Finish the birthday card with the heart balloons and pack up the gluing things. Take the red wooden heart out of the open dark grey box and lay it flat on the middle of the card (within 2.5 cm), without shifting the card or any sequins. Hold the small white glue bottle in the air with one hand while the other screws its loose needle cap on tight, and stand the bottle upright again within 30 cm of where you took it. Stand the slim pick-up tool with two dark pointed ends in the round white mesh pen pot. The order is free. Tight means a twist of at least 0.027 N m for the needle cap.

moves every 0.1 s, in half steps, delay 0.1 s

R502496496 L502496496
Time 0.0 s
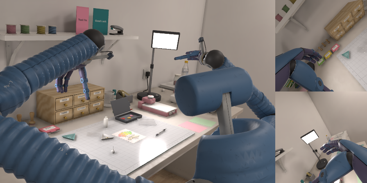C515 R562545621422522558557490581116t515473639i523611642m506611642r489611637e684612589 L445577516500600500580500439116t515527639i523389642m506389642r490388637e416563393

Lt508495502i500496499m500499500
Lt539471504i501482493m500491500r500495499
L499498497t567433490i502471487m499466495r498480496
Lt562400465i503460475m499458490r495466489
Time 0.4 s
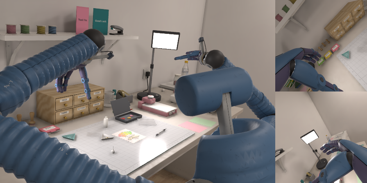C515 R562545621422522558557490581116t515473639i523611642m506611642r489611637e683612589 L445577516500600500580500439116t541511643i524377638m506383642r489385637e416563393

R499496497 Lt517390446i502475483m498458482r493461480
Lt480419455i501487489m499474483r495475484
Lt478462479i501492492m499488489r497488490
Lt489491497i501496496m500499498r499494494
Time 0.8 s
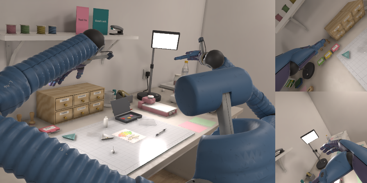C515 R562545621422522558557490581116t515473639i523611642m506611642r489611637e684612589 L445577516500600500580500439034t575388587i526345618m504333623r483343618e416563393

Lt496506510i502508508m500540523r500512510
Lt486513516i503523520m500608514r504569526
Lt475518518i503530522m501631459r508623494
Lt472518511i502523514m502588423r509611440
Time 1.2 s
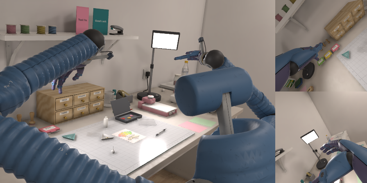C515 R562545621422522558557490581116t515473639i523611642m506611642r489611637e684612589 L445577516500600500580500439000t561394599i529357629m504413646r485387640e416563393

Lt480509503i500514507m501527436r504556422
Lt491506501i499510505
Lt496504502m500499493
Lr500499496
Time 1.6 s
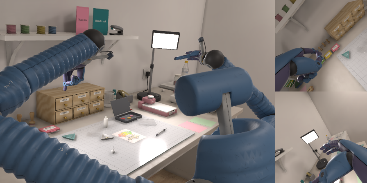C515 R562545621422522558557490581116t515473639i523611642m506611642r489611637e684612589 L445577516500600500580500439000t537408606i530379641m506469569r491472563e416563393

Rt508505502i500504499m500501500 Lt498502501
Rt539529504i501518493m500510500r500505499 Lt499500499
Rt567567490i502529487m499533495r498520496
Rt562600465i503540475m499541490r495534488
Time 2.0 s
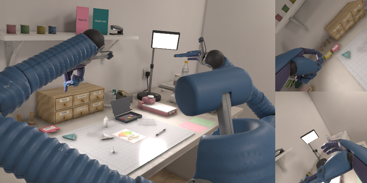C515 R562545621422522558557490581116t541489643i524623638m506618642r489615637e684612589 L445577516500600500580500439000t535410607i529381642m506469567r491472561e416563393

Rt517610446i502525483m498542482r493539480
Rt482580456i501513489m499527482
Ri501508491m499512489r497513490
Rt487511495i501504496m500501498r499506494
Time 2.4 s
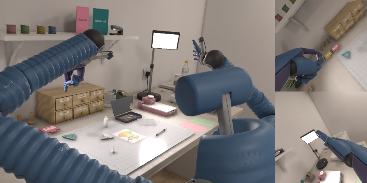C515 R562545621422522558557490581035t576611588i526655618m504667623r482657617e684612589 L445577516500600500580500439000t535410607i529381642m506469567r491472561e416563393

Rt492498507i502492508m500461523r500488510
Rt488488515i503478520m500391514r504430527
Rt479481518i503471521m501369459r508377494
Rt474480513i501472517m502411423r509388441
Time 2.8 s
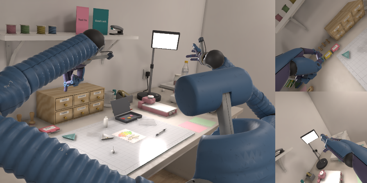C515 R562545621422522558557490581000t560609597i529643628m504587646r485613640e684612589 L445577516500600500580500439000t535410607i529381642m506469567r491472561e416563393

Rt480485507i500482509m501473436r504444422
Rt489492502i500490505
Rt496496501i500496502m500501494
Rr500501496
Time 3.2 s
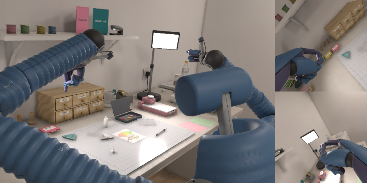C515 R562545621422522558557490581000t536591607i530619641m506530569r492528563e684612589 L445577516500600500580500439000t535410607i529381642m506469567r491472561e416563393

R498496499502496496500 L504498502
R496498505501488489500 L507502508500502500500
R494502513499480482500 L513510519500504500500
R492502518502474477500 L517518530500506500500
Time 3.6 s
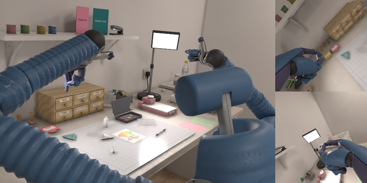C515 R561546622420527554552487584000t535590607i530618642m506530568r492528561e683614589 L446578518500600500579500439000t535410607i529381642m506469567r491472561e416563395

R489502519501472474500 L520522538500508500500
R490502517501472474500 L523522541502508501500
R490502517501472474500 L525522542502508501500e504508544
R487504518501470474500 L523524541500506500500e505510546
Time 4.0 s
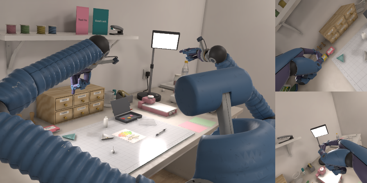C515 R559548626417542537531479593000t535590607i530618642m506530568r492528561e682618590 L450583527500600500575500434000t535410607i529381642m506469567r491472561e417565402

R487504518501470474500 L525522542500508500500e505512546
R485506518501470474500 L525524542503508499500e505516546
R485506518503472475500 L525522542503508499500e506514545
R486506516503472475500 L523524541500508500500e508512545
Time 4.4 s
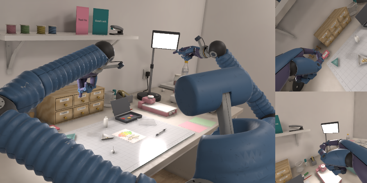C515 R556551629421558519505475597000t535590607i530618642m506530568r492528561e683615589 L455589536500600500572500430000t535410607i529381642m506469567r491472561e418567411

R484508515501472474500 L523524541500508500500
R484510517501472474500 L523524541502508501500
R482510516501472474500 L525522542502508501500
R482512516501470474500 L525522542502506501500
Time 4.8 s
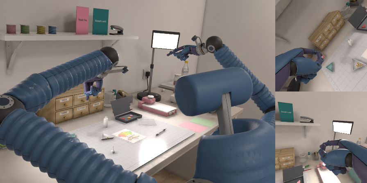C515 R553555633431573504480476595000t535590607i530618642m506530568r492528561e686604587 L460594546500600500567500426000t535410607i529381642m506469567r491472561e420569419

R480512515500470476500 L525524542501506498500
R480516515500472476500 L523524541501508498500e512516545
R478516514501472474500 L523522541502508501500e515510544
R478516514501472474500 L525520542502508501500
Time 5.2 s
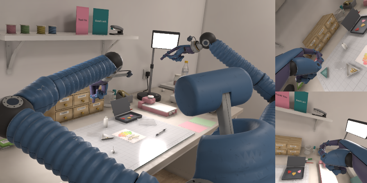C515 R549560636447584491456482588000t535590607i530618642m506530568r492528561e687586583 L465600555500600500563499423000t535410607i529381642m506469567r491472561e422572428

R476518513501472474500 L525522542502508501500
R476522513501472474500 L522526543500508500500
R474524513501472474500 L522524543500508500500
R475524511501472474500 L525522542502508501500e519518546
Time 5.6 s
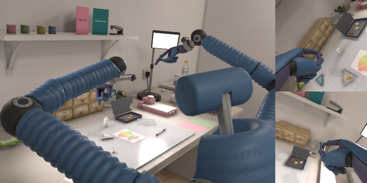C515 R545565639468593482436492577000t535590607i530618642m506530568r492528561e681569581 L470606565500600499559500419000t535410607i529381642m506469567r491472561e425574437

R475528511505470480500 L525522542503508499500e518514541
R473534512508466488500 L526522540503508499500
R472544513509464495500 L525524542500508500500
R467548514509464500500 L525524542500508500500
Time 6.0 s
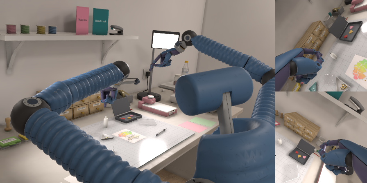C515 R540573642485597480419499559000t535590607i530618642m506530568r492528561e672560583 L475611575500600500554500416000t535410607i529381642m506469567r491472561e429577445

R467550514509464500500 L522522543502508501500
R466552511509462500500 L523522541502508501500
R464556508511462501500 L525522542502508501500
R464560508511462501500 L525522542503506499500e527518543
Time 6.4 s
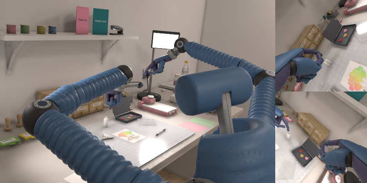C515 R533585646491598483406497535000t535590607i530618642m506530568r492528561e665562588 L480617585500600500549500413000t535410607i529381642m506469567r491472561e433581454

R464564508509462500500 L525522542501506498500
R462566507509464500500 L523520541500508500500
R461572508509464500500 L525524542502508501500
R460574506509462500500 L523524541502508501500
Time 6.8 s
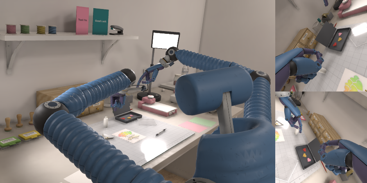C515 R525600648495599488400496507000t535590607i530618642m506530568r492528561e657564593 L485623594500600499544499410000t535410607i529381642m506469567r491472561e438584462

R460576506511462501500 L525522542502508501500
R458576505512462499500 L525520542502508501500e534520542
R458576505510464498500 L524520539503508499500e534518542
R458576505509464500500 L521520536500506500500
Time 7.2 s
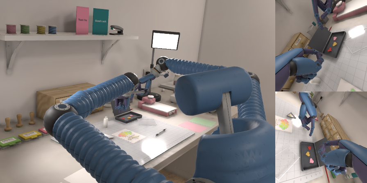C515 R517617651499600495402498479000t535590607i530618642m506530568r492528561e646567598 L490628604500600500539500408000t535410607i529381642m506469567r491472561e444588469

R463566503509466500500 L516514527500504500500
R472552503506474501500 L513508519502504501500
R482528501504484500500 L505502509
R495510498
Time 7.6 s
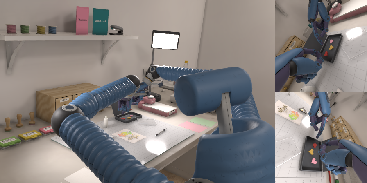C515 R510631652500600499409500458000t535590607i530618642m506530568r492528561e635571601 L493632610500600500535500407000t535410607i529381642m506469567r491472561e449590475

R500496496502498501500 L502494496
hold
R501496498
hold
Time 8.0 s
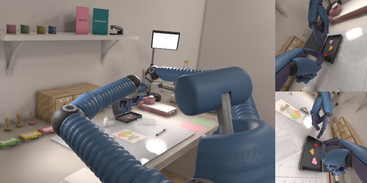C515 R509631652500600500410500456000t535590607i530618642m506530568r492528561e634571602 L494632610500600500535500407000t535410607i529381642m506469567r491472561e449590475

hold
R502492496 L502494496
R502490496 L502492495
hold
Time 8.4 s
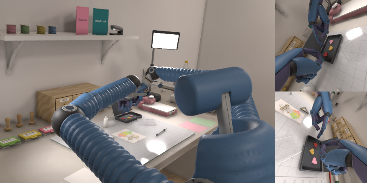C515 R509631652500600500410500457000t535590607i530618642m506530568r492528561e634571602 L494632610500600500535500406000t535410607i529381642m506469567r491472561e449590475

hold
hold
R497510497 L497510501
R493524497500498500500 L495524502500498500500
R493532497 L495532502
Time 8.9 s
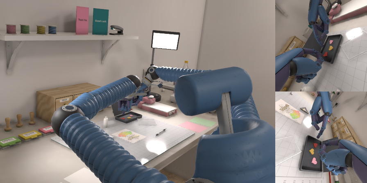C515 R509632652500600500410500457000t535590607i530618642m506530568r492528561e634572602 L494632610500600500535500407000t535410607i529381642m506469567r491472561e449591475

R496528498 L496528500
R502518496 L499520497e504518506
R502512496 L502512496e505510504
R500508496 L502508496
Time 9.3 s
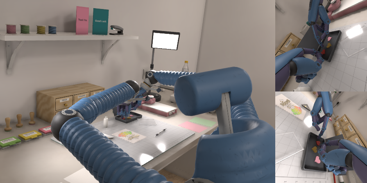C515 R508639652500600500410500456000t535590607i530618642m506530568r492528561e632574603 L493639611500600500536500407000t535410607i529381642m506469567r491472561e448594475

R499506497 L502506496
L499504497
L499498497
R502494496
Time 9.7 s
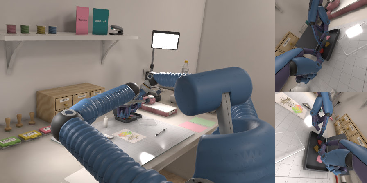C515 R508641652500600500410500456000t535590607i530618642m506530568r492528561e632575603 L493641610500600500536500407000t535410607i529381642m506469567r491472561e448595475

hold
L501496498i500501500
hold
hold
R501496498
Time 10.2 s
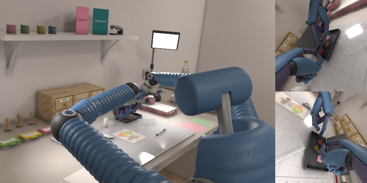C515 R508641652500600500410500456000t535590607i530618642m506530568r492528561e632575603 L493641610500600500536500407000t535410607i530382642m506469567r491472561e448595475

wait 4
R500496496
R500494496
hold
hold
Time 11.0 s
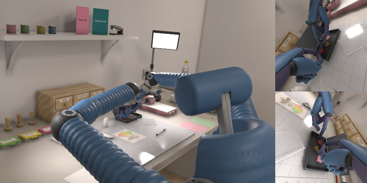C515 R508641652500600500410500456000t535590607i530618642m506530568r492528561e632575603 L493641610500600500536500407000t535410607i530382642m506469567r491472561e448595475

R502496496
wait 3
R499496497 L499498497
hold
hold
R502496496
hold
hold
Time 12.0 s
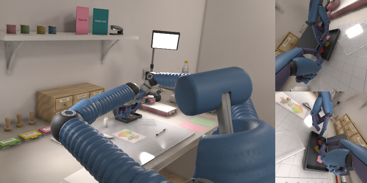C515 R508641652500600500410500456000t535590607i530618642m506530568r492528561e632575603 L493641611500600500536501407000t535410607i530382642m506469567r491472561e448595475

hold
R501498498
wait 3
R498494495 L500496500
L499494502
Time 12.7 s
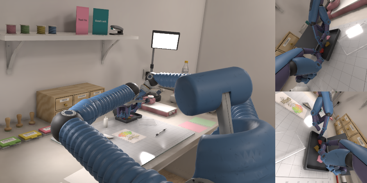C515 R508642652500600500410500456000t535590607i530619642m506530568r492528561e632575603 L493641610500600500536501407000t535410607i530382642m506469567r491472561e448595475

R496494494 L499494502
R499496493 L501496503
R499496493i499500500 L503496503i500499500
R499494493 L503496503
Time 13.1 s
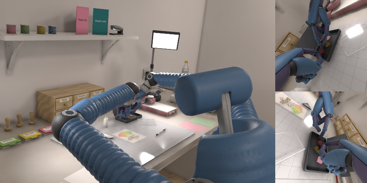C515 R508641651500600500410500456000t535590607i530618642m506530568r492528561e632575603 L492641612500600500536500407000t535410607i529382642m506469567r491472561e449595476

Li501498499
R500496496i501501499
Ri502502499
Li502496499
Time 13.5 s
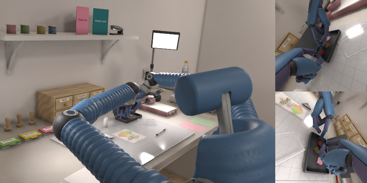C515 R507641651500600500410500456000t535590607i528616643m506530568r492528561e632574603 L493641612500600500536500407000t535410607i528384643m506469567r491472561e449595476

Li502496498
R500494496i503503499 L499494497
R500492496 L499492497i503495498
R500488496 L501488498i502496499
R500482496i503504498 L501484498i502496499
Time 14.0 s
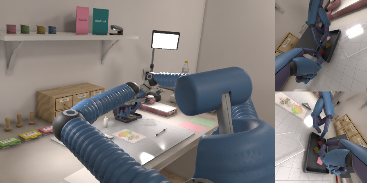C515 R507641651500600500410500456000t535590607i529616642m506530568r492528561e632574603 L493641612500600500537500407000t535410607i529384642m506469567r491472561e449595476

R500478496500500500500i503505498 L501478498i503495498
R500472496 L501474498
R500470496 L501472498i503494498
R500470496i503506498 L501472498
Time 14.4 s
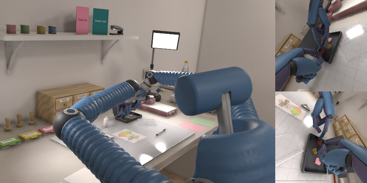C515 R507638651500600500410500457000t535590607i529616642m506530568r492528561e633573603 L493637612500600500537500407000t535410607i529384642m506469567r491472561e450594476

R500476496 L501476498
Ri503506498 Li503494497
Ri503506498
Li503493497
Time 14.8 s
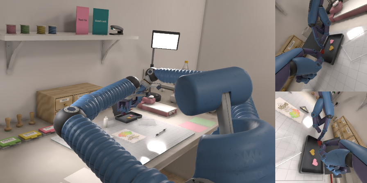C515 R508634651500600500410500457000t535590607i529617642m506530568r492528561e633572602 L493634612500600500537500407000t535410607i529383643m506469567r491472561e450592476

Ri504506497
hold
Li503493497
hold
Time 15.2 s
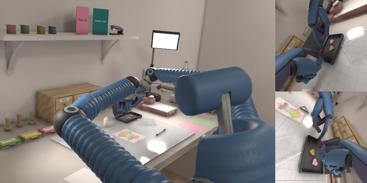C515 R508634651500600500410500457000t535590607i529617642m506530568r492528561e633572602 L493634612500600500537500407000t535410607i529383642m506469567r491472561e450592476

R500494487i504507497 L502494492501502498500e503502503
R505494465500502500500 L504494473501506498500i503492497
R510492441500506500500 L504492449500508500500
R514490421500508500500 L505490432500510500500i503492496
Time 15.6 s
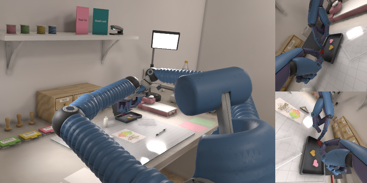C515 R508634649500600500409500458000t535590607i529617642m506530568r492528561e634572602 L493634610500600500536500407000t535410607i529383642m506469567r491472561e448591474

R516490413500508500500 L504490425500512500500
R517492409500508500500i504507497 L505494423500514500500e456506451
R517496409498508499500 L505496421500514500500e461506456
R517496409498508499500 L505496421499512497500e462508454
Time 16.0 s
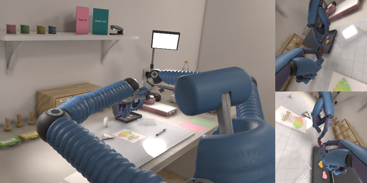C515 R511633633500600501406500465000t535590607i529618642m506530568r492528561e646571599 L493633595499600500529501404000t535410607i529383642m506469567r491472561e438591464

R517498409498508499500 L507498422499512497500e464512455
R517500409498508499500 L505502423498512499500i504493497e464514453
R517504411497508501500i505508497 L505504423498512499500e468512455
R517504411499510502500 L506504424498512499500
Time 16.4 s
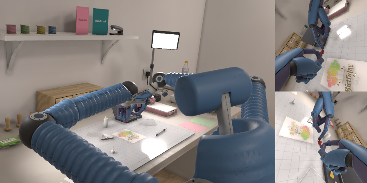C515 R515634615500600501404501472000t535590607i529618642m506530568r492528561e655572596 L494633579500600500521500402000t535410607i529383642m506469567r491472561e429592452

R517506411500510500500 L508506425500512500500i504491497
R514508416498508499500 L505508432501512498500i504491497
R512510431498506499500 L502510444499512497500i504492497
R508516453 L503516464i504490496
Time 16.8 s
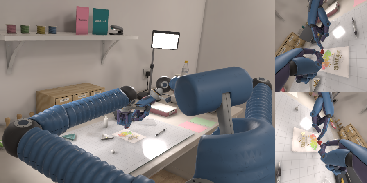C515 R518635598500600501402500480000t535590607i529619642m506530568r492528561e662573594 L495635563500600501514501401000t535410607i529384643m506469567r491472561e422594441

R503518475 L504518482
R501518487 L503518493i503489496
R502514492i506506496 L501514498i503488495
R502508492 L501510498e502506505
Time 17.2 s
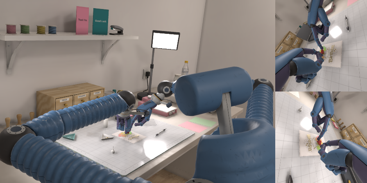C515 R519640593500600500402500482000t535590607i529620642m506530568r492528561e663574594 L495639558500600500511500401000t535410607i530384643m506469567r491472561e420597438

R499504493i506505497 L503506499
Li502489495
Ri506505498 L502498501
Li503489495
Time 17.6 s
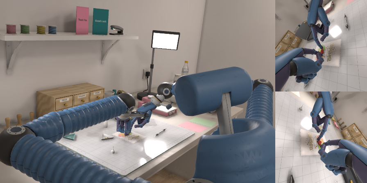C515 R519641593500600500402500482000t535590607i529619641m506530568r492528561e663575594 L495641558500600500511500401000t535410607i530383642m506469567r491472561e420597438

Ri506505498 Li503489495
hold
Ri506507497 Li504490495
R500498496i505509497 L502496496i505491496
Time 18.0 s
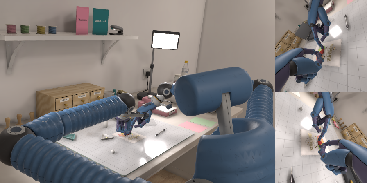C515 R519641593500600500402500482000t535590607i531616642m506530568r492528561e663575594 L495641558500600500511500401000t535410607i528380642m506469567r491472561e420597438

R503496499 L501496494i506492496
R504492502i503510496 L500490491i507494497
R504484502i502510496 L500482491i507496498
R505470504i501510495 L497470488i506498499
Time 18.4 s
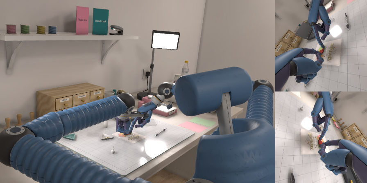C515 R520641593500600500402500481000t535590607i533618642m506530568r492528561e664576594 L494641558500600500512500401000t535410607i529376640m506469567r491472561e420597437

R508458510i500508496 L494460484i504499499
R511454514i500506497 L491454481
R513454515i497496502 L489454480i497504502
R508466510i497492504 L490466484i496506503
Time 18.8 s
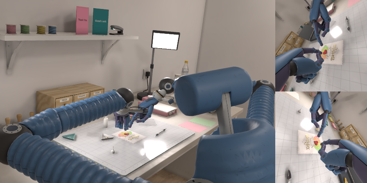C515 R521634596500600500402500481000t535590607i533627638m506530568r492528561e665576593 L493634555500600500511500401000t535410607i534375639m506469567r491472561e419594434

Ri497491504 L495482491i496506503
hold
R501496498
hold
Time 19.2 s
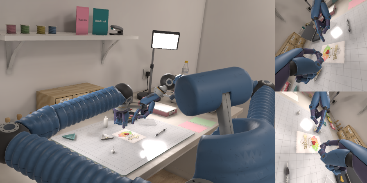C515 R522631597500600500402500481000t535590607i530619642m506530568r492528561e666576593 L492630553501600500511500401000t535410607i530381642m506469567r491472561e418593432

hold
Rt499488514i499498500m500499508
Rt495455533i497496500m499504534r500501502
Rt487413536i495494500m500541566r500501505
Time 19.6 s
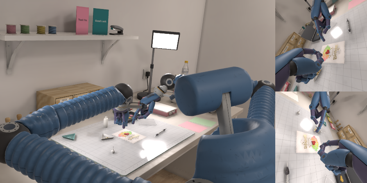C515 R522630597500600500402500481000t535583615i529617642m506529573r492528561e666576593 L492630553500600500511500401000t535410607i530382642m506469567r491472561e418592432

Rt483403518i495495500m501566562r500501506
Rt485429499i497497500m501572535r500501506
Rt492464492r500502505
Rm500520500
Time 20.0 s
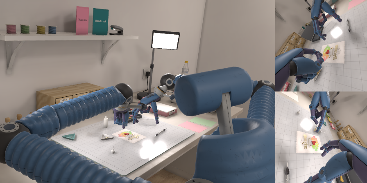C515 R522630597500600500402500481110t517480642i524611642m506599642r491530568e666576593 L492630553500600500511500401000t535410607i530382642m506469567r491472561e418592432

hold
hold
Lt500502502i499500500
Lt500518518i496502500m500500502r500500501
Lt495553536i491504500m500499506r500499503
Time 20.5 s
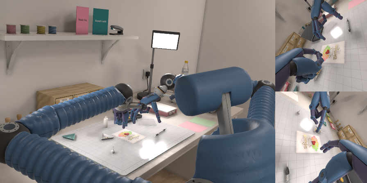C515 R522630597500600500402500481116t516473639i524611642m506611642r491531571e666576593 L492630553500600500511500401000t535411608i529382642m506469567r491472561e418592432

Lt486594533i490506500m501500507r500499505
Lt482594513i491505500m501498510r500499506
Lt486563496i494503500m501497508r500498506
Lt493529492
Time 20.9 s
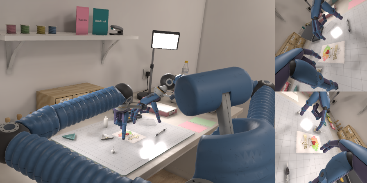C515 R522630597500600500402500481116t516473639i524611642m506611642r491531571e666576593 L492630553500600500511500401066t520510644i517388642m507468577r491470567e418592432

hold
hold
Lr500500501
R488488501498504504500t499503501i500497500m500496500 L500496496t499482503i500504500
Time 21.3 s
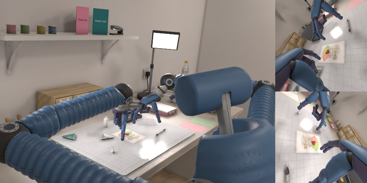C515 R522630597500600500402500481116t516473639i524611642m506611642r491531571e666576593 L492630553500600500511500401084t516527639i515389642m507466580r491469570e418592432

R468476507494508508500t499506502i500493500m500493500 L499494493500504500500t499478503i500507500e499498497
R445466514488514512500t500509502i500491500m500490500 L498492490500508500500t500478503i500509500
R429460520482520516500t500510501i500490500m500490500 L496490485500512500500t500491501i500510500
R422462521480524519500t500509503i500490500m500489500 L495490482500514500500t500495501i500510500
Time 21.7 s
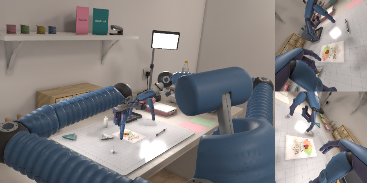C515 R514626600494600494401493489106t515481641i523602642m506602642r491531571e662572593 L491629552500600500507500400057t515504642i515398642m507466580r491469571e418592431

R425468519482524520500t500508501i500489500m500489500 L495488482500516500500i500511500
R435478517480524519500t500511500i500489500m500489500 L496488480500518500500i500511500
R446488513480526519500t500512500i500489500m500489500 L497490479500518500500t500497498i500511500
R461496508478526519500t500504499i500489500m500489500 L495490478500518500500t500495498i500510500
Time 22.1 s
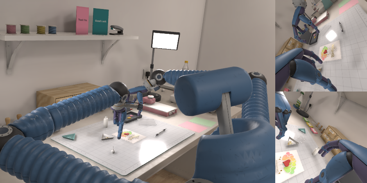C515 R498620604479596481402480508079t515494642i523588642m506588642r491531571e654567595 L490628549500600500494500400049t515503644i515412642m507466580r491469571e416593427

R474498504477524516500t500504500i500489500m500489500 L494490480499518502500t500495500i500510500
R484500501475524515500t500504498i500489500m500490500 L494492480499518502500t500492501i500511500
R487502500475524515500t500507499i500495500m500495500 L496494480498518499500t500490501i500511500
R487504500476524513500t500506501i500496500m500497500 L496494480498516499500t500489501i500511500
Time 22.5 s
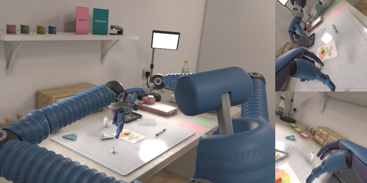C515 R491621604464588470409472530060t515499643i523574642m506574642r491531571e653567595 L489627545499600499481499402036t515496643i515426642m507465580r491469571e415595423

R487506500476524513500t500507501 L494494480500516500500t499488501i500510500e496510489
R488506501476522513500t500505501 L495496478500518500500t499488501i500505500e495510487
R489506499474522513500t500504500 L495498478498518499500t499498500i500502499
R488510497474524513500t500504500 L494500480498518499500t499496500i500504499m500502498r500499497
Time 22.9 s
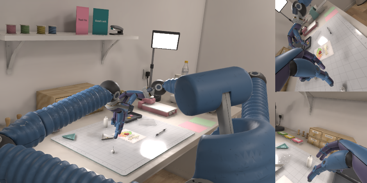C515 R488622605450578463418471550051t515506644i523572642m506572642r491531571e653566595 L488626541499600499469498405020t516485645i515436642m507464580r491469571e413597420

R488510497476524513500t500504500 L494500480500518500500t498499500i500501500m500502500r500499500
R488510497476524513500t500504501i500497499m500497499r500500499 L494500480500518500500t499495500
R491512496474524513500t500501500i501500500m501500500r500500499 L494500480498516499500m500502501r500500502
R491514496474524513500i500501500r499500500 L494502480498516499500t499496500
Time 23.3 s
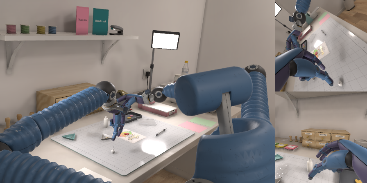C515 R484624605436565459431475568045t515511644i523570642m506571641r491531570e650557592 L486627537499600498457498410019t516485645i515437642m506464580r491468570e412600417

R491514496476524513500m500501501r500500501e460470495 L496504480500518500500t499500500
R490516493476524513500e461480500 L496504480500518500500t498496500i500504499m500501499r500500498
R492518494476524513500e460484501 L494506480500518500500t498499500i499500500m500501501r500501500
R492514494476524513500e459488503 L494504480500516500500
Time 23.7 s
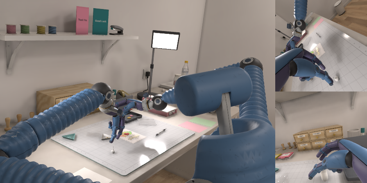C515 R482627605423551461446483583046t515511644i523572642m506572642r491531571e643549590 L485629533498600498446497416017t516483645i515439642m506464580r491468570e411604414

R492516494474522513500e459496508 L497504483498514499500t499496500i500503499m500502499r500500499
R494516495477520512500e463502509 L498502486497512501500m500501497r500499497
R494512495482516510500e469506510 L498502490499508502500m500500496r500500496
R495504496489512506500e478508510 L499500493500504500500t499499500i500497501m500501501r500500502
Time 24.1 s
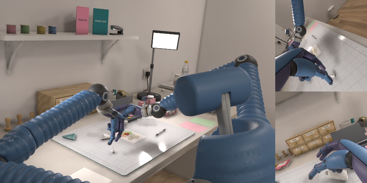C515 R480631604414537466461494592046t515511644i523572642m506572642r491531571e636546590 L484630530498600497438497422014t516482645i515441641m506464579r491468568e410606412

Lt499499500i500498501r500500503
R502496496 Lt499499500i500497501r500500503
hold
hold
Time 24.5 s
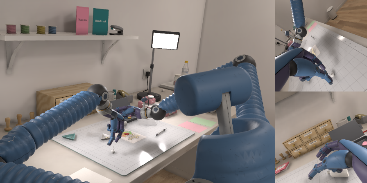C515 R479631604412534468465497593046t515511644i523572642m506572642r491531571e635546590 L484630530498600497437497423015t516481645i515438642m506464579r491468571e410607412

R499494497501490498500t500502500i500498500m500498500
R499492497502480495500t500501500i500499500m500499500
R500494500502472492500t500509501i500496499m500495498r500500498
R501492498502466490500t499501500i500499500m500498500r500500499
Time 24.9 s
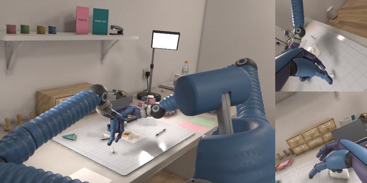C515 R479631604416537460456497590043t515512644i523571642m506570642r491531571e638550592 L484630530498600497437497423015t516481645i515438642m506464579r491469571e410607412

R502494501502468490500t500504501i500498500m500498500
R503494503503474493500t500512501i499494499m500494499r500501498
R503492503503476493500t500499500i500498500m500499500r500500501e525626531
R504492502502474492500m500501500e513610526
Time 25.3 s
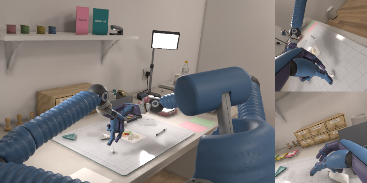C515 R479631603429543444438499578028t515522646i523566641m506565641r491532569e648572599 L484630530498600497437497423015t516481645i515438642m506464579r491469571e410607412

R502490501502470492500e493580521
R502492501502468492500e481558518
R500490500502466492500i500501500e468548518
R502492501504466491500
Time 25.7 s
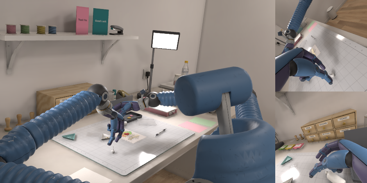C515 R481631603446548431422503563038t515515645i523567642m506568642r491531571e648588603 L484630530498600497437497423015t516481645i515438642m506464579r491469571e410607412

R502492501507470490500
R504490500517480488500
R505490498528492487500
R507486499534502487500
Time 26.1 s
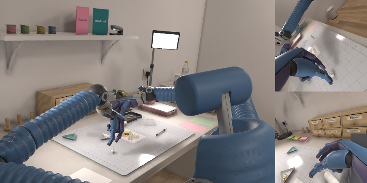C515 R482631604464558427412505548038t515515645i523568642m506568642r491531571e642590605 L484630530498600497437497423015t516481645i515438642m506464579r491469571e410607412

R507488499536504488500
R507490499536504488500
R506490501538506489500
R508490502538506489500
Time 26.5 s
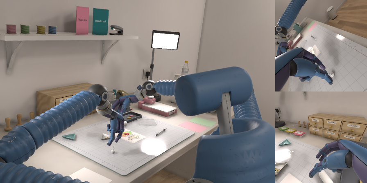C515 R484630605468577445414500551038t515515645i523568642m506568642r491531571e643580602 L484630530498600497437497423015t516481645i515438642m506464579r491469571e410607412

R509490500536504488500
R509492500536504488500e484450486
R507494499537504486500e481446485
R505494498537504486500
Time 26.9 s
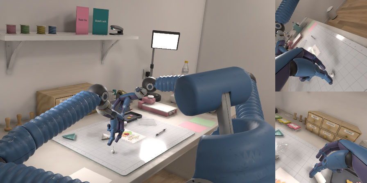C515 R486630607473591469416493553038t515515645i523568642m506568642r491531571e642568599 L484630530498600497437497423015t516481645i515438642m506464579r491469571e410607412

R504494495538504489500
R504496495533508486500
R503498497526516481500
R501498498519522478500
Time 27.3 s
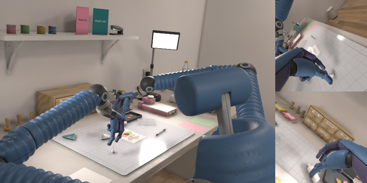C515 R487631609482598494418488555038t515515645i523568642m506568642r491531571e639556595 L484630530498600497437497423015t516481645i515438642m506464579r491469571e410607412

R501498498515526476500e433446483
R501498498513528475500
R499500497513528475500
R499500497513528475500e420462483
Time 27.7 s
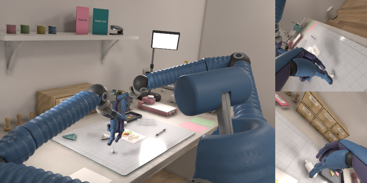C515 R489631610499600506428495569038t515515645i523568642m506568642r491531571e627544590 L484630530498600497437497423015t516481645i515438642m506464579r491469571e410607412

R497502497513528475500e424492498
R497504497513528475500e429514511
R497504497513528475500e426526517
R497500497512524479500e433528518
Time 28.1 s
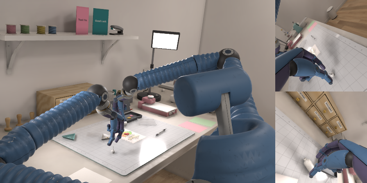C515 R489633610518597514443499582038t515515645i523568642m506568642r491531571e613540589 L484630530498600497437497423015t516481645i515438642m506464579r491469571e410607412

R498502495508520482500e444530516
R500498496506512487500e459524512
R501500498502506495500
hold
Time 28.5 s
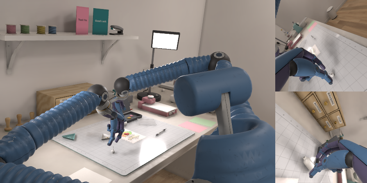C515 R489633610530594516454500589038t515515645i523568642m506568642r491531571e604545592 L484630530498600497437497423015t516481645i515438642m506464579r491469571e410607412

R502496496
hold
R499498497
R499510497
R499522497
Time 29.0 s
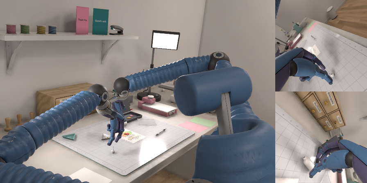C515 R489633610530594516454500589038t515515645i523568642m506568642r491531571e603545592 L484630530498600497437497423015t516481645i515438642m506464579r491469571e410607412

R499526497
R499524497
R501518498
R501514498
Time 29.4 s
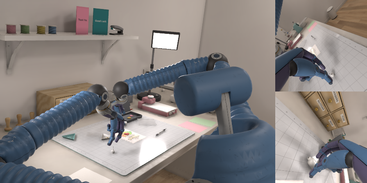C515 R489639610531594516454500589038t515515645i523568642m506568642r491531571e602547593 L484630530498600497437497423015t516481645i515438642m506464579r491469571e410607412

hold
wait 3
Ri501499501m500499501
Rt500504500i500496501m500495501
Rt500508500i500493500m500492500
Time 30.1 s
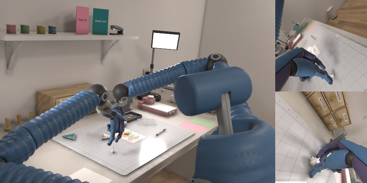C515 R489641610530594516454500589038t515515645i523568642m506568642r491531571e601548593 L484630530498600497437497423015t516481645i515438642m506464579r491469571e410607412

Rt500511500i500490500m500490500
Rt500510500i500494500m500494500
Rt500498500i500495500m500500499
Rt501511500i499494497m500493496r500500498
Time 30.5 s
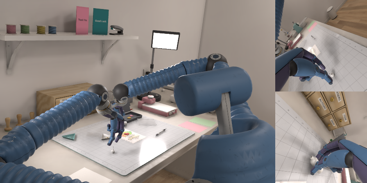C515 R489641610530594516454500589023t515522645i524560643m506560643r491531571e601548593 L484630530498600497437497423015t516481645i515438642m506464579r491469571e410607412

Rt502526499i498488495m500487494r500500496
Rt503540495i498485493m499483492
Rr500500496
R501498498t503538495i497483493m499483492r500501496
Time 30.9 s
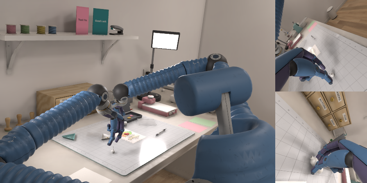C515 R489641610530594516454500589019t514524645i523559642m506558642r492531567e601548593 L484630530498600497437497423015t516481645i515438642m506464579r491469571e410607412

hold
Rr500501497
Rt504537495r500501497
R501494498
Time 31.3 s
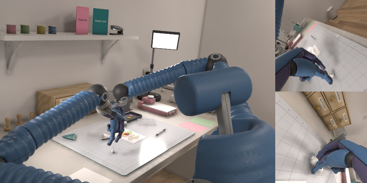C515 R489641610530594516454500589019t514525645i523559642m506559642r491533562e601548593 L484630530498600497437497423015t516481645i515438642m506464579r491469571e410607412

R501488498499500502500r500501497
R497476497496500509500t504533497i498483494m499484493
R493466492491500520500t503524498i498487495m500487494r500501498
R491466491488502527500r499502498
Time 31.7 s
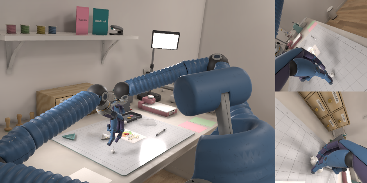C515 R488638610526596514454500589019t514526645i524560642m506559642r491534559e603548593 L484630530498600497437497423015t516481645i515438642m506464579r491469571e410607412

R489474491485502533500
R491482491484502535500m499487495
R493488492484502535500t503527498i498486494m499486494
R494492493484502535500t503525499i498486495m499487495e547550522
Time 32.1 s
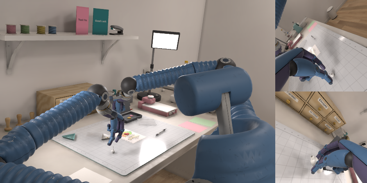C515 R485634608503600503456499590019t515525644i523560642m506559642r490536557e614552596 L484630530498600497437497423015t516481645i515438642m506464579r491469571e410607412

R494494493484502535500t503524499i498487495
R494496493484502535500t502528498i498485494m499486494
R493496492484502535500t502533496i498483493m499484492
R491496491484502535500t502529497i498485494m500486493
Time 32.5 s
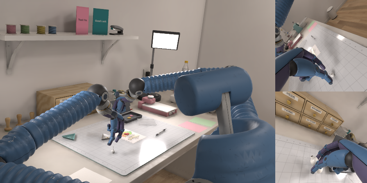C515 R482634606479597491457499590019t515525645i523560642m506558643r490536557e625562599 L484630530498600497437497423015t516481645i515438642m506464579r491469571e410607412

R491498491487502534500t503533496i497483493m500484492
R491498491487502534500t503529497i498485494m500486493
R491496491484504535500t503527498
R492498490484504535500t503529497i498485494
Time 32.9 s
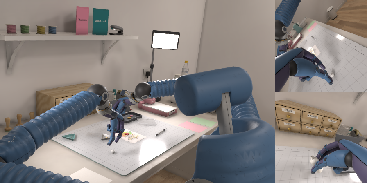C515 R478634604456588482459498591019t515525645i524559642m507558643r490536557e634570602 L484630530498600497437497423015t516481645i515438642m506464579r491469571e410607412

R492500490484502535500t503533496i497484493m498484492
R491498491484502535500t503537495i496482492m498483491
R491498491486502535500e524558509
R491500491486502535500t503536496m500483492
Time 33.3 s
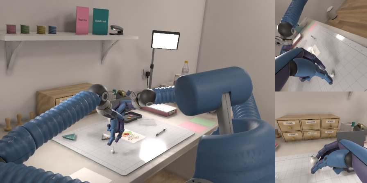C515 R475633602435572474462499592019t515525645i523560642m505558642r490536557e641580603 L484630530498600497437497423015t516481645i515438642m506464579r491469571e410607412

R491502491484502535500
R487498490484502535500
R490500489484502535500
R490500489486502531500
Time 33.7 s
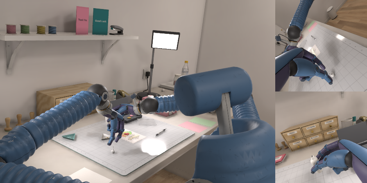C515 R472633601419550469464499593018t515526646i523560642m506558643r490536557e645591604 L484630530498600497437497423015t516481645i515438642m506464579r491469571e410607412

R493500492490502526500
R495498496494502517500t503533495i498483493m499484492
R499498497497500507500t503534495i498482493
R500496496498500504500t503526497i498486494m499487494
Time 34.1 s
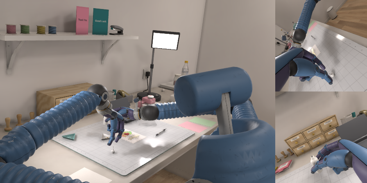C515 R470633599412535467465500594019t515525645i523560642m506558642r490536557e646600605 L484630530498600497437497423015t516481645i515438642m506464579r491469571e410607412

Rt502524498i498487495m500488495
R501496498
Rt502525498
hold
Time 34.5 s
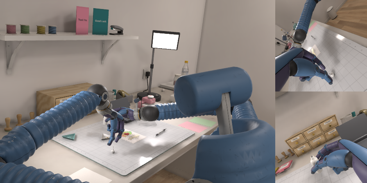C515 R470633599412534467465500594019t515525645i524560642m507558643r490536557e646601605 L484630530498600497437497423015t516481645i515438642m506464579r491469571e410607412

hold
R498496499
hold
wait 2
R500504496507500494500
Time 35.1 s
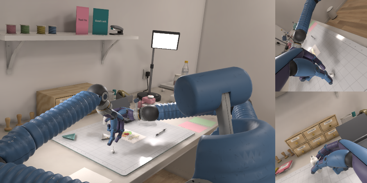C515 R470633600412534467465500594019t515525645i524560642m507558643r490536557e646601605 L484630530498600497437497423015t516481645i515438642m506464579r491469571e410607412

R501514494511500490500
R501514494510500492500e488486503
R499512497e489484504
R499506497503500499500
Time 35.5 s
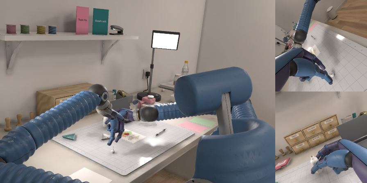C515 R470636599414540469465497593019t515525645i524560642m507558643r490536557e645599605 L484630530498600497437497423015t516481645i515438642m506464579r491469571e410607412

R501506498
R501502498
R501498498
hold
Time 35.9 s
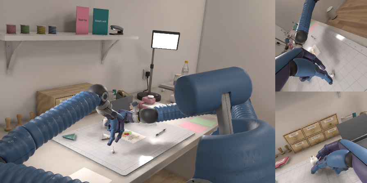C515 R470638599414541469464496593019t515525645i524560642m507559643r490536557e644598605 L484630530498600497437497423015t516481645i515438642m506464579r491469571e410607412

Rt503525498
hold
Rt502513500i499493498m499494498
Rt499500500i500499500m500499500
Rt499499500i500501500m500501500
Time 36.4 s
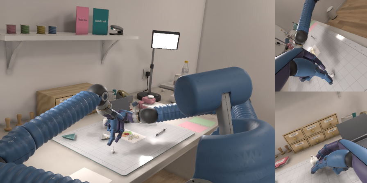C515 R470638599414541469464496593019t515525645i524560642m507559643r490536557e644598605 L484630530498600497437497423015t516481645i515438642m506464579r491469571e410607412

hold
Rt500501500i500501499m500501499
Rt500499500i500501499
Rt500495500i500505500m500505500r500500501
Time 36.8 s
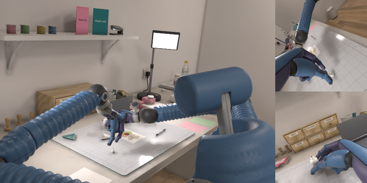C515 R470638599414541469464496593024t515522645i524561642m507560643r490536557e644598605 L484630530498600497437497423015t516481645i515438642m506464579r491469571e410607412

Rt500490500i499508500m500510500r500498506
Rt500488499i500509500m500511499r501496508
Rt500493499i500506500m500507499r501496508
Rr501499506
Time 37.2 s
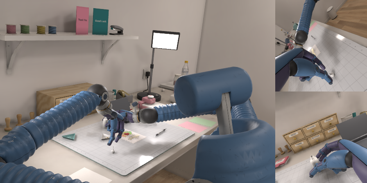C515 R470638599414541469464496593041t515513645i524569642m507570642r491533563e644598605 L484630530498600497437497423015t516481645i515438642m506464579r491469571e410607412

Rr500500505
hold
hold
R499496497499500502500 L501512498
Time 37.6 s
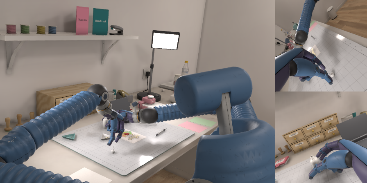C515 R470638599414541469464496593046t515511644i524572642m507572642r491532570e644598605 L484630530498600497437497423015t516481645i515438642m506464579r491469571e410607412

R498496495498500504500 L501528498e500516500
R494498493498500505500 L499536497e499520497
R493498492497500507500 L499530497
R493498492496500509500 L502526496
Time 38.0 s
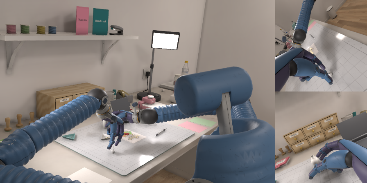C515 R469638599413538469464496593046t515512644i524572642m507572642r491532570e644599606 L484635530498600497437497423015t516481645i515438642m506464579r491469571e410609411

R495498491496500509500 L501520498
R494496493497500507500 L501514498
R496496494498500505500 L500510496
hold
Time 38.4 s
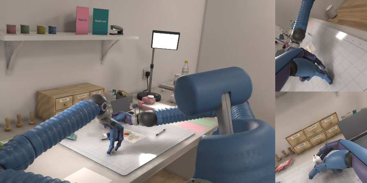C515 R468638597411532468465497594046t515512644i524572642m507572642r491532570e643603606 L484641530498600497437497423015t516481645i515438642m506464579r491469571e410612411

hold
L501498498t499496500i500503499r500500499
Lt499491500i500508497m501501498r500499497
Lt499486500i501513496m501500496r500500496
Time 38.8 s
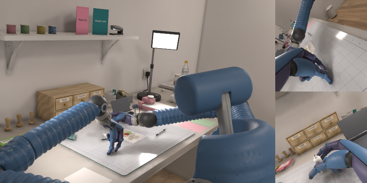C515 R467638597411531467465497594046t515512644i524572642m507572642r491532570e643603606 L484641530498600497437497423014t516481645i515439641m506464579r491469570e410613411

Lt499489500i500508498r500500496
L501496498t499495500i500501501m500500496r500499496
L501496498t499500500i500498502m500500496r500499496
Lt498499500i500499501
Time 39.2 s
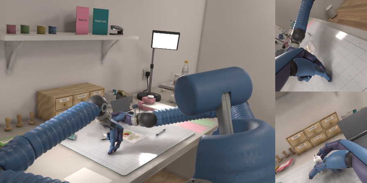C515 R467638597411531467465497594046t515512644i524572642m507572642r491532570e643603606 L484641530498600497437497423006t517475645i516445640m506463576r491467565e410613411

Li500501500m500501497
Lt499498500i500501500m500502498r500500501
hold
hold
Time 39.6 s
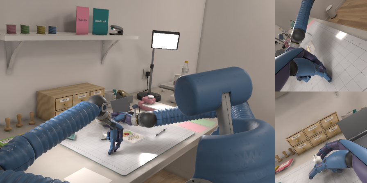C515 R467638597411531467465497594046t515512644i524572642m507572642r491532570e643603606 L484641530498600497437497423006t516475645i516445641m506463575r491467563e410613411

Lt499497500
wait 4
L501496498i500501500
hold
hold
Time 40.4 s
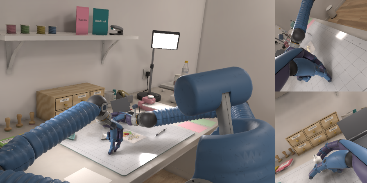C515 R467638597411531467465497594046t515512644i524572642m507572642r491532570e643603606 L484641530498600497437497423006t516475645i516445641m506464575r491467564e410613411

Li500502500
Lt499497500
Li500502499
Lt499496500
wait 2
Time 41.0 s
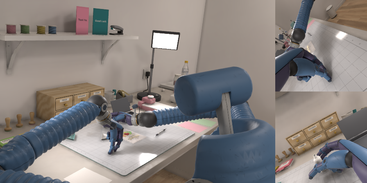C515 R467638597411531467465497594046t515512644i524572642m507572642r491532570e643603606 L484641530498600497437497423006t516475645i516445641m506464575r491467564e410613411

Rt500504500i500496500m499497500 L499490497
Rt500507500i500493500m499493500 L499482497
Rt500510500i500490500m500490500 L501466498
Rt500510500i500489500m500489500 L500452500
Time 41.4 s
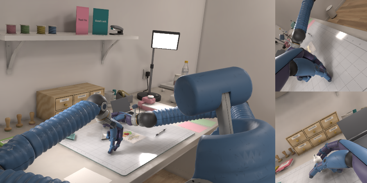C515 R467638597411531467465497594038t515516644i524568642m506569642r491532570e643603606 L484640530498600497437497423005t516474645i516445641m506464575r491467564e410612411

Rt500505500i500493500m500490500 L497442512e506468520
Rt500501500i500499500m500499500 L496440522
Rt500514500i498495497m500495496r500500499 L494446528
Rt501529499i497488495m500489494r500500496 L494456528
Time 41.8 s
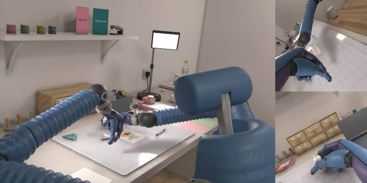C515 R467638597411531467465497594024t515522644i524560643m506561643r491532570e643603606 L483629533498600497437497423005t516474645i516445641m506464575r491467564e411605414

Rt502539495i497483493m499483491 L494472517
Rt502533495i497481492m499482491r500500496
Rt501529495i497480492m499481491r500501496
hold
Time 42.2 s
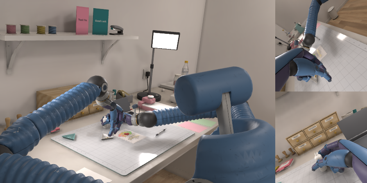C515 R467638597411531467465497593014t516533646i523561642m506562642r491532566e643603606 L482623537498600497437497423005t516474645i516445641m506464575r491467564e412603418

Rr500501497
R501496498r500501497 L498492510500502500500
R501492498 L494486532502504501500
R500488500r500501497 L487480558503508499500
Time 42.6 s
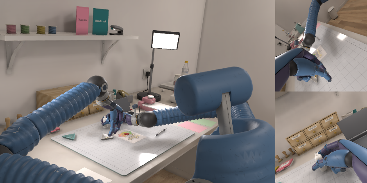C515 R467638597411531467465497594013t515533646i523561642m506562643r491533562e643603606 L482623538498600497436497423005t516474645i516445641m506464575r491467564e412603419

R501482498 L483474576503510497500e524500568
R500478496m499481490r500501498 L481472586503512497500e529496575
R500478496502500501500 L481470586503512499500
R502478496504500502500r500502499 L481468586503512499500
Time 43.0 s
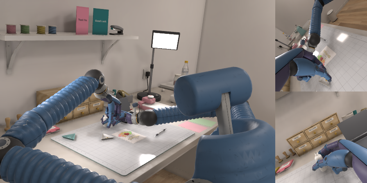C515 R467636597411531467465497594013t515534646i523561642m506563643r491534559e643602606 L479619553500600499431499428005t516474645i516445641m506464575r491467564e417602431

R502482496505500504500 L480470588503512497500
R502482496508500506500 L480472588503512497500
R502480495508500506500 L480470588505512498500e551488585
R503476493508500506500 L480470583504512500500e556482580
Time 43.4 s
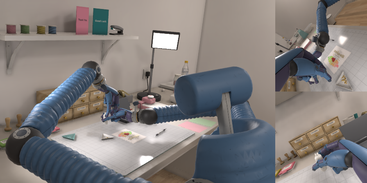C515 R467632597410530469465492593013t514534646i523561642m506563643r491536558e643602606 L474613572502600500425501434005t516474645i516445641m506464575r491467564e425601448

R502474492509500509500 L482472578504512500500e559486578
R502476492509500509500e497500501 L486478564504510500500e554488569
R502482495508500506500e497496501 L488490545
R501480494506500505500e497496501 L490496531
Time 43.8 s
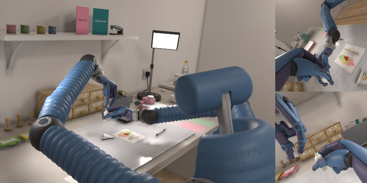C515 R468628596408527470466485593013t514534646i523561642m506563643r491536558e644603606 L471608589503600502419504441005t516474645i516445641m506464575r491467564e436597463

R500482496505500504500 L493498525502500501500e529492533
R502484496505500502500 L495500524e528482526
R503488497504500502500 L497504521e524482524
L496508514e519494522
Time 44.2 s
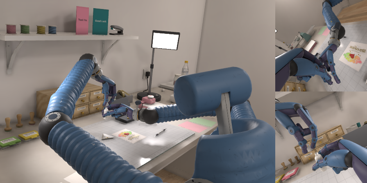C515 R468625596408526472466480592013t514534646i523561642m506563643r491536558e644601605 L469609596503600502419504442005t516474645i516445641m506464575r491467564e441594468

L497504507e514502517
hold
hold
hold
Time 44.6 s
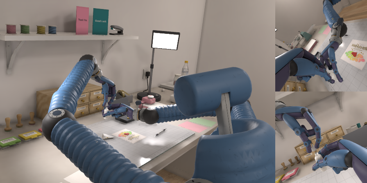C515 R468625596408526472466479592013t514534646i523561642m506563643r491536558e644602606 L468610599503600502419504442005t516474645i516445641m506464575r491467564e443593469

Lt498497500
hold
hold
L502496496
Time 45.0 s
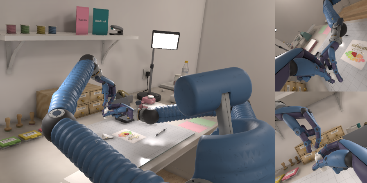C515 R468625596408526472466479592013t514534646i523561642m506563643r491536558e645602605 L468610599503600503419504442005t516474645i516445641m506464575r491467564e443593469

R502496496t501527494i498481492 Lt499497500
hold
hold
hold
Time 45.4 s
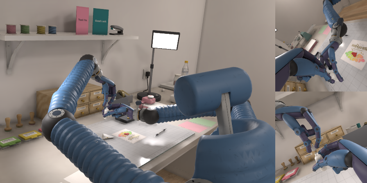C515 R468625596408526472466479592014t513533645i524561642m506563643r491536558e645602605 L468610599503600503419504442005t516474645i516445641m506464575r491467564e442593469

Rt503525496i497482493m499481491 L501498494508500497500
Rt503523497i497483494m499482491 L502502490517502497500
Rt503521497i497484494 L501504487521502497500
R499494497t503520497i498484494m500483492 L501506489520500496500
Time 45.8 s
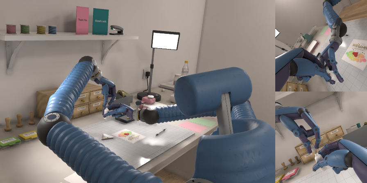C515 R468625596408526472466480592014t513533645i523561643m505563643r491536558e645602605 L469611598505599510419510443005t516474645i516445641m506464575r491467564e440595466

L501506494
L502506496505500498500
L503506497
L499506497
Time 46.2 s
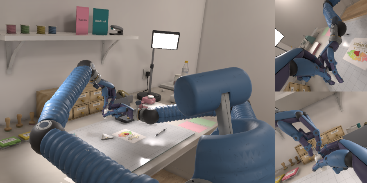C515 R468625596408526472466480592015t514532645i524561643m506563643r491536558e645602605 L469613598506598518419515444005t516474645i516445641m506464575r491467564e435600462

L499504497
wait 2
Lt499498500
Lt500499500m500500499
Lt500501500i500499500m500500499
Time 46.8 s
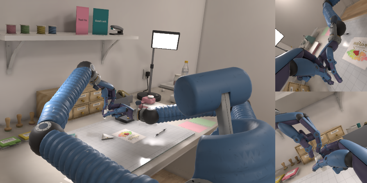C515 R468625596408526471466480592015t514532645i524561643m506563643r491536558e644602606 L469614598506598518419515444004t516474645i516446641m506464575r491467564e435602462

Rt503520497 Lm500501500
Lt499501500i500498500m500501500
Lt499501500
Lm500500499
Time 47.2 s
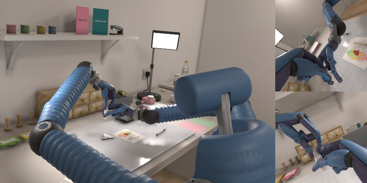C515 R468625596408526471466480592015t514532645i524561643m506563643r491536558e644602606 L469614598506598518419515444006t517475645i516445641m506464575r491467564e435602462

L501496498497500503500
L499496497491500505500
L498498499488500508500
L498498499486498511500e526472525
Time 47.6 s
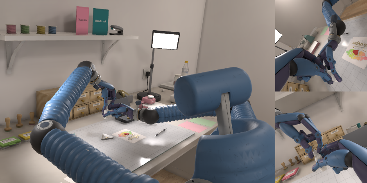C515 R468625596408526472466480592016t514532645i524561643m506563643r491536558e645602605 L469614598505599515419512443008t516476645i516444641m506464575r491467564e436600463

L498500499489498510500
L498496499492500507500
L499498497494500504500
hold
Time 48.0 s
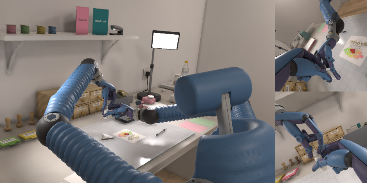C515 R468625596408526471466480592016t515532645i524562643m506563643r491536558e644601606 L468615598498600506418502442008t516476645i516443641m506464575r491467564e439595466

hold
Rt503519498i497485494m500484492 Lt498500499i499497501m501502505r500501507
Lt498497499
Lr500501505
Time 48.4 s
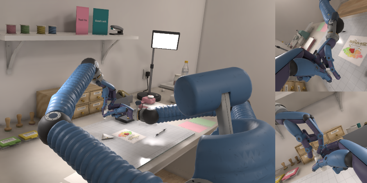C515 R468625596408526472466480592016t515532645i524562643m506563643r491536558e644601606 L468615598498600505419501442009t516477645i516442641m506464576r491468566e440594467

Rt501521497i498484494 Lt499495499
Rt501523497i498483494m499483492 Lt498495500
Lt498495499m500501502
Lt498495499
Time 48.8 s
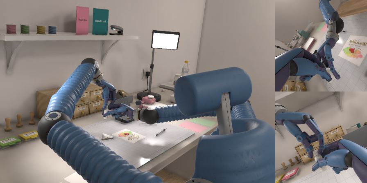C515 R468625596408526472466480592015t515532645i524562643m507562643r491536558e645602605 L468615598498600505419501442005t517472644i515439642m507465579r491469571e440594467

hold
Rt502524495i497482493m499482490 Lt498498500i500503499
Rt502526495m499481490 Lt499495500i501508498m500501499r500499497
Lt499492500i501510497m500500496r500500496
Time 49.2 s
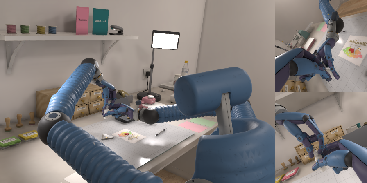C515 R468625596408526472466480592014t515533645i524562643m507563643r491536558e645602605 L468615598498600505419501442003t516470644i515439642m506465579r491469571e440594467

Rt502525496m499482490 Lr500500496
Rt502523496i498483493m499482491 Lt499490499m500500496r500499496
Rt501522497i498483494m499483491 Lm500500496r500499496
Rt501521497
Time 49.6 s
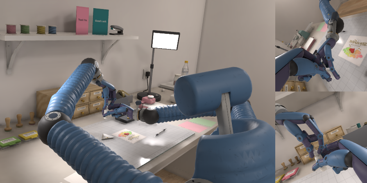C515 R468625596408526472466480592015t515533645i523562643m507563643r491536558e645602605 L468615598498600505419501442002t516469644i515441642m506464576r491468566e440594467

Lm501500496r500499497
Rt501519497i498484494m499484492
Li501509497m501500496r500499497
Lr500499497
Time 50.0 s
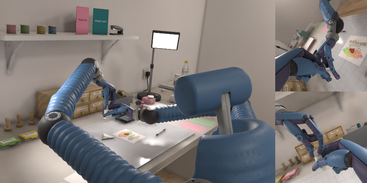C515 R468625596408526472466480592015t515532645i524562643m506563643r491536558e645602605 L468615598498600505419501442002t516469644i515441642m506464575r491466561e440594467

hold
Lm500500496r500498498
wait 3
Lm501500496
hold
hold
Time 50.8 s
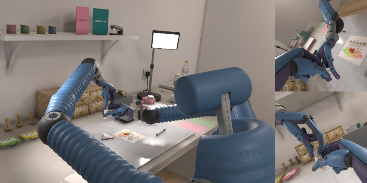C515 R468625596408526472466480592015t515532645i524562643m506563643r491536558e645602605 L468615598498600505419501442002t516469644i515441642m507463572r491464558e440594467

Lt500495500i500504498m500500502r500501501
Lt500503500i500496500m500500503r500501502
Li500495500m500500504r500501503
Lt501502500i499496500m500500503r500501503
Lt501501500i498499500m500500503r500501503
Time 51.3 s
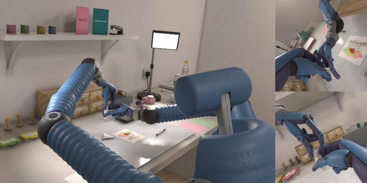C515 R468625596408526472466480592015t515532645i524562643m506563643r491536558e645602605 L468615598498600505419501442005t517470644i515437642m506464576r491465560e440594467

Lt502501500i498500500m500500503
Lt501499500i499502500m500500503r500500502
Lt500495500i500506499
Lt498490500i501512498m500499503
Lt498487499i502515497r500500501
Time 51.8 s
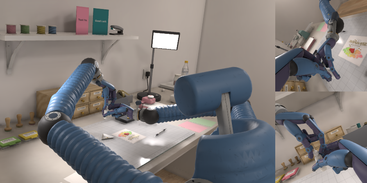C515 R468625596408526472466480592015t515532645i524562643m506563643r491536558e645602605 L468615598498600505419501442005t520470644i513437642m506464578r491466563e440594467

Lt496489499
Lt495490499i502511497
Li503511496
Lt495489499i504512496m500500502r500500501
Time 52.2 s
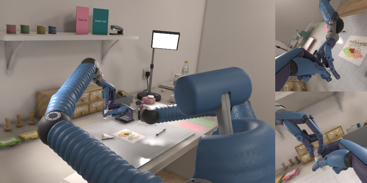C515 R468625596408526472466480592015t515532645i524562643m506563643r491536558e645602605 L468615598498600505419501442000t517467644i514441642m507463579r491466564e440594467

Lt496488499i505512496
Lt496487499i505512496
Lt496486499i504513496m500500502
Li502513496
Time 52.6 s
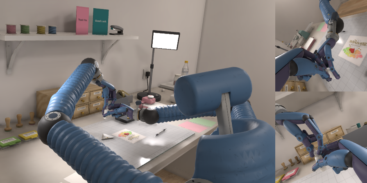C515 R468625596408526472466480592015t515532645i524562643m506563643r491536558e645602605 L468615598498600505419501442000t514467644i520442642m506463579r491466565e440594467

Lt497486499
Lt492499500i502501500
Lt490501499i504498500
Lt490502499i504497500
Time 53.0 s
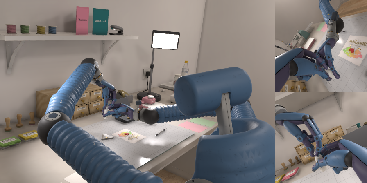C515 R468625596408525472466480592015t514532645i524561643m506563643r491536558e645602605 L468615598498600505419501442000t512466645i525444642m505464579r491466565e440594467

Lt494503499i500495500
Lt500505499i492494500
Rt503519498i497485495 Lt506504500i487495500
Lt508501500i487497500
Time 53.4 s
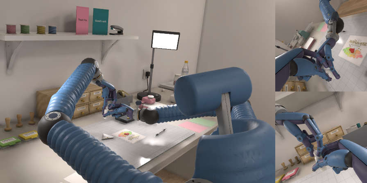C515 R468625596408525472466480592015t514532645i524561643m506563643r491536558e645602605 L468615598498600505419501442003t511470645i526439642m505465580r491466565e440594467

Lt506497500i493502499
Lt501491499i498508498
Lt499488499i501514497m500499501
Lt496489499i502513497
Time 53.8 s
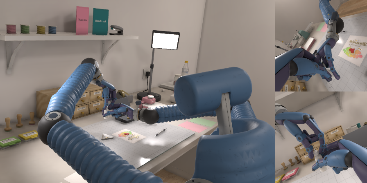C515 R468625596408526472466479592014t515532646i523562643m506562643r491536558e645602605 L468615598498600505419501442003t520469644i514438641m506464580r491466565e440594467

Lt496490499
Lt496490499i503510497
L499498497t496490499i503511496
Rt500519497 Lt496489499i504511496
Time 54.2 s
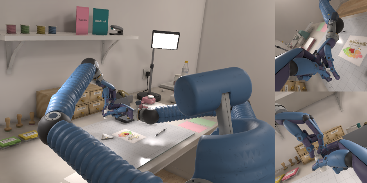C515 R468625596408526472466480592014t516533646i523562643m506562643r491536558e645602605 L468615598498600505419501442000t517467644i515441642m506463581r491466565e440594467

Lt496488499i504512496
Lt496487499i504512496
Li503513496
Lt497487499
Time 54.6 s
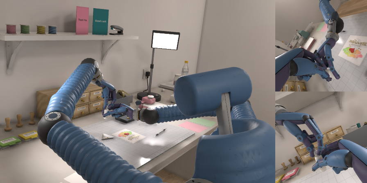C515 R468625596408526472466480592015t515532645i523562643m506562643r491536558e645602605 L468615598498600505419501442000t513466644i521442642m506463581r491466565e440595467

Lt493498500i503502500
Lt491500500i504499501
Lt489502500i504497501
Lt492503499i501496500
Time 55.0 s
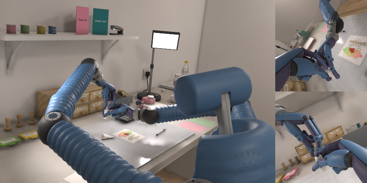C515 R468625596408525472466480592015t515532645i523562643m506562643r491536558e645602605 L468615598498600505419501442000t512466645i526445642m506464581r491466565e440595467

Lt497506499i495493500
Lt504506499i489494499
Lt508503500i486496500
Lt507499500i490500500
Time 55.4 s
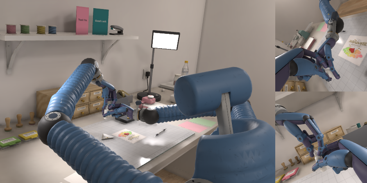C515 R468625596408526472466480592015t515532645i523562643m506562643r491536558e645602605 L468615598498600505419501442005t512471644i523438642m506464581r491466565e440595467

Lt503494500i496506499
Lt500489499i501512497
Lt499487499i502514497
Lt496490499
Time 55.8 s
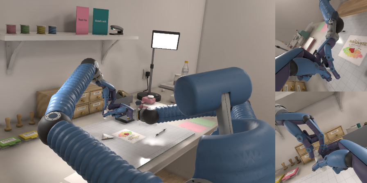C515 R468625596408526472466480592015t515532645i523562643m506562643r491536558e645602605 L468615598498600505419501442002t519468644i514439641m506463581r491466565e440595467

Lt495491499i502511497
Lt495490499i503511496
Lt496489499i505512496
R502496496 Lt496489499i505512496
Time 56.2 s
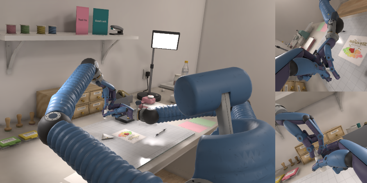C515 R468625596408526472466480592015t515532645i523562643m506562643r491536558e644602606 L468615598498600505419501442000t516467644i515440642m506463581r491466565e440595467

Rt500519497 Lt496488499i504513496
Lt497487499i503513496
Li501513496
Lt498487499i500512496
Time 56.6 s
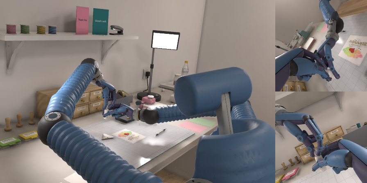C515 R468625596408526472466480592015t515532645i523562643m506562643r491536558e645602605 L468615598498600505419501442000t513466644i523443642m506463581r491466565e440595467

Lt492499500i503500500
Lt489502500i504497500
Lt490503500i503496500
Lt495505499i498494500
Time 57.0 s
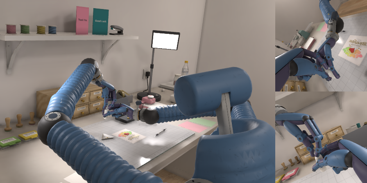C515 R468625596408525472466480592015t514532645i523562643m506562643r491536558e645602605 L468615598498600505419501442000t511466645i527444642m505464582r491466565e440595467

Lt501507499i491494500
Lt507505499i486495500
Lt508501500i488499500
Lt505496500i494504499
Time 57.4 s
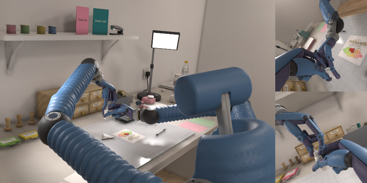C515 R468625596408526472466480592015t514532645i523562643m506562643r491536558e645602605 L468615598498600505419501442006t514471644i519437642m506464582r491466565e440595467

Lt501491500i500510498
Lt499488499i502514497
Lt496490499
hold
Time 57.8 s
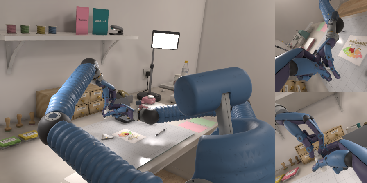C515 R468625596408526472466480592015t514532645i523562643m506562643r491536558e645602605 L468615598498600505419501442000t519467644i514440642m506463581r491466565e440595467

Lt496490499i503511496
Lt496490499i504512496
Lt496489499i505512496
Lt496488499i504513496
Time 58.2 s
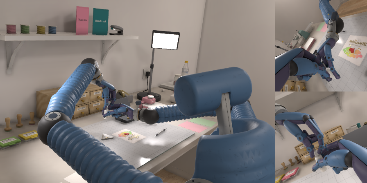C515 R468625596408526471466480592015t514532645i523562643m506562643r491536558e645602605 L468615598498600505419501442000t516467644i516441642m506463582r491466565e440595467

Lt496487499i503513496
Li502513496
Lt498487499i501513496
Lt493499500i503502500
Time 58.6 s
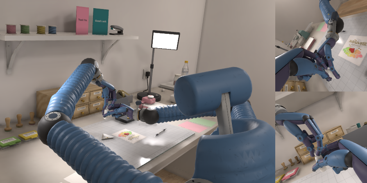C515 R468625596408526472466480592015t514532645i523562643m506562643r491536558e645602605 L468615598498600505419501442000t512465644i523443642m506463582r491466565e440595467

Lt491501500i504498500
Lt490502500i504497500
Lt493504500i500495500
Lt499507499i494494500
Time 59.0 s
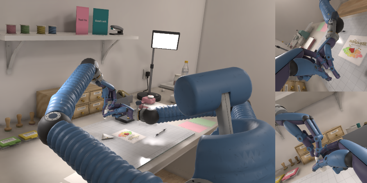C515 R468625596408525472466480592015t514532645i523562643m506562643r491536558e645602605 L468615598498600505419501442000t511466645i528443642m505464582r491466565e440595467

Lt505506499i487494500
Ri499486495 Lt509503500i487497500
Lt506498500i491501499
Lt502493500i497507499
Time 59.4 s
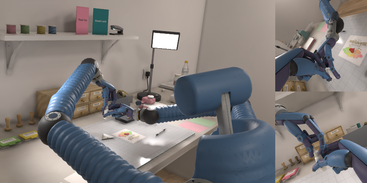C515 R468625596408526472466480592015t514532645i523562643m506562643r491536558e645602605 L468615598498600505419501442007t516471644i516436642m506463582r491466565e440595467

Lt499489499i501513497
Lt499488499i502514497
Lt496490499i502512497
hold
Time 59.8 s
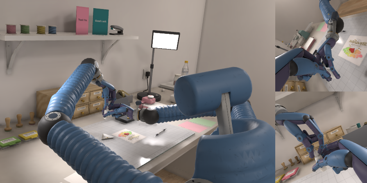C515 R468625596408526472466480592015t514532645i524561643m506563643r491536558e645602605 L468615598498600505419501442001t518467644i514440642m506463581r491466565e440595467

Lt496490499i502512496
Li503512496
Lt497489499i504512496
Lt497489499
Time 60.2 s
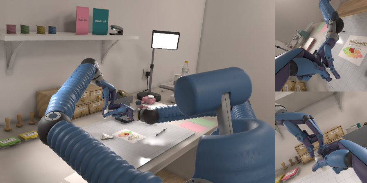C515 R468625596408526472466480592015t514532645i524561643m506563643r491536558e645602605 L468615598498600505419501442001t516467644i515440642m506463582r491466565e440595467

Lt497488499i503512496
Li502512496
hold
Lt496503500i501499500
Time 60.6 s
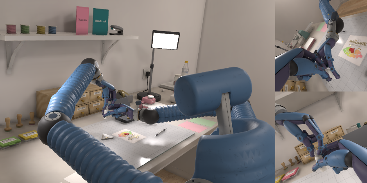C515 R468625596408526471466480592015t514532645i524562643m506563643r491536558e645602605 L468615598498600505419501442000t513467644i520441642m506463582r491466565e440595467

Rt502519498 Lt496506500i502496500
Li501496500
Lt500504500i498497500
Lt503502500i493498499
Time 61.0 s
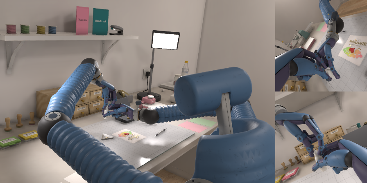C515 R468625596408526471466480592014t515532645i524561643m506562643r491536558e645602605 L468615598498600505419501442004t513470644i522438642m506464582r491466565e440595467

Lt506501500i491499499
Lt505499500i494501500
Lt502495500i498505500
Lt500491499i501511498
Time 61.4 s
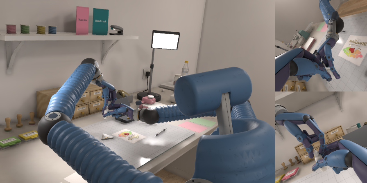C515 R468625596408526472466480592014t515532645i524561643m506562643r491536558e645602605 L468615598498600505419501442006t519470644i513436642m506463582r491466565e440595467

Lt499488499i502515497
Lt496490499i502512497
hold
hold
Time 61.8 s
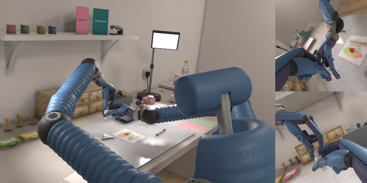C515 R468625596408526472466480592014t515533645i524561643m506562643r491536558e645602605 L468615598498600505419501442000t518467644i514440642m506463581r491466565e440595467

hold
Li502511496
hold
Lt497490499
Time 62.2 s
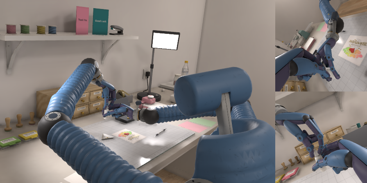C515 R468625596408526472466480592014t515533646i524561643m506562643r491536558e645602605 L468615598498600505419501442000t516467644i514440642m506463581r491466565e440595467

Li502511496
hold
Lt500502500i500500499
Lt501504500i500497499
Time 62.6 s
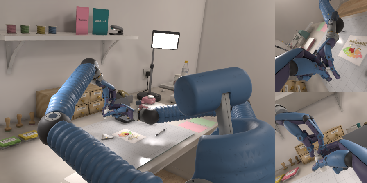C515 R468625596408526472466480592014t515533646i524561643m506562643r491536558e645602605 L468615598498600505419501442001t515467644i516440642m506463582r491466565e440595467

Lt501505501i500496500
Li499497500
Lt501502500i498499500
Lt502500500i497500500
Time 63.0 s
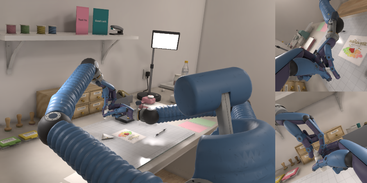C515 R468625596408526472466480592014t515533646i524561643m506562643r491536558e645602605 L468615598498600505419501442006t517471645i516436642m506463582r491466565e440595467

Lt503500500
Lt501497500i499503500
Lt500492499i501509498
Lt498488499i501514497
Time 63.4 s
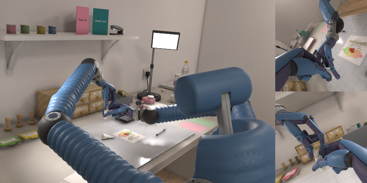C515 R468625596408526472466480592014t515533646i524561643m506562643r491536558e645602605 L468615598498600505419501442006t520471644i513436642m506463582r491466565e440595467

Lt496489499i502513497
hold
hold
hold
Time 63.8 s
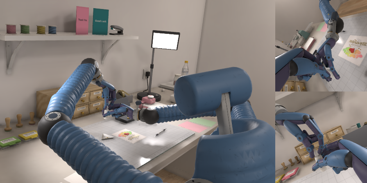C515 R468625596408526472466480592014t515533646i524561643m506562643r491536558e645602605 L468615598498600505419501442000t517467644i514440642m506463581r491466565e440595467

Lt498491499
hold
hold
hold
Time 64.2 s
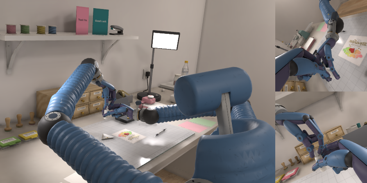C515 R468625596408526471466480592014t515533646i524561643m506562643r491536558e645602605 L468615598498600505419501442000t517467644i514440642m506463581r491466565e440595467

hold
Lt501490499
Lt501495500i500506498
Lt501502500i499499499
Lt501504501i499496500
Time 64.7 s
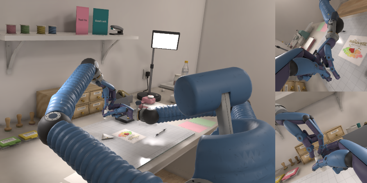C515 R468625596408526471466480592014t515533646i524561643m506562643r491536558e645602605 L468615598498600505419501442001t518467644i514440642m506463581r491466565e440595467

Lt500504500
Li500497500
Lt498502500i501499500
hold
Lt500501500i500501500
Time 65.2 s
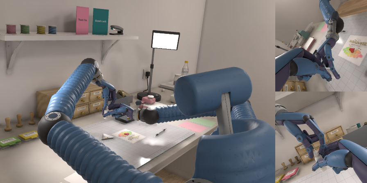C515 R468625596408526472466480592014t515533646i524561643m506562643r491536558e645602605 L468615598498600505419501442007t518471644i514436642m506463582r491466565e440595467

Lt498505500i500503500m500502499r500502503
Lt497506500i500504500r500502505
Rt502520497 Lt497499500i501500500m500502499r500502505
Rt502524496i497484494m499483491 Lt498495499i500502500
Lt499495500i500505500
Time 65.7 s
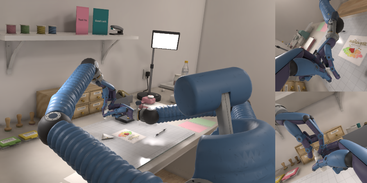C515 R468625596408526472466479592014t515533646i524561643m506562643r491536558e645602605 L468615598498600505419501442008t516475644i515439642m506465581r491468570e440595467

Lt499495499i500504500
Rt502524496 Lt499495500i500500499
Lt499499500i500503499
Lt499496500i500508498m500501497r500500498
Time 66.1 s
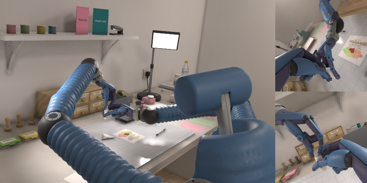C515 R468625596408526472466480592014t515533645i523561643m505562643r491536558e645602605 L468615598498600505419501442003t516470644i515440642m506465581r491468571e440595467

Lt500493500i501511497m500500496r500500496
Lt500491500
Lm501500496r500500496
Rt502525495 Lm501500496r500499496
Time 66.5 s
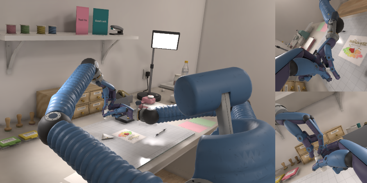C515 R468625596408526472466480592014t515533645i523562643m505562643r491536558e644602605 L468615598498600505419501442002t516470644i515442642m506465579r491468567e440595467

hold
Lt499492499i501510497m500500496r500499497
Rt502523497 Lr500499497
Rt502520497i499487495m500484492 L502498496m500500496r500499497
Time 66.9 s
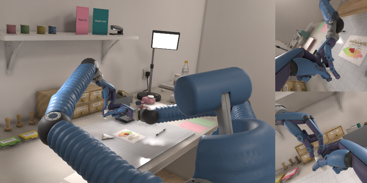C515 R468625596408526472466479592014t514533645i523562643m505563643r491536558e645602605 L468615598498600505419501442001t516469644i515441642m507465578r491467563e440595467

Rt501517498m500485493 Lm500500496r500499497
Ri498486495m500486493
Rt501516498i498487495 Li501509497m500500496r500499498
Rt501517498
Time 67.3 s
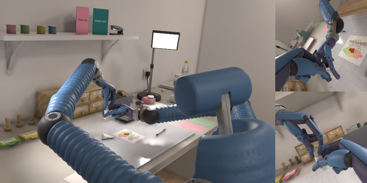C515 R468625596408526472466480592015t514532645i524562643m505563643r491536558e645602605 L468615598498600505419501442001t516469644i515442642m506464577r491466559e440595467

Rt501518498i498486495m500485493 Lm501500496r500498499
hold
Rt502520497m500485492
Rt502522496i498485494m500484492
Rt502523496i498484494
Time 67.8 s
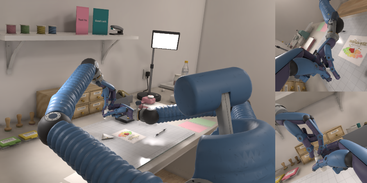C515 R468625596408526472466480592015t514532645i524562643m506562643r491536558e645602606 L468615598498600505419501442001t516469644i515442642m507464576r491464558e440595467

Rt502522497
Rt502520497i498485494m499484492
Rt501518498i498486495m499485493
Rt501517498 Lt500492500i501507498m500500501r500500501
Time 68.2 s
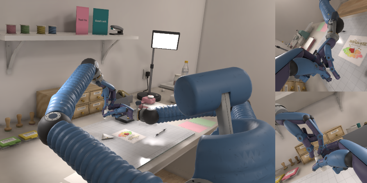C515 R468625596408526472466480592015t514532645i524562643m506563643r491536558e644602605 L468615598498600505419501442001t517469644i515442642m507464576r491464558e440595467

Lt500501500i500498499m500500503r500501502
Lt500503500i499495500m500500504r500501503
Lt501503500m500500503r500501503
Lt501502500i498498500m500500503
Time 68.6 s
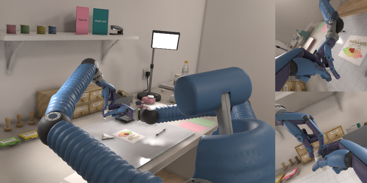C515 R468625596408526472466480592015t514532645i524561643m506563643r491536558e645602605 L468615598498600505419501442004t517470644i515438642m506464579r491465560e440595467

Lt502501500i498500500r500501502
Lm500499503
Lt500497500i499504500r500500502
Lt499492499i501510498m500499503
Lt498488499i502515497
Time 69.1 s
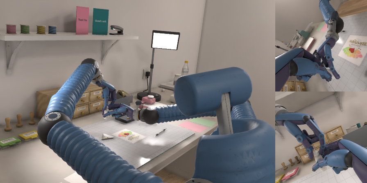C515 R468625596408526472466479592015t514532645i524561643m506563643r491536558e645602605 L468615598498600505419501442004t520470644i513438642m507464582r491466563e440595467

Lt495489499i502513497
Lr500501501
Li503512496m500500501
Rt502517498i497486495 Lt496490500i504512496
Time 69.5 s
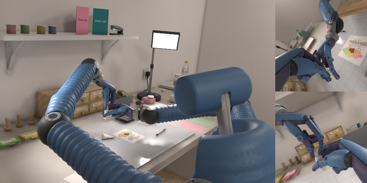C515 R468625596408526472466480592015t515532645i524561643m506563643r491536558e645602605 L468615598498600505419501442000t517467644i514441643m507464583r491466564e440595467

Lt496489499i505513495m500500502
Lt496488499i505513495
Lt496487499i504514496
Li502513496
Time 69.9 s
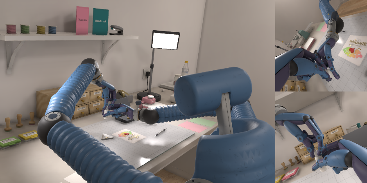C515 R468625596408526472466480592015t515532645i523562643m506562643r491536558e645602605 L468615598498600505419501442000t514467644i521442642m506464584r491466565e440595467

Lt498487499i501513496
Lt493499500i502502500
Lt491501500i503499500r500500501
Lt491502500i504497500
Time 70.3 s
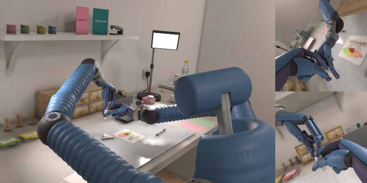C515 R468625596408525472466480592015t515532645i523562643m506562643r491536558e645602605 L468615598498600505419501442000t511466645i526445643m506464585r491466565e440595467

Lt493504499i501496499
Lt498507499i495494500
Lt504507499i488494500
Lt508504499i486496500
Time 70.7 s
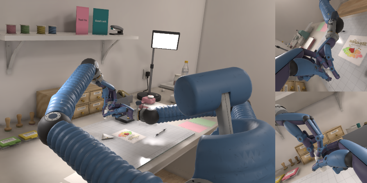C515 R468625596408526472466480592015t515532645i523562643m506562643r491536558e645602605 L468615598498600505419501442002t512469645i524439642m506465585r491466566e440595467

Lt507499500i491501500
Lt503493500i497507499
Lt499490500i501513498
Lt499488499i502514497
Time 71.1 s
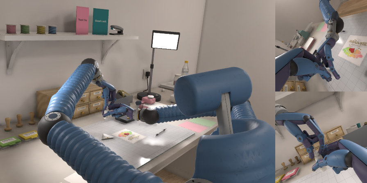C515 R468625596408526472466479592015t515532645i523562643m506562643r491536558e645602605 L468615598498600505419501442002t519469644i514440642m507464585r491466566e440595467

Lt496490499
Lt496491499i503511496
Rt500517497m500486493 Lt495490499
L499496497i504512495
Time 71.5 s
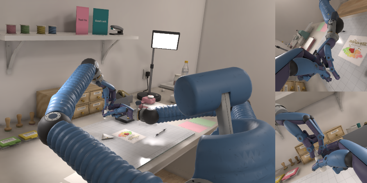C515 R468625596408526471466480592014t516532645i523562643m506562643r491536558e644602606 L468615598498600505419501442000t517467644i515441643m507464585r491466566e440595467

Lt496489499i504512496
Lt496488499i504513496
Lt497487499i504513496
Li502513496
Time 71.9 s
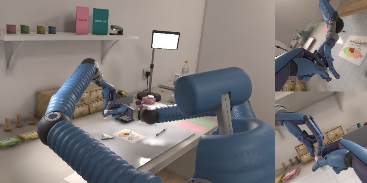C515 R468625596408526471466480592015t515532645i523562643m506562643r491536558e645602605 L468615598498600505419501442000t513466644i521443643m506464585r491466566e440595467

Lt498488499i500512496
Lt492500500i503500500
Lt491503500i505497500
Lt492504500i504496500
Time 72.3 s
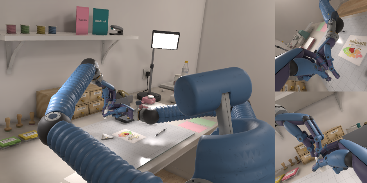C515 R468625596408526472466480592015t514532645i523562643m506563643r491536558e645602605 L468615598498600505419501442000t511465644i526445642m506464585r491466566e440595467

Lt496506499i498494500m500499500
Lt502507499i490494500
Lt508505500i486495500
Lt508501500i488499500
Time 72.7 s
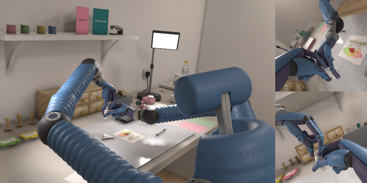C515 R468625596408526472466480592015t514532645i523562643m506562643r491536558e645602605 L468615598498600505419501442004t513471644i522438642m506464585r491466566e440595467

Lt505496500i495504499
Lt501491499i500511498
Lt499488499i502514497
Lt496490499i502513497
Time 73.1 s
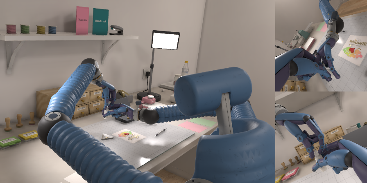C515 R468625596408526472466479592016t514532645i523562643m506562643r491536558e645602605 L468615598498600505419501442001t519468644i514440642m506464585r491466566e440595467

hold
Lt496490499i503512496
Lt497490500i504513496
Lt496489500i504513496
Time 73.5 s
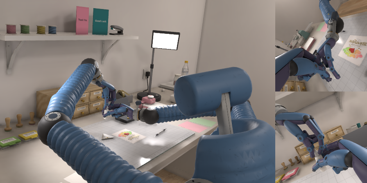C515 R468625596408526472466480592016t514532645i523562643m506562643r491536558e644602605 L468615598498600505419501442000t515467644i516440643m506463585r491466566e440595467

Lt497488499i504514495
Lt497487499i503514496
Li502513496
Lt499487499i500513496
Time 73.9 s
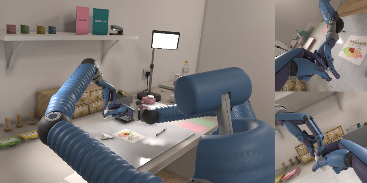C515 R468625596408526472466480592016t514532645i523562643m506563643r491536558e645602605 L468615598498600505419501442000t511466644i523443643m506463586r491466566e440595467

Lt494499500i503502500
Lt492502500i504499500
Lt491503499i504498499
Rt503518498i498487495m499485492 Lt495505499i500496499
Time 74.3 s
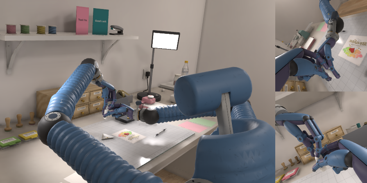C515 R468625596408525472466480592016t514532645i523562643m506563643r491536558e645602605 L468615598498600505419501442000t511465645i527444643m506465586r491466566e440595467

Lt500508499i493494500
Lt506506499i487494500
Lt509503500i487497500
Lt506498500i492502499
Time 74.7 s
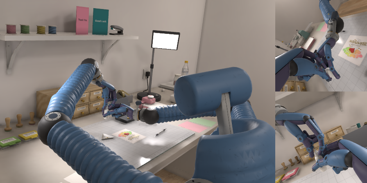C515 R468625596408526472466479592015t515532645i523562643m506562643r491536558e645602605 L468615598498600505419501442006t515471644i518437642m506464586r491466566e440595467

Lt502493500i498508499
Lt499489499i501513497
Lt496489499i502513497
hold
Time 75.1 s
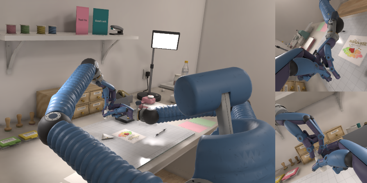C515 R468625596408526472466480592015t515532645i523562643m506562643r491536558e645602605 L468615598498600505419501442000t518467644i514441642m506464585r491466566e440595467

Li503512496
Lt497491499i504512496
Rt500518498i499486495m500486493 Lt496490499i504512496
Lt496489499i504513496
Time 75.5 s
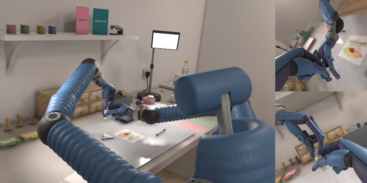C515 R468625596408526472466480592015t516532645i523562643m506562643r491536558e644602605 L468615598498600505419501442000t515467644i517441642m506463585r491466566e440595467

Lt497488500i504513496
Lt498487500i503513496
Lt498487499i501512496
Lt493499499i502502500
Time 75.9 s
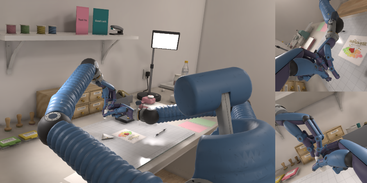C515 R468625596408526472466480592015t515532645i524562643m506563643r491536558e645602605 L468615598498600505419501442000t512465645i524445642m506464586r491466566e440595467

Lt492502499i503499500
Lt491503500i504497500
Lt493503500i502496500
Lt498506499i496494500
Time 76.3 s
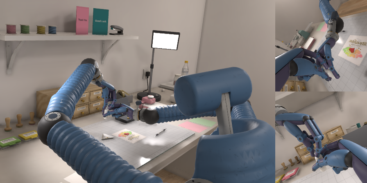C515 R468625596408526472466480592015t515532645i524562643m506563643r491536558e645602605 L468615598498600505419501442000t510466645i528444642m506465586r491466566e440595467

Lt504507499i490494500
Lt508505500i486496500
Lt508500500i490500500
Lt504495500i496505499
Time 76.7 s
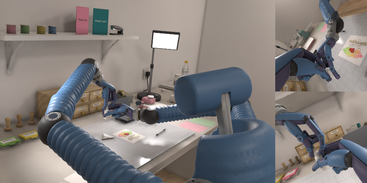C515 R468625596408526472466480592015t515532645i524562643m506563643r491536558e645602605 L468615598498600505419501442006t517471644i516437642m506464586r491466566e440595467

Lt500490499i500511497
Lt499488499i502514497
Lt496490499
hold
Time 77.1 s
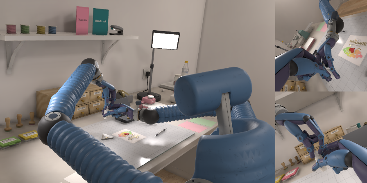C515 R468625596408526472466480592015t515532645i524562643m506563643r491536558e645602605 L468615598498600505419501442000t518467644i514440642m506464585r491466566e440595467

Lt496491499i503512496
Lt497490499i504513495
Lt497489499i505513495
Lt497488500i504513496
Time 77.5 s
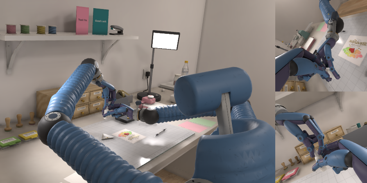C515 R468625596408526472466480592015t515532645i524562643m506563643r491536558e645602605 L468615598498600505419501442000t514467644i517441643m506463585r491466566e440595467

Lt497487500i503514496
hold
L502498496t498488499i500514496
Lt493501499i503500500
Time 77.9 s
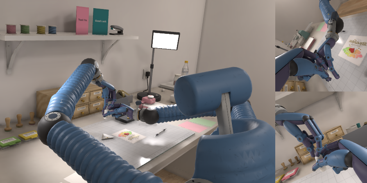C515 R468625596408526472466480592015t515533645i524562643m506563643r491536558e645602605 L468615598498600505419501442000t512464645i523445643m506464586r491466566e440595467

Lt491504499i505497500
Lt492504499i504495500
Lt496506500i499494500
Lt502507500i492494500
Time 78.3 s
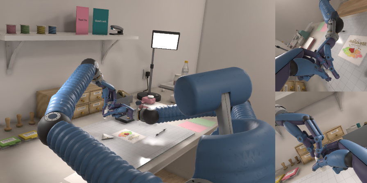C515 R468625596408526472466480592015t515533645i524562643m506563643r491536558e645602605 L468615598498600505419501442000t511467645i528442642m506464585r491466566e440595467

Lt507505500i487496500
Lt508503500i488498500
Lt505497499i493503499
Lt501492499i499509498
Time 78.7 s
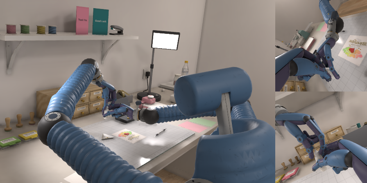C515 R468625596408526472466480592015t515532645i524562643m506563643r491536558e645602605 L468615598498600505419501442006t518471645i514437643m506464586r491466566e440595467

Lt499488499i502514497
Lt496490499i502513497
L499496497
Li502512496
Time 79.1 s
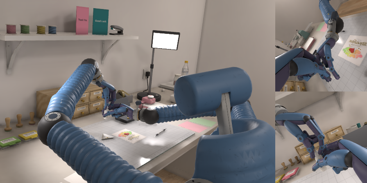C515 R468625596408526472466480592015t515533645i524562643m506563643r491536558e644602605 L468615598498600505419501442000t517467644i514441643m506464585r491466566e440595467

hold
Lt497491499
Li503512496
hold
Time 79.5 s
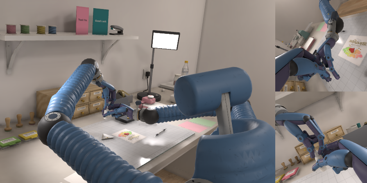C515 R468625596408526471466480592015t515533645i524562643m506563643r491536558e644602605 L468615598498600505419501442000t516467644i515441643m506463585r491466566e440595467

Li503512496
Lt497490500
Lt498502500i501501499
Lt498505500i501498499
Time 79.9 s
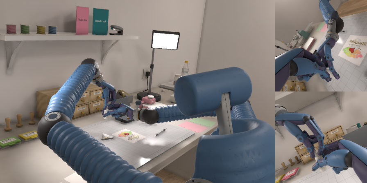C515 R468625596408526472466480592015t515533645i524562643m506563643r491536558e644602606 L468615598498600505419501442000t515466644i518441643m506463585r491466566e440595467

Lt498506500i501496500
Lt499504500i500497500
Lt501502500i497498500
Lt504501500i495499500
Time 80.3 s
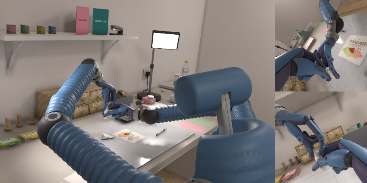C515 R468625596408526472466480592015t515532645i524562643m506563643r491536558e645602605 L468615598498600505419501442006t515472644i518437642m506464586r491466566e440595467

Lt505500500i495500500
Lt503498500i497502500
Lt501494500i500508499
Lt499489499i502513497
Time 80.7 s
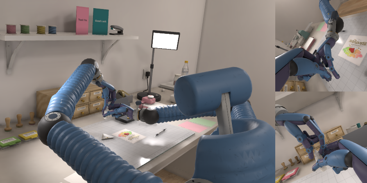C515 R468625596408526472466480592015t515532645i524562643m506563643r491536558e645602605 L468615598498600505419501442005t519470644i513437643m506464585r491466566e440595467

Lt498488499i502514496
Lt496491499
hold
hold
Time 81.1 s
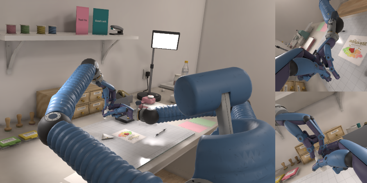C515 R468625596408526472466480592015t515533645i524562643m506563643r491536558e645602605 L468615598498600505419501442000t517467644i514440642m506464585r491466566e440595467

Lt498491499
Li502512496
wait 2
Lt498491499i502512496
hold
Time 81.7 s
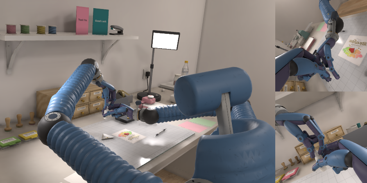C515 R468625596408526471466480592015t515533645i524562643m506563643r491536558e644602606 L468615598498600505419501442000t516467644i514440642m506464585r491466566e440595467

Lt500494500i501509497
Lt501501500i500502499
Lt501506501i500497500
Li500497500
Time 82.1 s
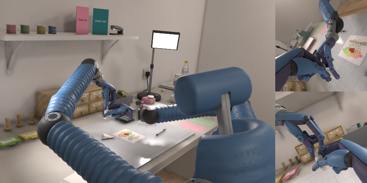C515 R468625596408526471466480592015t515533645i524562643m506563643r491536558e644602605 L468615598498600505419501442001t517467644i515440643m506463585r491466566e440595467

hold
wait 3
Lt498503500i500502500m500501498r500501502
Lt497505500i500503500m500501497r500502505
hold
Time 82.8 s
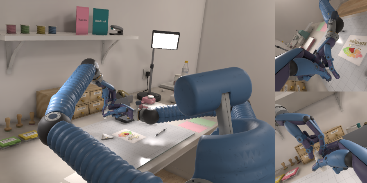C515 R468625596408526472466480592015t515532645i524562643m506563643r491536558e645602605 L468615598498600505419501442007t517473645i515437643m506464585r491467566e440595467

Lt499497499i500501499m500501496
L501496498t499497499
Lt499496500
L502496496t499495499
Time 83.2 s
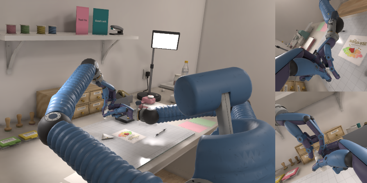C515 R468625596408526472466479592015t515532645i524562643m506563643r491536558e645602605 L468615598498600505419501442006t516473644i515439642m506465582r491468571e440595467

L502496496i500499500
Lt500496499
Lt499499500i500503499
Lt499495500i500507498m500501496r500500497
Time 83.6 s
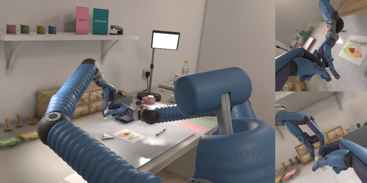C515 R468625596408526472466479592015t515533645i524562643m506563643r491536558e645602605 L468616598498600505419501442003t516469644i515438642m506465582r491468571e440595467

Rt501516498 Lt499496500i500505499r500500496
Lt500494500
Lm501500496r500499496
Lr500499496
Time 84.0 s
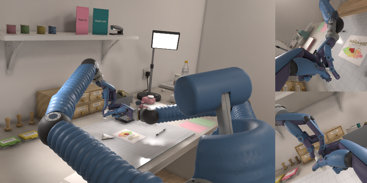C515 R468625596408526472466480592015t515532645i524562643m506563643r491536558e645602605 L468616598498600505419501442002t516469644i515440642m506465580r491468567e440595467

Li500504499m500500496
Li500505499m500500496r500499497
hold
Lt499494499m500500496
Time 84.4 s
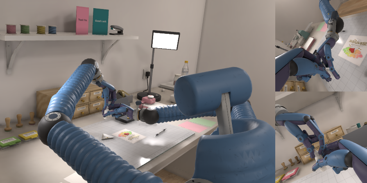C515 R468625596408526472466480592015t515532645i524562643m506563643r491536558e645602605 L468616598498600505419501442001t516468644i515440642m506464579r491467563e440595467

Li501506498r500499499
Lt499493499m500500496r500499499
Lt499493500i501507498m500500496r500499499
Lr500500499
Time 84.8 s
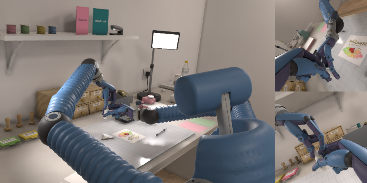C515 R468625596408526472466480592015t515532645i524562643m506563643r491536558e645602605 L468616598498600505419501442001t516468644i515440642m506464577r491465560e440595467

Lt499492500m500500496r500500499
Li500508498
Lm501500496r500499499
Lr500499499
Lt499492499r500499499
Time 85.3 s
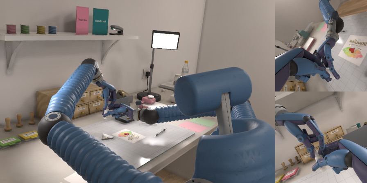C515 R468625596408526471466480592015t515532645i524562643m506563643r491536558e645602605 L468615598498600505419501442000t516467644i515440642m506464576r491465559e440595467

Lt499491499i501509497m500500496r500500499
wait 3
Lt499490499m501500496
hold
Li501510496
hold
hold
Lt499489499i501510497
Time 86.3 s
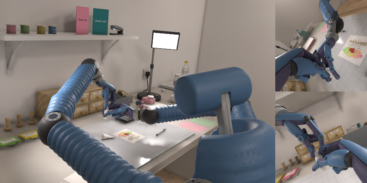C515 R468625596408526471466480592015t515532645i524562643m506563643r491536558e645602605 L468616598498600505419501442000t516467644i515440642m506464575r491465558e440595467

hold
L501496498502506501500
L501496498502512501500t499489499i501511496
L501496498500514500500e518496517
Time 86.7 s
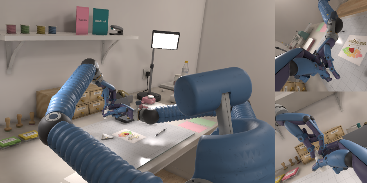C515 R468625596408526471466480592015t515532645i524562643m506563643r491536558e645602605 L468615598498600506417501444000t516467644i515440642m506464575r491465558e440595467

L499496497499514502500
L500494496499514502500e519486520
L502498496500514500500
L501496498500514500500e520488523
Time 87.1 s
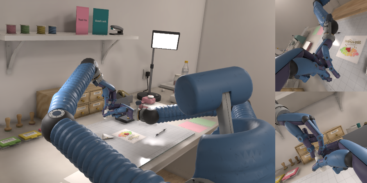C515 R468625596408526471466480592015t515532645i524562643m506563643r491536558e645601605 L468616598498600505412500453000t517467644i515440642m507464575r491465558e442593469

L501494498499514502500
L501494498499514502500e524488520
Rt502517498i497486495m500485492 L501496498500514500500e524488524
L499494497500514500500
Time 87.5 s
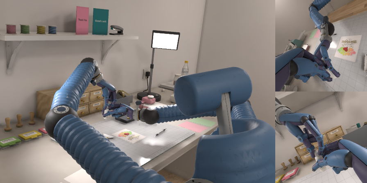C515 R468625596408526472466480592015t515532645i524562643m506563643r491536558e645602605 L468616598498600505407500463000t517467644i515441642m507464575r491465558e444590471

L502496496499514502500t497489499m500500496e525492522
Rt501518497i498485494 L501498498499514502500
Rt501520497m499485492 L501494498500514500500e527490523
L502498496500510500500
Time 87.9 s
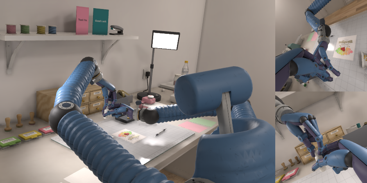C515 R468625596408525472466480592015t516532645i523562643m507562643r491536558e645601605 L468615598498600505404499473000t517466644i515441642m506464573r491465558e447587473

L500496496499506502500
L502494496500506500500t497489499i502511496m500500496
L502494496500506500500
Rt500519497i498485495 L502496496500498500500
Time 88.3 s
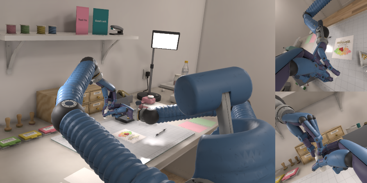C515 R468625596408526472466480592015t516532645i523562643m506562643r491536558e645601605 L468615598498600505403499478000t516466644i515441642m506464572r491465558e449586474

hold
L500496496t497490499m501500496
hold
hold
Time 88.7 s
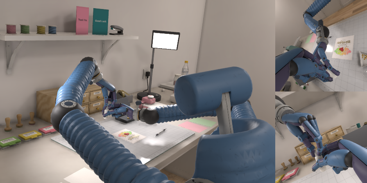C515 R468625596408526472466480592015t515532645i524562643m506562643r491536558e645601605 L468616598498600505403499476000t516466644i515441642m506464571r491465558e449586474

Rt501518498i498486495 L501496498500506500500
Rt501517498m499486492 L501496498499512502500
L501496498499514502500
Rt500516498i498487495m499486493 L502496496500514500500
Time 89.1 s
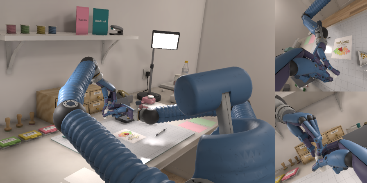C515 R468625596408526472466480592015t515532645i524562643m506563643r491536558e645601605 L468616598498600505402499481000t516466644i515441642m506464571r491465558e450586475

L500496496500514500500
L502496496499514502500
Rt501518498i498486495m500485493 L502496496
hold
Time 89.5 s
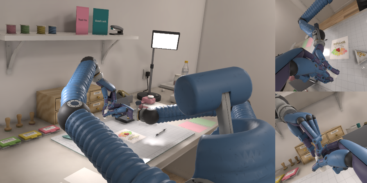C515 R468625596408526472466480592016t515532645i523562643m506563643r491536558e644601605 L468616598498600505400498491000t516466644i515441642m506464571r491465558e453587478

hold
Lt498492499i501508497
Lt499497500i500503499m500500499
Rt500518497i498485495m500485492 Lt500501500i500499500
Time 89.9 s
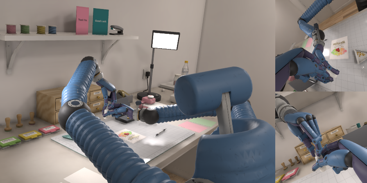C515 R468625596408526472466480592015t515532645i523562643m506563643r491536558e644601605 L468616598498600505400498491000t516466644i515441642m506464571r491465558e453587478

hold
Lt499501500i500499500m500500499
Lt499501500
Rt501516499i498486496m499485493 Lt499503501i500497500
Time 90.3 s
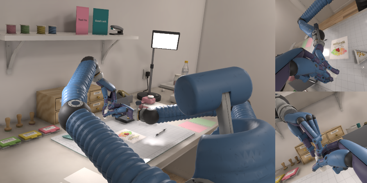C515 R468625596408526472466480592016t514532644i523562643m507563643r491536558e645601605 L468616598498600505400498491001t517468644i515439642m506464571r491465558e454587478

Lt498510501i500494500m500501502r500502503
Rt500514499i499487496m499486493 Lt497516500i500493500m501500503r500503507
Rt501515498 Li500496500m501500503r500504508
Rt501520497i498486494m500484492 L502494496t499507499i500499500m501500503r500501507
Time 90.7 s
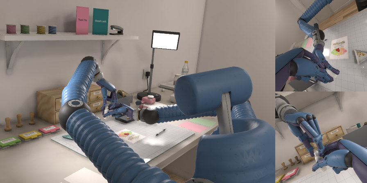C515 R468625596408526472466480592015t514532645i524561643m506562643r491536558e645601605 L468616598497600505400498491014t516478645i515432642m506466573r491467563e454587478

Rt501522497i497485494 L502480496t499501500i500502500m500500503r500501505
L500464496i500503500r500500504
L499454493i500503500m500500503e525476513
L498454486502498501500i500503500
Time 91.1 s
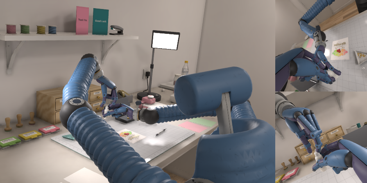C515 R468625596408526472466479592014t514533645i523561643m507562643r491536558e644601605 L468611598498600505400498491015t517481645i515434642m506466575r491469570e455585479

L492462470502486501500m501500503
L486470454501474498500i500501500
L480474438501466498500m500500503
L481474432500462500500t498501499m500500504e429492419
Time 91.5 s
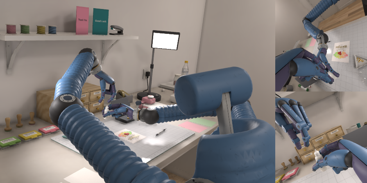C515 R468625596408526472466480592014t514533645i523561643m507562643r491536558e644601606 L465604592497600505402498479014t517481645i515436642m506467576r491469570e448580471

L484478440500468500500e447488434
L490482456501476498500m500499503e464492453
L496488476m500499503
R501498498 Lm500499503
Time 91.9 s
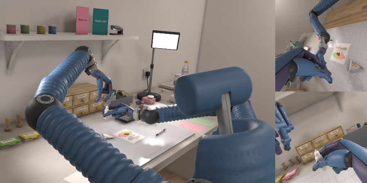C515 R468625596408526472466479592014t514533645i523561643m507562643r491536558e645601605 L462600581495600504409498458013t517479644i515436642m506466578r491469570e435577455

Rt503521497
hold
hold
L500496496500498500500
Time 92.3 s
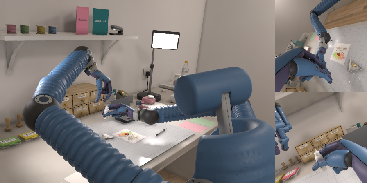C515 R468625596408526471466480592014t515533645i523561643m507562643r491536558e645602605 L462601581496600504409498458013t517479644i515436642m506466579r491469570e434577454

R501496498t502522496m499483491
R498506499500494496500 L501496498500500500500
R496516500497486492500
R494524504495480487500 Lm500499502
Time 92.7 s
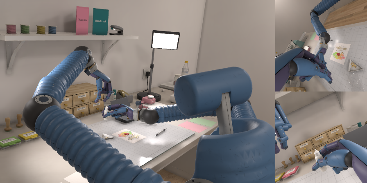C515 R468627596409527469463481591014t515533645i523562643m506562643r491536558e645601605 L462601581496600504409498458013t517479644i515436642m506466579r491469570e434577454

R494530504496476485500t502520497m499484492
R497524503497478488500
R499518502496484489500t502518497i498486495m499485492 Lt499503498m500500502
R500512500499490493500
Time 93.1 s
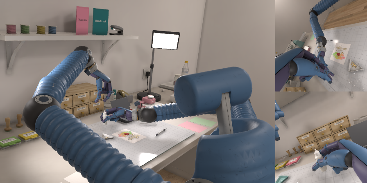C515 R467634596418534454448488584014t515533645i523562643m506562643r491536558e644598605 L462601581496600504409498458013t516479644i515436642m506465580r491469570e434577454

R498506499t501517498m500485493
R499508497t501517498
R499506497t501516498i499487495m500486493
R501508498t501515498
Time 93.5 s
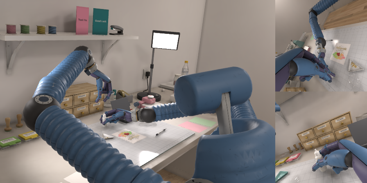C515 R467637596420536452445489583015t515532645i523562643m506562643r491536558e642597606 L462601581496600504409498458010t517476644i515436642m506465581r491469570e434577454

R502506496t501514499i499488496
Rm499487494
hold
R501498498t501517498i498487496m500486493
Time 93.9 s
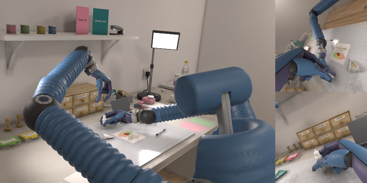C515 R467638596420536452445489583015t515532645i524561643m506563643r491536558e642598606 L462601581496600504409498458010t517476644i515436642m506465581r491469570e434577454

Rt502521497i497486495m500484492
Rt502523496i497485494m500483491
Rt501511499i499492497m499491496
Rt500499500i501500500m499500500
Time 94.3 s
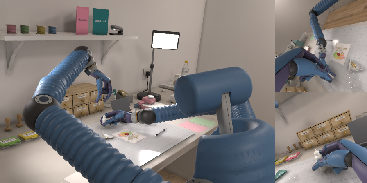C515 R467638596420536452445489583014t515533645i524562643m507563643r491536558e642599606 L462601581496600504409498458010t517476644i515436642m506465581r491469570e434577454

hold
Rt499499500i500500499m500501500
R499496497t499500500i500500499
Rt499500500i499501499m500501499
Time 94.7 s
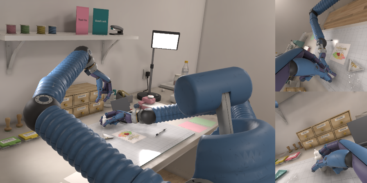C515 R467638596420536452445489583020t515529645i525564643m506565644r491536558e642599606 L462601581496600504409498458010t517476644i515436642m506465581r491469570e434577454

Rt499495500i499504500m500504499r500500501
Rt499486500i499507500m500507499r500498505
Rt500480499i500509500m500511499r500498506
Rt500486499i500505500m500506500r500498507
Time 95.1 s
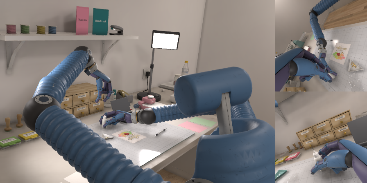C515 R467638596420536452445489583035t514520645i524569643m506571642r491535561e642599606 L462601581496600504409498458010t517476644i515436642m506465581r491469570e434577454

Rt501494499m500501500r500498506
Ri500499500m500497500r500498506
Rm500497500r500498504
hold
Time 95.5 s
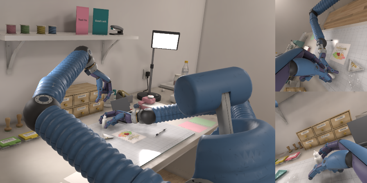C515 R467638596420536452445489583048t515510644i524572643m506574642r491532569e642599606 L462601581496600504409498458010t517476644i515436642m506465581r491469570e434577454

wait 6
R506492501
R516488507
R524484511
R527482512
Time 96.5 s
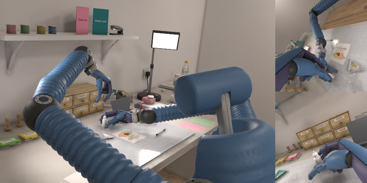C515 R469638597420536452445489583047t515510644i524572643m506572642r491531570e644598605 L462601581496600504409498458010t517476644i515436642m506465581r491469570e434577454

R528480515501500498500
R526474514502500495500
R524470511504500491500e511454490
R520468509507500490500e505446489
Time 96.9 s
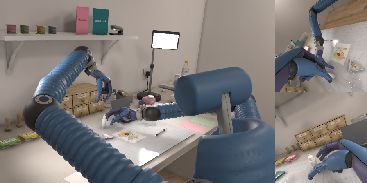C515 R474635601421537452445489583047t515510644i524572643m506572642r491531570e649594603 L462601581496600504409498458010t517476644i515436642m506465581r491469570e434577454

R518468508507500490500e501438487
R518464508507500490500e499428484
R518468508508500488500e495424482
R518468508508500488500e490418478
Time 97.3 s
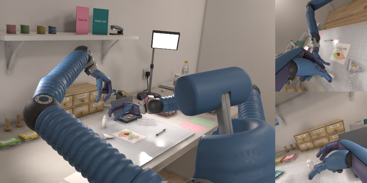C515 R479629603423544454444490582047t515510644i524572643m506572642r491531570e652581600 L462601581496600504409498458010t517476644i515436642m506465581r491469570e434577454

R520464509508500486500e487404472
R520468509508500488500
R511476505
R504494500502500496500
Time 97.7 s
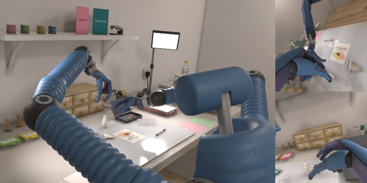C515 R483623606427553456444490582047t515510644i524572643m506572642r491531570e652563594 L462600581496600504409498458010t517476644i515436642m506465581r491469570e434577454

hold
hold
hold
hold
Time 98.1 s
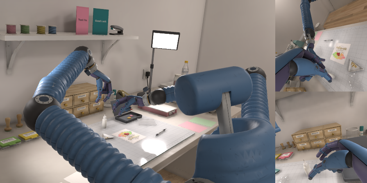C515 R483623606428554457444491582047t515510644i524572643m506572642r491531570e651560593 L462601581496600504409498458010t517476644i515436642m506465581r491469570e434577454

R500494496
R500494496
R500494496
hold
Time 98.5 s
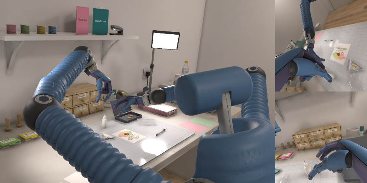C515 R483623606428554457443490582047t515510644i524572643m506572642r491531570e651559593 L462601581496600504409498458010t517476644i515436642m506465581r491469570e434577454

L502496496
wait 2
Rt500498500i500504500m500497498
Rt500488500i498515502m499485492
Rt500474498i496528502m499469469
Rt501474497i493532499m500467451
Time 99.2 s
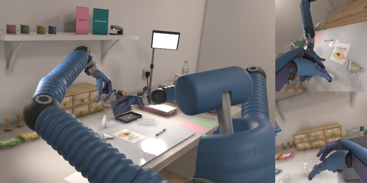C515 R483623606428554457443490582050t515507644i523578643m506567639r491531570e651559593 L462601581496600504409498458010t517476644i515436642m506465581r491469570e434577454

Rt500476495i493523497m501480456
Rt500485495m501493475
Rm501497491
Rm501500493
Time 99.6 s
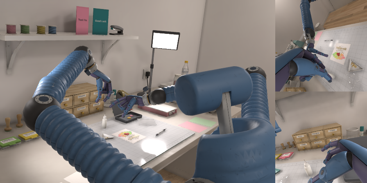C515 R483623606428554457443490582080t515477640i515610642m506534587r491531570e651559593 L462601581496600504409498458010t517476644i515436642m506465581r491469570e434577454

hold
Rt500499500m500501497 Lt499504498i500499500
Lt512498499i500489502m500501507r500500502
Lt545476491i500454500m498489540r500502520
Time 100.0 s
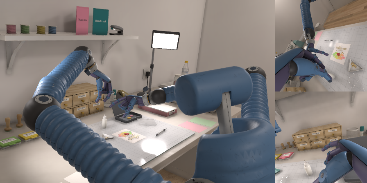C515 R483623606428554457443490582084t515473638i515611642m507534581r491531570e651559593 L462601581496600504409498458010t517476644i515436642m506465581r491469570e434577454

Lt560451473i506425485m496436566r496470561
Lt544430454i510426473m497379540r492404561
Lt505430449i510455475m499382498r491377522
Lt487455465m503432475r495406483
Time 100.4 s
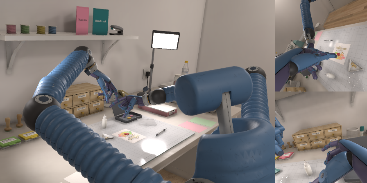C515 R483623606428554457443490582084t515473639i515611642m506534581r491531570e651559593 L462601581496600504409498458031t580428618i520362630m501402650r487437635e434577454

Lt488482487i503491491m502480484
Lt493497501i502500500m501503501r500489490
Lt493507512i503514513m501563524r501526516
Lt486515518i503525520m501622497r506597516
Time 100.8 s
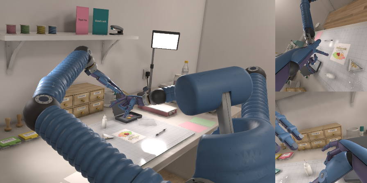C515 R483623606428554457443490582084t515473639i515611642m506534581r491531570e651559593 L462601581496600504409498458030t568384586i527342614m504336626r482343618e434577454

Lt477521517i503528520m501619444r509627467
Lt474519510m501567425r507590424
Lt483510503i500513506
Lt493506503i499510504
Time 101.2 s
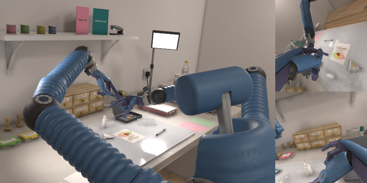C515 R483623606428554457443490582084t515473639i515611642m506534581r491531570e651559593 L462601581496600504409498458000t544404606i531372638m505470587r491472591e434577454

Lt497502501m500499492r500499493
hold
Rt500508502i500497500 L502498496t499501500
R508496497501498498500t500512502i500494500 L507500494500498500500t500501500
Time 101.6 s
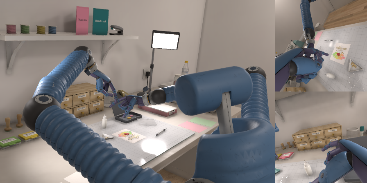C515 R483623606428554457443490582084t515473639i515611642m506534581r491531570e651559593 L462601581496600504409498458000t535410607i530382642m506470569r491471561e434577454

R517496497t500513503i500491500 L514504493500496500500
R528498495504496495500t500509503i500490500 L526510492500494500500
R538500498506494492500t500511501i500490500 L535518490501490498500
R545500498506492492500t500512500i500490500 L543520489501488498500
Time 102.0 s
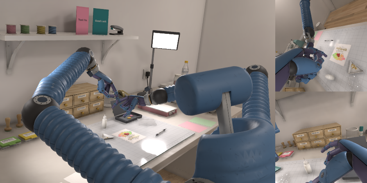C515 R487623605430556456442491581066t515487642i515601642m506534581r491531570e652556591 L465602580496600504410498456000t535410607i530382642m506470568r491471561e433577452

R547500497506490492500t500510499i500489500e499472484 L543522487499488497500e495504496
R549502498507490490500t500503500i500489500e495446467 L545524488498490499500
R555508499508490488500t500501500i500489500e490436460 L544522490500488500500
R554506498507492490500t500498497i500489500e492448464 L543526487501488498500
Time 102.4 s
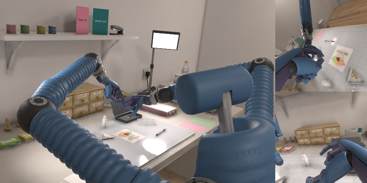C515 R496624605436562455437490577048t515497645i515587642m506534581r491531570e654545584 L474607578496600503415498448000t535411607i530382642m506470568r491471561e431577449

R547498497507492490500t500504498i500489500e494452469 L543516489501488498500
R550500497507490490500t500506500i500489500e492456470 L545520488499488497500
R550504497507490490500t500509501i500490500e490462473 L547522489499488497500
R547506497507492490500t500510501i500490500 L544526490501488498500
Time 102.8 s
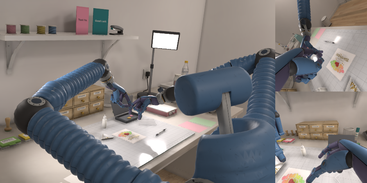C515 R507626605443568454431491572039t515499643i515573642m506534581r491531570e655534575 L484613576497600502420499441000t535411607i530382642m506470568r491471561e430577448

R547502497507492490500t499510501i500495500e491482487 L544520490500488500500e504494502
R548502496507492490500t499511501i500495500e491470476 L545522488501490498500e505492504
R550502497507492490500t499512500i500496500 L545522488501490498500e504494502
R548504496505492489500t499501500i500498500 L543524487499488497500
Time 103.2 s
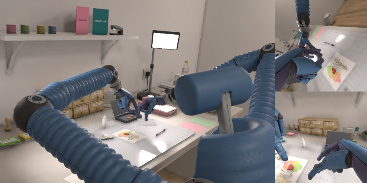C515 R518628605450574454427493568024t516511644i515564642m506535580r491531570e657527569 L493619574498600502425499434000t535411607i530382642m506470568r491471561e430575447

R546502497504490491500t499503501i500495499m500499497r500500498 L543520489498488499500
R547502497506490492500t499502500i500499500m500499500r500500501 L545522488500488500500
R550504497507492490500t499504500r500500501 L547522489501488498500
R548504496507492490500t499503499 L545522488501488498500e511486509
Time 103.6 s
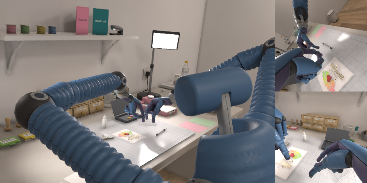C515 R528629605458578454422495563017t516516645i515560642m506535580r491531569e657521562 L502624572498600501431499428000t535411607i530382642m506470568r491471561e431573447

R546504497507490490500t499504500 L543520487501488498500e515480511
R547504497507490490500t499505500 L543522487500488500500
R547504497506492492500t499503500i500497499e504498491 L543526489498488499500
R541502497506492492500t499504500i500496499m500499497r500501497e517506497 L537518491499490497500
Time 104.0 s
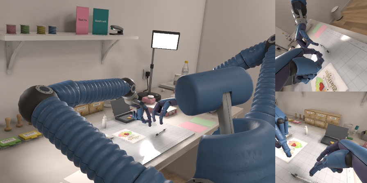C515 R539632605467583456418498557015t516518645i515561642m506535580r491531570e657516557 L512630570499600501438500422000t535411607i530382642m506470568r491471561e434568448

R535502496505494494500t498503500i499501500m500499500r500500501 L535514492501492498500
R524500496502496495500t499504500i500499500m500499500r500500499 L524510491500494500500
R515498496502496496500t499502500i500502501m500499501r500500502 L516504494500496500500
R508498497 L506500496
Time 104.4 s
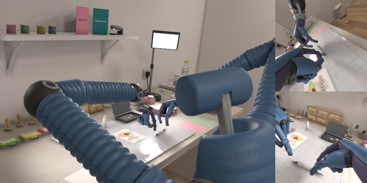C515 R547633605472586457416499554012t516521645i515560642m506536580r491531570e660516554 L519634569500600500443500418000t535411607i530382642m506470568r491471561e436564449

Rr500500501
hold
hold
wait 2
R501496498
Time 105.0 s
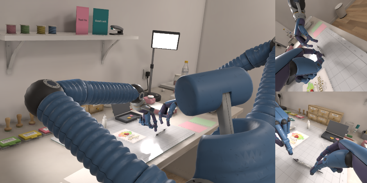C515 R548633605473586457415500553012t516521645i515561643m506536580r491532571e660516554 L520635569500600500444500417000t535411607i530382642m506470568r491471561e437564450

R500498500
hold
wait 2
R496506489 L501512498
R491518485 L503526499e501514512
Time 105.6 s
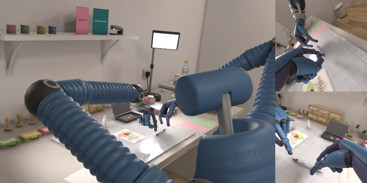C515 R548633605473586457415500553012t516521645i515561643m506536580r491532571e660516554 L520635569500600500444500417000t535411607i530382642m506470568r491471561e437564450

R492522488 L503526499
R495516491 L501514498
R499510493 L502508496
R500510496 L502504496
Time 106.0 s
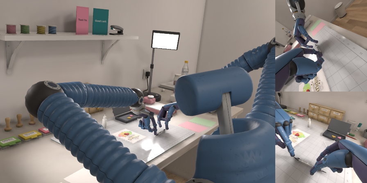C515 R546638603473586457415500553012t516521645i515561643m506536580r491532571e660518557 L520640569500600500444500417000t535411607i530382642m506470568r491471561e437565451

R501510498 L501504498
R501510498 L501506498
hold
Li500499500
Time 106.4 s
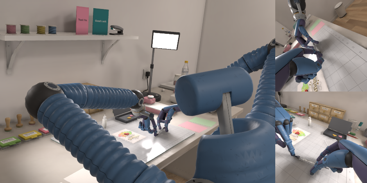C515 R546641603473586457415500553012t516521645i515561643m506536580r491532571e660520559 L520641569500600500444500417000t535411607i530382642m506470568r491471561e437566451

hold
hold
hold
Ri500498500 Li500501500
Rt499505500i500494500
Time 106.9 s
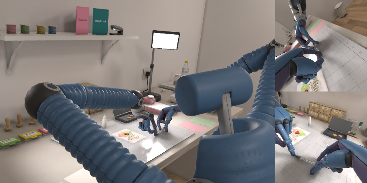C515 R546641603473586457415500553012t516521645i515561643m506536580r491532571e660520559 L520642569501600500444501417000t535411607i530381642m506470568r491471561e436567451

Rt499504499m500499501
Rt499504499i500494499
Rt499504499i500495499
Rt499505499m500499501 Li500502501
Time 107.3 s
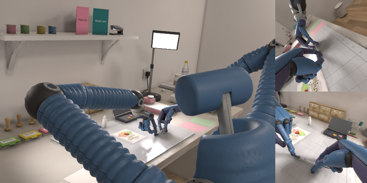C515 R546641603473586457415500553004t516526644i516554642m506535580r491532571e660520559 L520642569501600500444501417000t535411607i530381641m506470568r491471561e436567451

Rt499505499
Rt499506500i500494498r500500499
Rt499518499i502481491m501499496r500500497
Rt500530496i504471484m501500496r500500496
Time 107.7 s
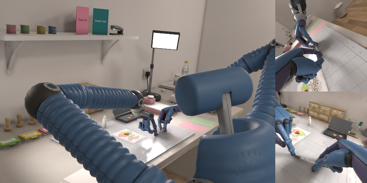C515 R546641603473586457415500553000t516529644i515553642m506535580r491532570e660520559 L520642569501600500444501417000t535411607i530381642m506470568r491471561e436567451

Ri504473485m500500496r500500496
Rt500527496i504473486m500500496r500501496
Rt500524497i503476488m500500496r500501496
R499496497500498500500t499522497i502477489m500500496r500501496
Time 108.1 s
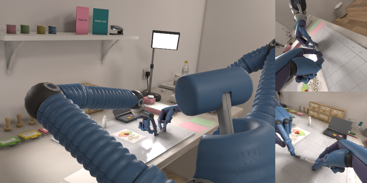C515 R546641603473586457415500553000t517532644i517552642m506536577r491532565e660520559 L520642569501600501444501417000t535411607i530381642m506470568r491471561e436567451

Rt500520497i502478489m500500496r500501497 Li500502500
Rt499519498i502478490r500501497
R502494496t499517498i501479490m501500496r500501497 L498490495
R502492496t499516498i502480491r500501497 L494476489i499502501
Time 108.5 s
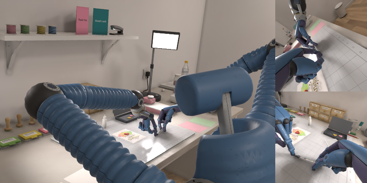C515 R546641603474586457415500553000t517533644i515553642m506536575r491534560e660520560 L520642569501600500444501417000t535411607i530382641m506470568r491471561e436567451

R501484498t499514499i503481492m500500496r500502498 L489460480i500500501e496486485
R501472498t499506499i503488495m500500496 L482454468i500499500
R501460498t498501500i500493497 L472448454
R500452496r500500501e492484483 L463446441e471488443
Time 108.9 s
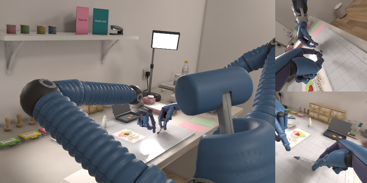C515 R546638603474586457415500552000t516532644i515553643m506536574r491536558e660519558 L517634564500600500444500417000t535411607i529383642m506470568r491471561e435563446

R499448497i501492497m500500496e503490484 L463448441e475488444
R501452498t499505500r500499502e508496488 L472458454e480494458
R501466498t499507500i501491497r500499501e502496495 L484474473
R501482498t499509499i501491496m501500496r500500499e497500503
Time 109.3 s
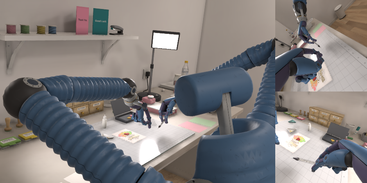C515 R546628603474586457415500553000t516529644i515552642m506536573r491535559e661515552 L510625554500600501444501417000t535411607i529382642m506470568r491471561e429560434

Re494502508 L500496496
Rt499508500
Rt499506500m500500496
R496492498503500499500t499505500i501492497 L500496496
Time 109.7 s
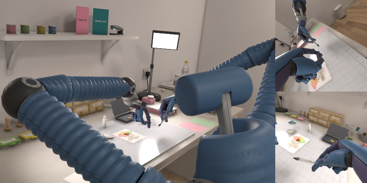C515 R546628603474586457415500552000t516530644i515552642m507536572r491535558e661514551 L510625553500600500444500417000t535411607i529382642m506470568r491471561e429559432

R483480514509494500500e496516522 L498494495503498499500
R465466533515488500500t499507500i501491497e490520531 L495492491
R451452550522482499500m501500496e467510533 L491488485503496497500
R438442558529480500500t499508500i501490496e452504533 L488484479505494494500
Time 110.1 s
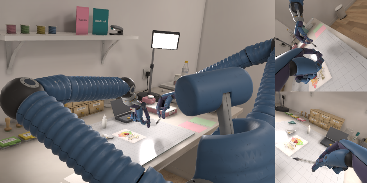C515 R542623608476590462412497547000t516530644i515552643m506536571r491535558e660516553 L509624552501600501445501417000t535411607i529382642m506470568r491471561e428559431

R432438561530478501500e460516543 L486480474506492492500
R432440561532476502500t499510499i502488494e461522546 L485482471506490492500
R436442563532478502500t499511499i502487494e455520545 L484480473509490491500
R436444563530478501500t499513499i502486494e460528550 L485480471509490491500
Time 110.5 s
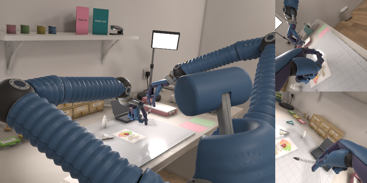C515 R528612623482596480405488530000t516530644i515552642m507536571r491535558e652517560 L506621548506600506450508414000t535411607i529382642m506470568r491471561e425559423

R434448562530478501500t499515499i502484493e456532553 L485480471509490491500
R436452563532478502500 L485482471506490492500
R434452562532476502500t499514499i503485493 L483480470506490492500
R434454562532476502500t499513499i503486494m500500496 L485480471507490490500
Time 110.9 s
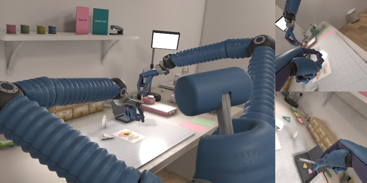C515 R514602638484599499402484510000t516531644i514552642m507536571r491535558e643521568 L503617542512599512458516411000t535411607i529382642m506470568r491471561e422558413

R437460561530478501500 L485480471509490491500
R437464561532478502500 L485480471508490493500e491502458
R437468561532478502500 L485480471508492493500e493498457
R437474561532478502500 L485480471506492492500e491504458
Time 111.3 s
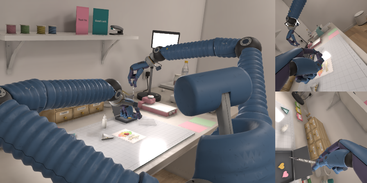C515 R500594653482597518402484489000t516531644i515552642m506536570r491535558e630524575 L500613537517597519465523409000t535411607i529382642m506470568r491471561e420558402

R436480563532476502500 L485482471507490490500e491508458
R436482563530476501500 L484480473509490491500
R438488564530478501500 L485482471508490493500
R437486561532478502500 L485480471506490492500
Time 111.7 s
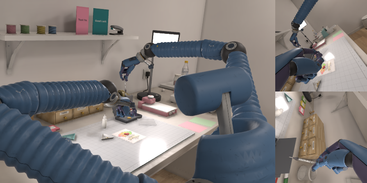C515 R486591668478591535405489469000t516531644i515552642m506536569r491535558e617531582 L497610532522594525473531409000t535411607i529382642m506470568r491471561e419558392

R441488557532478502500 L485480471507490490500
R444492556532478502500 L486482469507490490500
R446498556526482501500 L485482471508490493500e497508459
R441504561518488499500t499512499m500501497 L487482472508492493500e499504460
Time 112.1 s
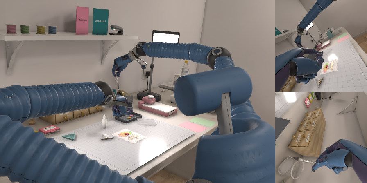C515 R473589682470581550412497453000t516531644i515552642m506536569r491535558e603540588 L493606527526591532483536408000t535411607i529382642m506470568r491471561e418558382

R436512568509494500500 L488484477505494494500
R433516568 L489486480504494495500
R452516548e394588511 L495492487503496497500
R471508524t499511499i502487494e436572510 L497492492
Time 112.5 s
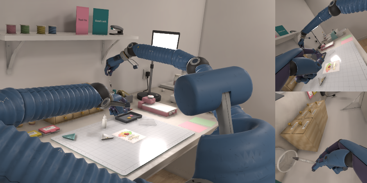C515 R460593696469579553414500449000t516531644i515552642m506537569r491535558e580553592 L491604523528589537489541409000t535411607i529382642m506470568r491471561e418558373

R488498512e462560511 L502494495501498498500
R488496508504500502500m501500497e460562515 L502494495
R487502509e454574514 L498496495
R493506510e455566508 L497498497e496506505
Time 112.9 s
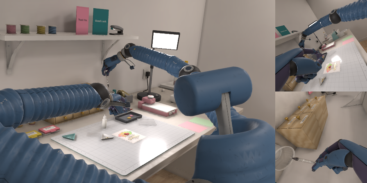C515 R456593700468578554414500449000t516531644i516552642m506537568r491535558e572565595 L491603522528588537490541410000t535411607i529382642m506470568r491471561e418559372

R498504505t499510500i501488495
Rt499509500 L503492497
hold
R502498495500500500500t499510499i502487494
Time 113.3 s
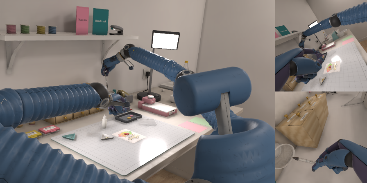C515 R455594702468578554414500449000t516531644i515552642m507536568r491535558e569571596 L491603522528588537490541410000t535411607i529382642m506470568r491471561e418558371

Rt499512499i502485493
Rt499513499
R503496493
R507510490t499512499i502486494
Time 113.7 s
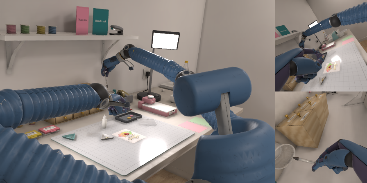C515 R455595702468578554414500449000t516531644i515552642m507536568r491535558e569572596 L491603522528588537490541409000t535411607i529382642m506470568r491471561e418559371

R509526489t499511499
R511540490i503487494
R511546490t498510499i502487494
R513552491t499509500i502488495
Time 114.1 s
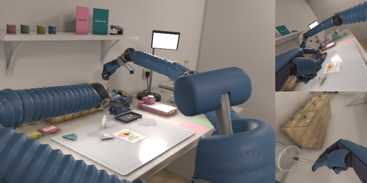C515 R457602700468578554414500449000t516531644i516552642m507536568r491535558e576572599 L491603522528588537490541409000t535411607i529382642m506470568r491471561e418559371

R514554493
R513554495
R511548494t499510499i502487494e509534513
R507532494t499513499i502484493
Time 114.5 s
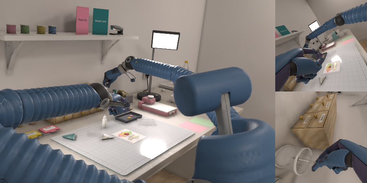C515 R459614700468578554414500449000t516531644i516552642m507536568r491535558e583575602 L491603522528588537490541409000t535411607i529382642m506470568r491471561e418559371

R504518495t499515499i502483492
R502512496t499514499
R502510496t499513499i502485493
R502504496
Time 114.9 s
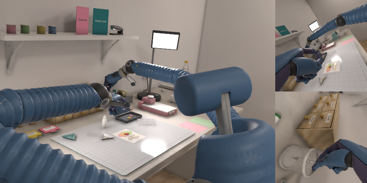C515 R460620700468578554414500449000t516532644i515552642m507536568r491535558e586578603 L491603522528588537490541409000t535411607i529382642m506470568r491471561e418559371

hold
Rt499511499i502486493
hold
hold
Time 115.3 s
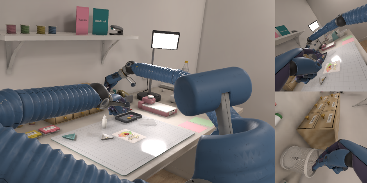C515 R460620700468578554414500449000t516531644i516552642m507536568r491535558e586578603 L491603522528588537490541409000t535411607i529382642m506470568r491471561e418559371

Rt499513499i502484493
Rt499510500i501488495m500500498
Rt500503500i500496499m500500499
Rt500499500i500501500
hold
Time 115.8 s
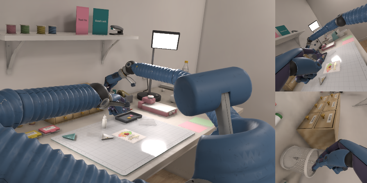C515 R460620700468578554414500449000t516531644i515553642m506536568r491535558e586578603 L491603522528588537490541409000t535411607i529382642m506470568r491471561e418559371

Rt499499500m500500499
Rt499499500i500500499
Rt499496500i500503499
Rt498491500i500507499m500500502r500498504
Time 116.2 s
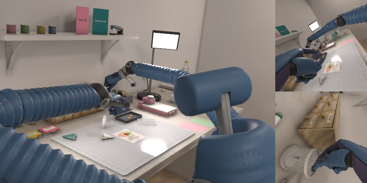C515 R460620700468578554414500449001t517530644i515554643m506536569r491535558e586578603 L491603522528588537490541409000t535411607i529382642m506470568r491471561e418559371

Rt498491500i500507500m501497505r500497507
Rt498495500i500504500m501497506r500497508
Rm501497505r500499507
Ri500499500m500500503r500499505
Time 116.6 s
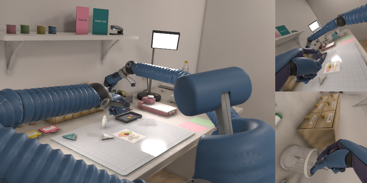C515 R460620700468578554414500449011t517522645i515562642m507533572r491532565e586578603 L491603522528588537490541409000t535411607i529382642m506470568r491471561e418559371

Rm500500503
Rm500500504r500500502
R500492496t499500499m500500504r500500501
R502476495
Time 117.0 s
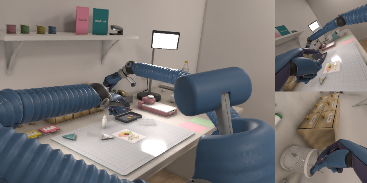C515 R460620700468578554414500449010t516522644i515561642m506533575r491532570e586578603 L491603522528588537490541409000t535411607i529382642m506470568r491471561e418559371

R506458492m500500504
R511448490m500500504
R516446485m500501504
R528450478
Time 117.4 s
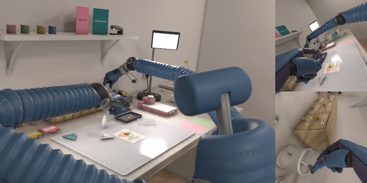C515 R461613698468578554414500449007t517525644i515561642m506533577r491531570e587575602 L491603522528588537490541409000t535411607i529382642m506470568r491471561e418559371

R544454465m500501504e553480504
R565456450e589478503
R579456437m500501503
R586458432
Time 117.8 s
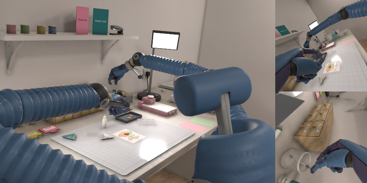C515 R472604691468578554414500449007t517525644i515561642m506534580r491531570e602569602 L491603522528588537490541409000t535411607i529382642m506470568r491471561e418559371

R584462433
R567468445e578494492
R550476459e553502496
R526488477
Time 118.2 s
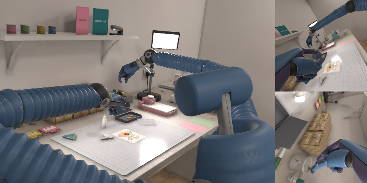C515 R487597678468577555414500449007t517525644i515561642m506534580r491531570e625563600 L491603522528588537490541410000t535411607i529382642m506470568r491471561e418559371

hold
hold
hold
hold
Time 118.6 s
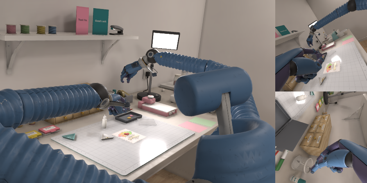C515 R490597677468578554414500449007t517525644i515561642m506534580r491531570e630563600 L491603522528588537490541409000t535411607i529382642m506470568r491471561e418559371

R502494496
Rt499496498
R502492496
hold
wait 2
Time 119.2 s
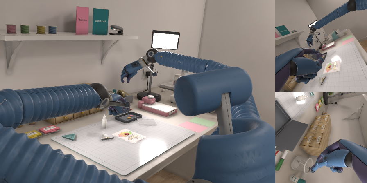C515 R490596677468578554414500449006t517527644i515561642m506534581r491531570e630563599 L491603522528588537490541409000t535411607i529382642m506470568r491471561e418559371

hold
hold
hold
hold
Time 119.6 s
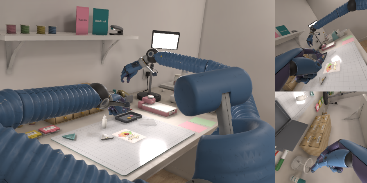C515 R490596677468578554414500449005t517527644i515561642m506534581r491531570e630563599 L491603522528588537490541409000t535411607i529382642m506470568r491471561e418559371

hold
hold
Rt498494499
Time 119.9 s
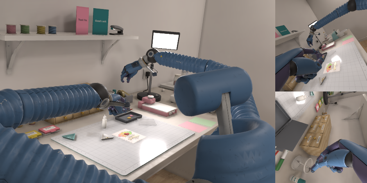C515 R490596677468578554414500449005t517527644i515561642m506534581r491531570e630563599 L491603522528588537490541409000t535411607i529382642m506470568r491471561e418559371

hold
hold
hold
hold
hold
hold
hold
hold
hold
hold
hold
hold
Rt499496498
hold
hold
hold
hold
hold
hold
hold
hold
hold
hold
hold
hold
hold
hold
hold
hold
hold
hold
hold
hold
hold
hold
hold
hold
hold
Rt498494499
hold
hold
hold
hold
hold
hold
hold
hold
hold
hold
hold
hold
Rt499496498
hold
hold
hold
hold
hold
hold
hold
hold
hold
hold
hold
hold
hold
hold
hold
hold
hold
hold
hold
hold
hold
hold
hold
hold
hold
hold
hold
hold
hold
hold
Rt499494499
hold
hold
hold
hold
hold
hold
hold
hold
hold
hold
hold
hold
hold
hold
hold
Rt498495499
hold
hold
hold
hold
hold
hold
hold
hold
hold
hold
hold
Rt499496498
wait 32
done
